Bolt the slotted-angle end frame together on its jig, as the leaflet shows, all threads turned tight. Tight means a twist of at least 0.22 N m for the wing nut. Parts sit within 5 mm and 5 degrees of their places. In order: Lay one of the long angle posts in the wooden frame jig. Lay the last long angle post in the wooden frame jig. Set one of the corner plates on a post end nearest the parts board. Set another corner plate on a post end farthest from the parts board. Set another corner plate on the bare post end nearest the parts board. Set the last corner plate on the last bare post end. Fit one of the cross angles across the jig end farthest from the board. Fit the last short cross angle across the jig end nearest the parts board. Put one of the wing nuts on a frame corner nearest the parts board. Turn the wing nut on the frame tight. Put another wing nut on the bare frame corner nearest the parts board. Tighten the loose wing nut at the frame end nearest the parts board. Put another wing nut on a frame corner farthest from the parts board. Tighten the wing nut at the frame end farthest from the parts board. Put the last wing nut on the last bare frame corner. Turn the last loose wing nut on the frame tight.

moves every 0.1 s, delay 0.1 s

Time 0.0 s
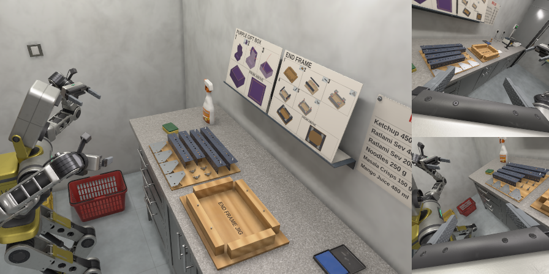C531 R399664486503547588599510491110e337673417 L361662600584531456458488410110e306707660

hold
R500498500 L500498500
R500494500e500494500 L500494500e500494500
R500487500e500487500 L500487500e499487500
R500481500e500481500 L500481500e500481500
R500477500e500478501 L500477500e501477500
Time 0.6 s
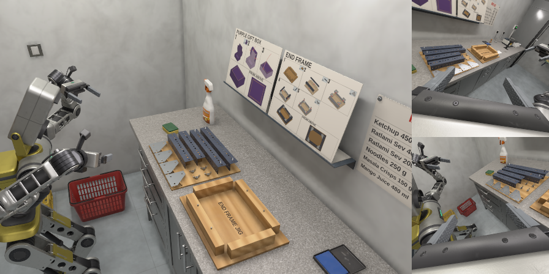C531 R399660486503547588599510491110e337670417 L361658600584531456458488410110e306704660

R500476500e501478501 L500476500e502476499
R500478500e501479500 L500478500e502478500
R500478500e500479500 L500478500e501479500
R500478500e500479500 L500479500e500479500
R500479500e500479500 L500479500e500479500
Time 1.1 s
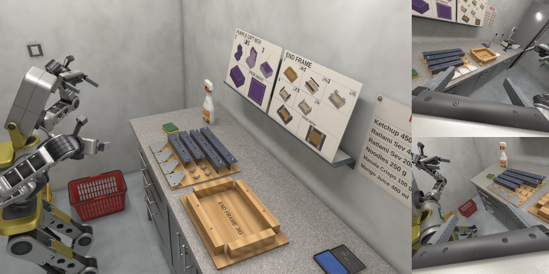C531 R399647486503547588599510491110e338658418 L361645600584531456458488410110e307691659

R500480500e500479500 L500479500e500479500
R500481500e500480500 L500481500e499481500
R500481500e500481500 L500481500e499481500
R500481500e500481500 L500481500e500481500
R500481500e500481500 L500481500e500481500
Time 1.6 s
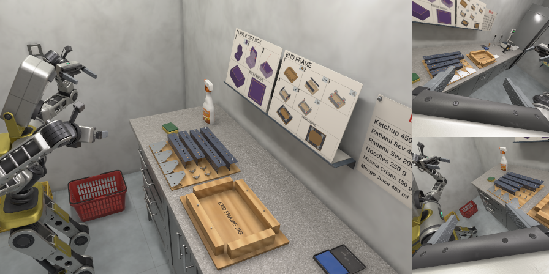C531 R399637486503547588599510491110e338647418 L361634600584531456458488410110e307680659

R500481500e500481500 L500481500e500481500
R500481500e500481500 L500482500e499482500
R500481500e500481500 L500482500e500482500
R500483500e500482499 L500483500e499483500
R500487500e499484498 L500487500e497486501
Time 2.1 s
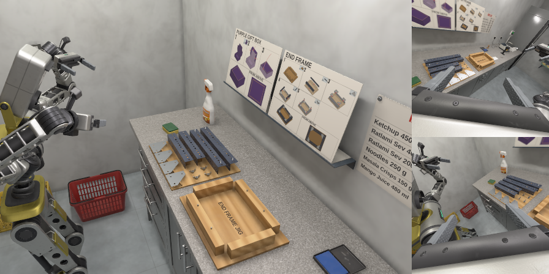C531 R399626486503547588599510491110e338637418 L361624600584531456458488410110e307670659

R500493500e499491498 L500493500e497492501
Re499498499
hold
hold
hold
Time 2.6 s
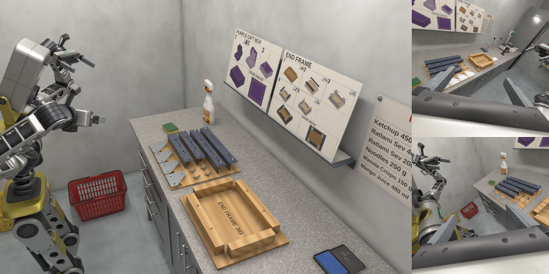C531 R399624486504547588599510491110e337633417 L361622600584531456458488410110e306666660

hold
R500500500 B500500497
B500500491
B500500481
B500500471
R500500499 B500500462
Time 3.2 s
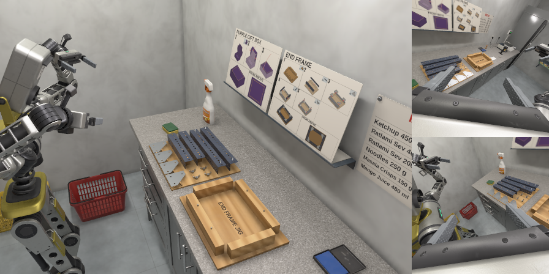C531 R397624482507547588599510487110e334633416 L364622597583531453454488412110e310666659

L501500499 B500500454
B500500446
B500500438
B500500432
R499500499 B500500428
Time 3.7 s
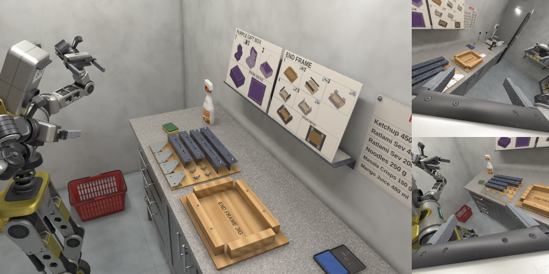C531 R386624464524547585594510468110e313633412 L376622583572531438438488423110e333666656

B500500424
B500500421
B500500419
B500500418
B500500419
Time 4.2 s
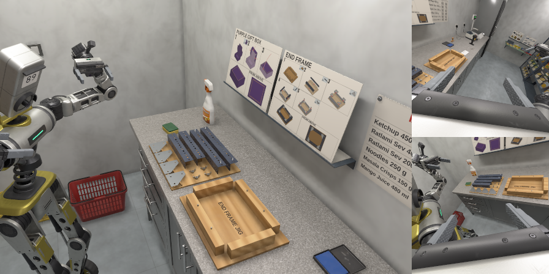C531 R363624442548547574581510442110e278633414 L388622559550531420418488444110e368666641

B500500421
B500500424
B500500428
B500500433
B500500439
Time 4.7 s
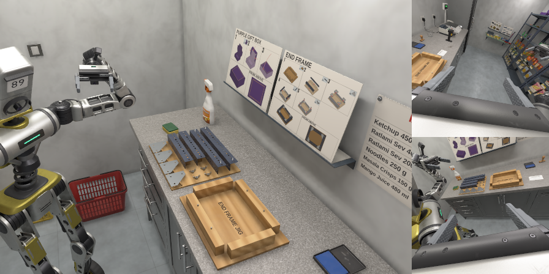C531 R335624428567547557561510421110e245633425 L393622533525531409405488470110e397666617

B500500446
B500500453
R501500501 B500500462
B500500471
B500500481
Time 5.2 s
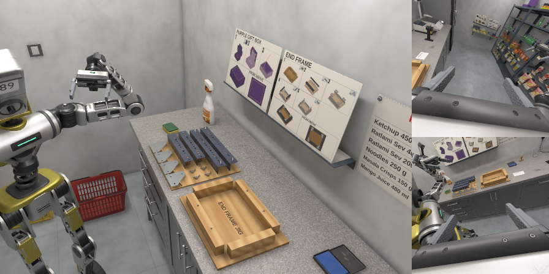C531 R316624424576547545546510412110e226633438 L392622517509531405402488487110e412666597

R501499500 L500500501 B500500490
B502500497
R501500500 B508500500
L501500500 B517500501
B527500500
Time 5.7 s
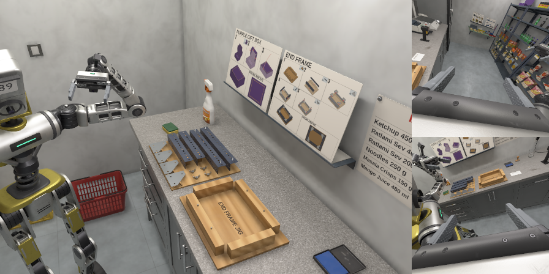C531 R315624423577547542543510410110e224633440 L392621514506531405401488490110e415666592

B535500500
B542500500
B549500500
B555500500
B560500500
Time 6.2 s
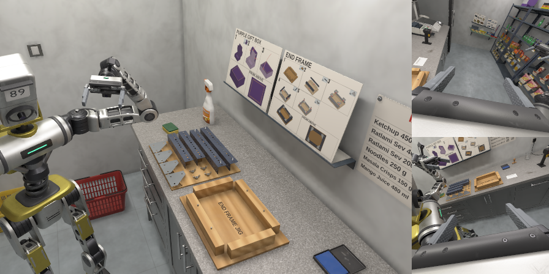C531 R333624410577547542543510410110e240633428 L410621501506531405401488490110e431666580

B564500500
B567500500
B569500500
B570500500
B571500501
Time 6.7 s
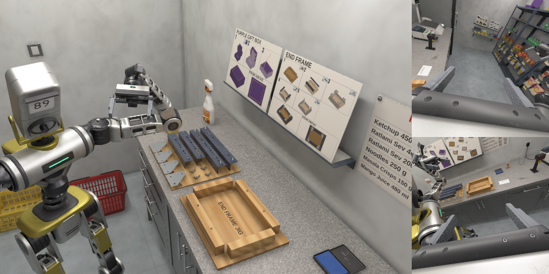C531 R362624388577547543543510410110e268633407 L439622479506531405401488490110e459666560

B570500501
B567500500
B563500500
B559500500
B555500500
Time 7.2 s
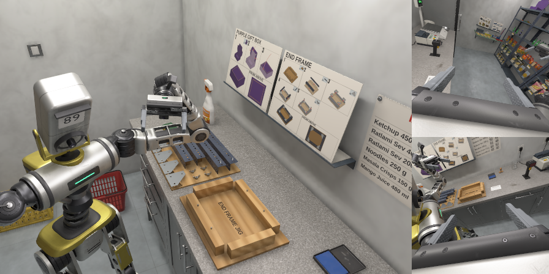C531 R391624366577547543543510411110e298633385 L469622458506531405401488489110e489666538

B549500500
B541500500
B533500500
B526500500
B518500500
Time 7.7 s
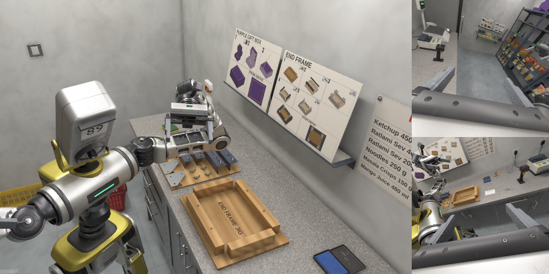C531 R410624353577547543543510411110e318633371 L487622444506531405401488489110e509666523

B509500500
B502500504
B499500514
B499500527
B500500540
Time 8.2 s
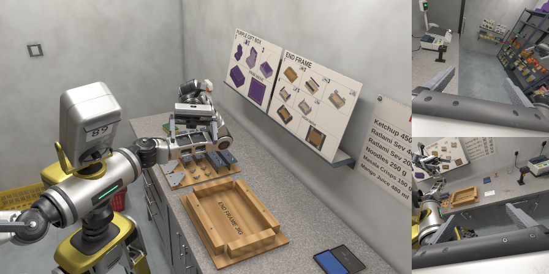C531 R415624351576547545546510412110e323633366 L490621445509531405402488487110e512666522

R502500500 L501500501 B501500552
B501500562
B501500569
B500500573
B500500575
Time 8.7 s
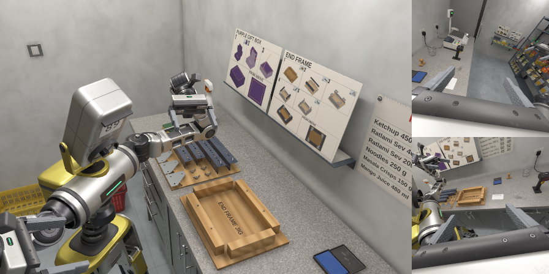C531 R439624357564547560564510424110e343633353 L491621465529531410407488466110e497666544

B500500574
B500500571
B500500566
R500500500 B500500558
B500500547
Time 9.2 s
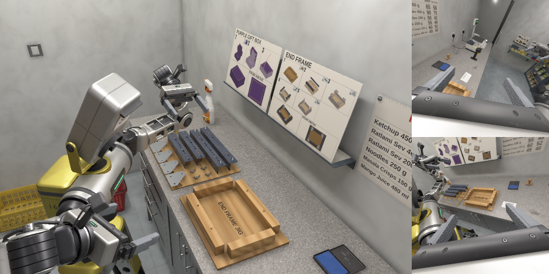C531 R464624371546547575582510443110e374633342 L486622489552531421419488442110e470666566

B500500535
R499500499 B500500523
L500500499
R499500499
hold
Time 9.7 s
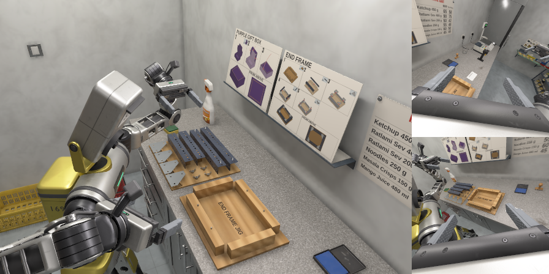C531 R471624377539547579587510451110e387633339 L483622497559531426425488435110e457666574

hold
L501500500
hold
hold
hold
L503506508501495501460
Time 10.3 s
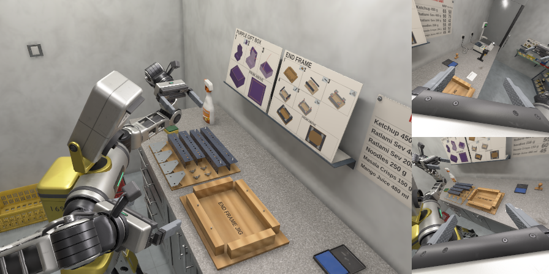C531 R471624377539547579587510451110e387633339 L483622496559531426425488435110e457666574

L507513517504489502460
L513523532507480503460
L518532544510473504500
L521536553512468506460
L523536557513466506483
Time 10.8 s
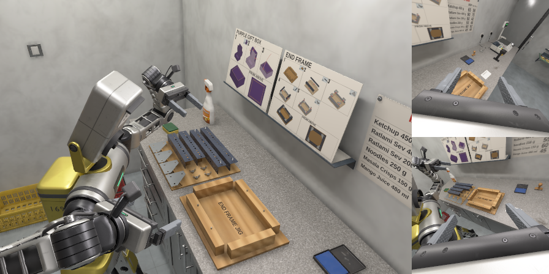C531 R471624377539547579587510451110e387633339 L488631509575540448446492416070e446667580

L525534558514465506500
L525534558514465506500
L522534558512465505500
L518535557510464505500
L512538556508462504500
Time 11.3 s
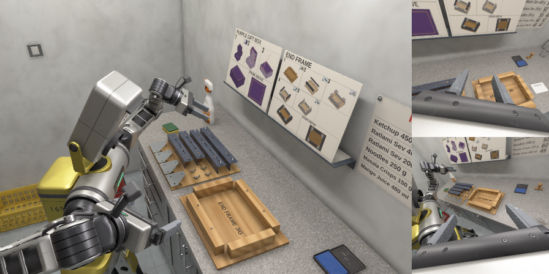C531 R471624377539547579587510451110e387633339 L501650540583554512507512401053e435666584

L507539553506462502500
L503535545504468501500
L502530535501474500500e498499501
Re500500500 L502527531500476499500e497491501
Re501500500 L502531535499473498500e498490501
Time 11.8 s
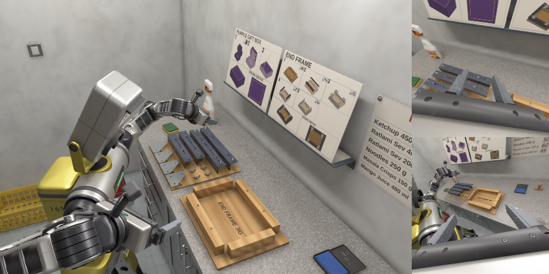C531 R471624377539547579587510451110e387633339 L504668566557554562562522424053e434669584

L504540541496469497500e504495500
L506545544494467496500e510501498
L507547544493467495500e513506496
L508546543493467494500
L509547541492467494500
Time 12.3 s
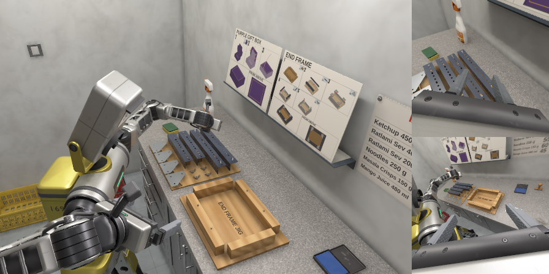C531 R471624377539547579587510451110e387633339 L507689588519557580594512469053e437667584

L510547539491468494500
L510545538492469494500
L509541534493472495500
L507536527494477496500
L505526517496485497500
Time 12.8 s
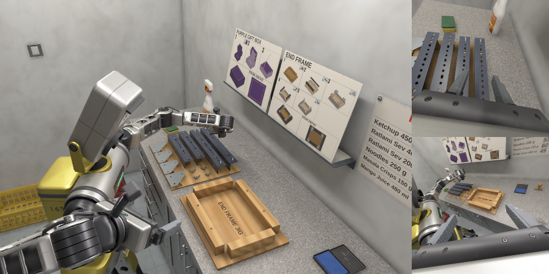C531 R471624377539547579587510451110e387633339 L511712609479568571596501527053e451674577

L503516507
L502508501499499499500
hold
L501502499500500500500
hold
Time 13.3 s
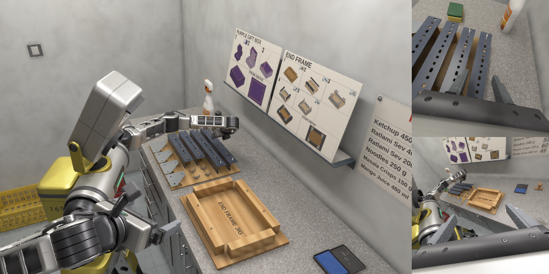C531 R471624377539547579587510451110e387633339 L512720614472571565592500540053e456677573

hold
L500501500
L500507500
L499515501
L500524501
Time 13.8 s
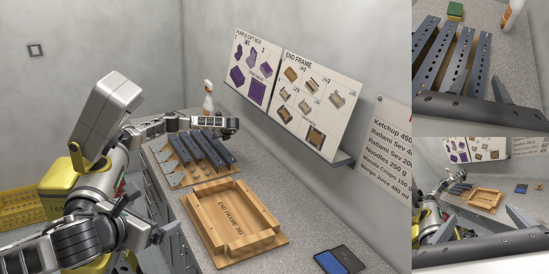C531 R471624377539547579587510451110e387633339 L512721614472570565592500540053e456677573

L500528500
L500522500
L500512500500500500460
L499504500500500500460
L500501500500500500460
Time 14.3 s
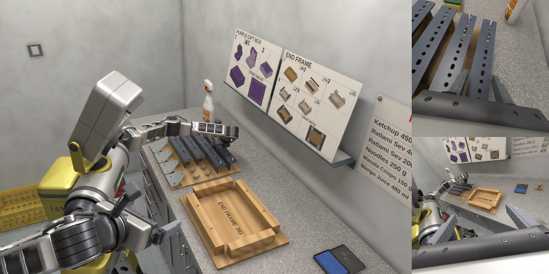C531 R471624377539547579587510451110e387633339 L512732614471570565592500540048e457681571

L500501500500500500490
L500501500500500500490
L500501500500500500490
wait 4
L500495500
L500487500
L500474500
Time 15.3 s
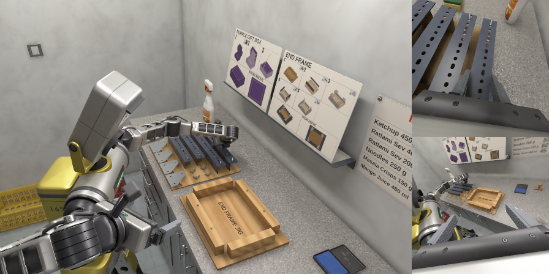C531 R471624377539547579587510451110e387633339 L512732614471570565592500540045e457681571

L500464498500501500500
L503459493500506500500
L507460487501512500500
L514466477501521500500
L518474468500528500500
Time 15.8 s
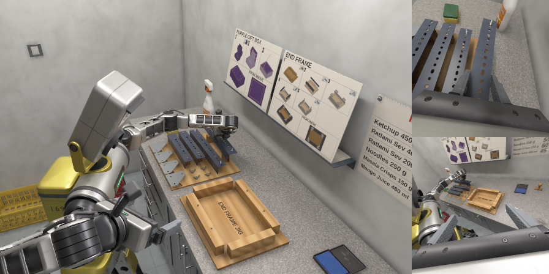C531 R471624377539547579587510451110e387633339 L514715612478571567595500531045e454675575

L521484462500533500500
L522492459500535500500
L522497457500536500500
L522498456500536500500e489494506
L522498456501536500500
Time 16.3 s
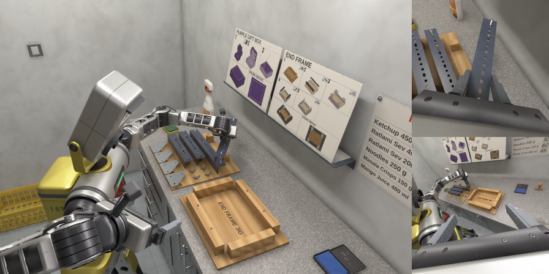C531 R471624377539547579587510451110e387633339 L525708592522571567595499470045e446673580

L521498455501536500500
L520499455500536500500
L520498454500535500500
L519498454501535500500
L519498453501536500500
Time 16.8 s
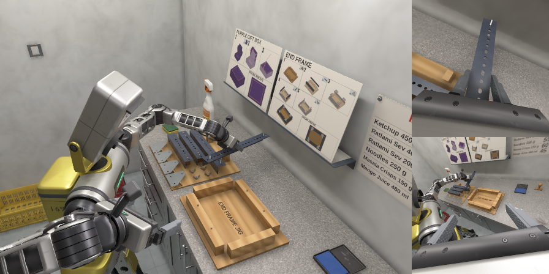C531 R471624377539547579587510451110e387633339 L537708568560571538555500416045e441671582

L518497453500536500500
L517497453500535499500
L516497453500535499500
L515498452500536499500
L514497453500536499500e522500489
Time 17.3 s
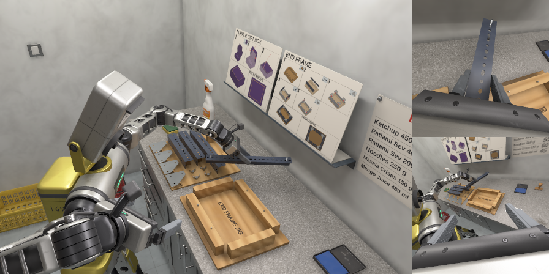C531 R471624377539547579587510451110e387633339 L546709542570571492489499401045e444672581

L513497454501535499500
L513497455501535499500
L512499455501535499500
L511502458500533498500
L509506462500530498500
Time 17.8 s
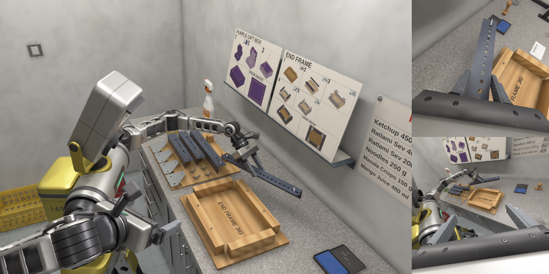C531 R471624377539547579587510451110e387633339 L554709517549571449428499430045e460675571

L505514473500522499500
L503521484500513499500
L501526494
L500524499500501499500
L499517501
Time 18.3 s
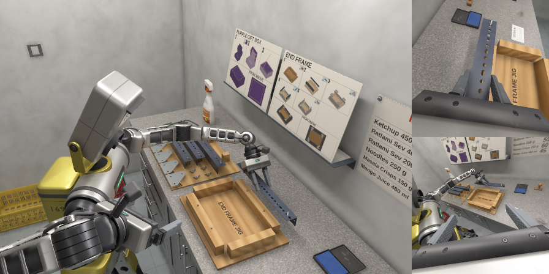C531 R471624377539547579587510451110e387633339 L557718504528570435409500460045e471681558

L500507501
L500501500
hold
hold
hold
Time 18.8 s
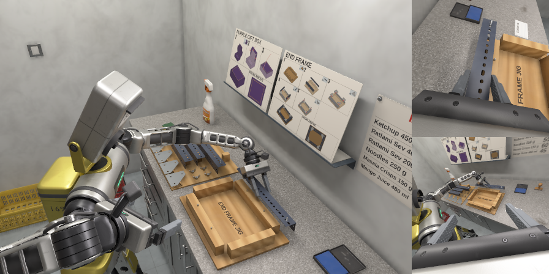C531 R471624377539547579587510451110e387633339 L557724504528571435409500460045e471683557

hold
hold
hold
L500497500
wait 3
L498498500
L496499499
L495500499
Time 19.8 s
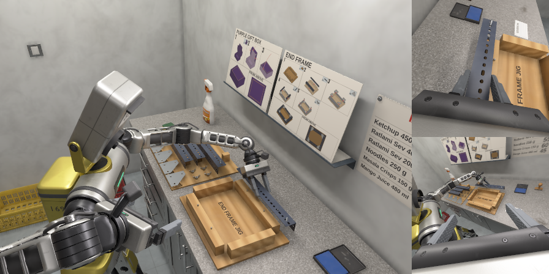C531 R471624377539547579587510451110e387633339 L556723504529570435409500460045e471683558

L494500498
L494500498
L494500497
L495500498
L494499498
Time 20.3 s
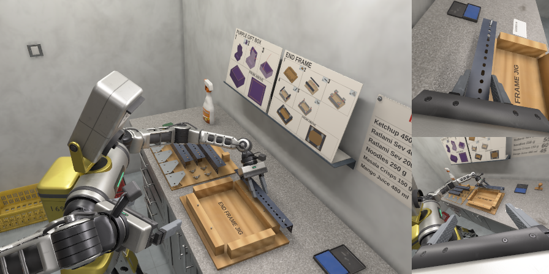C531 R471624377539547579587510451110e387633339 L554724503529570435409500460045e469684560

L494499498499501500500
L494499498
L495500498
L495500498
L494500497
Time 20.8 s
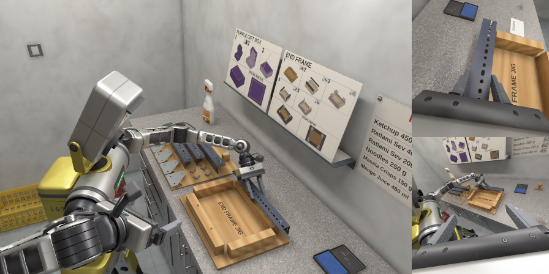C531 R471624377539547579587510451110e387633339 L551725501528570434408499460045e468684561

L496501498
L498502500
L499504501
L500504500
L500504500
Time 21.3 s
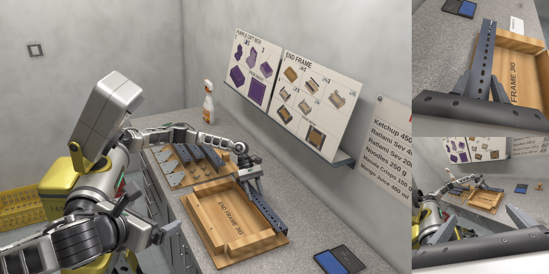C531 R471624377539547579587510451110e387633339 L550727501528570434408499460045e467685562

L500503500
L499504500
L499504500
L500503501
hold
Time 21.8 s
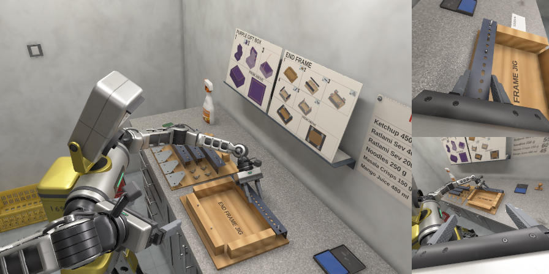C531 R471624377539547579587510451110e387633339 L550731501528570434408499460045e466686561

L500498500
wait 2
L500499500500500499517
hold
L499501500500500500500
L499502500
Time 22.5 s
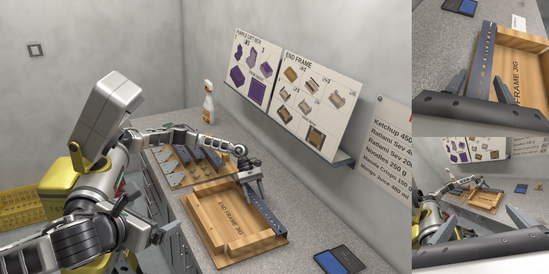C531 R471624377539547579587510451110e387633339 L550730501529570434408500460062e466686561

hold
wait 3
L500501500
L500502501
hold
L500500500
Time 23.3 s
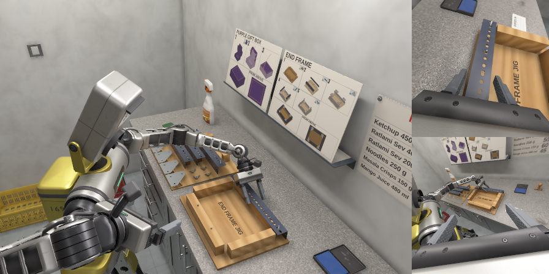C531 R471624377539547579587510451110e387633339 L550731501528570434408500460062e466687561

hold
hold
L500494500
L499487502
L496478509
L491473518501500501500
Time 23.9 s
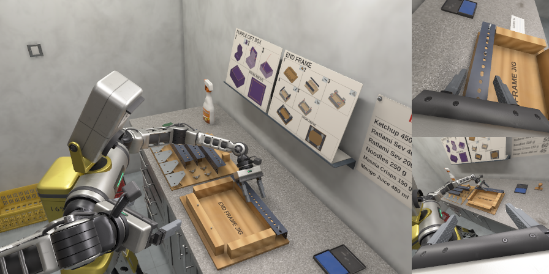C531 R471624377539547579587510451110e387633339 L549727501528570434408500460062e466686562

L484475532502500501500
L479482544503500501492
L475491553504500502500
L473497556504500502500
L472500557504500502500
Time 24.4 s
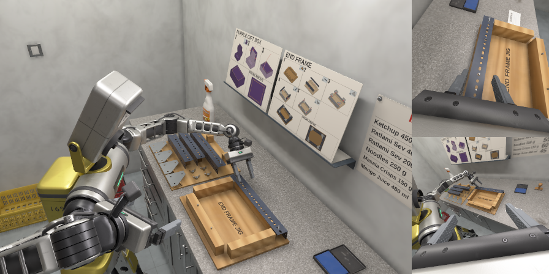C531 R471624377539547579587510451110e387633339 L539717523527574438408500460054e456679573

L472501557504500502500
L472500557504500502500
L472501558504500502500
L472501558504500502500
L472501557504501502500
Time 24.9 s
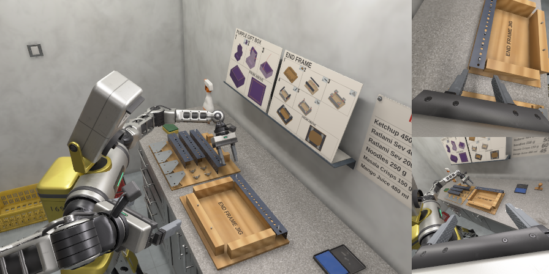C531 R471624377539547579587510451110e387633339 L524718554525579444409500459054e439674582

L473500557504501502500
L473500557504500502500
L472499558504500502500
L472498557504500502500
L474499555504500502500
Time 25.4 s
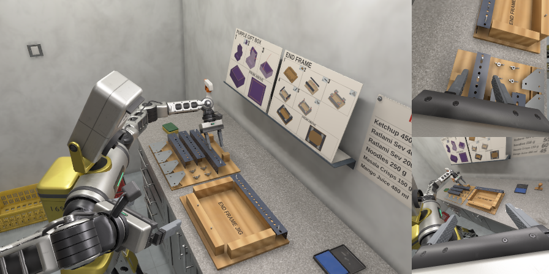C531 R471624377539547579587510451110e387633339 L508717585522583449408500460054e430671585

L476501550504500502500
L482507537503500501500
L489511523
L496511511501500501500
L499508503
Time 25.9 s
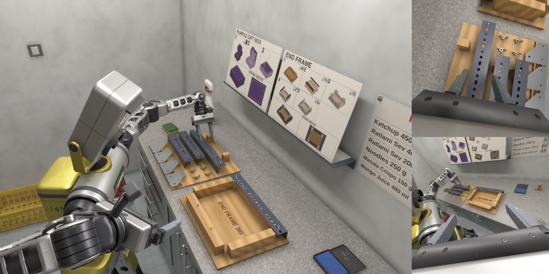C531 R471624377539547579587510451110e387633339 L498720606521586453408500460054e431671585

L500505500
hold
hold
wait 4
L501499500
hold
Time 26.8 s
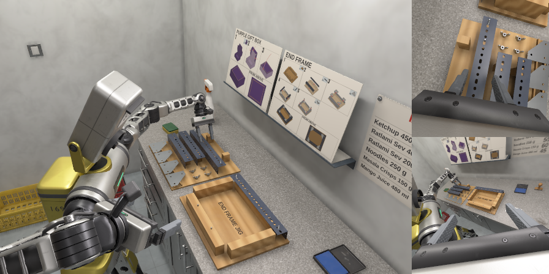C531 R471624377539547579587510451110e387633339 L498722606520586454408500460054e432672585

hold
hold
L500507500
L500515500
L500524500
L500527500
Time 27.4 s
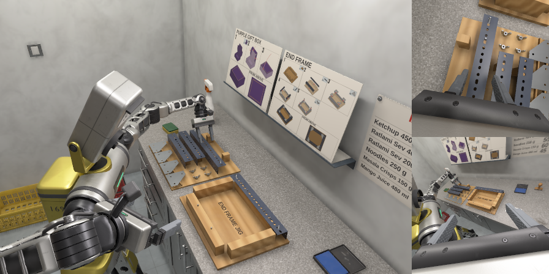C531 R471624377539547579587510451110e387633339 L498724606520586454408500460054e433672585

L500521500e502502498
L500511500501500500460
L500504501501500500460
L500502500500500500490
L500502500500500500490
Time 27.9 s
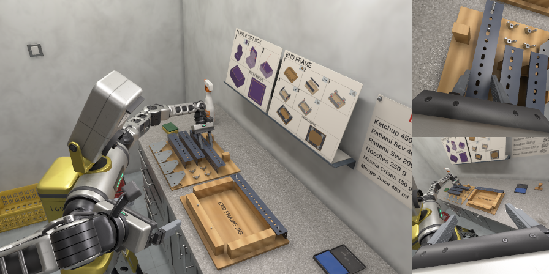C531 R471624377539547579587510451110e387633339 L498733606520586454408500460045e434674584

L500502500500500500490
hold
hold
L500496500
L500488500
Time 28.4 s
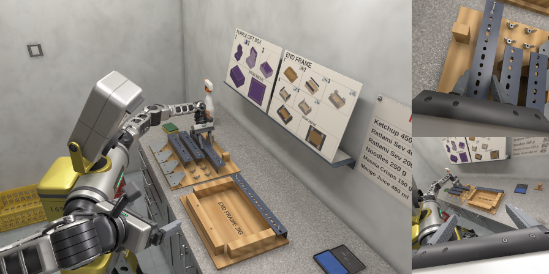C531 R471624377539547579587510451110e387633339 L498733606520586454408499460045e434674584

L501474500
L500463498
L499457491
L498458481
L497466465
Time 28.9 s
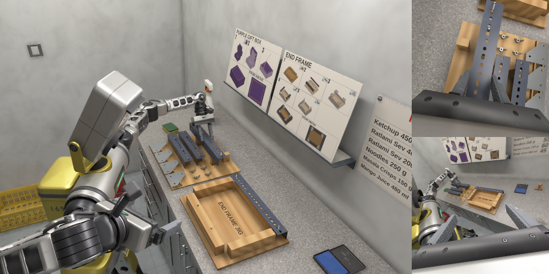C531 R471624377539547579587510451110e387633339 L498718604520587454408500460045e430670585

L496476451
L495486441
L496493436
L495498434
L495499434
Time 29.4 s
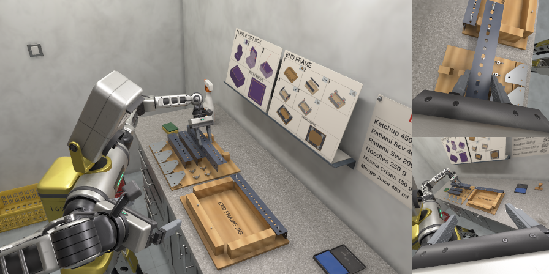C531 R471624377539547579587510451110e387633339 L497709575520587455409500459045e415663587

L495498435
L496498435
L496498434
L496498434
L496498435
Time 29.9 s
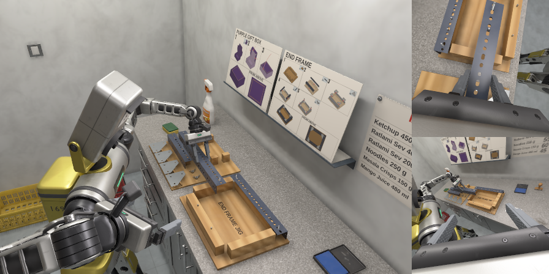C531 R471624377539547579587510451110e387633339 L494709540520587455409500459045e414662587

L496498434
L496498434
L496498434e546517491
L496498435e552515485
L496499435e557515478
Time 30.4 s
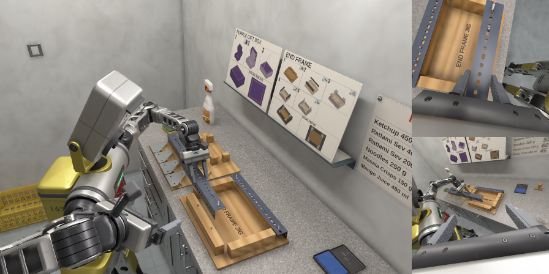C531 R471624377539547579587510451110e387633339 L492709505520587455409500459045e431670585

L496501437e557515473
L496504442
L496512456
L498520472
L499525487
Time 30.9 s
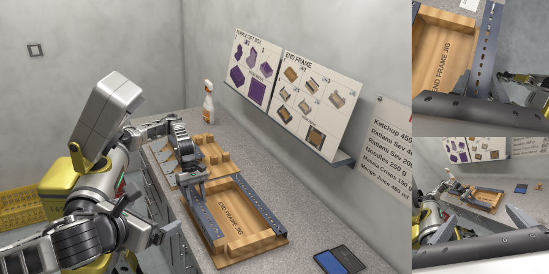C531 R471624377539547579587510451110e387633339 L490714476520587454408500460045e459678571

L500525497
L500518501
L500510501
hold
hold
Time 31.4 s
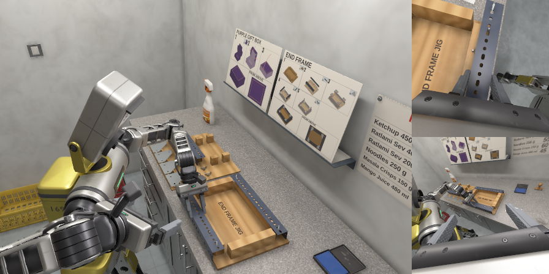C531 R471624377539547579587510451110e387633339 L490724474520587454408500460045e460684569

hold
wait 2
L501499501
L503500502499500500500
L504501502
L504500502
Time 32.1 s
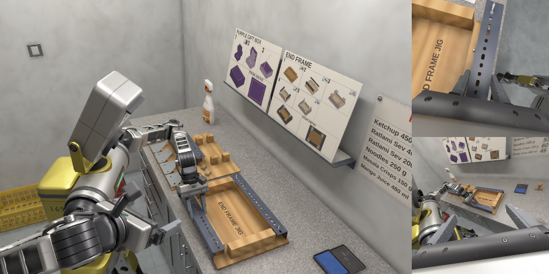C531 R471624377539547579587510451110e387633339 L491724474520586454408500460045e460684569

L504500502
L505500503
L505500503
L505500502
L504500502
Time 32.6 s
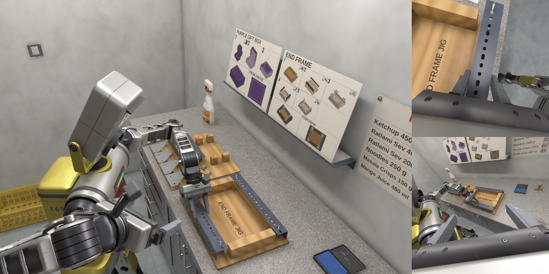C531 R471624377539547579587510451110e387633339 L494725476520586454408500460045e459684569

L504500502
L505500503
L504501502
L502503501
L500504500
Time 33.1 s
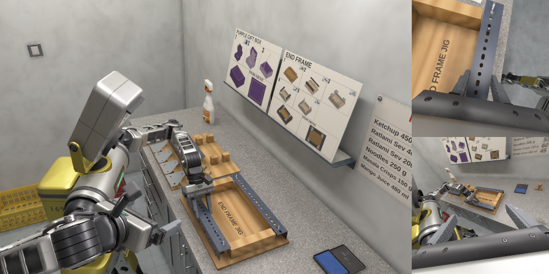C531 R471624377539547579587510451110e387633339 L496727477520586453408500460045e459684569

L499504500
L499504500
L500504500
L500503500
L500503500
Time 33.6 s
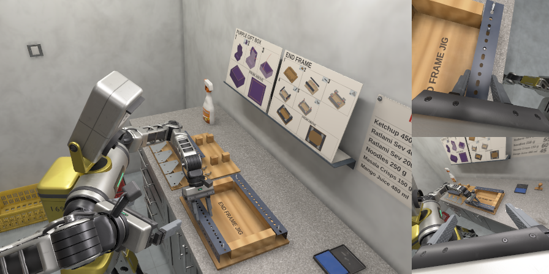C531 R471624377539547579587510451110e387633339 L496730477520586454408500460045e458686569

L499503500
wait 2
L500499501
hold
L500500500499500500517
hold
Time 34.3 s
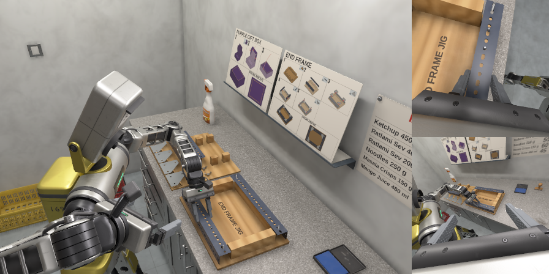C531 R471624377539547579587510451110e387633339 L496731477520586454408500460045e458686569

L499501500500500500500
hold
hold
hold
L500495501
L500488502500499500500
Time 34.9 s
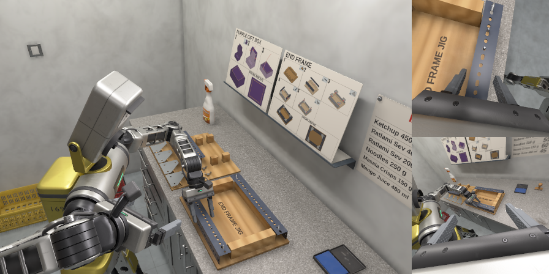C531 R471624377539547579587510451110e387633339 L496731476520586453408500460062e458687569

L499478509501496500500
L497472519503491501500
L498473536507484501500
L500477550510479502540e479477520
L503482560512475502500e476477519
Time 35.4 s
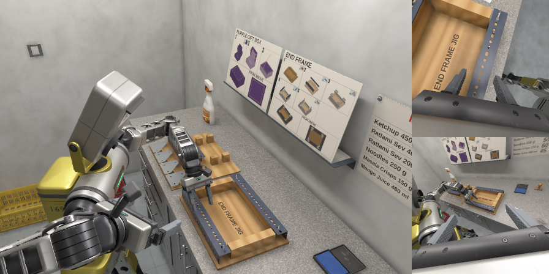C531 R471624377539547579587510451110e387633339 L495720485525588461415501448062e455680573

L504486564514473502500e477481516
L500488565515473504500
L493488565514474505500
L486488565513475506500
L480489564512475506500
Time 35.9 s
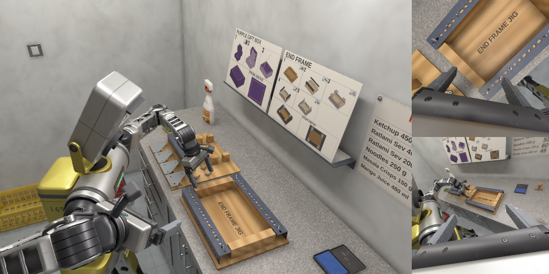C531 R471624377539547579587510451110e387633339 L495712519530595497448514416102e442671582

L473492561510475507500
L467494557507476508500
L463495554505477508500
L460497552504476507500
L456500547502476505500
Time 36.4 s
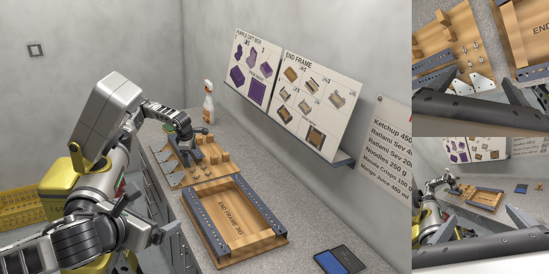C531 R471624377539547579587510451110e387633339 L479707551513597522486524404102e420665587

L453502543500475504500
L453504541498475502500e437490488
L455507542497474501500e442492483
L460510545496473499500e448494480
L466512548495473497500e456496480
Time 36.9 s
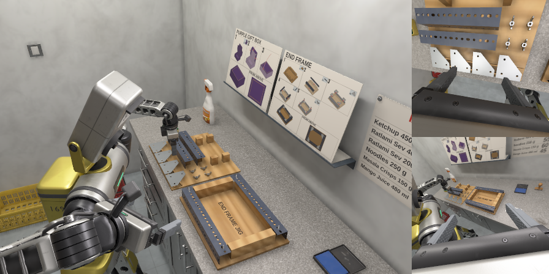C531 R471624377539547579587510451110e387633339 L455709574496597522530522407102e388659582

L470513551494473495500e466500482
L473513553494473494500e478503487
L475514553494474494500e487505492
L476515552495474494500e493507496
L477518550495476496500e499507500
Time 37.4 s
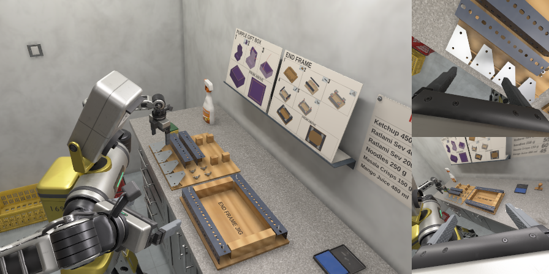C531 R471624377539547579587510451110e387633339 L438716602497600508573508433102e372659574

L480521545496478497500e505507504
L487523533497484499500e510507507
L493522520498491500500
L498516509500496500500
L500509503
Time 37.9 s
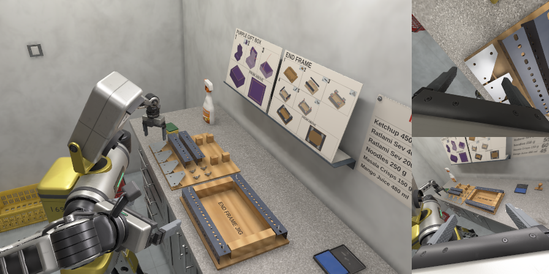C531 R471624377539547579587510451110e387633339 L429727622500600500592500461102e374663576

L501504500
hold
hold
L500500500
hold
hold
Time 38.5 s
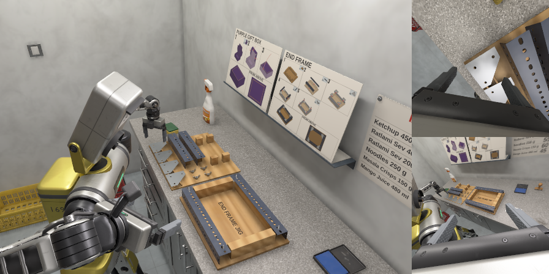C531 R471624377539547579587510451110e387633339 L429730623500600501593500462102e374663576

L500507500
L499514501500499500500
L499521501
L499525500
L500520500e502507502
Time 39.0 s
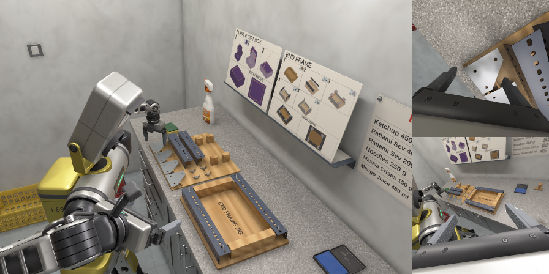C531 R471624377539547579587510451110e387633339 L428737623500600501593500463102e375664577

L501511500
hold
L500501500500500500460
L500500500500500500460
L500500500500500500460
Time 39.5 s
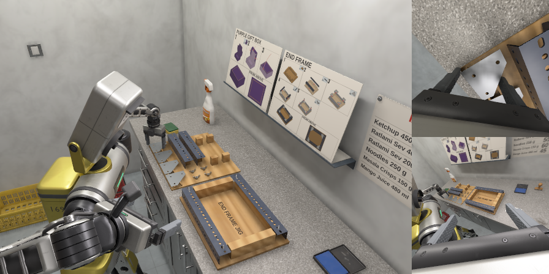C531 R471624377539547579587510451110e387633339 L428741623500600501593500463087e376666577

L500500500500500500490
L500500500500500500490
L500500500500500500490
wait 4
L500494500
L500487500
L501477499
L503469497500501500500
L511465490500505500500e497494498
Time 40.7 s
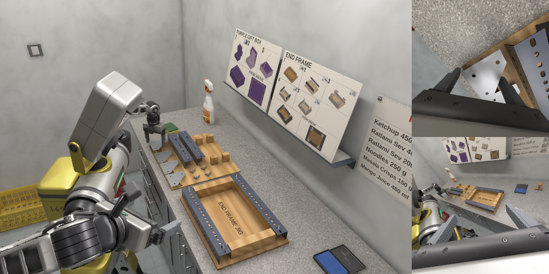C531 R471624377539547579587510451110e387633339 L429736623500600501593500463087e375664577

L520467483500509500500e502496501
L531475474500514500500e507497504
L540484466500518500500e514499508
L545491461500520500500e521499511
L547497460499520500500e526502513
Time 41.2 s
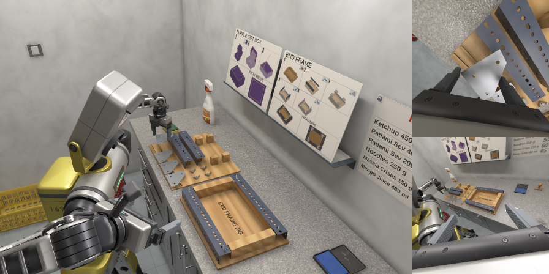C531 R471624377539547579587510451110e387633339 L441721612500600502584501445087e377662578

L547500460499520500500
L548500460500521500500
L547500460500521500500
L547500460500521499500
L547500460500521499500
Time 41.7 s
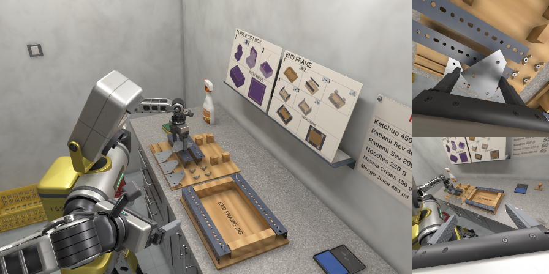C531 R471624377539547579587510451110e387633339 L467720590500600501557501418087e395663585

L547500460500521500500
L547500460499521500500
L547500459499521499500
L547499460500521499500
L547499460500521500500
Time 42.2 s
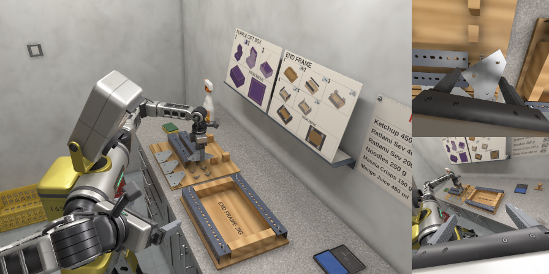C531 R471624377539547579587510451110e387633339 L493720568501600500520500402087e422666587

L548499460500520500500e556504483
L547500460500520499500e553500479
L546500460500521499500
L544502462500520499500
L537505469500516499500
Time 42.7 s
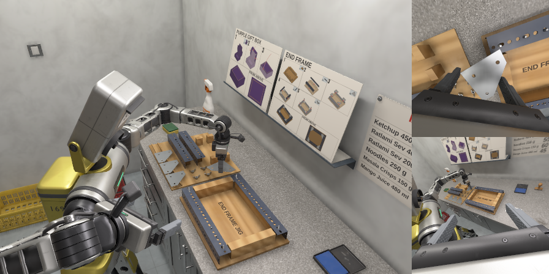C531 R471624377539547579587510451110e387633339 L518720547501600500481500402087e452668577

L526507477500512499500
L514507488500506500500
L505506496500502500500
L501503500
hold
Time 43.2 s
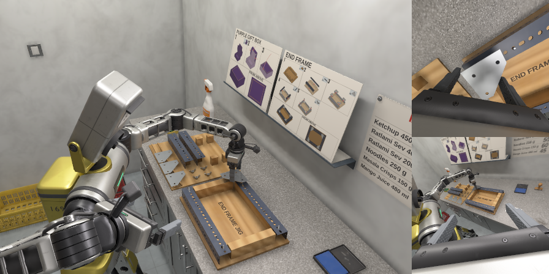C531 R471624377539547579587510451110e387633339 L530724536501600500463501407087e465670567

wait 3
L500500500
L501501500499501500500
L501502500
L501504499
L500505499
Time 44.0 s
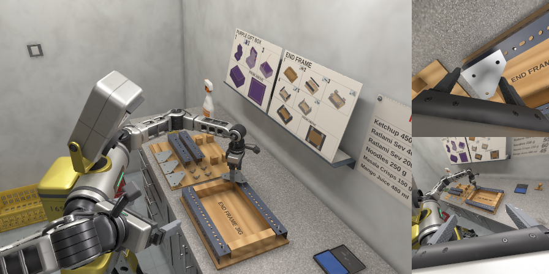C531 R471624377539547579587510451110e387633339 L531724537501600499462500407087e465670567

L500505500
L500505500
L500506500
L500506500
L500504500
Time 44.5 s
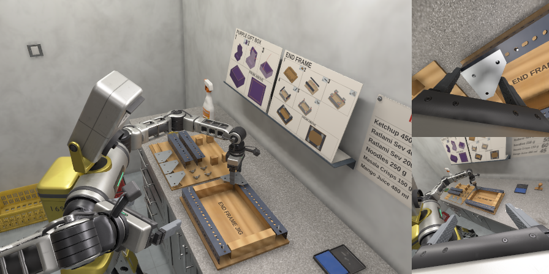C531 R471624377539547579587510451110e387633339 L531727536501600499462500407087e465671567

L500502500
hold
hold
L500500500500500500513
hold
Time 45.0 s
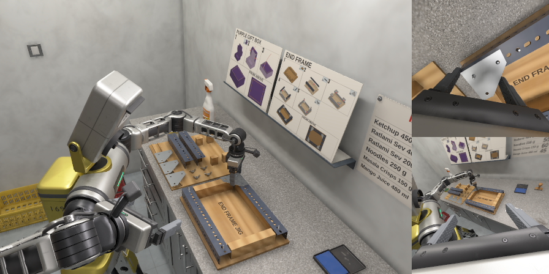C531 R471624377539547579587510451110e387633339 L531729536501600499462500407087e465672567

hold
hold
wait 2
L499494500
L498488501500499500500
L492481506500496500500
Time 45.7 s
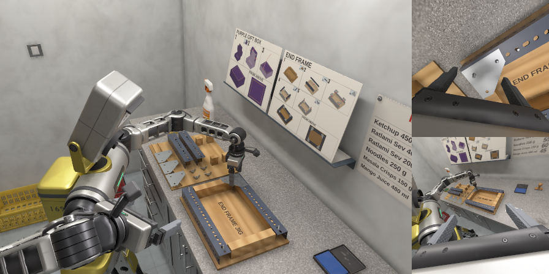C531 R471624377539547579587510451110e387633339 L531727536501600499463500407100e465671567

L483478512500491500500
L470478522500485500500
L458482529500480500503
L452484533500477501500
L450485534500475501500
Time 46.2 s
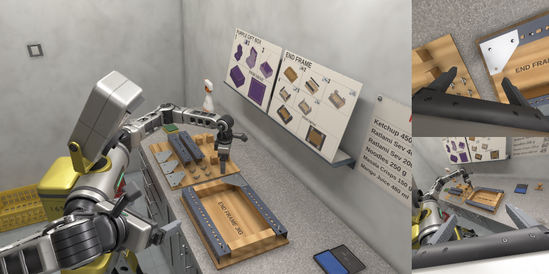C531 R471624377539547579587510451110e387633339 L516717547502600500487500401103e453668576

L450486535500475501500
L449488535500475501500
L449491535500475500500
L449495536500475500500
L449500536500474501500
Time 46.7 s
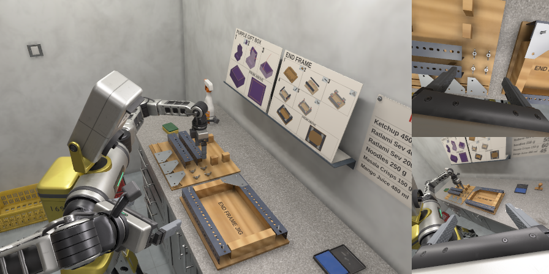C531 R471624377539547579587510451110e387633339 L488710566502600501533500406103e423665587

L449505535500474501500e443500497
L449509535500475501500e443502492
L450512535499476500500e446500487
L450515535500476501500e449498484
L450517534500476501500e456500482
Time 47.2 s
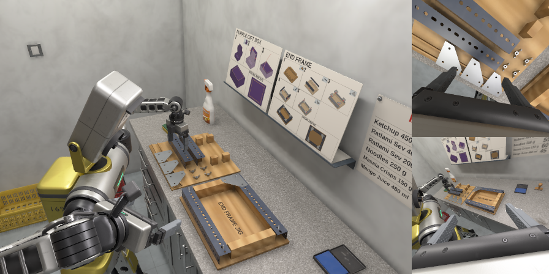C531 R471624377539547579587510451110e387633339 L461714585501600500573499432103e391665584

L454520532500477500500
L459523528500480500500
L470524521500485501500
L482523513500491501500
L492517506501496500500
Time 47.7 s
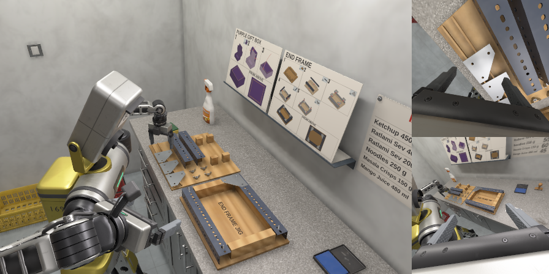C531 R471624377539547579587510451110e387633339 L440726599500600500592500462103e373664575

L497510502e498504499
hold
L501501500500500500500
hold
hold
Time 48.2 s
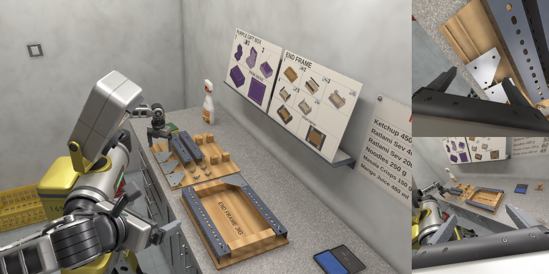C531 R471624377539547579587510451110e387633339 L439730600500600501593500464103e371665574

hold
L500506500
L500514500
L500522500
L500525500
L500519500
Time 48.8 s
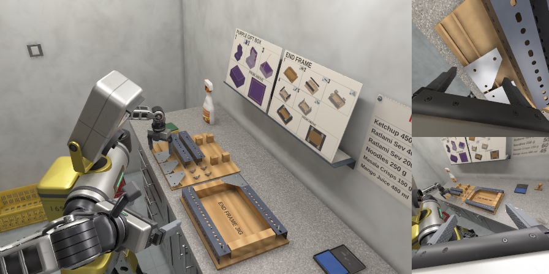C531 R471624377539547579587510451110e387633339 L439736600500600501593500463103e372665575

L500510500e502504501
L500504500e500503500
L500501500500500500460e500501500
L500500500500500500460e501502500
L500500500500500500460e500501500
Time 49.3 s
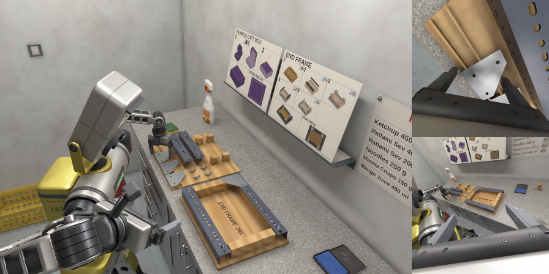C531 R471624377539547579587510451110e387633339 L439741600500600501593500464087e373666575

L500500500500500500490
L500500500500500500490
L500500500500500500490
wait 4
L500494500
L500487500
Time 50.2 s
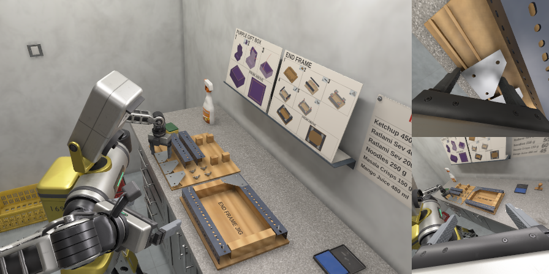C531 R471624377539547579587510451110e387633339 L438741600500600501593500464087e373667575

L500477500
L500469500
L500465500e496497497
L500466500e498499498
L500474500
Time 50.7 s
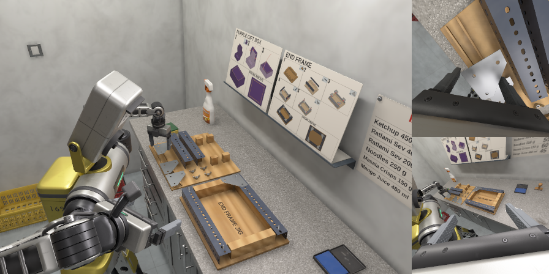C531 R471624377539547579587510451110e387633339 L439726600500600501593500464087e371664574

L500484500
L500492500
hold
hold
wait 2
B500500499
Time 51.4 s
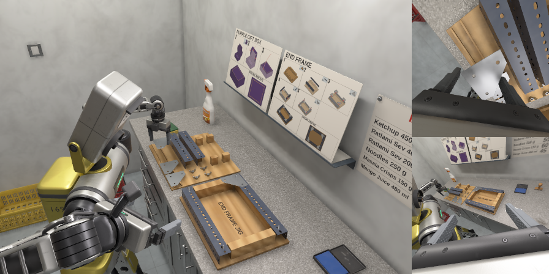C531 R471624377539547579587510451110e387633339 L439720600500600501593500464087e371664574

B500500491
B500500475
L501500499 B500500458
R499500499 B500500445
L501500499 B500500436
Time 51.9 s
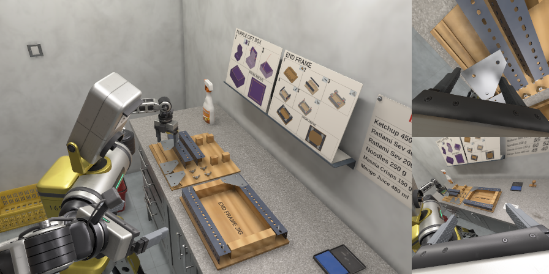C531 R464624371546547575582510444110e379633340 L451720596500600501590500455087e379664576

B500500433
B500500436
B500500444
B500500456
B500500472
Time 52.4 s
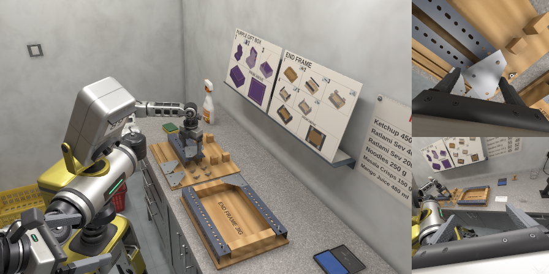C531 R442624359562547563567510426110e352633348 L482720580500600501577501436087e408664577

L499499501
R501500500
L499500501
hold
R500500500
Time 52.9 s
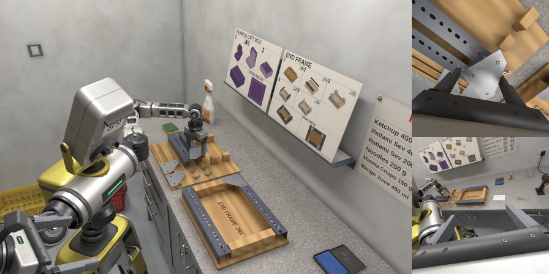C531 R439624357564547561565510424110e347633351 L485720578500600501575500434087e413664577

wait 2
L505500492500506500500
L512500482500512500500
L522499468500522500500
L529499457500530500500
L534500450500535500500e545505505
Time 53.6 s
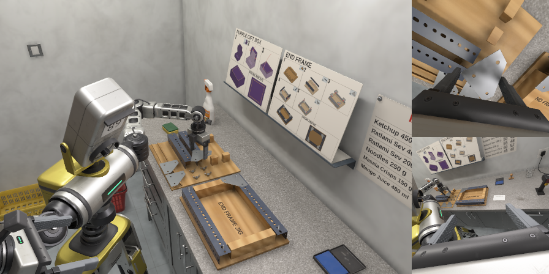C531 R439624357564547561565510424110e347633351 L490720570500600501562500421087e418663578

L535500447499537500500
L536499446499538500500
L536499446500538499500
L536500446500537499500
L535500447499537500500
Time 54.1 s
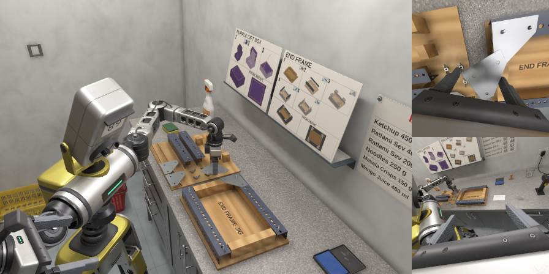C531 R439624357564547561565510424110e347633351 L509720542500600501497501400087e446665578

L535500447499538500500
L536499447499538499500
L536499446500537499500
L535500446500537499500e550501462
L536500446500538500500e546499457
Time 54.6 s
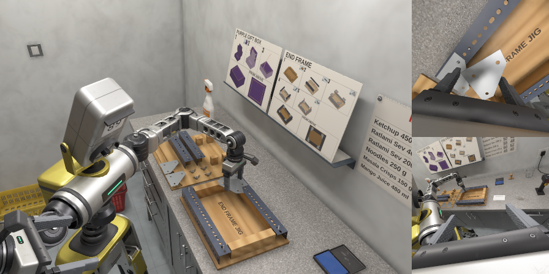C531 R439624357564547561565510424110e347633351 L529720513500600500433500426087e477668564

L536499447500538499500
L535500446500538499500
L536499447499537499500
L536500447499537499500
L535501449500536499500
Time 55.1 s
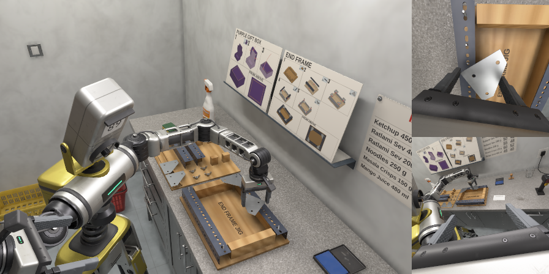C531 R439624357564547561565510424110e347633351 L548720484500600499401500487087e499668538

L529504457500531499500
L522507468500523499500
L513508483500513499500
L506506494500505499500
hold
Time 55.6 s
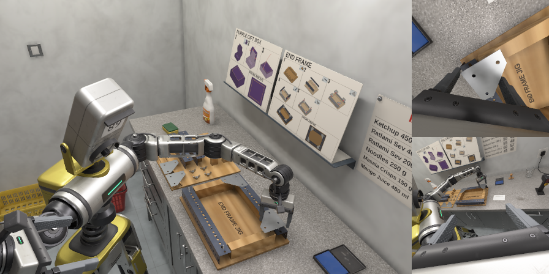C531 R439624357564547561565510424110e347633351 L561723464500600499407500536087e506669511

hold
hold
L500500500
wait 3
L500500500500501501500
L500501500
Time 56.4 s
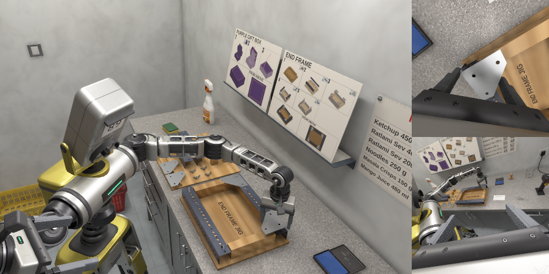C531 R439624357564547561565510424110e347633351 L562724464500600499407501537087e506669511

L500503499
L500504500
L500505501
L500506501
L500506500
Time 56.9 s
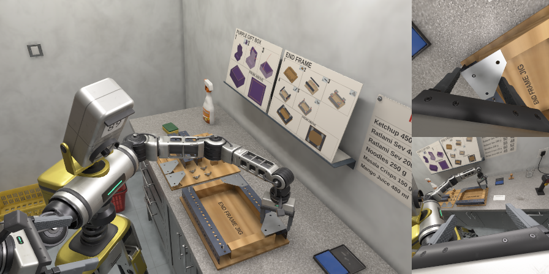C531 R439624357564547561565510424110e347633351 L562726464500600499407500537087e506670510

L500505500
L500505500
L500503500
L500501500
hold
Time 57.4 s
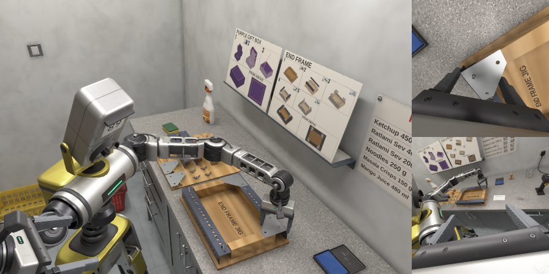C531 R439624357564547561565510424110e347633351 L562729464500600499407500537087e506671510

hold
L500500500499500500513
hold
hold
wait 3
L500495500
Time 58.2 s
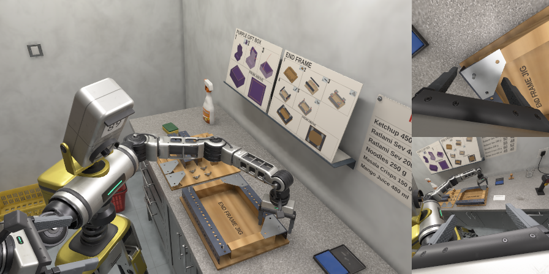C531 R439624357564547561565510424110e347633351 L562729464500600498407500537100e506671511

L500488500
L500480500
L500475500
L500478500
L500484499
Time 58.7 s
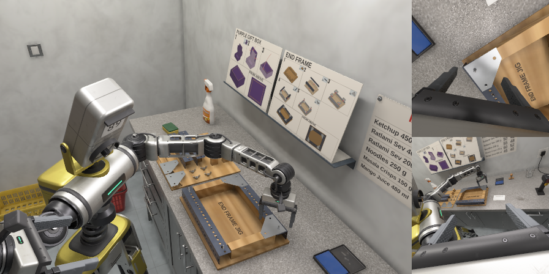C531 R439624357564547561565510424110e347633351 L562720464500600498407501537100e506668511

L500492500
L500497500
hold
hold
B500500504
B500500515
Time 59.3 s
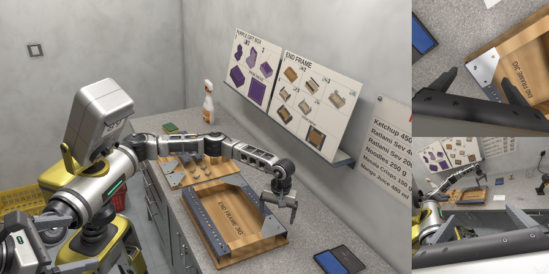C531 R439624357564547561565510424110e347633351 L562717464500600498407500537100e506666511

B500500531
R501500501 L500501501 B500500546
L500501502 B500500558
R501500501 L500500502500499500500 B500500566
B500500570
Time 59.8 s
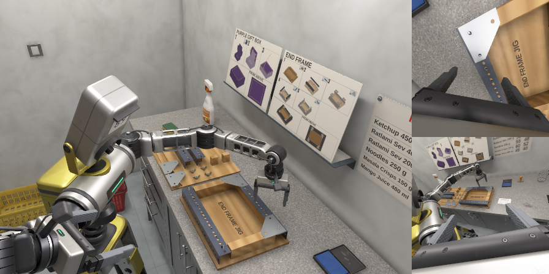C531 R454624365554547570576510435110e361633345 L559717489500600498402500522100e498666524

B500500569
B500500565
B500500556
B500500544
L500500499 B500500529
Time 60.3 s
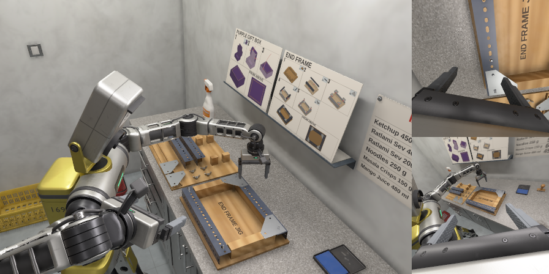C531 R475624381536547581589510455110e390633339 L547717526501600498400500498100e479666547

B500500513
R499500498 L501500498501501500500
hold
hold
hold
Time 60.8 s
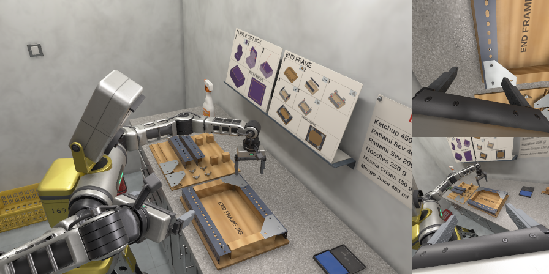C531 R477624383533547582590510458110e396633339 L544717531501600499400501495100e475666550

L491501504500493500503
L481502509500484500500
L466504517500473500500
L454505523499463500500
L446505526499456500500
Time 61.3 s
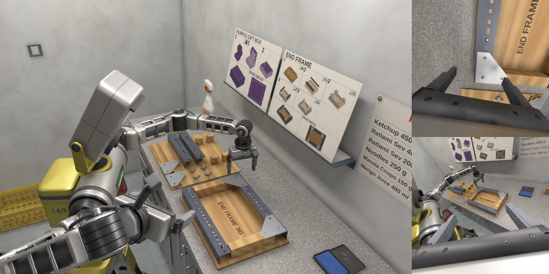C531 R477624383533547582590510458110e396633339 L534718536501600500406501466103e468667560

L443504527500453501500
L442502527500453501500
L442501528499453501500
L442501528499453501500
L443500528499453501500
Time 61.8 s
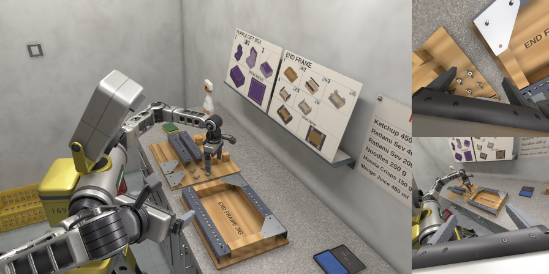C531 R477624383533547582590510458110e396633339 L503719550502600500465501406103e441668581

L443500527499453501500
L442500528500453501500
L442500528500453502500
L442501527499453501500
Re500500500 L444506527499454501500e435496491
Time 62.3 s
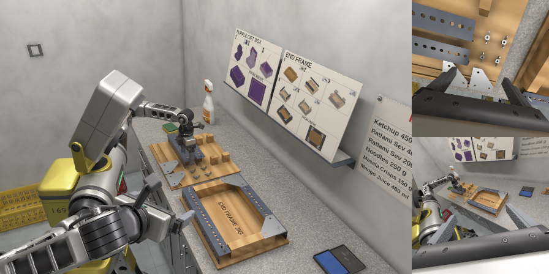C531 R477624383533547582590510458110e396633339 L473719565501600500549500413103e407666588

L447512526500457501500e440498486
L457519521500464501500
L467524515500473501500
L482519509500485501500
L493511504500494500500
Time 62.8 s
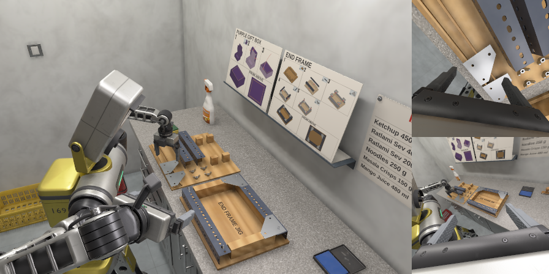C531 R477624383533547582590510458110e396633339 L449728576500600500592500461103e379663582

L498505502
hold
hold
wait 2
L501506500
L501514500
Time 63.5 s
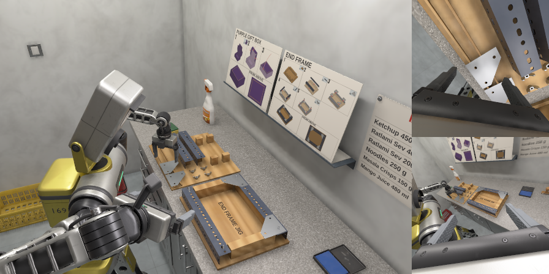C531 R477624383533547582590510458110e396633339 L448730577500600500593500464103e377662581

L500521500
L500524500
L500519500
L500511500
L500504500
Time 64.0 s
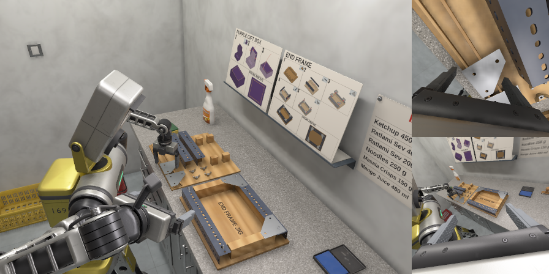C531 R477624383533547582590510458110e396633339 L449740577500600500593500463103e380662582

L500501500500500500460
L500500500500500500460
L500500500500500500460
L500500500500500500490
L500500500500500500490
L500500500500500500490
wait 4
L500494500e497503499
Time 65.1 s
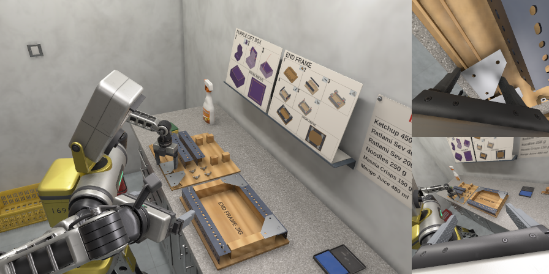C531 R477624383533547582590510458110e396633339 L449741577500600500593500464087e381662582

L500487500e496502498
L501476498e493503497
L502467495
L508464486
L515467475
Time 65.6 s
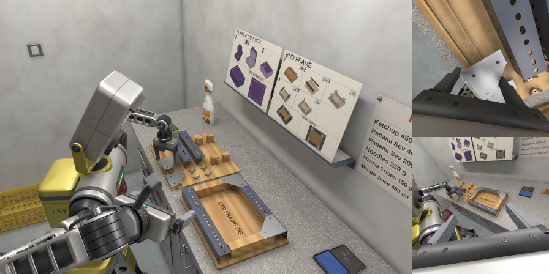C531 R477624383533547582590510458110e397634339 L449732576501600500593500463087e378663581

L523476462
L528485452
L532493447
L533498446
L532500445
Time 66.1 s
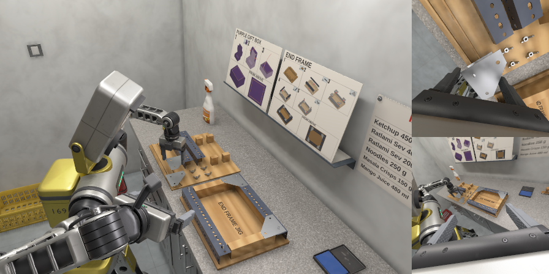C531 R477624383533547582590510458110e397633339 L462720555500600500593500463087e397665587

L529500444e572505497
L528500444e572502488
L527502446
L523505455
L518507466
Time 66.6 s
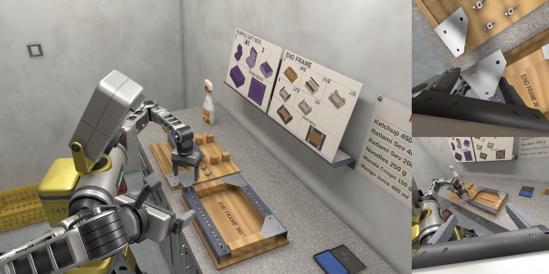C531 R477624383533547582590510458110e396633339 L478721525500600501593500464087e436668584

L510507481
L503506493
L501503499
hold
L500500500
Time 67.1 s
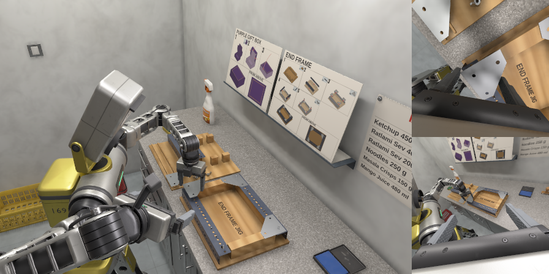C531 R477624383533547582590510458110e396633339 L483724516500600500593500464087e447670578

hold
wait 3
L501501500
L501502500
L500504500
L500505500
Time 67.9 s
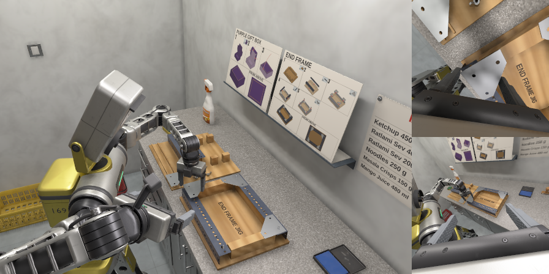C531 R477624383533547582590510458110e396633339 L483724516500600500593500464087e447670578

L500506500
L500506500
L500506500
L500505500
L500504500
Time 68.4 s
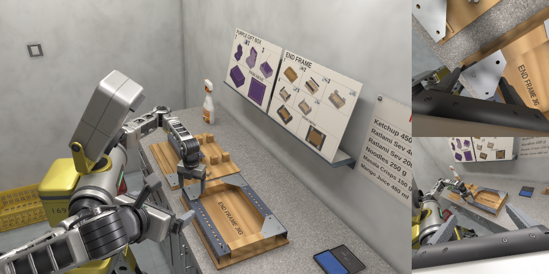C531 R477624383533547582590510458110e396633339 L483728516500600500593500464087e447672578

hold
hold
L500500500
hold
L500500500500500500513
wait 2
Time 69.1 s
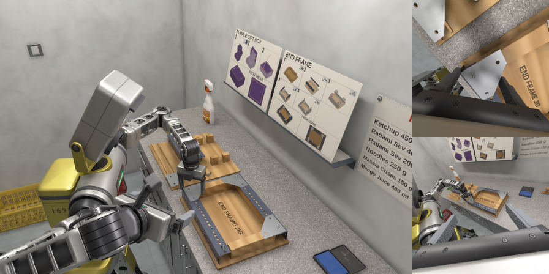C531 R477624383533547582590510458110e396633339 L483729516500600500593500464095e447672578

hold
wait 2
L500494500
L499488501500502500500
L497483503500508500500
L496481506500515500500
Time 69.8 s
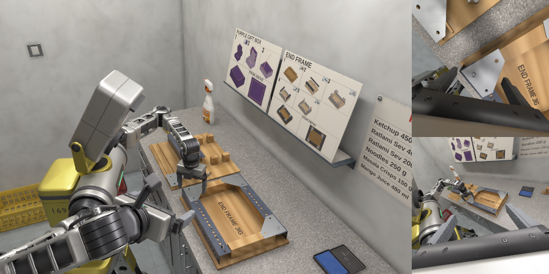C531 R477624383533547582590510458110e396633339 L483726516500600500593500463100e446671578

L493485511500526500500
L490492516500536501503
L489496518500541501500
L489498518500543500500
L489499518500544500500
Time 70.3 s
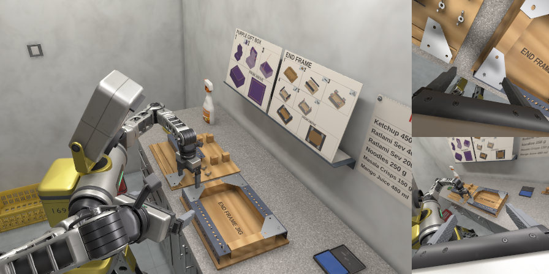C531 R477624383533547582590510458110e396633339 L479720522500600500562500421103e439669582

L489500518500545500500e477495508
L491500519500545500500
L492500520500544500500
L492500520500544500500
L493500520500545500500
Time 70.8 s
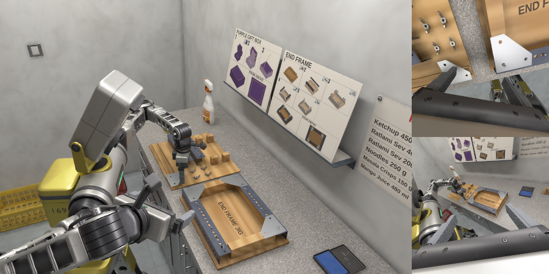C531 R477624383533547582590510458110e396633339 L473720532500600500484500401103e426667587

L492500520500545500500
L491500521500544500500
L489500520500544499500
L488502519500545500500
L486505517501545500500
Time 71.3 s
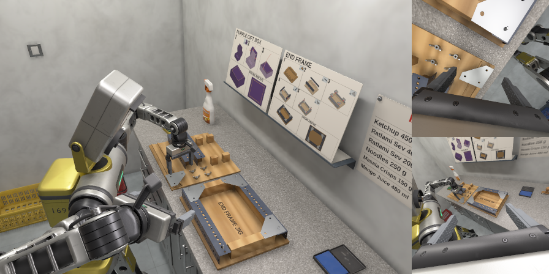C531 R477624383533547582590510458110e396633339 L468720543500600500417500445103e412666588

L485508516500544500500
L484511515500542500500
L486513514500539500500e477499498
L489515510500529500500e484501498
L493516506500518500500
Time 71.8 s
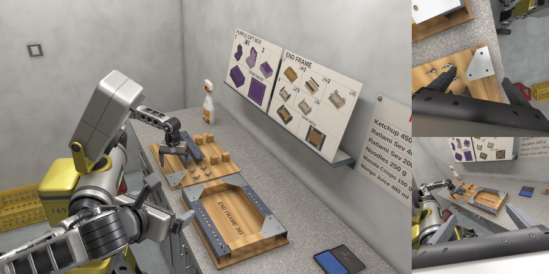C531 R477624383533547582590510458110e397633339 L461724552500600500402500520103e398665587

L497513503500509500500
L499509501
hold
hold
hold
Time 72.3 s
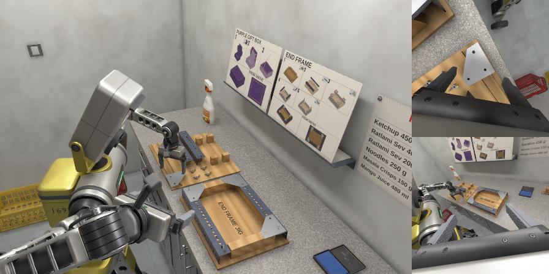C531 R477624383533547582590510458110e396633339 L459730553500600500407500537103e395664587

hold
hold
L500507500
L500514500
L500521500
L500524499
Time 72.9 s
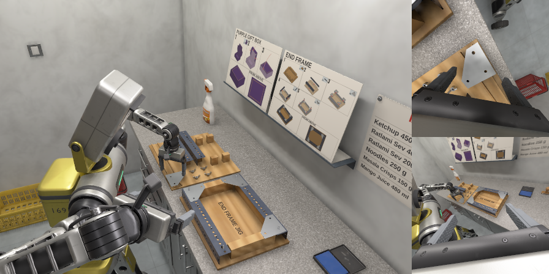C531 R477624383533547582590510458110e396633339 L459734553500600500407500536103e396664587

L500519499
L500511500
hold
L500501500500500500460
L500500500500500500460
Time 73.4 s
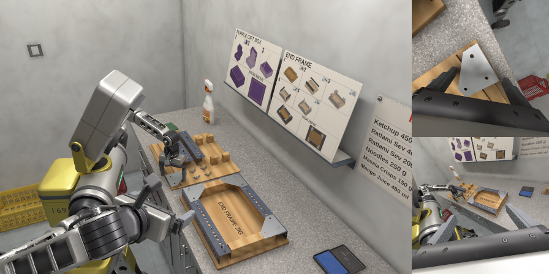C531 R477624383533547582590510458110e396633339 L459741553500600500407500536103e399665588

L500500500500500500460
L500500500500500500490
L500500500500500500490
L500500500500500500490
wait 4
L500494500
L500487499
L501477498
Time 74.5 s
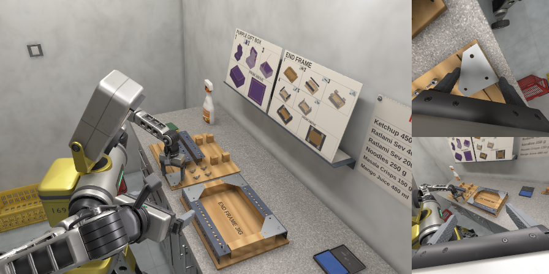C531 R477624383533547582590510458110e396633339 L459740553500600500407500536087e399665587

L503468496500498500500
L509464488500494500500
L517467478500490500500
L524475464500485500500
L528484453500481500500
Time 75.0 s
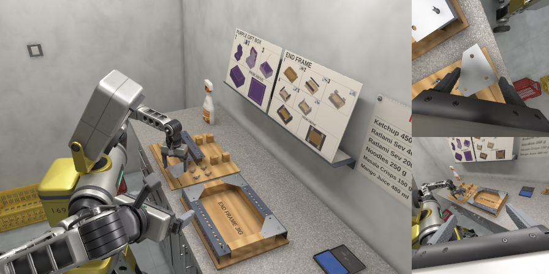C531 R477624383533547582590510458110e396633339 L464723546500600500403500526087e403665588

L527493447500478500500
L525498443499477500500e572503484
L524500441499477500500
L524500441500476500500
L525500442500476500500
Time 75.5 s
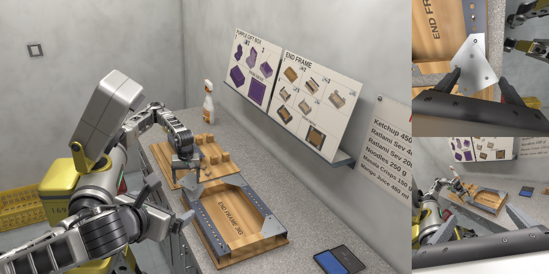C531 R477624383533547582590510458110e396633339 L478720517499600500401499485087e440668582

L527500442499476499500
L528500443499477499500e549500453
L528500443500477499500e543499451
L529499443500476499500e538498446
L529500443499476499500
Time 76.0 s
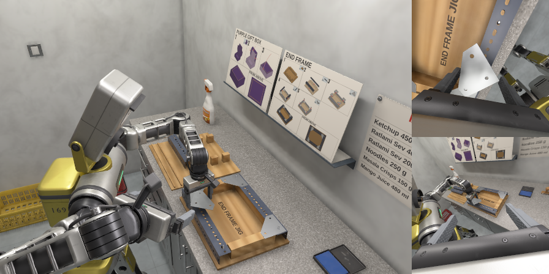C531 R477624383533547582590510458110e396633338 L493720486500600500417500445087e470669557

L529500444499477499500
L529500444499477500500
L528500444500477500500
L527501446500478499500
L523505456500481499500
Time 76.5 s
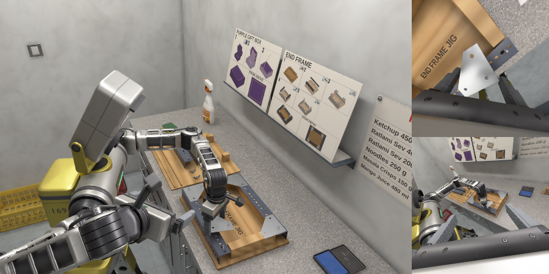C531 R477624383533547582590510458110e397633339 L508720455499600500448500415087e483669526

L518507469499486499500
L511507483499492499500
L505506494
L502504499
hold
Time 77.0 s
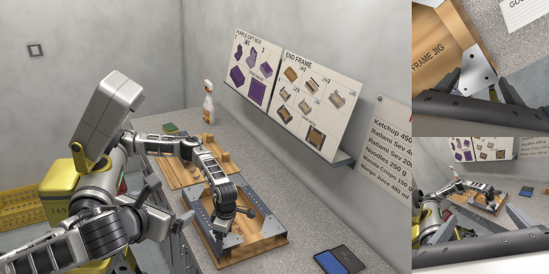C531 R477624383533547582590510458110e397633339 L514724443500600500463500407087e484670509

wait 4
L501500501
L501502501
L501504500
L500506500
L500506500
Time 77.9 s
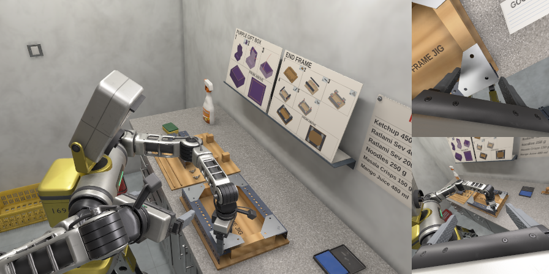C531 R477624383533547582590510458110e397633339 L514725443500600500463500407087e484671509

L500505500
L500505500
L500505500
L500505500
hold
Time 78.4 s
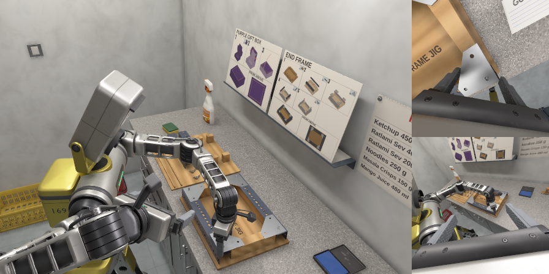C531 R477624383533547582590510458110e397633339 L514728443500600500463500407087e484672509

hold
hold
L500500500500500500513
hold
hold
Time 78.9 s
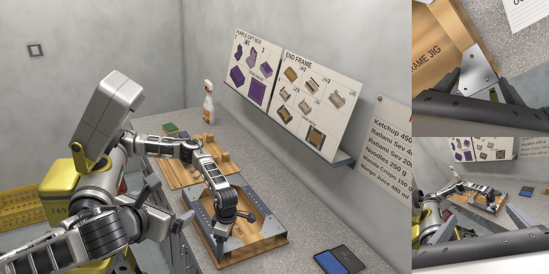C531 R477624383533547582590510458110e397633339 L514729443500600500463500407100e484673509

hold
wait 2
L500494500
L499487502500500499500
L497481511500501498500
L494479523499503497500
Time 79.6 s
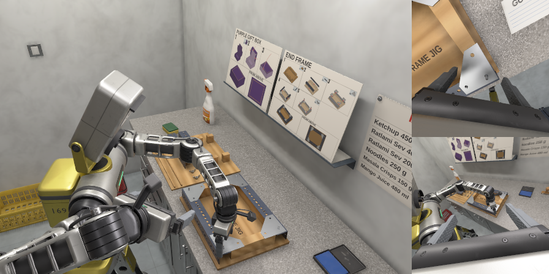C531 R477624383533547582590510458110e397633339 L514726444501600500463500407100e484671510

L490484538498505495500
L486491551497507493460
L483497558496508493460
L482499560496508493469
L482501561496508492500
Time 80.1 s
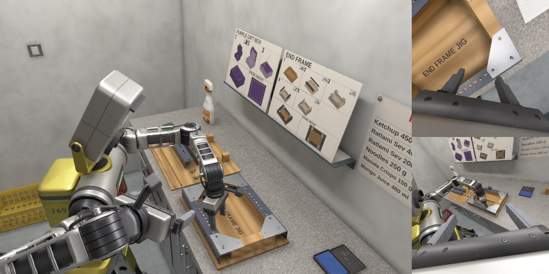C531 R477624383533547582590510458110e397633339 L508719465511599495454500411059e480668537

L482501561495508492500
L482500561495509493500
L482499560495509494500
L482499560495508494500
L482499560495508493500
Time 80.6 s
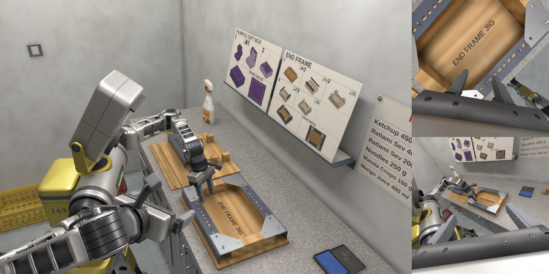C531 R477624383533547582590510458110e397633339 L498719498524596483441500420054e455671573

L481499560494508493500
L481498560494508494500
L482498560494508494500
L482498560494508493500
L482498561494508494500e438489496
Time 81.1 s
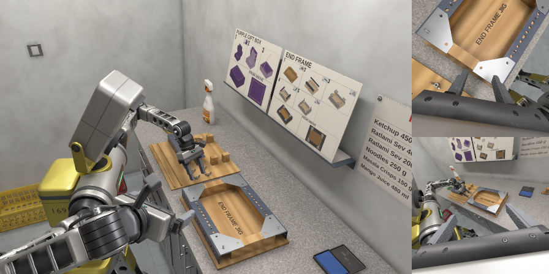C531 R477624383533547582590510458110e397633339 L488718530531589468429499429054e412667588

L481498561494509494500e451495493
L481497560493509494500
L481498559493509494500
L481498559493509495500
L481497558493509495500
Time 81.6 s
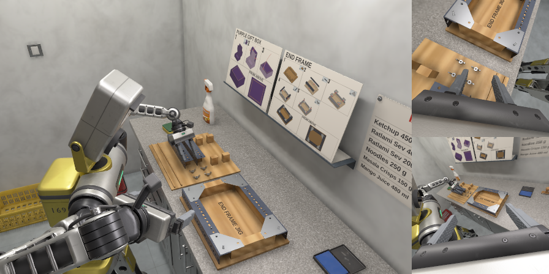C531 R477624383533547582590510458110e396633338 L478717562535580452419500441054e387664585

L480498559493509495500
L480498558493509495500e516507506
L483499554493508496500e524506506
L485501548494507497500e532504508
L487506538495506498500e535503506
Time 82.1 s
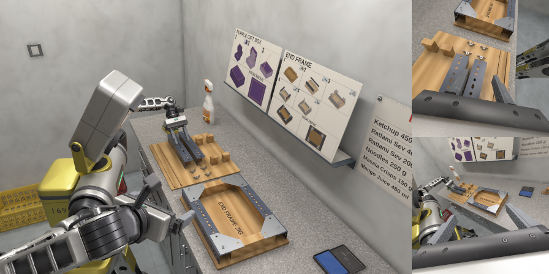C531 R477624383533547582590510458110e397633339 L467715594534569436411500454054e392666586

L491511527497505499500e533504504
L495512515499503500500e522504502
L499510505500501500500
L500506501
hold
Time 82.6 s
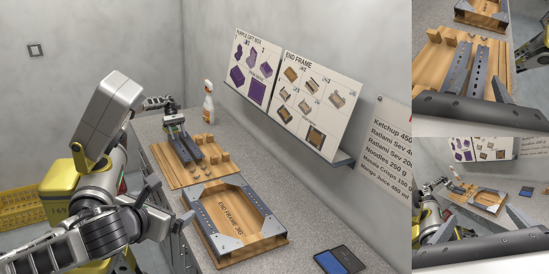C531 R477624383533547582590510458110e397633339 L463720606531564430408500460054e405667588

hold
hold
hold
L500507500
L500515500
L499524500
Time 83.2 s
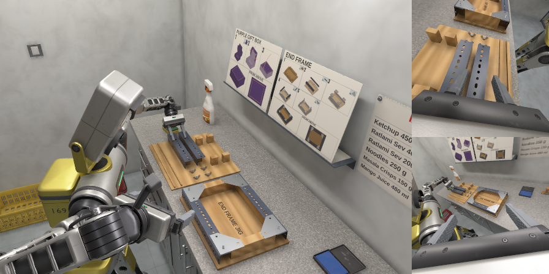C531 R477624383533547582590510458110e397633339 L463721606531564430408500460054e405668588

L499527500
L500521500
L500512501500500500460
L500505500500500500460
L500501500500500500460
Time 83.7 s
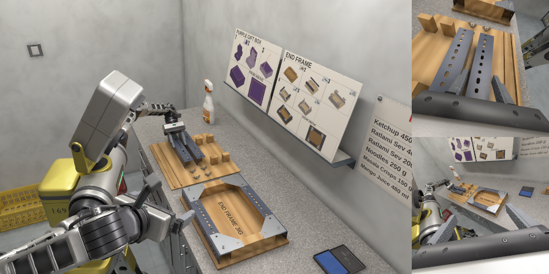C531 R477624383533547582590510458110e397633339 L463732606531564430408500460045e410670588

L500501500500500501490
L500501500501500500490
L500501500501500500490
hold
hold
hold
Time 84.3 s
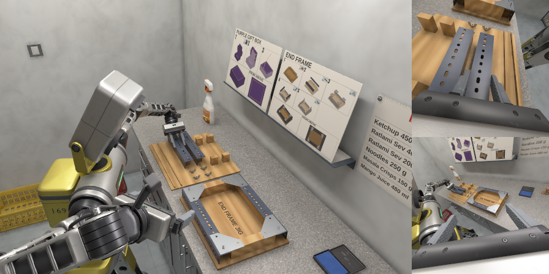C531 R477624383533547582590510458110e397633339 L463732606531564430408500460045e411670588

hold
L500495500
L500488500
L500475500
L501465498499499500500
L504459493499498500500
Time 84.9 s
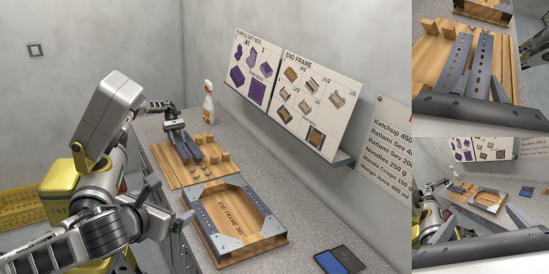C531 R477624383533547582590510458110e397633339 L463725607531565430408500460045e407668588

L508460484499496500500
L515467471499492499500e466498496
L520475459499489499500e464500494
L525484450499487499500e467500493
L527492445499485500500e474499492
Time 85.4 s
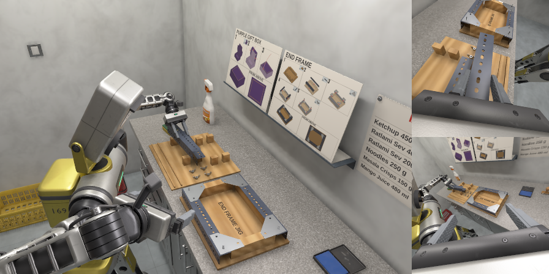C531 R477624383533547582590510458110e397633339 L470709592540565436415501447045e391666586

L528498443499485500500e481499494
L528499443499485500500
L528499443498485500500
L528499444499485500500
L528500448499485500500
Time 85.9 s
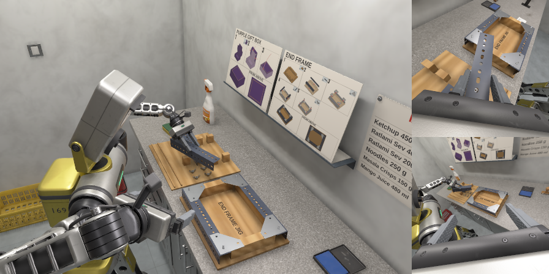C531 R477624383533547582590510458110e396633339 L485708562557565450434500425045e382664583

L528500451499486500500
L527499456499488499500
L526499460499490499500
L525500462499490500500
L525500460499489500500
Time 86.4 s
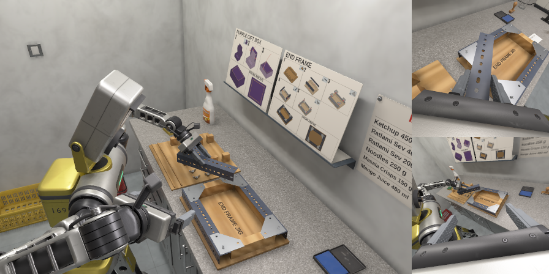C531 R477624383533547582590510458110e396633339 L500708539568565465453501412045e395661587

L525499456499488500500
L524499452499487499500
L523499448499486499500
L522498444499486499500
L522498442499485499500e585525459
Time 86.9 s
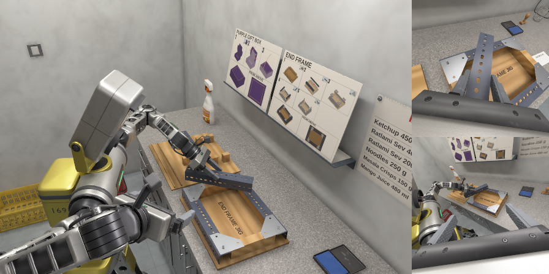C531 R477624383533547582590510458110e396633339 L513708513574565482476501403045e429673585

L522498442499485499500e581516445
L521499442499485500500e571511437
L522499443499485500500e560507429
L522499443500485500500e550495427
L522499442500486500500e541476425
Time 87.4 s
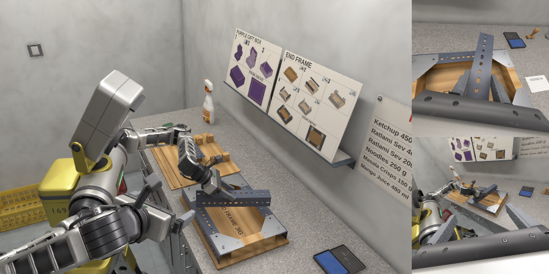C531 R477624383533547582590510458110e397633339 L525708483576564505506500400045e469682555

L523499443500486499500e531464424
L524500445500485499500e520464423
L524502447499486500500e509474424
L520506454499488500500e500487432
L514514466499491499500e495500448
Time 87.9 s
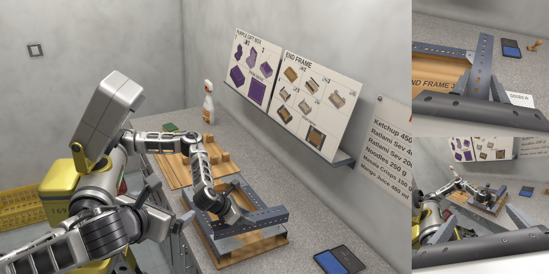C531 R477624383533547582590510458110e397634338 L538709454572564526534501406045e484668514

L509522479499495499500
L504526491
L501523498
L500515501
L500507501
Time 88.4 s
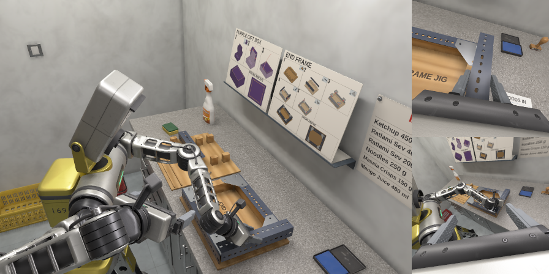C531 R477624383533547582590510458110e397634338 L542720446571564531540500408045e482672497

L500502500
hold
hold
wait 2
L499500501
L498501503
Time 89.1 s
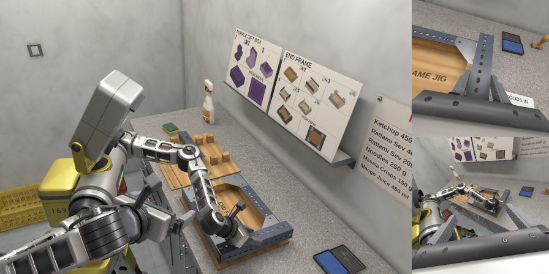C531 R477624383533547582590510458110e397634338 L542721446571564531540500408045e482673497

L498501505
L498501505
L498502505
L497502504
L498502505
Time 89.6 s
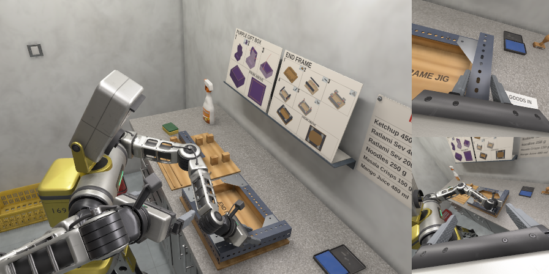C531 R477624383533547582590510458110e397634338 L541723448571564530540500408045e482674499

L498502505
L498501505
L498501503501500499500
L499503502
L499505500
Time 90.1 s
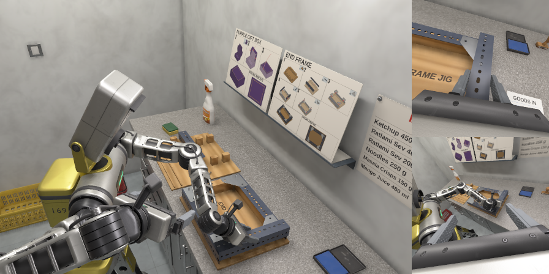C531 R477624383533547582590510458110e397634338 L540724451571563531540500408045e483674502

L500504500
L500504499
L499504500
L499505500
L500505500
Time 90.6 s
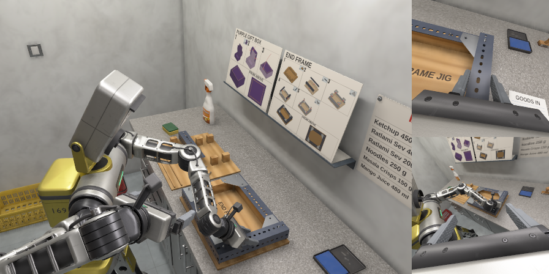C531 R477624383533547582590510458110e397634338 L540727451571563531540500408045e482676501

L500504499
hold
hold
L499501500500500500517
hold
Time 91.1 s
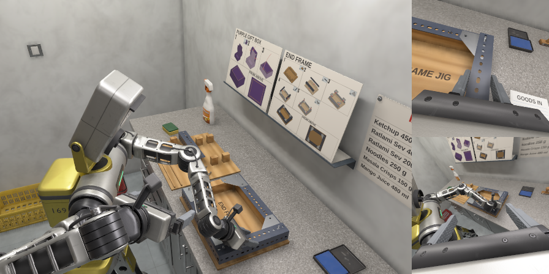C531 R477624383533547582590510458110e397634338 L540729451571563531540500408047e482677501

hold
hold
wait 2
L500494500
L500487502500499500500
L497479510500497500500
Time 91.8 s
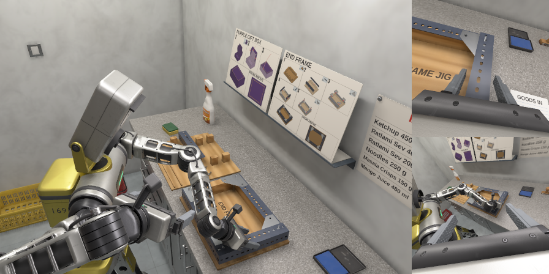C531 R477624383533547582590510458110e397634338 L540728451571563531540500408062e482677501

L493475521499494501500
L488477537499490501500e504477529
L482485550499487502497e504476535
L479493559499484503500e500477540
L478498562499483503500e497477541
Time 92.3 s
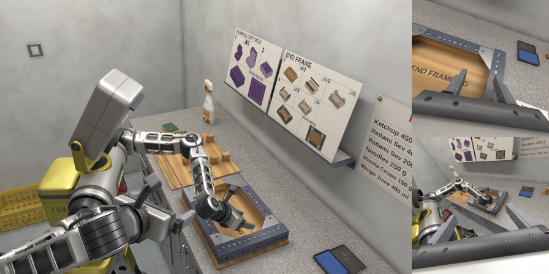C531 R477624383533547582590510458110e397633338 L535717465565565539552499414059e484667513

L477499563499483502500e494476540
L476501563498482503500e491477539
L476502563498482503500e488477538
L477502563498482502500e484483543
L476501563498483502500
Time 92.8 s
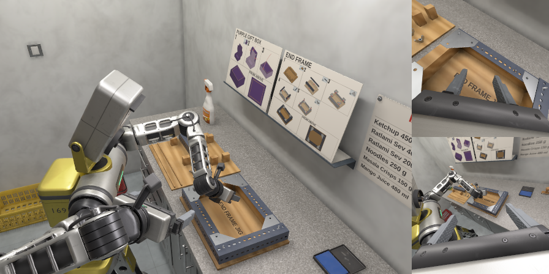C531 R477624383533547582590510458110e397634338 L522717499548569554576500435059e480655535

L476501563498483502500
L477501562498482502500
L477501561498482502500
L476501560497483501500e466500542
L476501560497483501500
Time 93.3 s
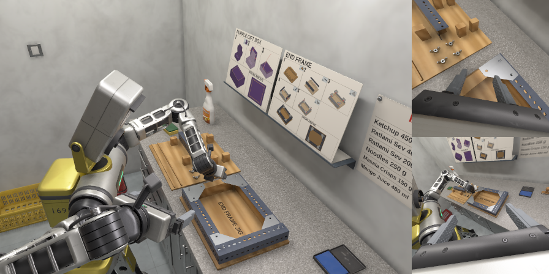C531 R477624383533547582590510458110e397634338 L510717532526573563592500462059e467654560

L477500560497483501500
L477500560498483501500
L477499560498483501500
L477499560498484501500
L477498559497484500500
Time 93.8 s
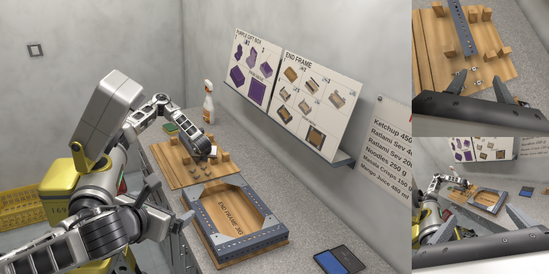C531 R477624383533547582590510458110e397634338 L497717565505577564600500493059e445657579

L477498559497483499500
L477498559498483499500
L478498558498484500500
L479499555498484500500
L480502551498485499500
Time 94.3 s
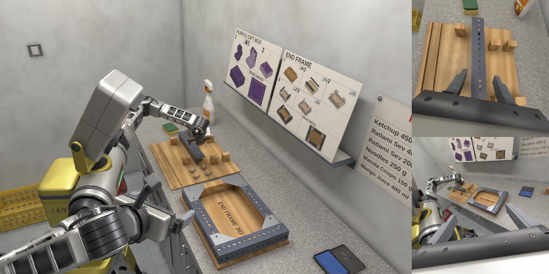C531 R477624383533547582590510458110e397634338 L484717597486580558597500523059e424662587

L485507538499489499500
L491511524500494500500
L496511511500497500500
L499508503
L500504500
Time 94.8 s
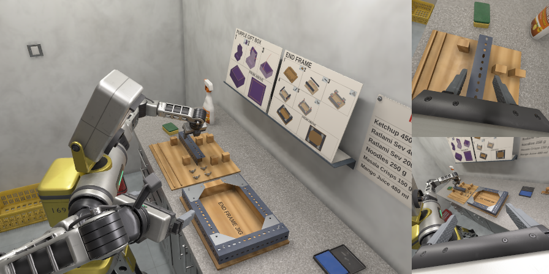C531 R477624383533547582590510458110e397634338 L477720614477582553592500540059e418665588

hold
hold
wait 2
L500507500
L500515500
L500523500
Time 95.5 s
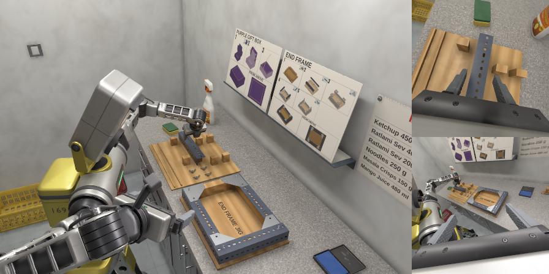C531 R477624383533547582590510458110e397634338 L477722614477582553592500540059e419665588

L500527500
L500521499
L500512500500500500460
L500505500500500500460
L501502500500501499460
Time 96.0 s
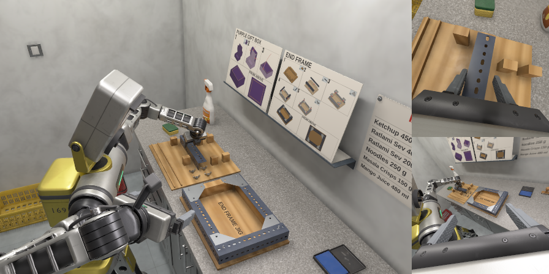C531 R477624383533547582590510458110e397634338 L477733614476582553591500541045e421666587

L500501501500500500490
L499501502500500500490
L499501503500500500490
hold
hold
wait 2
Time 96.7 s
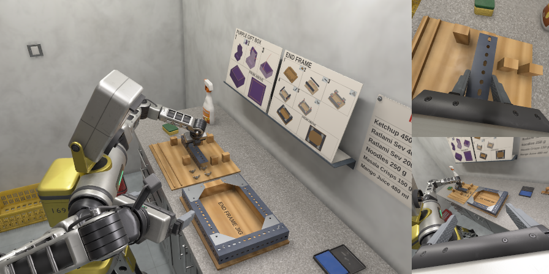C531 R477624383533547582590510458110e397634338 L477733614477582553592500540045e421666587

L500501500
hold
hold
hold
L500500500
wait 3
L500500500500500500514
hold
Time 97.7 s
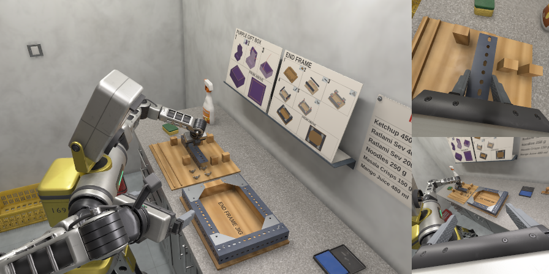C531 R477624383533547582590510458110e397634338 L477733614477582553592500540045e421666587

hold
hold
L500499500
L500495501
L500489501
L500480501
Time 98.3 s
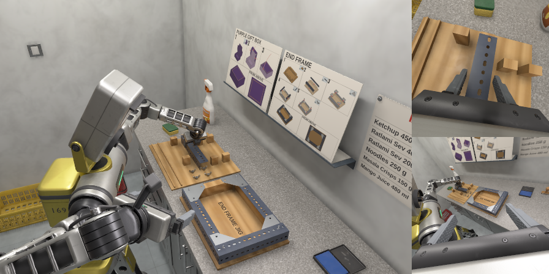C531 R477624383533547582590510458110e397634338 L477732614477582553592500540059e421666587

L500474500
L500478500
L500486500
L499493500
L500498500
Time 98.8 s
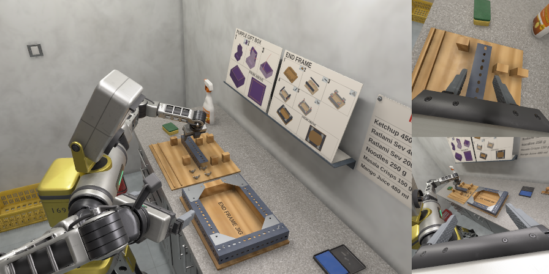C531 R477624383533547582590510458110e397634338 L477722614477582553592500540059e418665588

hold
hold
hold
L501496498
L503493494
L506492486
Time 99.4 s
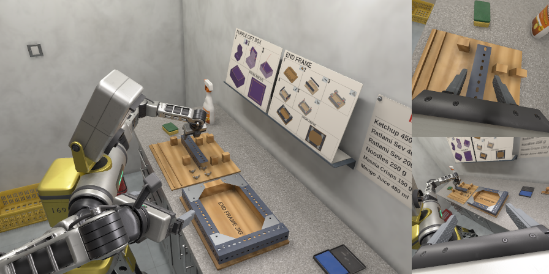C531 R477624383533547582590510458110e397634338 L477720614477582553592500540059e418665588

L508494481
L508500482
L506507486
L503508492
L501506497
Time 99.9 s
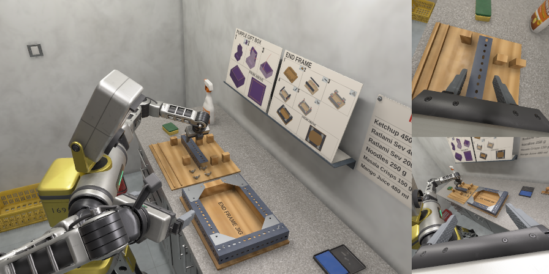C531 R477624383533547582590510458110e397634338 L481720606477582553592500540059e422664587

L500504500
hold
hold
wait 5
L499500501
hold
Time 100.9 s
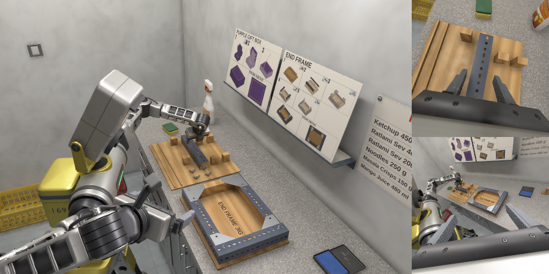C531 R477624383533547582590510458110e397634338 L481722605477582553592500540059e423664587

L500500500
hold
L500501500
L500507500
L499515500
L499523500
L500526500
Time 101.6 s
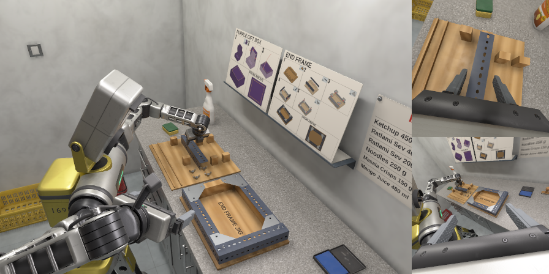C531 R477624383533547582590510458110e397634338 L481725606477582553592500540059e423665587

L500520500
L500512500500501500460
L500505500500500499460
L500501500500500499460
L500501500500500500490
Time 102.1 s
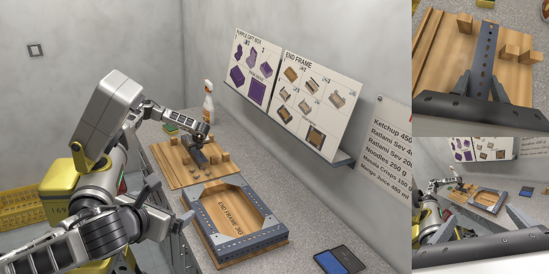C531 R477624383533547582590510458110e397634338 L481733606477582553592500539044e425666587

L500501500500500500490
L500501500500500500490
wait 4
L500495500
L500487500
L500474500
L501463497500501500500
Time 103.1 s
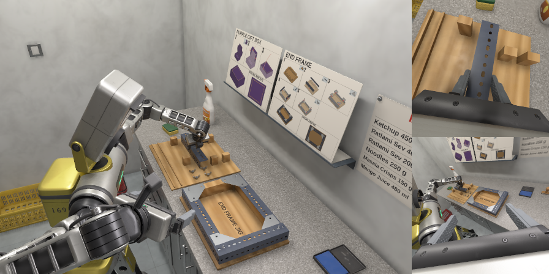C531 R477624383533547582590510458110e397634338 L480730606478582553592500539045e424666587

L504459491500506500500
L507460483500512500500
L511467469500521500500
L515476456500528500500e500494499
L518487448501533500500e505493498
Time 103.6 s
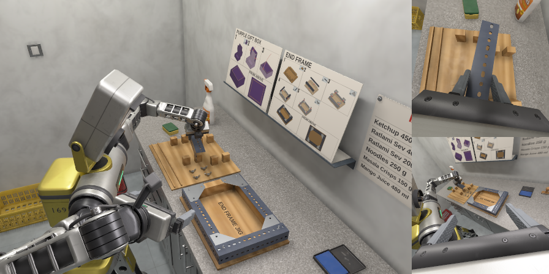C531 R477624383533547582590510458110e397634338 L484711596491582557599499516045e421664587

L520494444501536500500
L520499443500537501500
L520500442499538501500
L520500441500538500500
L519499440500537500500e518494495
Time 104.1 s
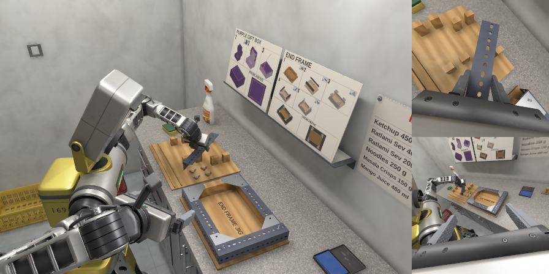C531 R477624383533547582590510458110e397634338 L495709566529582550587500450045e425661587

L518501441500536500500e519492494
L517504444500534500500e519493494
L513512456499527500500e516498494
L508520469499518500500
L504525485500509500500
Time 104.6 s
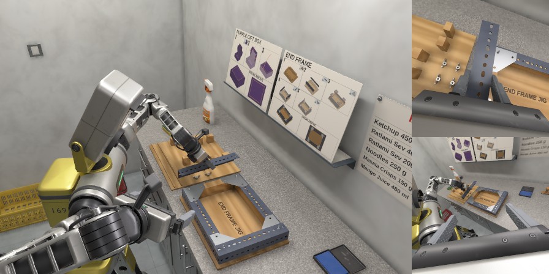C531 R477624383533547582590510458110e397634338 L503713538552582525544500410045e434659584

L501525495500503500500
L500518500
L500509500
L500503500
hold
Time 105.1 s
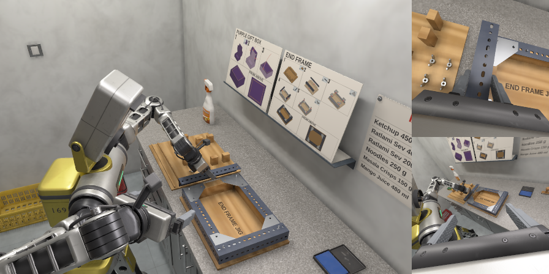C531 R477624383533547582590510458110e397634338 L504723536553582522540499408045e437662583

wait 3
L500499499
L501500497
L501501495
L502501495
L502501495
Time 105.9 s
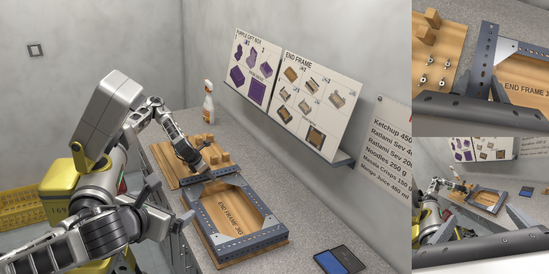C531 R477624383533547582590510458110e397634338 L504723534553582522540499408045e439662582

L502501495
L502501495
L502501495
L501501495
L501501495
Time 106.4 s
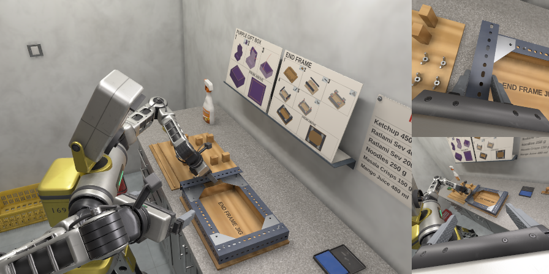C531 R477624383533547582590510458110e397634338 L506725532553582522540499408045e442662581

L502501495
L502502496
L501503498
L499504499
L499504500
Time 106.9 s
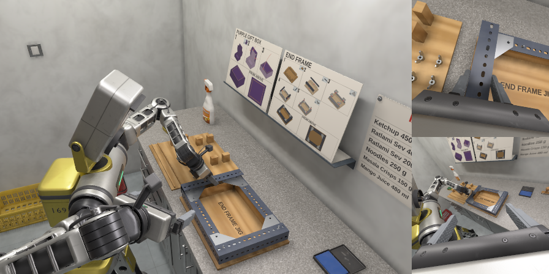C531 R477624383533547582590510458110e397634338 L507726530553582522540499408045e445663579

L499504500
L499505500
L500505500e502499499
L500504500e502498499
L500503499
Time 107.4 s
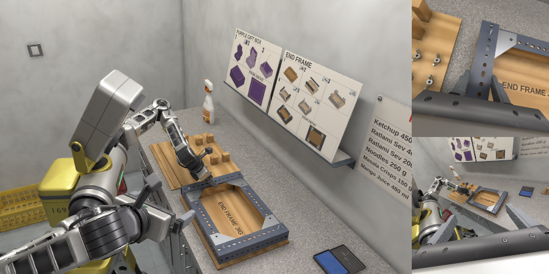C531 R477624383533547582590510458110e397634338 L507730530553582522540499408045e446664579

hold
hold
L499500500
hold
hold
L500501500500500500517
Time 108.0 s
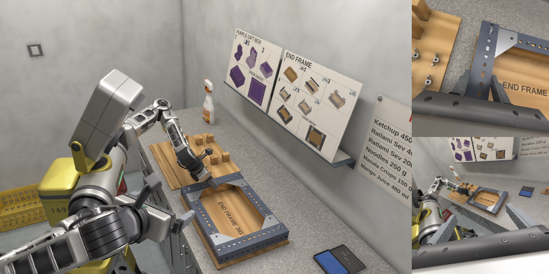C531 R477624383533547582590510458110e397633338 L507730530553582523540500408045e446663579

hold
hold
hold
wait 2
L500494500
L499488501500500501500
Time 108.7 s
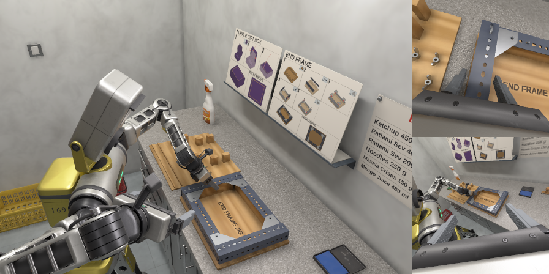C531 R477624383533547582590510458110e397633338 L507731530553582523540499408062e446664579

L494480507498500503500
L489476517497500507500
L481479530495499513500
L473486540493499518468
L467494547491500521500
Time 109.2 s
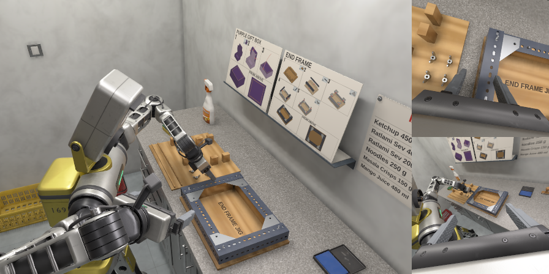C531 R477624383533547582590510458110e397633338 L502721537544588519540500408062e435661584

L465501548490500522500
L467510546491500521500
L471518540492500518500
L479523529495500513500
L487522518497501509500
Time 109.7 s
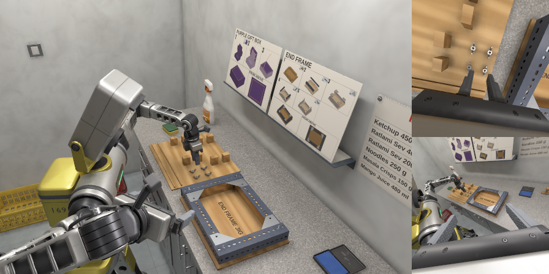C531 R477624383533547582590510458110e397634338 L485723561508600503541499409030e414665588

L494516508
L499509503500500501500
L500504500
hold
hold
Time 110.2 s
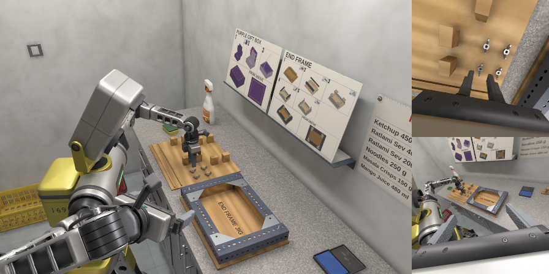C531 R477624383533547582590510458110e397633338 L481731566500600500541500409030e413666588

hold
hold
L500507500
L500514500
L500522501
L501525501
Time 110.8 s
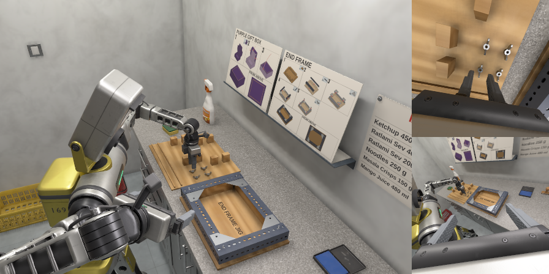C531 R477624383533547582590510458110e397633338 L481734566500600500540500409030e413666588

L500520500
L500511499
L500504500
L500501500500500500470
hold
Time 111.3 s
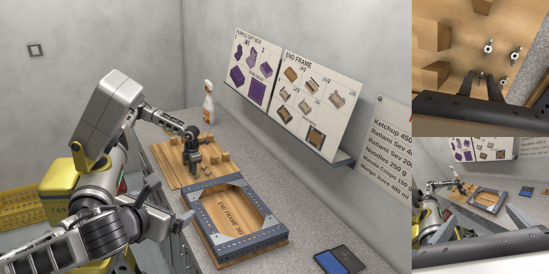C531 R477624383533547582590510458110e397633338 L481742566500600500540500409030e415667588

hold
hold
hold
hold
L500494500
L500485499
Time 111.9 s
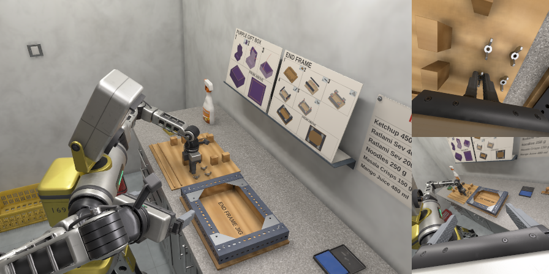C531 R477624383533547582590510458110e397633338 L481742566500600500540500409013e415667588

L499472493500503500500
L498462485500506500500
L497458473500510500500
L496461462500515500500
L495474450500520501500e521490497
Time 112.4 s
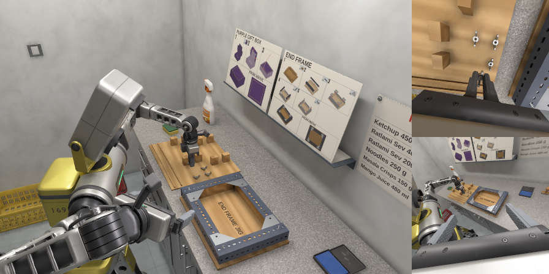C531 R477624383533547582590510458110e397633338 L480724557501600500530500404013e414666588

L495487442500522501500e531486495
L494495438500524500500e538483492
L493498438500524500500e544484487
L494501447499520501500
L496504460499515501500
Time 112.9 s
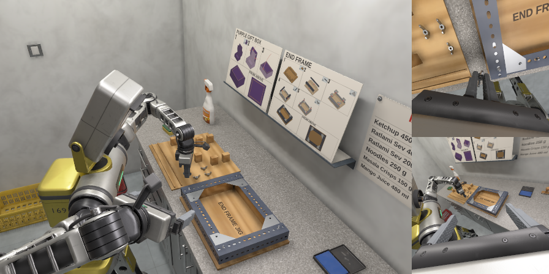C531 R477624383533547582590510458110e397634338 L477719526500600501488501401013e432658584

L498505477499509500500
L499505491
L500503498499501500500
hold
hold
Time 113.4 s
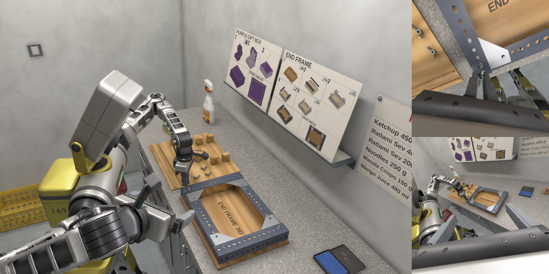C531 R477624383533547582590510458110e397634338 L476721518500600500476500403013e441656580

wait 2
L501501500
L503502499
L504503499
L505503499
L505503499
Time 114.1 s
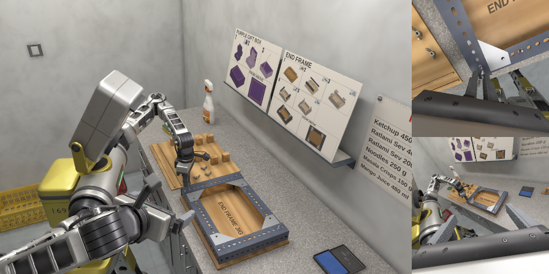C531 R477624383533547582590510458110e397634338 L477722517500600500477500403013e442657580

L505503499
L504504499500500499500
L503505499
L501505500
L500505500
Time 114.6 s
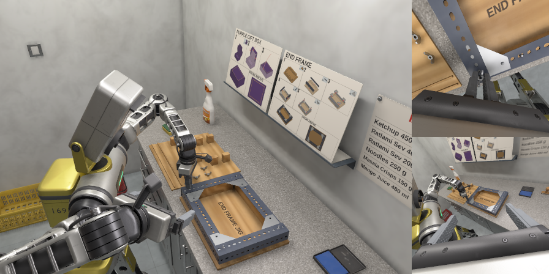C531 R477624383533547582590510458110e397634338 L480724517501600500476500403013e444657579

L500506500
L500506500
L500505500
hold
hold
L500502500500524500500
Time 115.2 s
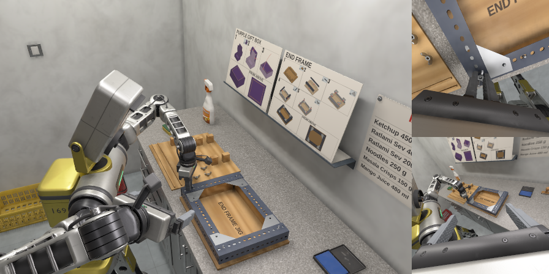C531 R477624383533547582590510458110e397634338 L480726517501600500477500403013e445658579

L500502500500549500500e501499499
L500502500500560500500
L500502500500561500500
L500502500500560500500
L500502500500560500500e501499499
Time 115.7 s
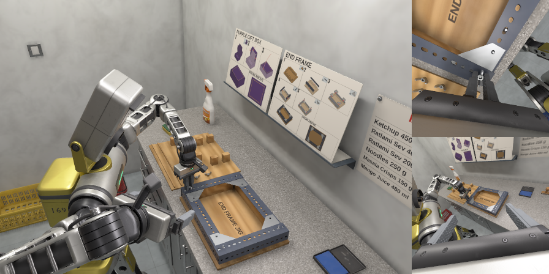C531 R477624383533547582590510458110e397634338 L479726517500600499414500448013e445658579

L500502500500561500500
L500502500500561500500
L500502500500561500500e501499499
L500502500500561500500
L500502500500560500500
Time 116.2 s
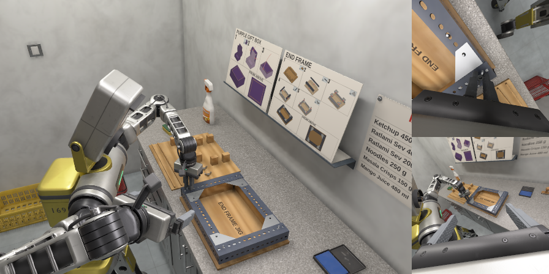C531 R477624383533547582590510458110e397634338 L479726517500600500416500554013e445658579

L501502500500556500531
L501502500500536500500
L500501500500514500500
hold
hold
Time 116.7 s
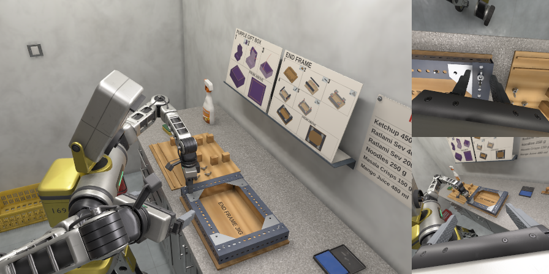C531 R477624383533547582590510458110e397634338 L480727517499600500476500597044e445659579

hold
hold
L487499504499490500500e488498506
L474498508499480500500
L475498511500476499500
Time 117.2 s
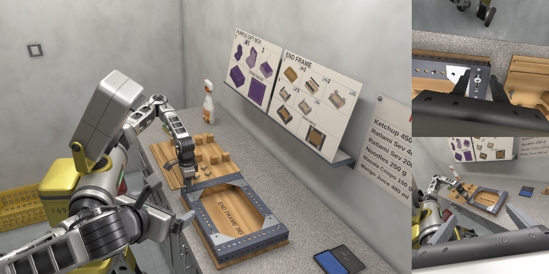C531 R478624383533547582590510458110e397634338 L476726518499600499467501594044e443658580

L485500514501476500500
L497500516500476501500
L506500517500476500500
L513500513500476500500
L517501506500476500500
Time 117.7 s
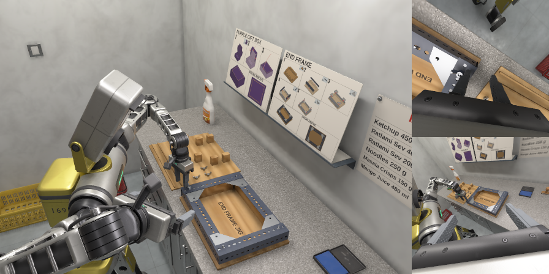C531 R477624383533547582590510458110e397634338 L472726525500600499429501571044e432661585

L516501494500476500500
L512500484501476500500e524492491
L505500476500476500500e526491488
L498500471500476500500
L490500472500476500500
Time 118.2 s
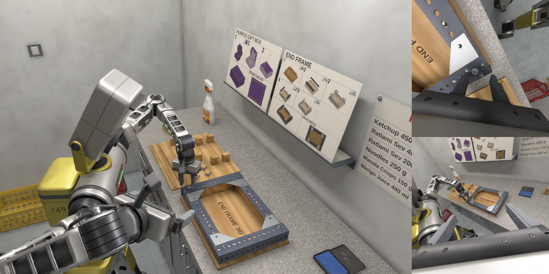C531 R477624383533547582590510458110e397633338 L477726519500600500405500533043e440658581

L484500477500476500500
L481500489499476499500
L482500500499476500500
L485500510500476501500
L492500517500476500500
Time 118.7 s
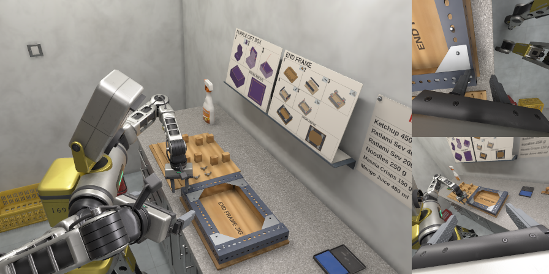C531 R477624383533547582590510458110e397634338 L470726512500600499401500488044e445658579

L501501518500476500500
L508501515500476500500
L517500506500476500500e503496498
L522500497500476500500
L524500487501475500500
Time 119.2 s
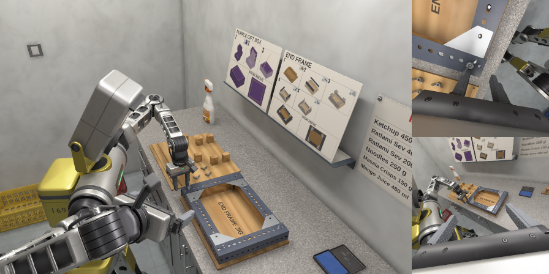C531 R477624383533547582590510458110e397634338 L473727518500600499416500446043e439659582

L522500479501475500500
L516500475500476499500
L507500475500477499500
L495500482500477500500
L487500488499476500500
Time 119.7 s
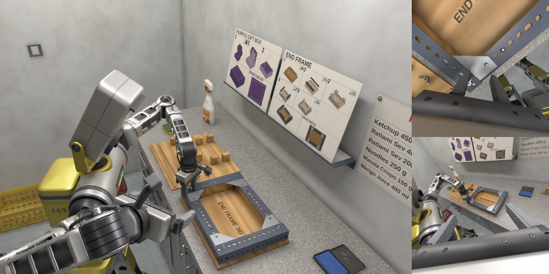C531 R477624383533547582590510458110e397634338 L480727508500600501448501415044e453657574

L482500497499476500500e495497504
L482500506500476500500
L487500513500476500500
L497500517500476500500
L509500517500476500500
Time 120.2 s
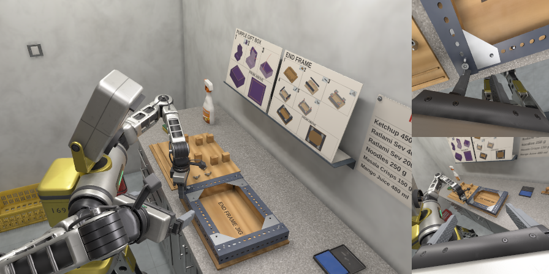C531 R477624383533547582590510458110e397634338 L473726509501600500490500401043e450657575

L519501516500476500500
L527501511500476500500
L530500504501476500500
L527500496501476500500
L518500489500476500500e517496488
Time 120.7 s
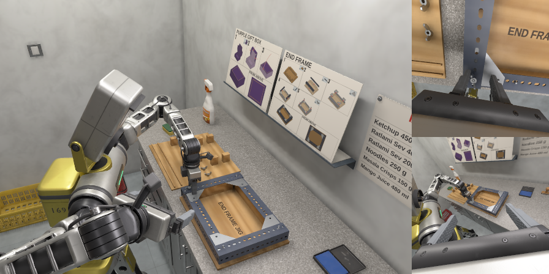C531 R477624383533547582590510458110e397634338 L485727515500600501535501406044e449658577

L507500485500476499500e515495488
L498500482500476499500e513496489
L489500485500477500500
L483500491499477500500
L482500502500476500500
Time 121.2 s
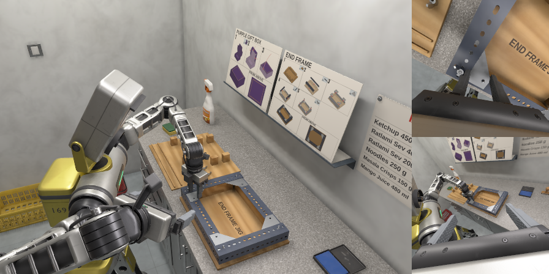C531 R477624383533547582590510458110e397634338 L485727508500600501572501430044e456656571

L487500512500475500500
L493500521500476501500
L499501527500476501500
L508501528500476500500
L514500524500477500500
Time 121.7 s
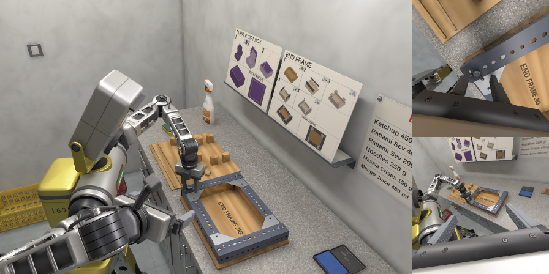C531 R477624383533547582590510458110e397634338 L481727516500600500595500469044e448658577

L511500514500486500500
hold
hold
hold
hold
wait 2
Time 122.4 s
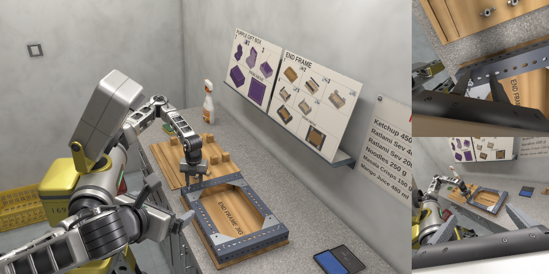C531 R477624383533547582590510458110e397634338 L485727521500600500599500485044e444659579

L501500499
hold
hold
hold
L493500496e500496499
L486500493500500500489
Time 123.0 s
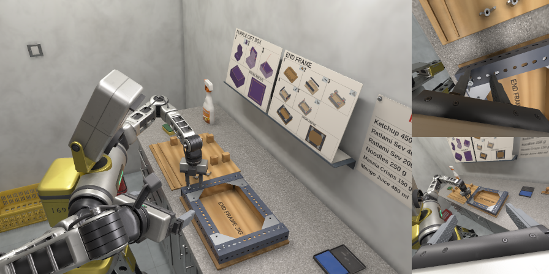C531 R477624383533547582590510458110e397634338 L485727521500600500599500485044e444659579

L486500491
L490500491500499500467
L495500493
L499500497500500500500
L500500497
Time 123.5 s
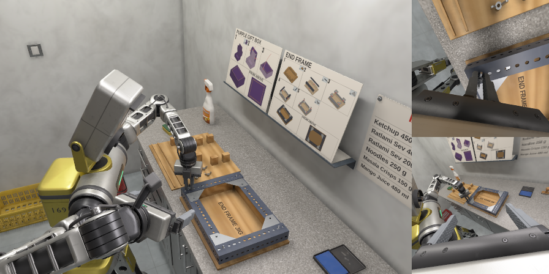C531 R477624383533547582590510458110e397634338 L480727518500600501599500486013e445658579

L500500497500505501500
L500500497499525501500
L500500497499547500500
L500500497499558500500e500499500
L499500497499561500500
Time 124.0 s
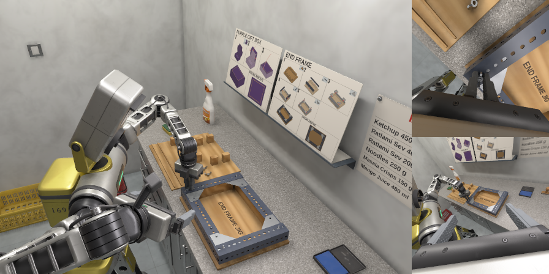C531 R477624383533547582590510458110e397634338 L480727517500600501583500444013e445658579

L499500498499561500500
L498500499500561501500e500499500
L498500499500561501500
L498500500500560501500
L498500501500553500500
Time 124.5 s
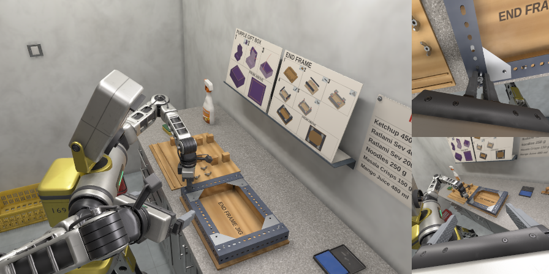C531 R477624383533547582590510458110e397634338 L480727516501600500486500401013e445658579

L499500502500546500500e498499501
L499500502501542500500
L500500502501541500500
L500500502501542500500
L500500502501542500500e500498500
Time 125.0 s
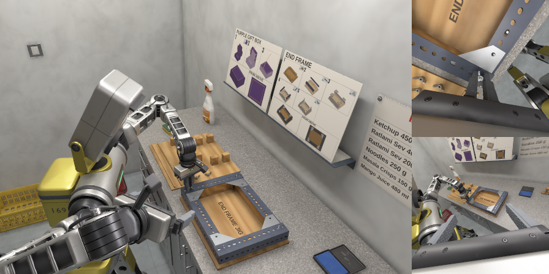C531 R477624383533547582590510458110e397634338 L480727516501600499418500442012e445658579

L500500502501542500500
L501500502501541500500
L501500502501532499500
L501500502501522499500
L501500502500518499500
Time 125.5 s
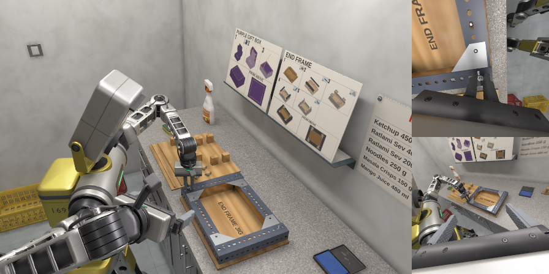C531 R477624383533547582590510458110e397634338 L480727516500600499400500501013e445658579

L501500502500517499500
L501500502501517499500
L501500502501517499500e500496500
L500500500500496500500
hold
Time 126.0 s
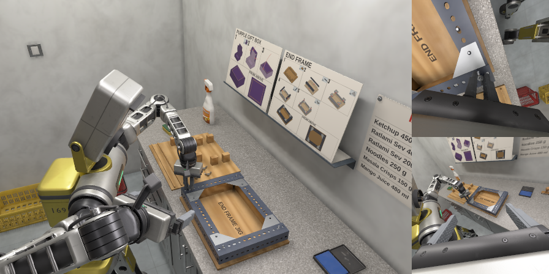C531 R477624383533547582590510458110e397634338 L480727516500600499402500522013e445658579

hold
hold
hold
L501500500500501500534
hold
L500500500
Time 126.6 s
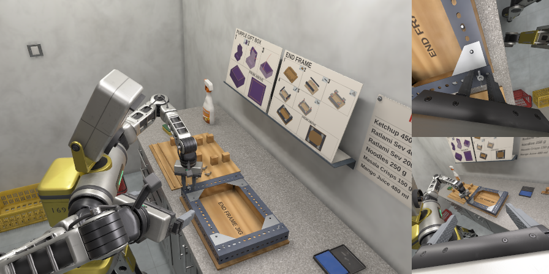C531 R477624383533547582590510458110e397634338 L480727517499600499401499513044e445658579

hold
hold
hold
L500495500
L500489501500499500500
L502485507500493500500
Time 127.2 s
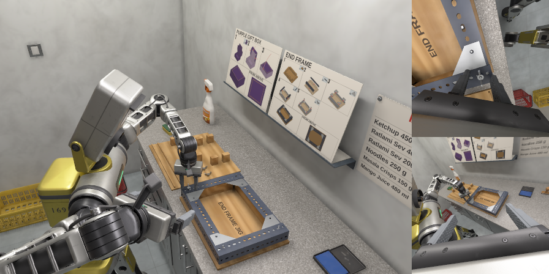C531 R477624383533547582590510458110e397634338 L480725517499600499401500514046e445658579

L504484515500484500500
L507488525500473500500
L510494533501464500484
L511498537501459500500
L511499539501457500500
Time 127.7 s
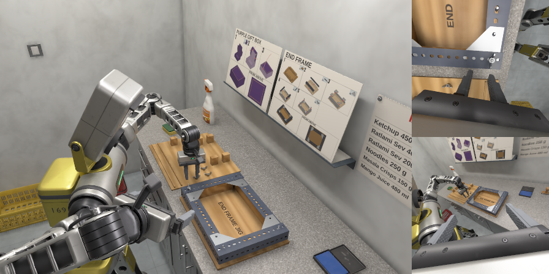C531 R477624383533547582590510458110e397634338 L483720529500600499405500469030e437658583

L511500540501457500500
L511501539501457500500
L511501539501457500500
L511500539501457500500
L511502539501457500500
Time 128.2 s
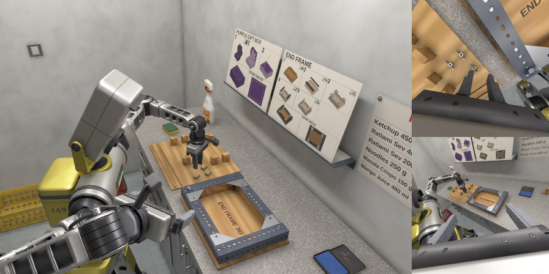C531 R477624383533547582590510458110e397634338 L489720550500600500457500410030e427661586

L511505539500458500500
L510511537500460500500
L509517533501463500500e500500499
L507520524501472500500
L505519515500483499500
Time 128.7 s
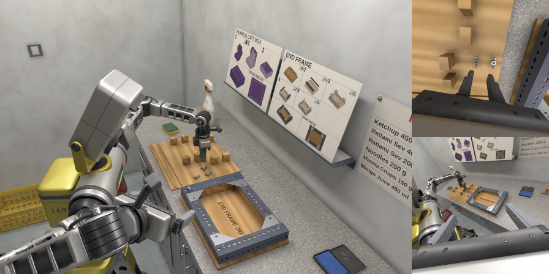C531 R477624383533547582590510458110e397634338 L494725569499600500529501404030e425663587

L502515507500492500500
L501509502
hold
L500501500
hold
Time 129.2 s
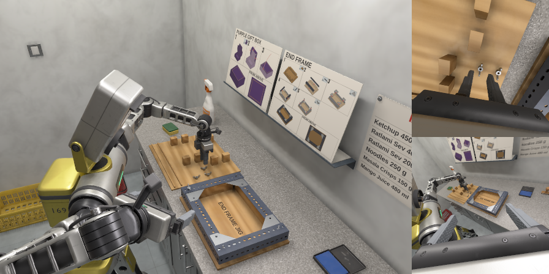C531 R477624383533547582590510458110e397634338 L495731572499600500539501408030e426663586

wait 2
L500507500
L500514500500500499500
L500522500
L500525500
L500519500
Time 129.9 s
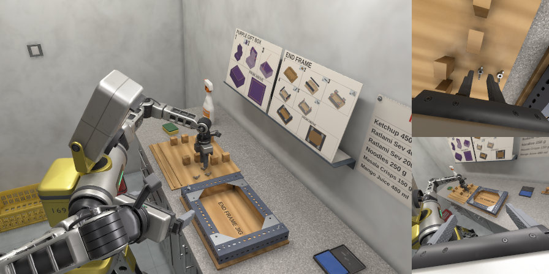C531 R477624383533547582590510458110e397634338 L495736572500600500539500408030e426664586

L500510500
L500504500
L500501500500500500470
L500500500
hold
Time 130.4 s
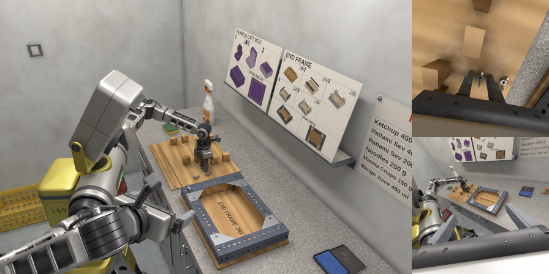C531 R477624383533547582590510458110e397634338 L495742572500600500539500408028e428665586

hold
hold
hold
L500494500
L501486499
L505472495
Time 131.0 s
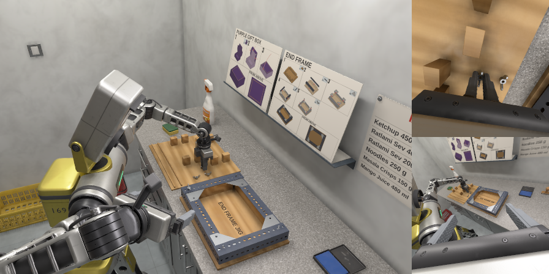C531 R477624383533547582590510458110e397634338 L495740572500600500539500408013e427665586

L511461489
L519458481e518485494
L527462473
L536473466
L542487460
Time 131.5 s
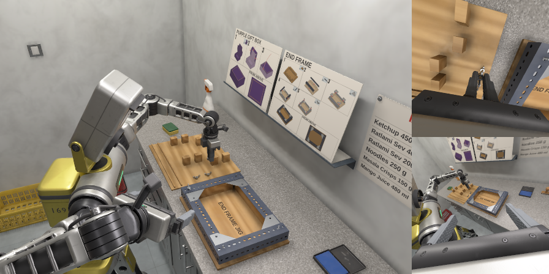C531 R477624383533547582590510458110e397634338 L505721562500600500539500408013e434660584

L545495456
L544498456
L537501463
L528504472
L516505485
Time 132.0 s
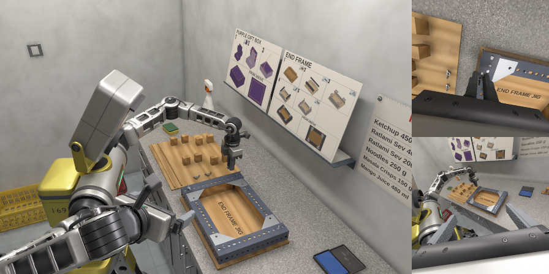C531 R477624383533547582590510458110e397634338 L527719541499600500539501408013e459656569

L507505495
hold
L500501500
hold
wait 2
L501501501
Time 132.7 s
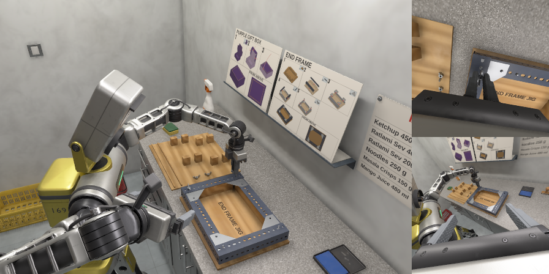C531 R477624383533547582590510458110e397634338 L530721538500600500539500408013e463657565

L502502502
L503503502
L504504502
L504504502
L504504502
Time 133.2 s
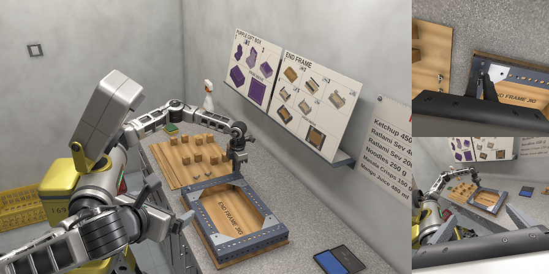C531 R477624383533547582590510458110e397634338 L531722539500600500539500408013e464658564

L502504501
L501505500
L500506500
L500506500
L500506500
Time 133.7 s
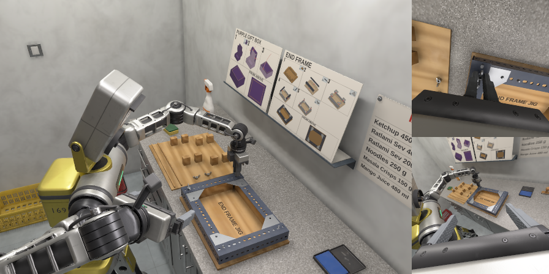C531 R477624383533547582590510458110e397634338 L532725540500600500539500408013e465659563

L500505500
hold
hold
L500502500500525500500
L500502500500549500500
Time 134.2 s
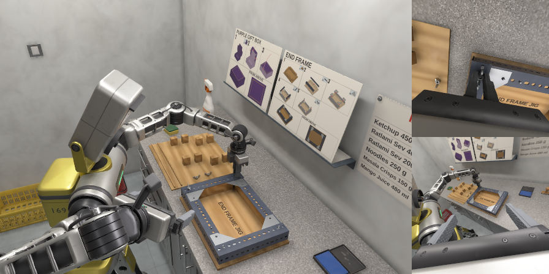C531 R477624383533547582590510458110e397634338 L532726540500600500536500407013e465660563

L500502500500559500500e500500500
L500502500500560500500
L500502500500561500500
L500502500500561500500
L500502500500561500500
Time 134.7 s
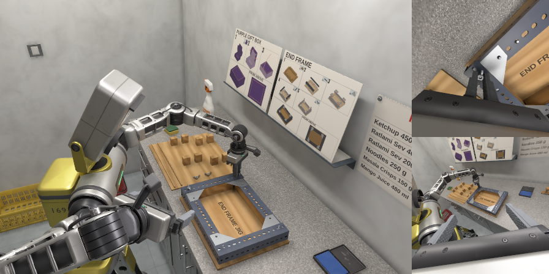C531 R477624383533547582590510458110e397634338 L532726539500600500434500425013e465660563

L500502501500561500500
L500502501500561500500
L500502501500560500500e500500500
L500502501500560500500
L500502501500557500531
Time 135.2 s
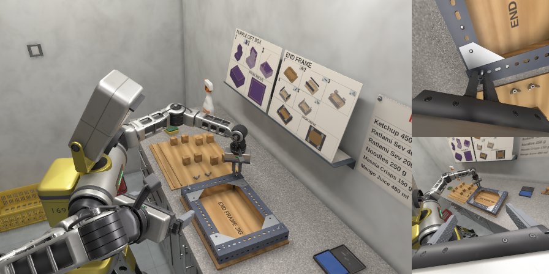C531 R477624383533547582590510458110e397634338 L532726539500600500403500526013e465662564

L500502501500536500500
L501501500499514500500
hold
L500499499500500500500
hold
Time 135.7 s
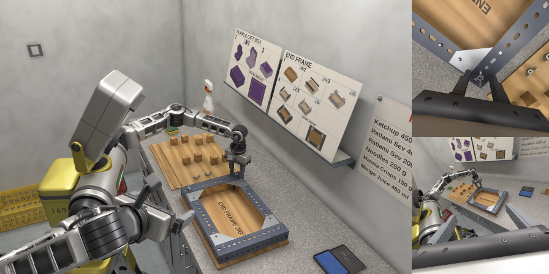C531 R477624383533547582590510458110e397634338 L532727540500600499424500564044e465663564

hold
hold
L487499495500490500500
L474498491500480500500
L473498495500476500500
L480500502500476500500
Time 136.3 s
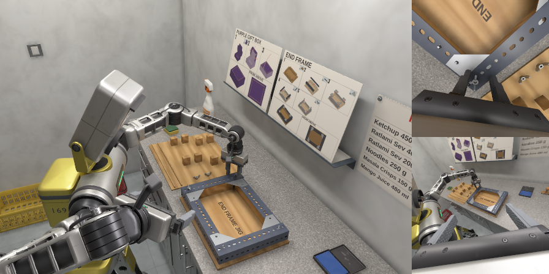C531 R477624383533547582590510458110e397634338 L527726537500600500415500553044e461662567

L488501511500475501500
L494500517500475501500
L503500518500476500500e498498502
L511500516500476500500e503496497
L516500506500475500500e511498491
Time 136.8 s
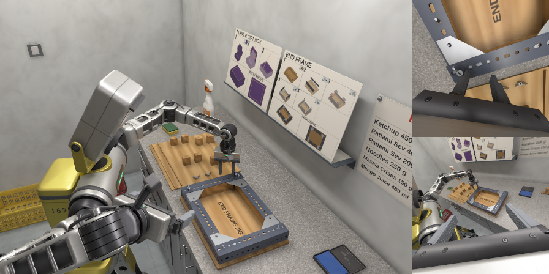C531 R477624383533547582590510458110e397634338 L521726542500600500401500510044e456661572

L518500495501475500500
L519500484501476500500
L516501475500476499500
L509500470500476499500
L501500470499477500500
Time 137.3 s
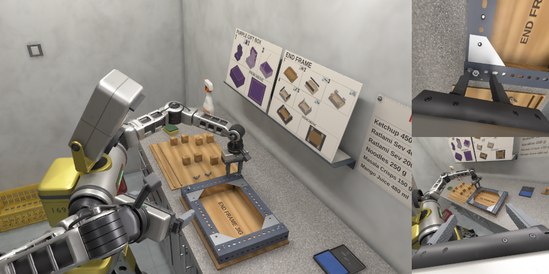C531 R477624383533547582590510458110e397634338 L530726539500600500406500465044e463661565

L492500479500477500500
L486500489500476500500
L483500500500476500500
L484500509500476500500
L490500515500476500500
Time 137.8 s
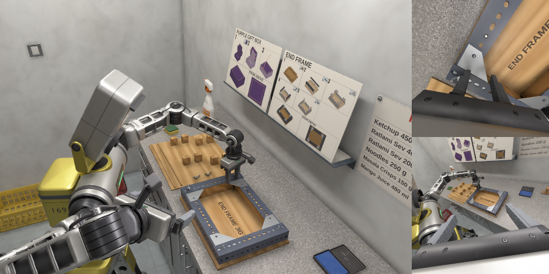C531 R477624383533547582590510458110e397634338 L526726530500600500430500428044e463660565

L497501518500476500500
L510501515500476500500
L519501511500475501500
L527500504500475500500e517498482
L530500497500476499500
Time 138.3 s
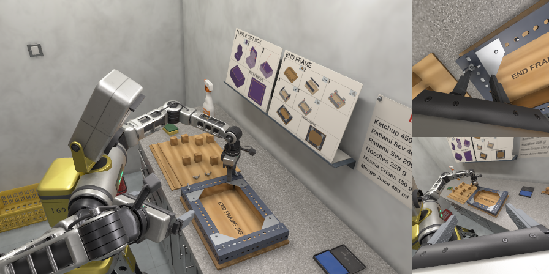C531 R477624383533547582590510458110e397634338 L527726537500600500469500405043e462661566

L528500489500477499500
L520500483500477500500
L508500482500476500500
L497500482500476499500
L487500487500477499500
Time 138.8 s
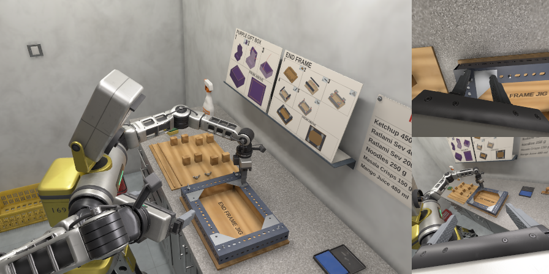C531 R477624383533547582590510458110e397634338 L538727532500600500514500401044e471661556

L482500494500476500500
L482500503500476501500
L487500512500476500500
L497500519500476500500
L506500524500475501500
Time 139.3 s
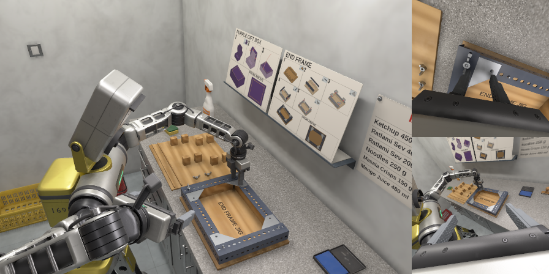C531 R477624383533547582590510458110e397634338 L531727530501600500555500416043e467659561

L515500526500475501500
L521501523500476500500
L524501514500476500500
L522500502500476500500
L515500491501477499500
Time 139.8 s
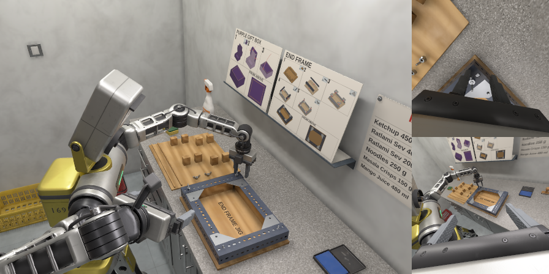C531 R477624383533547582590510458110e397634338 L539727541499600499586500449044e469661558

L509500484501477499500
L500500481500476500500
L492500481500476500500e499492501
L486500490500476500500
L482499502500476500500
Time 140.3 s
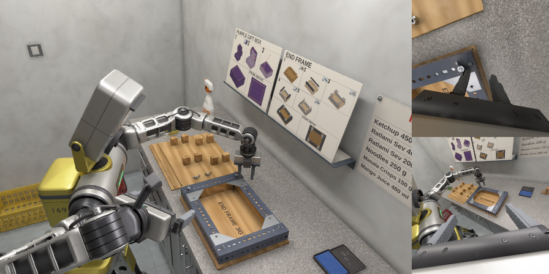C531 R477624383533547582590510458110e397634338 L541727534500600500600500491044e473660553

L482500514499476500500
L484500522500476500500
L490500527500476500500
L496500529500477501500
L500500520500486501500
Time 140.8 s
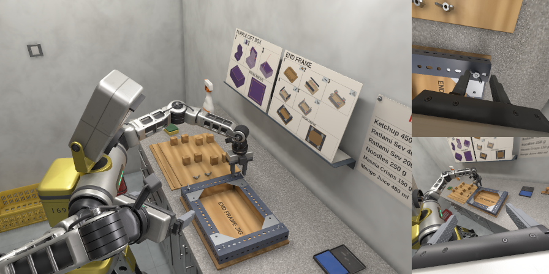C531 R477624383533547582590510458110e397634338 L534727541500600500594500535044e466658562

L501501507500495500500
hold
hold
L497500492
L493501485500501500489
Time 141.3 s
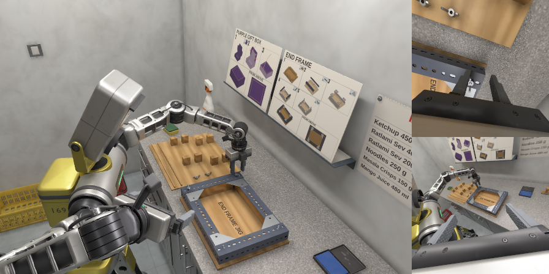C531 R477624383533547582590510458110e397634338 L534727546500600500588500548044e465658563

L495500484
L498500487500500500467
L500500492
L501500496
L501500497500500500500
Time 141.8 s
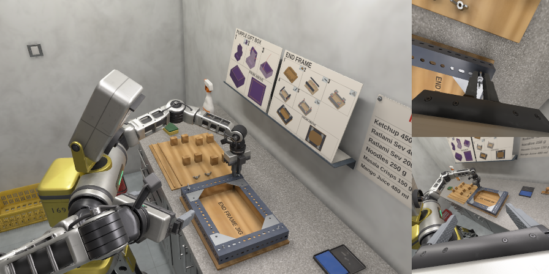C531 R477624383533547582590510458110e397634338 L532727540500600500588500547013e465658563

L501500497500504500500
L501500497500525500500
L501500497499548500500
L501500497499559500500
L500500498499561500500
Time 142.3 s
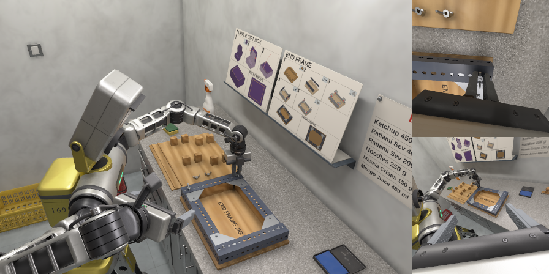C531 R477624383533547582590510458110e397634338 L532727540500600501599500514012e465658563

L500500498499561500500e500500500
L500500498500561500500
L499500498500560500500
L499500499500559500500
L499500499500553501500
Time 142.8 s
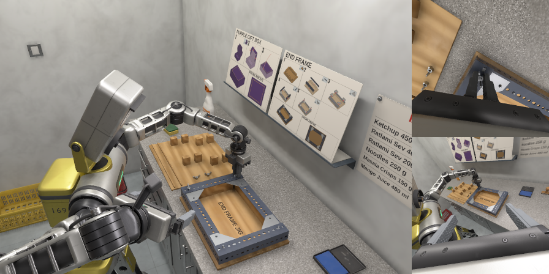C531 R477624383533547582590510458110e397634338 L532727540501600500557500418012e465659563

L498500500500545501500
L498500500500542500500
L498500501500541500500
L498500501500541501500
L498500502501539501500
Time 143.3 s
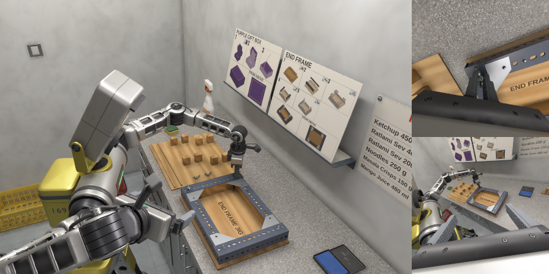C531 R477624383533547582590510458110e397634338 L532727539501600500475500403012e465661564

L498500502501530500500e500497500
L499500502501521500500
L499500502501517500500
L499500502501516500500
L500500500500500500500
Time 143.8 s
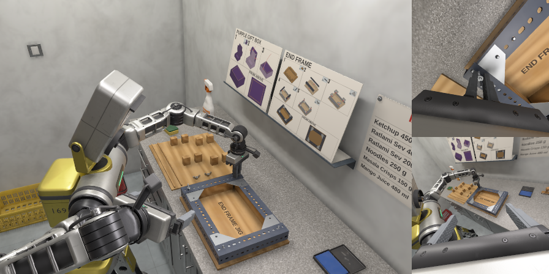C531 R477624383533547582590510458110e397634338 L532727539501600499433500426012e465661564

hold
hold
hold
hold
L500500501500500500534
hold
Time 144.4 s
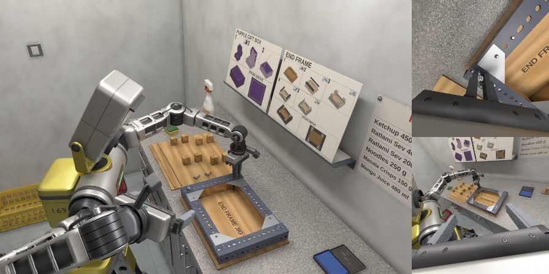C531 R477624383533547582590510458110e397634338 L532727539500600499433499426012e465661564

L500500500
hold
hold
hold
L500494500
L497488501500498500500
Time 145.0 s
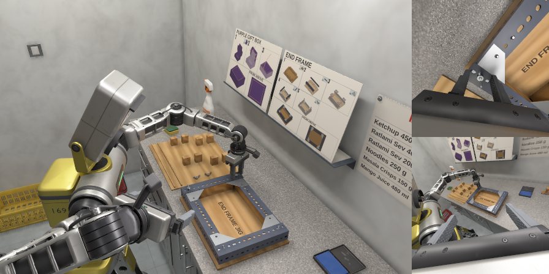C531 R477624383533547582590510458110e397634338 L532727539500600499433499426046e465661564

L488484504500491500500
L476484508500483500500
L461488514500472500500
L448495518501463501484
L442500519501458501500
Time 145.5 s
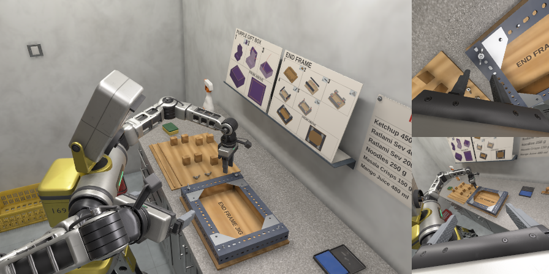C531 R477624383533547582590510458110e397634338 L519720543501600499460500408046e456658572

L441502519500457501500
L444509519500459501500
L449516517500464501500
L462522512500473501500
L477523507500483501500
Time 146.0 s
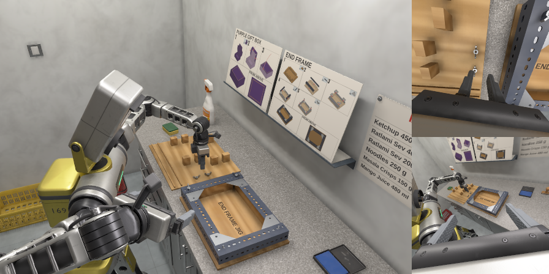C531 R477624383533547582590510458110e397634338 L490724553501600500531500405030e428662586

L490518503500492501500
L497510502
L499504501
L500501500
hold
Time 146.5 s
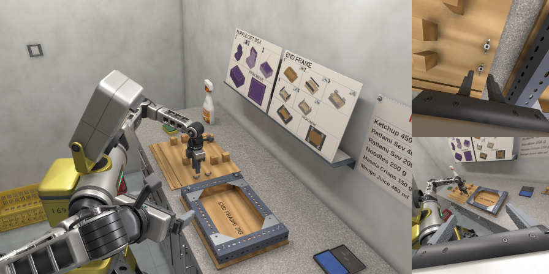C531 R477624383533547582590510458110e397634338 L486731554500600500541500409030e423665587

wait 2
L500507500
L501514500
L501522500
L501524500e506501498
L500519500e505500498
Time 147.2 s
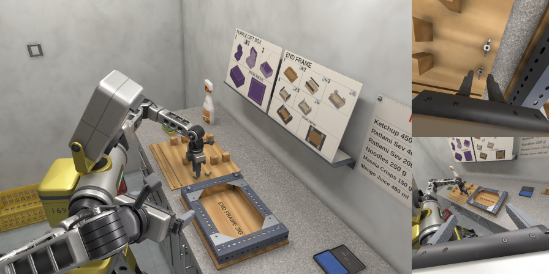C531 R477624383533547582590510458110e397634338 L486736554500600500541501409030e424665587

L500511500500499499500e502499498
hold
L500501499500500500470
L500500500
hold
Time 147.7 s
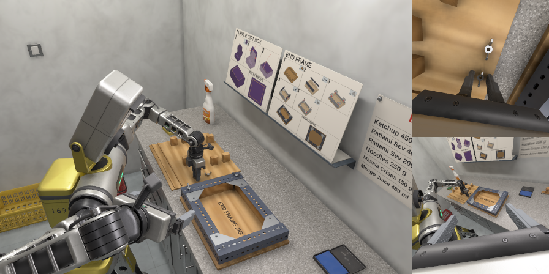C531 R477624383533547582590510458110e397634338 L486742554500600500541500409013e426665586

hold
hold
hold
L500493500
L500486500
L500475500
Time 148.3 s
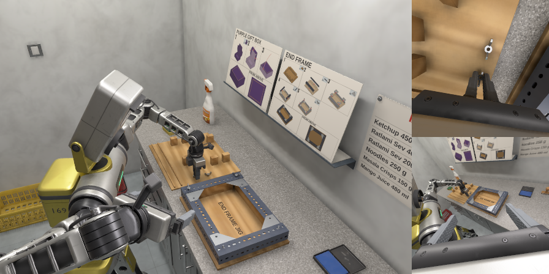C531 R477624383533547582590510458110e397634338 L486740554500600500541500409013e426665587

L500466500
L500461499
L500463500
L500472500
L500482500
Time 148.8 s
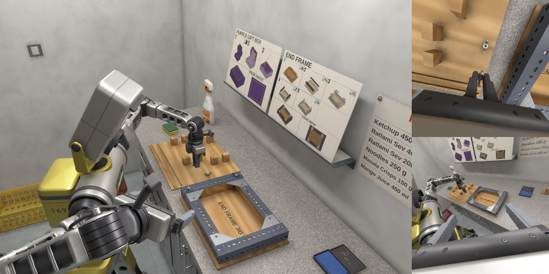C531 R477624383533547582590510458110e397634338 L486722554500600500541500409013e422663587

L500491500
hold
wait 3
B500500499
B500500493
B500500482
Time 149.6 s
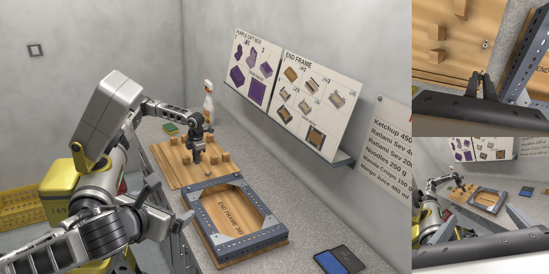C531 R477624383533547582590510458110e397634338 L486719554500600500541501409013e422662587

B500500468
R499500499 L501500499 B500500455
B500500444
L501500499 B500500436
B500500430
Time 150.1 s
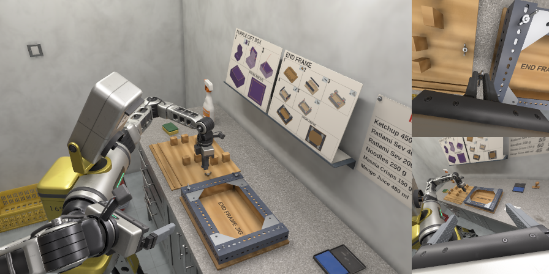C531 R466624373543547577584510447110e381634340 L499719541500600500529500404013e440662583

B500500426
B500500425
B500500426
B500500430
R500500500 B500500436
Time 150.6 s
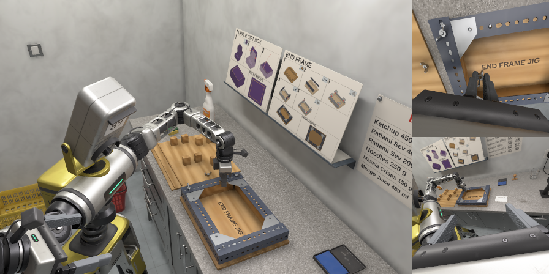C531 R441624358563547562566510426110e349634349 L518719511500600501502501400013e472662567

B500500445
B500500455
B500500467
L500500501499500500500 B500500481
R501500500
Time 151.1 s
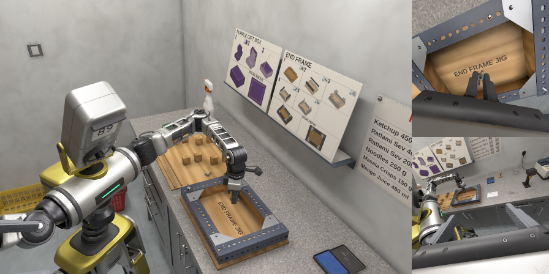C531 R421624352573547549551510414110e330634361 L526719488500600501482501402013e492662551

L500500501
R501500501
hold
R500500500
hold
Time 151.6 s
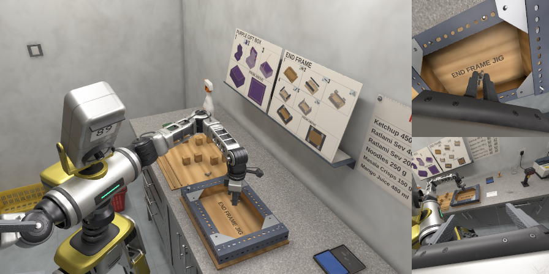C531 R420624352574547548550510414110e329634362 L526719487500600500481500402013e493663551

hold
L497500492500503500500
L494499483500506500500
L489499468500511500500
L484499456500516500500
L481499448500519500500
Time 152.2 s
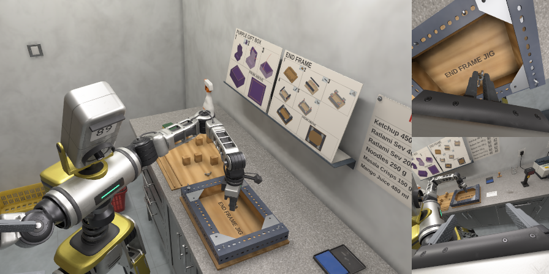C531 R420624352574547548550510414110e329634362 L523719477500600500469500405013e497661546

L480499445500520500500e526487455
L480499445500520500500e523486452
L482499447499518500500
L485502457499515500500
L489505469499511500500
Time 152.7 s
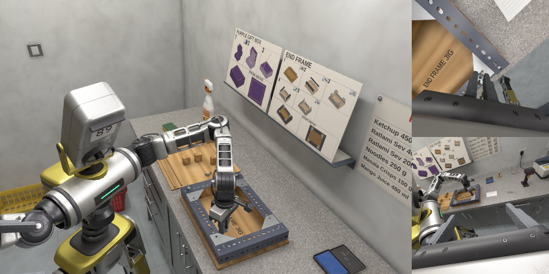C531 R420624352574547548550510414110e329634362 L512718448500600500438500421013e510655522

L494506484500506500500
L498505494
L500503499
hold
hold
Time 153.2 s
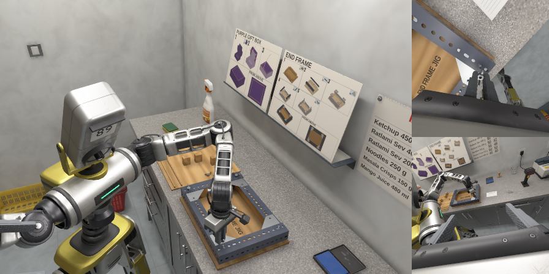C531 R420624352574547548550510414110e329634362 L510721442500600500432500426013e512655513

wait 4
L502501499
L503503498
L504504498
L504504498
L504503498
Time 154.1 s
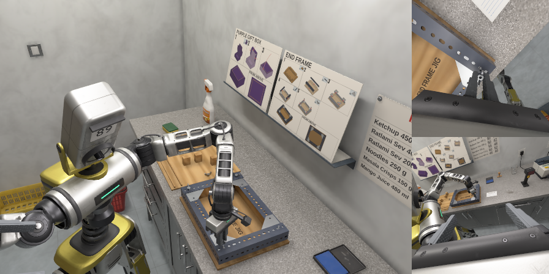C531 R420624352574547548550510414110e329634362 L512722441500600500432500427013e512656512

L504503498499500500500
L502504498
L501505499
L500506500
L500506500
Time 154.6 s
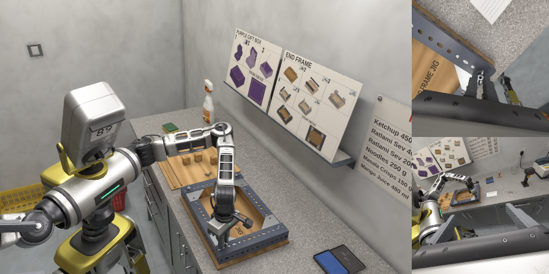C531 R420624352574547548550510414110e329634362 L513724440500600499432500427013e513657512

L500506500
L500505500
hold
hold
L500502501500525501500
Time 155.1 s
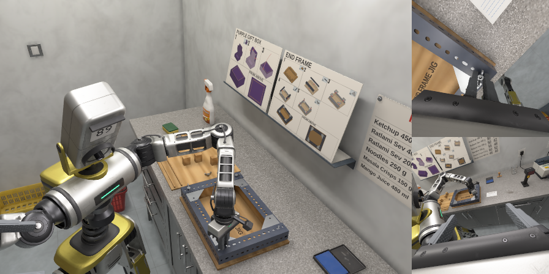C531 R420624352574547548550510414110e329634362 L513726440500600499432500427013e513658511

L500502501500550501500
L500502501500559500500e500500499
L500502501500560500500
L500502501501561500500
L500502501501561500500
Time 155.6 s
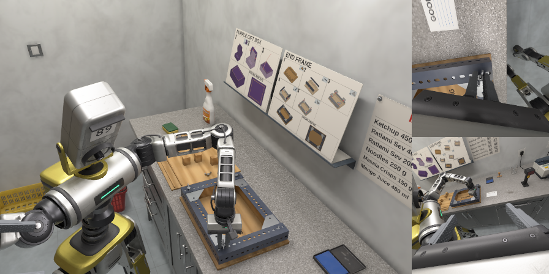C531 R420624352574547548550510414110e329634362 L513726440500600500400500508013e513658512

L500502501500561500500e500500500
L500502501500560500500
L500502500500560500500
L500502500500561500500
L500502500500561500500
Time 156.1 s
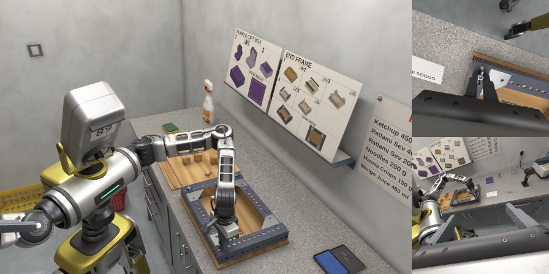C531 R420624352574547548550510414110e329634362 L513726440500600500463500593013e513659511

L500502500500557500531e500499500
L500502500500536500500
L500501500500514500500
hold
hold
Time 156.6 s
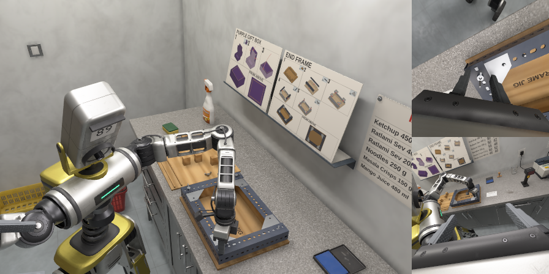C531 R420624352574547548550510414110e329634362 L513727440500600500527500596044e513660511

hold
L491498510500490500500
L482497520500480500500
L484498522500476500500
L493500519500476500500
L504501516501476500500
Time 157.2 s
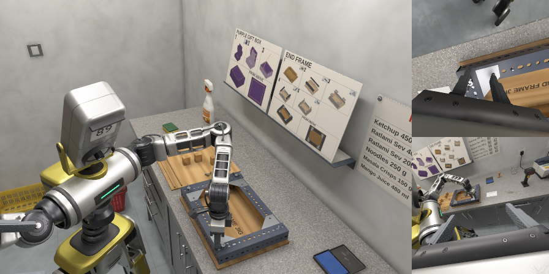C531 R420624352574547548550510414110e329634362 L508726446500600500504500600044e512659518

L513501513501475500500
L518500505500475500500
L518500496500476500500
L511500487500476500500
L502500481500476500500e505495481
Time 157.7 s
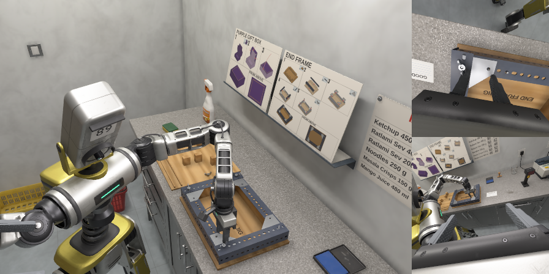C531 R420624352574547548550510414110e329634362 L513726451500600500460500592044e510660522

L493500476500476500500
L484500475500476500500
L477500480499477500500
L474500487499477500500
L478500499499476500500
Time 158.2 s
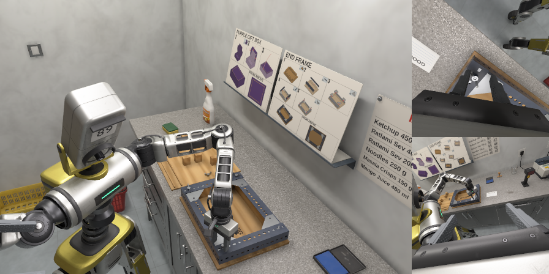C531 R420624352574547548550510414110e329634362 L509726440500600500424500565044e513659511

L484500508500476500500
L493500516500476501500
L501501519500476501500
L509501516500476500500
L515500509500476500500e497497509
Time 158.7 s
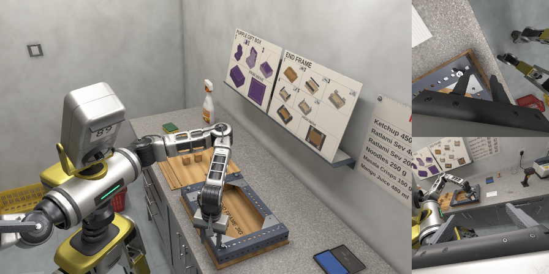C531 R420624352574547548550510414110e329634362 L502726444500600500403500526044e512659515

L517500497500476500500
L517500486500476500500
L515500477500476500500
L510500471500476500500
L502500470500476499500
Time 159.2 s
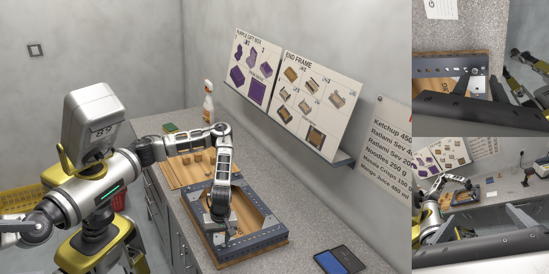C531 R420624352574547548550510414110e329634362 L510726441499600500402499481043e513659512

L494500475500476499500
L487500486500476500500
L482500496499476500500
L482500506499476500500
L487500514500476500500
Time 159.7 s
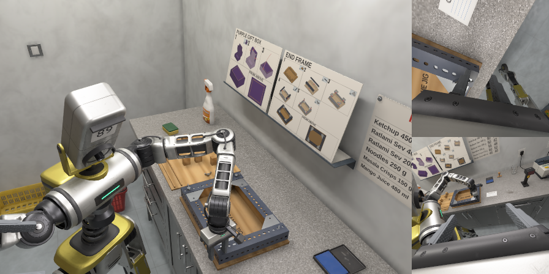C531 R420624352574547548550510414110e329634362 L507727431500600500420500440044e514658502

L495500518500476501500
L506500516500476500500e498496515
L517500510500476500500
L524500504501476500500
L528501497501476500500
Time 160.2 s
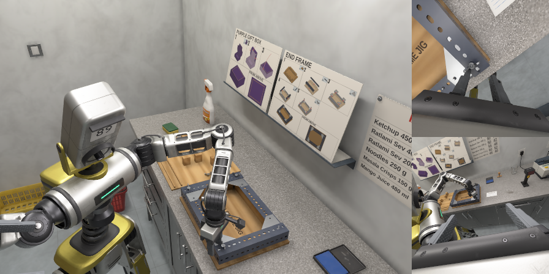C531 R420624352574547548550510414110e329634362 L507726438500600499454499411043e513657509

L528501489500476500500
L522500483500476500500
L511500481500476500500
L499500483500476499500
L489500485499477499500
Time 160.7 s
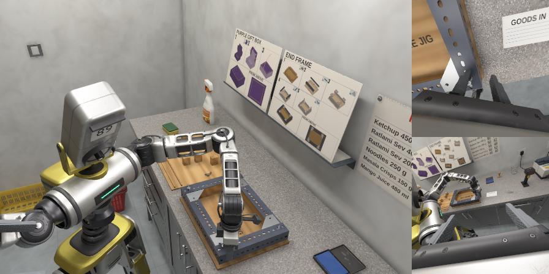C531 R420624352574547548550510414110e329634362 L518727433500600500498500400044e514658503

L483500493499477500500
L481500501500476500500
L485500510500476500500
L494500517500476500500e498494515
L504500522500476501500e498497521
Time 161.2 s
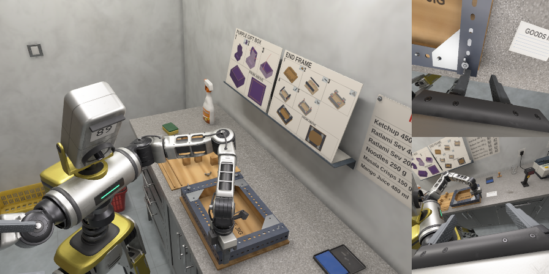C531 R420624352574547548550510414110e329634362 L511727431501600500541499409043e514657502

L513500524500476501500e498501522
L521501520500476500500e498502517
L524501514501477500500e498500512
L517500507501486500500
hold
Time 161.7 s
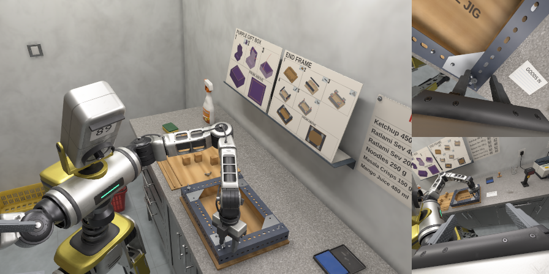C531 R420624352574547548550510414110e329634362 L518727441500600500576500435044e513657511

hold
L500500500500500500500
L499500500
L492500501
L484500501500500500489
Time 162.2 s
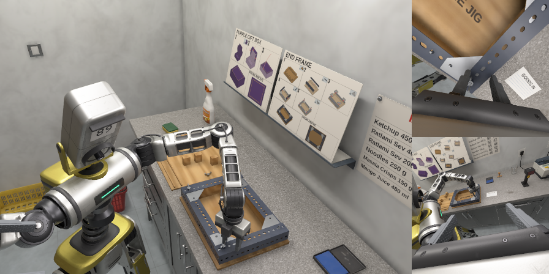C531 R420624352574547548550510414110e329634362 L520727441500600500579500439044e513657511

L483500498
L487500496500500500465
L493500497
hold
hold
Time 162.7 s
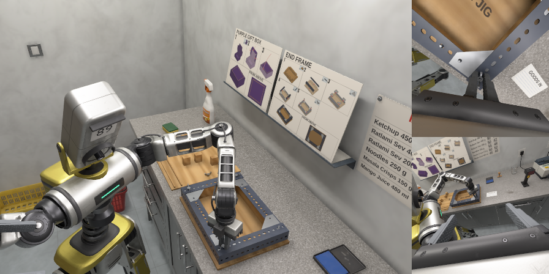C531 R420624352574547548550510414110e329634362 L514727441501600501579500439013e513657511

L498500498499505500500
L498500498499525500500
L498500498500547501500
L497500498500558501500
L497500498500561501500e500499500
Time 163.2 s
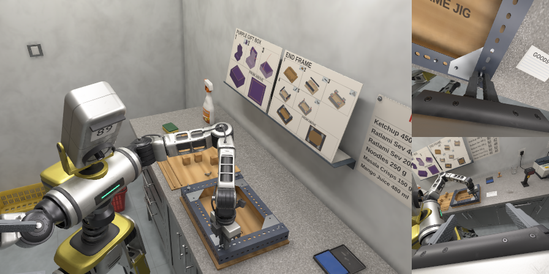C531 R420624352574547548550510414110e329634362 L514727441501600500544500410013e513657511

L497500499500561501500
L496500500500561501500
L496500501500561501500
L497500502500560501500
L497500503501553501500e500499501
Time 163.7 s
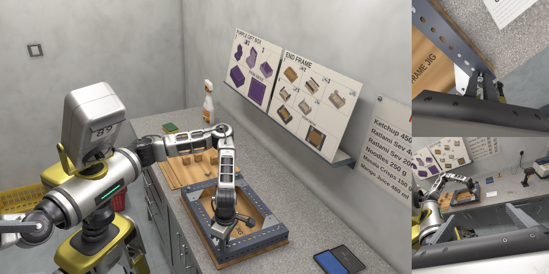C531 R420624352574547548550510414110e329634362 L514727439501600499439500420013e513658511

L499500503501546500500
L499500503501542500500
L500500503501541500500
L500500504501542500500
L500500504501542500500
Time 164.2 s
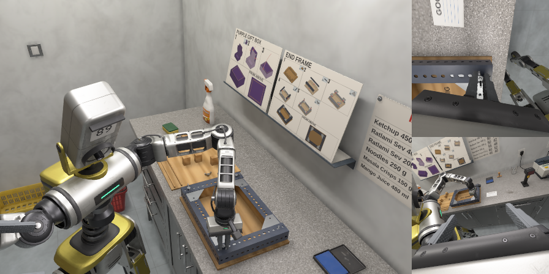C531 R420624352574547548550510414110e329634362 L513727439500600499401500490012e513659511

L501500504501542499500e500499499
L501500504501542499500e500498498
L502500504501543499500e500500499
L502500503501542499500
L502500503501533499500
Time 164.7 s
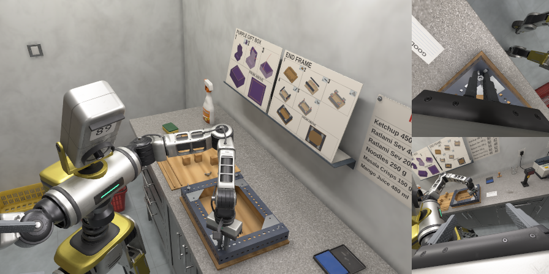C531 R420624352574547548550510414110e328634362 L513727440499600499419500559013e513659511

L502500503501523499500
L502500503501518499500
L500500500500499500500
L500500500500494500500
L500500500
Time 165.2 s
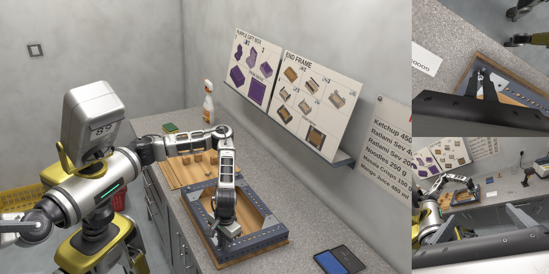C531 R420624352574547548550510414110e328634362 L513727440499600500432499573012e513660511

hold
hold
L500500500500502500534
hold
hold
hold
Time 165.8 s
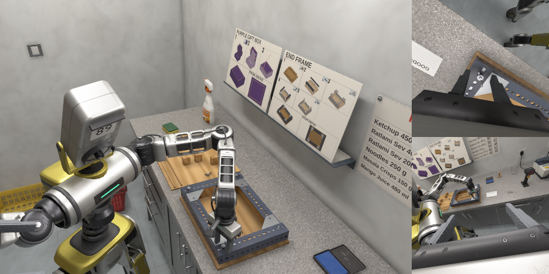C531 R420624352574547548550510414110e328634362 L513727440499600500433499574046e513660511

hold
hold
L500494500
L500488503500498500500
L499483513499490500500
L497482527498482501500
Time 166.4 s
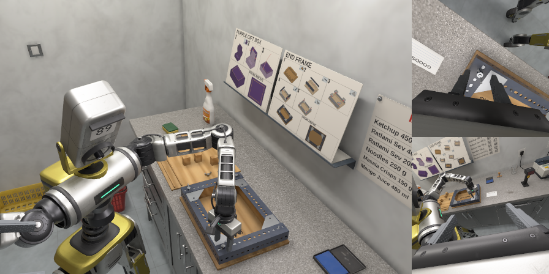C531 R420624352574547548550510414110e328634362 L513724441499600499431500573046e513659512

L495485543497471502500
L494489555495462504484
L493491560493458506500
L493491562492457506500
L494491562493457506500
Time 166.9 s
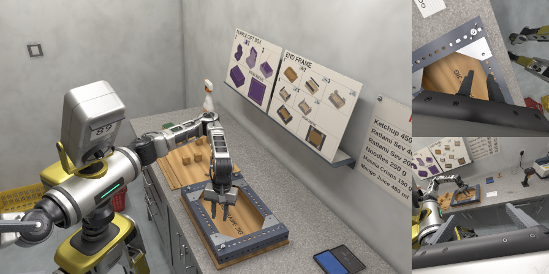C531 R420624352574547548550510414110e328634361 L510716467496599488402498518030e501660541

L494492562494457506500
L494495563496457505500e429523544
L495498565498457504500e429525532
L495501565501457505500e434523522
L495504566503456505500
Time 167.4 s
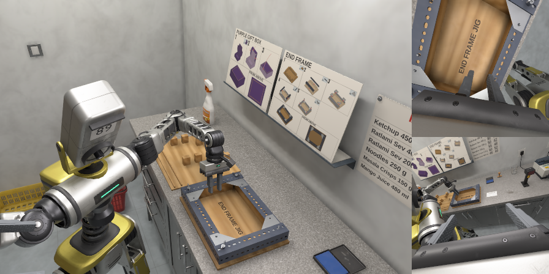C531 R420624352574547548550510414110e328634362 L506713501502597477419489442030e465672568

L495507567506456505500
L495508569508457506500e458503503
L494509569509457507500e468501500
L494511568509457507500e472497500
L494516564507459506500e477495499
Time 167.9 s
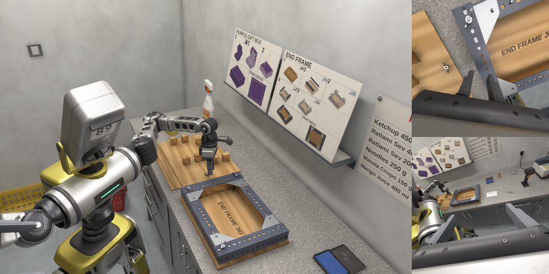C531 R420624352574547548550510414110e329634362 L503717537505600492488493401030e438677572

L494521557506463505500e482498499
L496525543504473503500e490503498
L498525527502483502500
L500519513501492501500
L500511504
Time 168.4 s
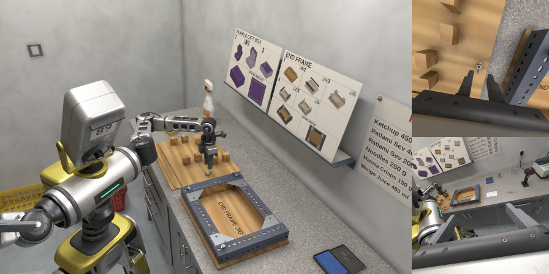C531 R420624352574547548550510414110e328634362 L500729560499600500539500408030e429677571

L501504501
hold
hold
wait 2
L500507499
L499514499
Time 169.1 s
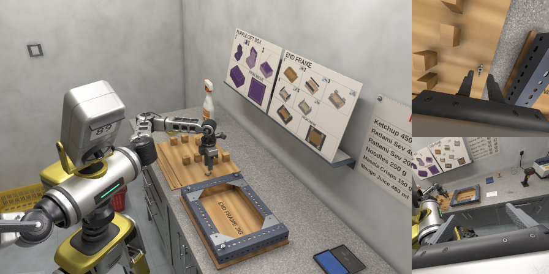C531 R420624352574547548550510414110e328634362 L500731560500600500540500408030e429677571

L499521500e499506499
L499525501
L500520500500499499500
L500511500
L500504500
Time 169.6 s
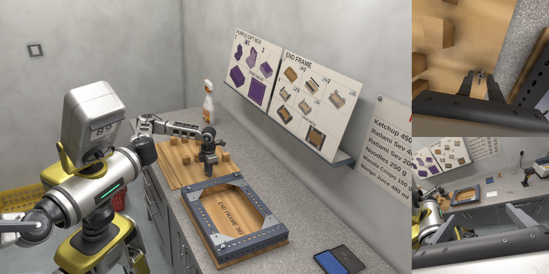C531 R420624352574547548550510414110e329634362 L500741560500600500540500408030e429679571

L500501500500500500470
hold
hold
hold
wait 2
L500494500
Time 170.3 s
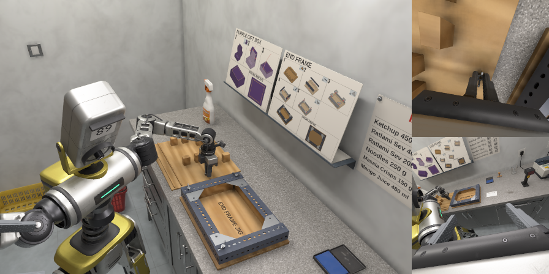C531 R420624352574547548550510414110e329634362 L500742560500600500540500408013e429679571

L501485499
L504472494500501500500e504496501
L508462488500502500500e509495502
L514456478500502500500e521494503
L519457469500503501500e532487504
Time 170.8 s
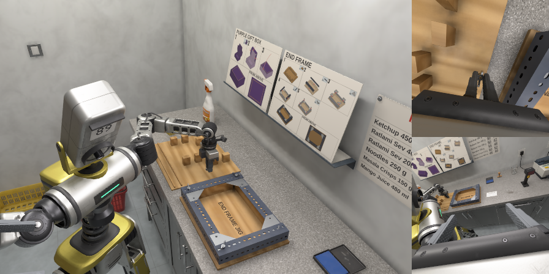C531 R420624352574547548550510414110e328634362 L502731557501600500539500408013e431677571

L525465460500504501500e542480503
L530475453500505500500e550483499
L532481449500505500500e557490493
L534484447500505500500e560493487
L534488446500505500500
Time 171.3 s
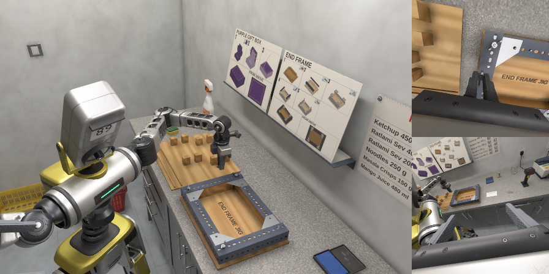C531 R420624352574547548550510414110e329634361 L516714536500600501532501405013e454670571

L535491446499505499500
L534496446499506499500
L534500445500506500500
L535505445500505500500
L535509445500505499500
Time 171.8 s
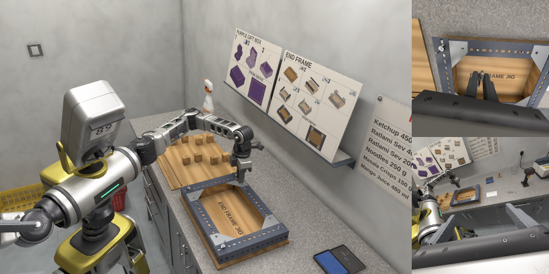C531 R420624352574547548550510414110e328634361 L534710506499600501522501402013e485665557

L534512446500506499500
L534514447499506499500e534497453
L534514447499505499500
L534511449500505499500
L528510457500505499500
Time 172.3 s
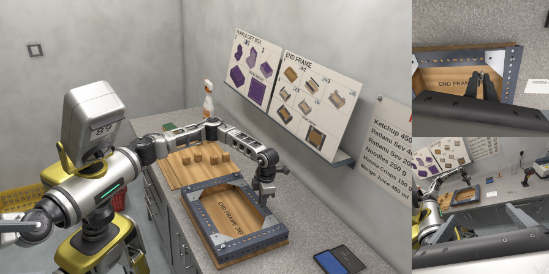C531 R420624352574547548550510414110e328634361 L553716477500600500513500401013e506663532

L521508468
L513506483500502499500
L506505494
L502504499
L500501500
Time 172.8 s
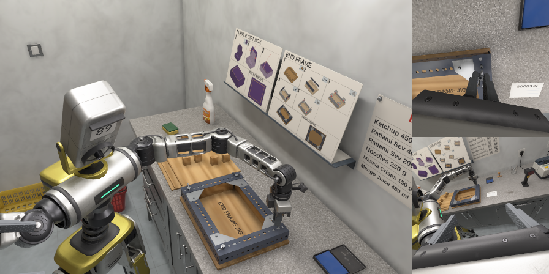C531 R420624352574547548550510414110e328634361 L562720462500600501507501400013e513664514

hold
hold
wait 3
L501501500
L503502500
L504504501
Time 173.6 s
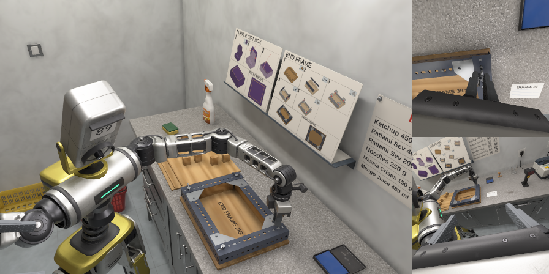C531 R420624352574547548550510414110e328634361 L563721462500600501507501400013e513665514

L505504501499500500500
L505503501
L504503500
L503505500
L501506500
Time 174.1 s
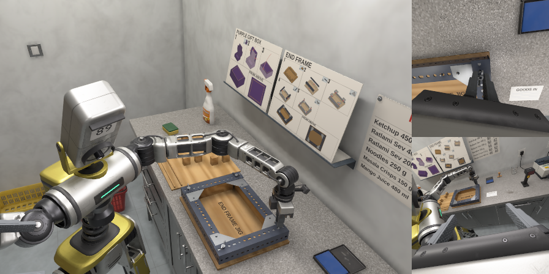C531 R420624352574547548550510414110e328634361 L565723462500600500507500400013e513665513

L500506501
L500505500
L500505500
L500505500
L500504500
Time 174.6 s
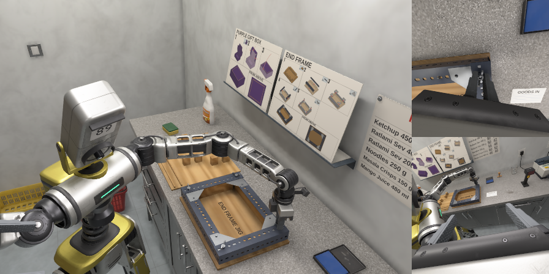C531 R420624352574547548550510414110e328634361 L565726463500600500507500400013e513667513

hold
hold
L500502500500524500500
L500502500500549500500
L500502500500560500500
L500502500500561500500
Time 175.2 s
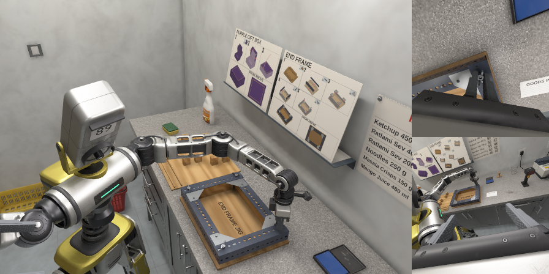C531 R420624352574547548550510414110e328634361 L565726462500600500473500404013e513667512

L500502500500561500500
L500502500500560500500
L500502501500560500500e500497501
L500502501500561500500
L500502501500561500500
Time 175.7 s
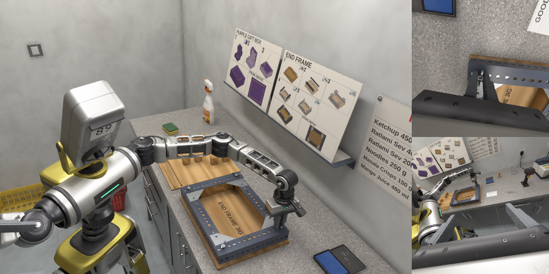C531 R420624352574547548550510414110e328634361 L565726462500600500402500481013e513667512

L500502501500561500500
L501502501500561500500
L501502501500556500531
L501502501500535499500
L500501500500513500500
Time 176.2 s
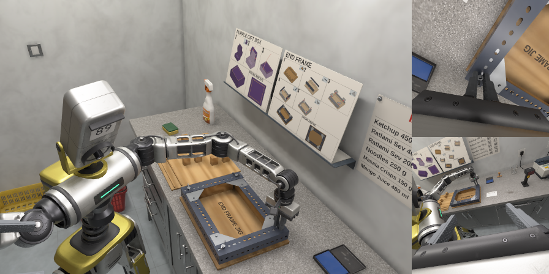C531 R420624352574547548550510414110e328634361 L565726463500600500438500579024e513667512

L500499499500503500500
L500499499
L500500500
hold
hold
hold
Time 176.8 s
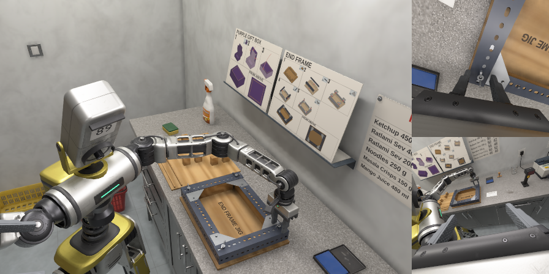C531 R420624352574547548550510414110e328634361 L565727463500600500449500586044e513667513

L486499500500489500500
L473498500500479500500
L473498504499476500500
L481500508499476500500
L491501514500476501500
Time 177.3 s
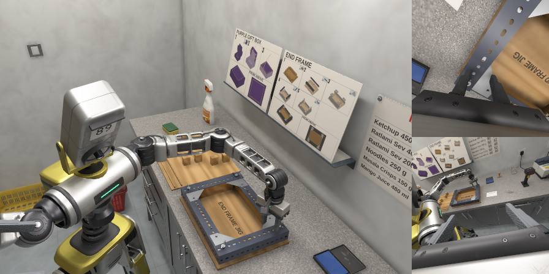C531 R420624352574547548550510414110e328634361 L556726463501600499427501568044e511667519

L500500518500476501500
L510500517500476501500
L515501511501476500500
L517501500500475500500e505498488
L516500488500476500500e507496480
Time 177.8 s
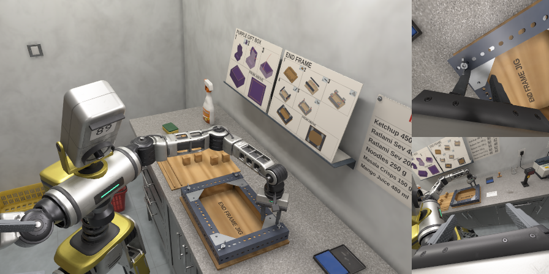C531 R420624352574547548550510414110e328634361 L559726470500600500404500529043e510667524

L513499479500476500500
L507500471500476499500
L499500470500476499500
L491500472500477499500
L486500483500476500500
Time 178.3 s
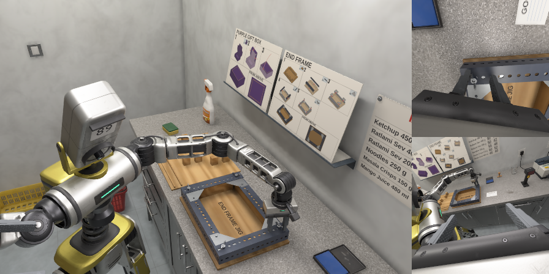C531 R420624352574547548550510414110e329634361 L562726458500600500401500484044e513667512

L483500494500476500500
L484500505500476500500
L488500514500476500500
L495500518499476500500
L503500518500476500500
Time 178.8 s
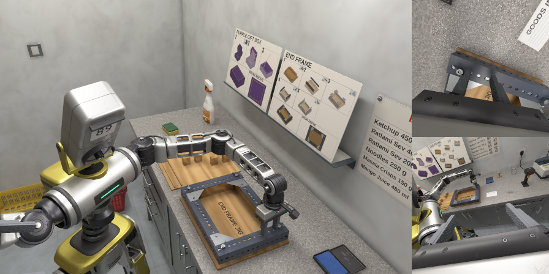C531 R420624352574547548550510414110e329634361 L555726458501600500418501443044e512667516

L514500511500476501500
L522501503500475501500
L527501495501475500500
L527500487501476499500
L521500481500477499500
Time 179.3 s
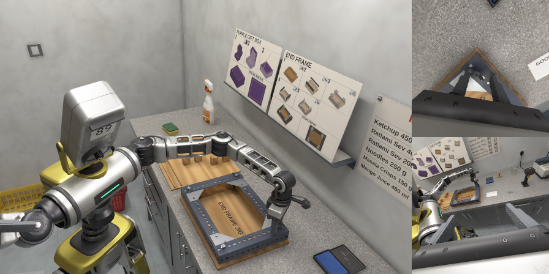C531 R420624352574547548550510414110e329634361 L564727461500600500451500413044e513667513

L513500479500477500500
L501500481500476500500
L491500484500476499500
L484500491500477499500
L481500500500476500500
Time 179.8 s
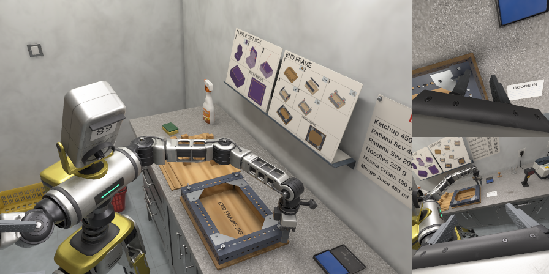C531 R420624352574547548550510414110e329634361 L567727452501600501494501400044e514668501

L484500509499476500500
L492500516500476500500
L504500520500476501500
L514501521500476501500
L522501519500475500500
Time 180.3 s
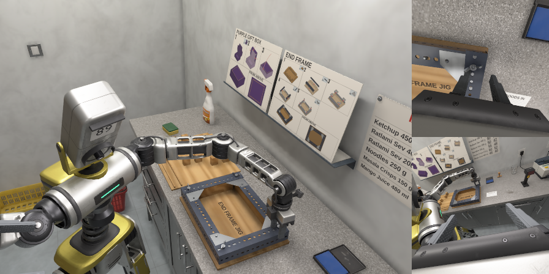C531 R420624352574547548550510414110e329634361 L563727458500600500537500407043e514667510

L527501514501475500500
L526500505501476500500
L521500495500477500500
L512500487500477499500
L503500482500476499500
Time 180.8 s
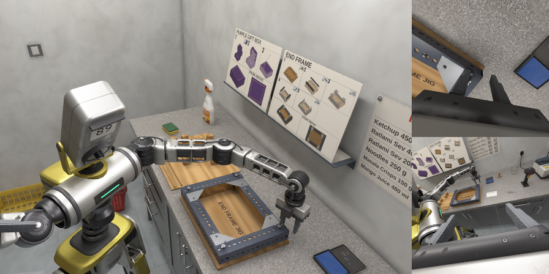C531 R420624352574547548550510414110e329634361 L575727461499600501574501433044e514668501

L494500482500476499500
L487500485500476500500
L483499494499476500500e501495517
L484499507499476500500
L487500519500476501500
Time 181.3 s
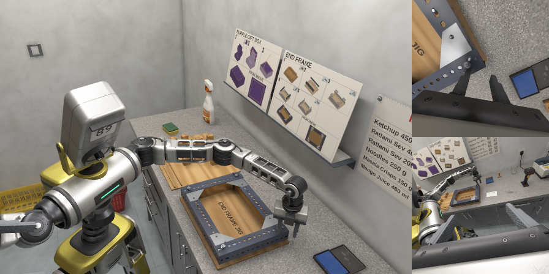C531 R420624352574547548550510414110e329634361 L570727455500600500596500472043e515667500

L492500526500476501500
L500500528500476500500
L506500528500477500500
L506500518500486500500
hold
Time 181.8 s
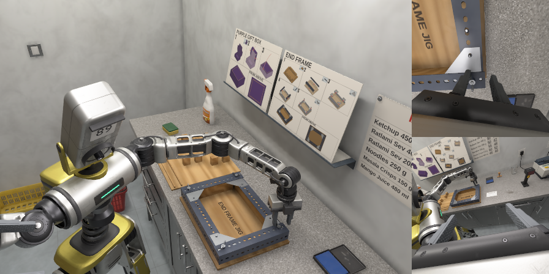C531 R420624352574547548550510414110e329634361 L569727468500600500599500515044e513667513

hold
L495500494501500500500
L489500489500500500489
L490500486500500500500
L494500488500500500467
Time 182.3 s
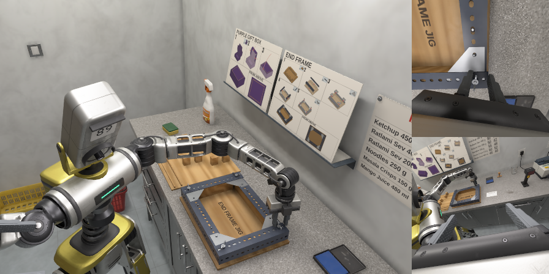C531 R420624352574547548550510414110e329634361 L566727466500600500599500516033e513667514

L497500491
hold
hold
L500500496499504500500
L500500496499525501500
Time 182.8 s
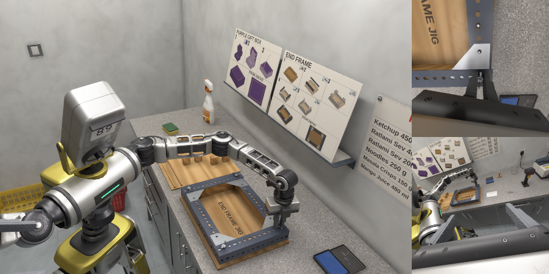C531 R420624352574547548550510414110e329634361 L565727464500600501599500516013e513667513

L500500496499548501500
L499500496499559500500
L498500496499561500500
L498500497500561501500
L497500497500561501500
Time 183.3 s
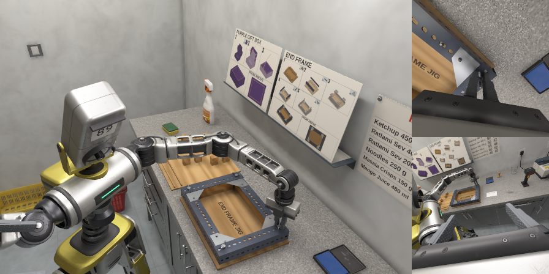C531 R420624352574547548550510414110e329634361 L566727463501600501574500433012e513667513

L497500498500562501500
L497500499500560501500
L496500500500553501500e500498501
L496500501500546501500e501497500
L496500501501542501500
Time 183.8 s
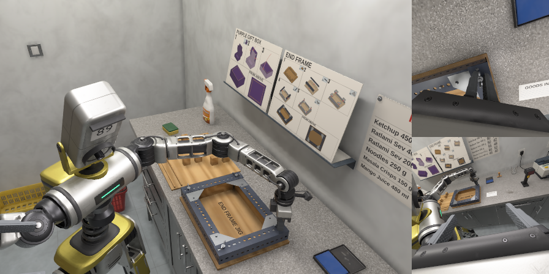C531 R421624352574547548550510414110e329634361 L566727462501600500480500402012e513667512

L497500502501542501500
L497500503501542501500
L497500503501542500500
L497500504501542500500
L498500504502541500500
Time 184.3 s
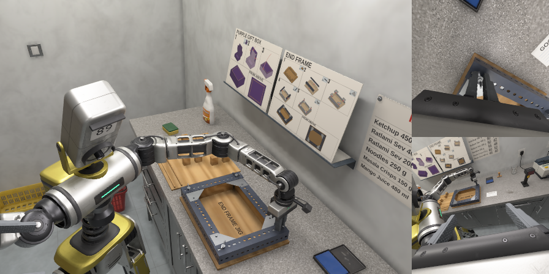C531 R420624352574547548550510414110e328634361 L566727462501600498419500441012e513667513

L498500504502532500500
L499500504501523500500
L499500504501518500500
L499500503501517500500
L499500503501517500500
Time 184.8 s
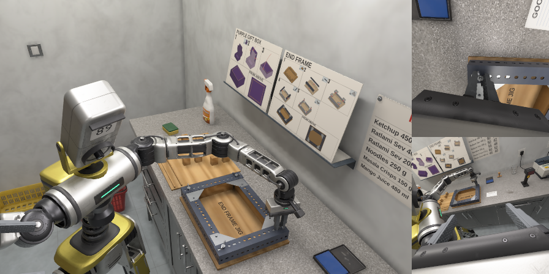C531 R420624352574547548550510414110e328634361 L565727462500600498402500481014e513668513

L499500503501517499500
L500500503501517499500
L500500500500498500500
hold
hold
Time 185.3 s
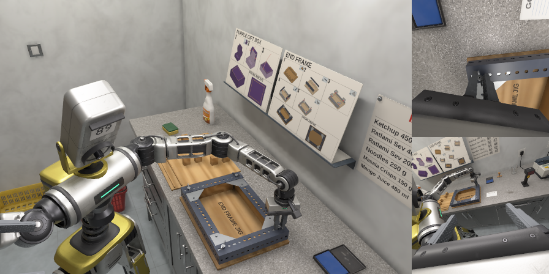C531 R420624352574547548550510414110e328634361 L565727462500600498401500489012e513668513

hold
hold
L500500500500502500534
hold
hold
hold
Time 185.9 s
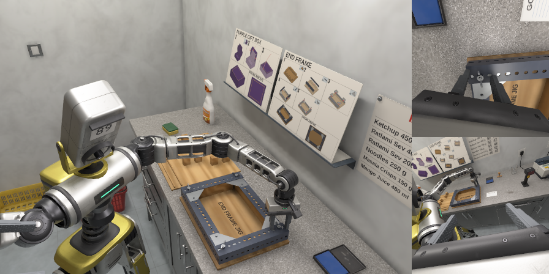C531 R420624352574547548550510414110e328634361 L565727462500600498400500490046e513668513

hold
hold
L500493500
L500486500
L497475499499498499500
L492469499497493499500
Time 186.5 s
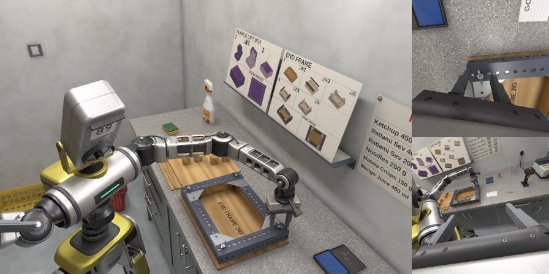C531 R420624352574547548550510414110e328634361 L565724462500600498400500491046e513667513

L481467497492483498500
L470470494488473497540
L462473493485465494540
L459476492485461492540
L459477493486460490528
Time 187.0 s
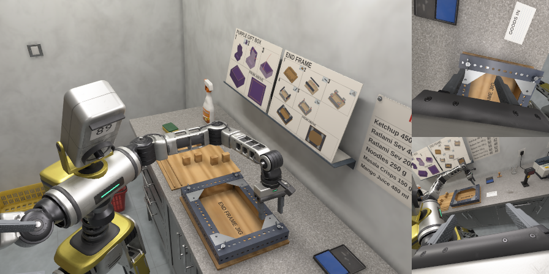C531 R420624352574547548550510414110e328634361 L553708460510598484411502455082e508663528

L460477494487461488500
L460477496489461486500
L460477497492461485500e504490493
L460477498494461484500e513482473
L459476499497460483500e522479451
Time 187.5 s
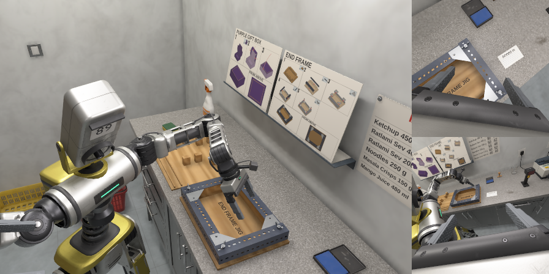C531 R420624352574547548550510414110e328634361 L532695457547587484464502407110e503660537

L461477500499463484500e520468439
L466480500501469487500e506446442
L471483502503473489500e490431447
L474484503504476490500e480435451
L478487503503480491500e478451459
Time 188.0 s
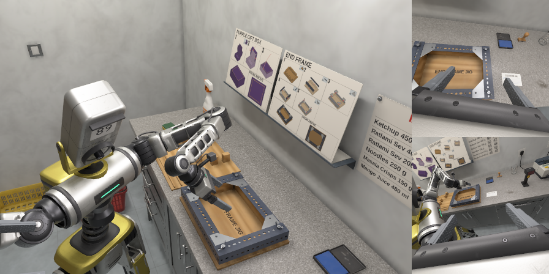C531 R420624352574547548550510414110e328634361 L512684457569570519526501403110e508637510

L484491502503484494500e482468470
L492495501e490485484
hold
L500500501500500500500
hold
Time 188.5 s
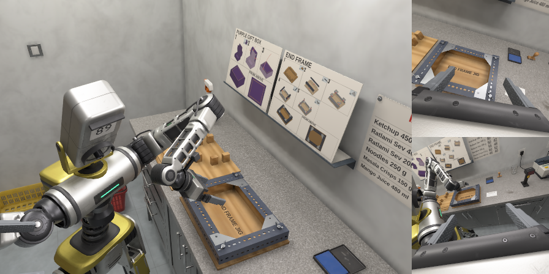C531 R420624352574547548550510414110e328634361 L505679458569562538547502412110e501622497

hold
hold
hold
hold
hold
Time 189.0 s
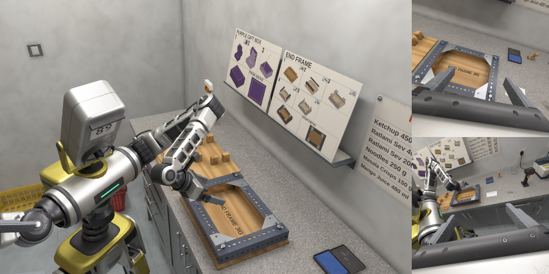C531 R420624352574547548550510414110e328634361 L505680458569561538547502412110e501622497

hold
hold
hold
hold
hold
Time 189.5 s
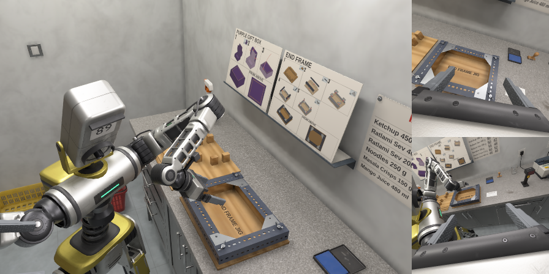C531 R420624352574547548550510414110e328634361 L505680458569561538547502412110e501622497

done
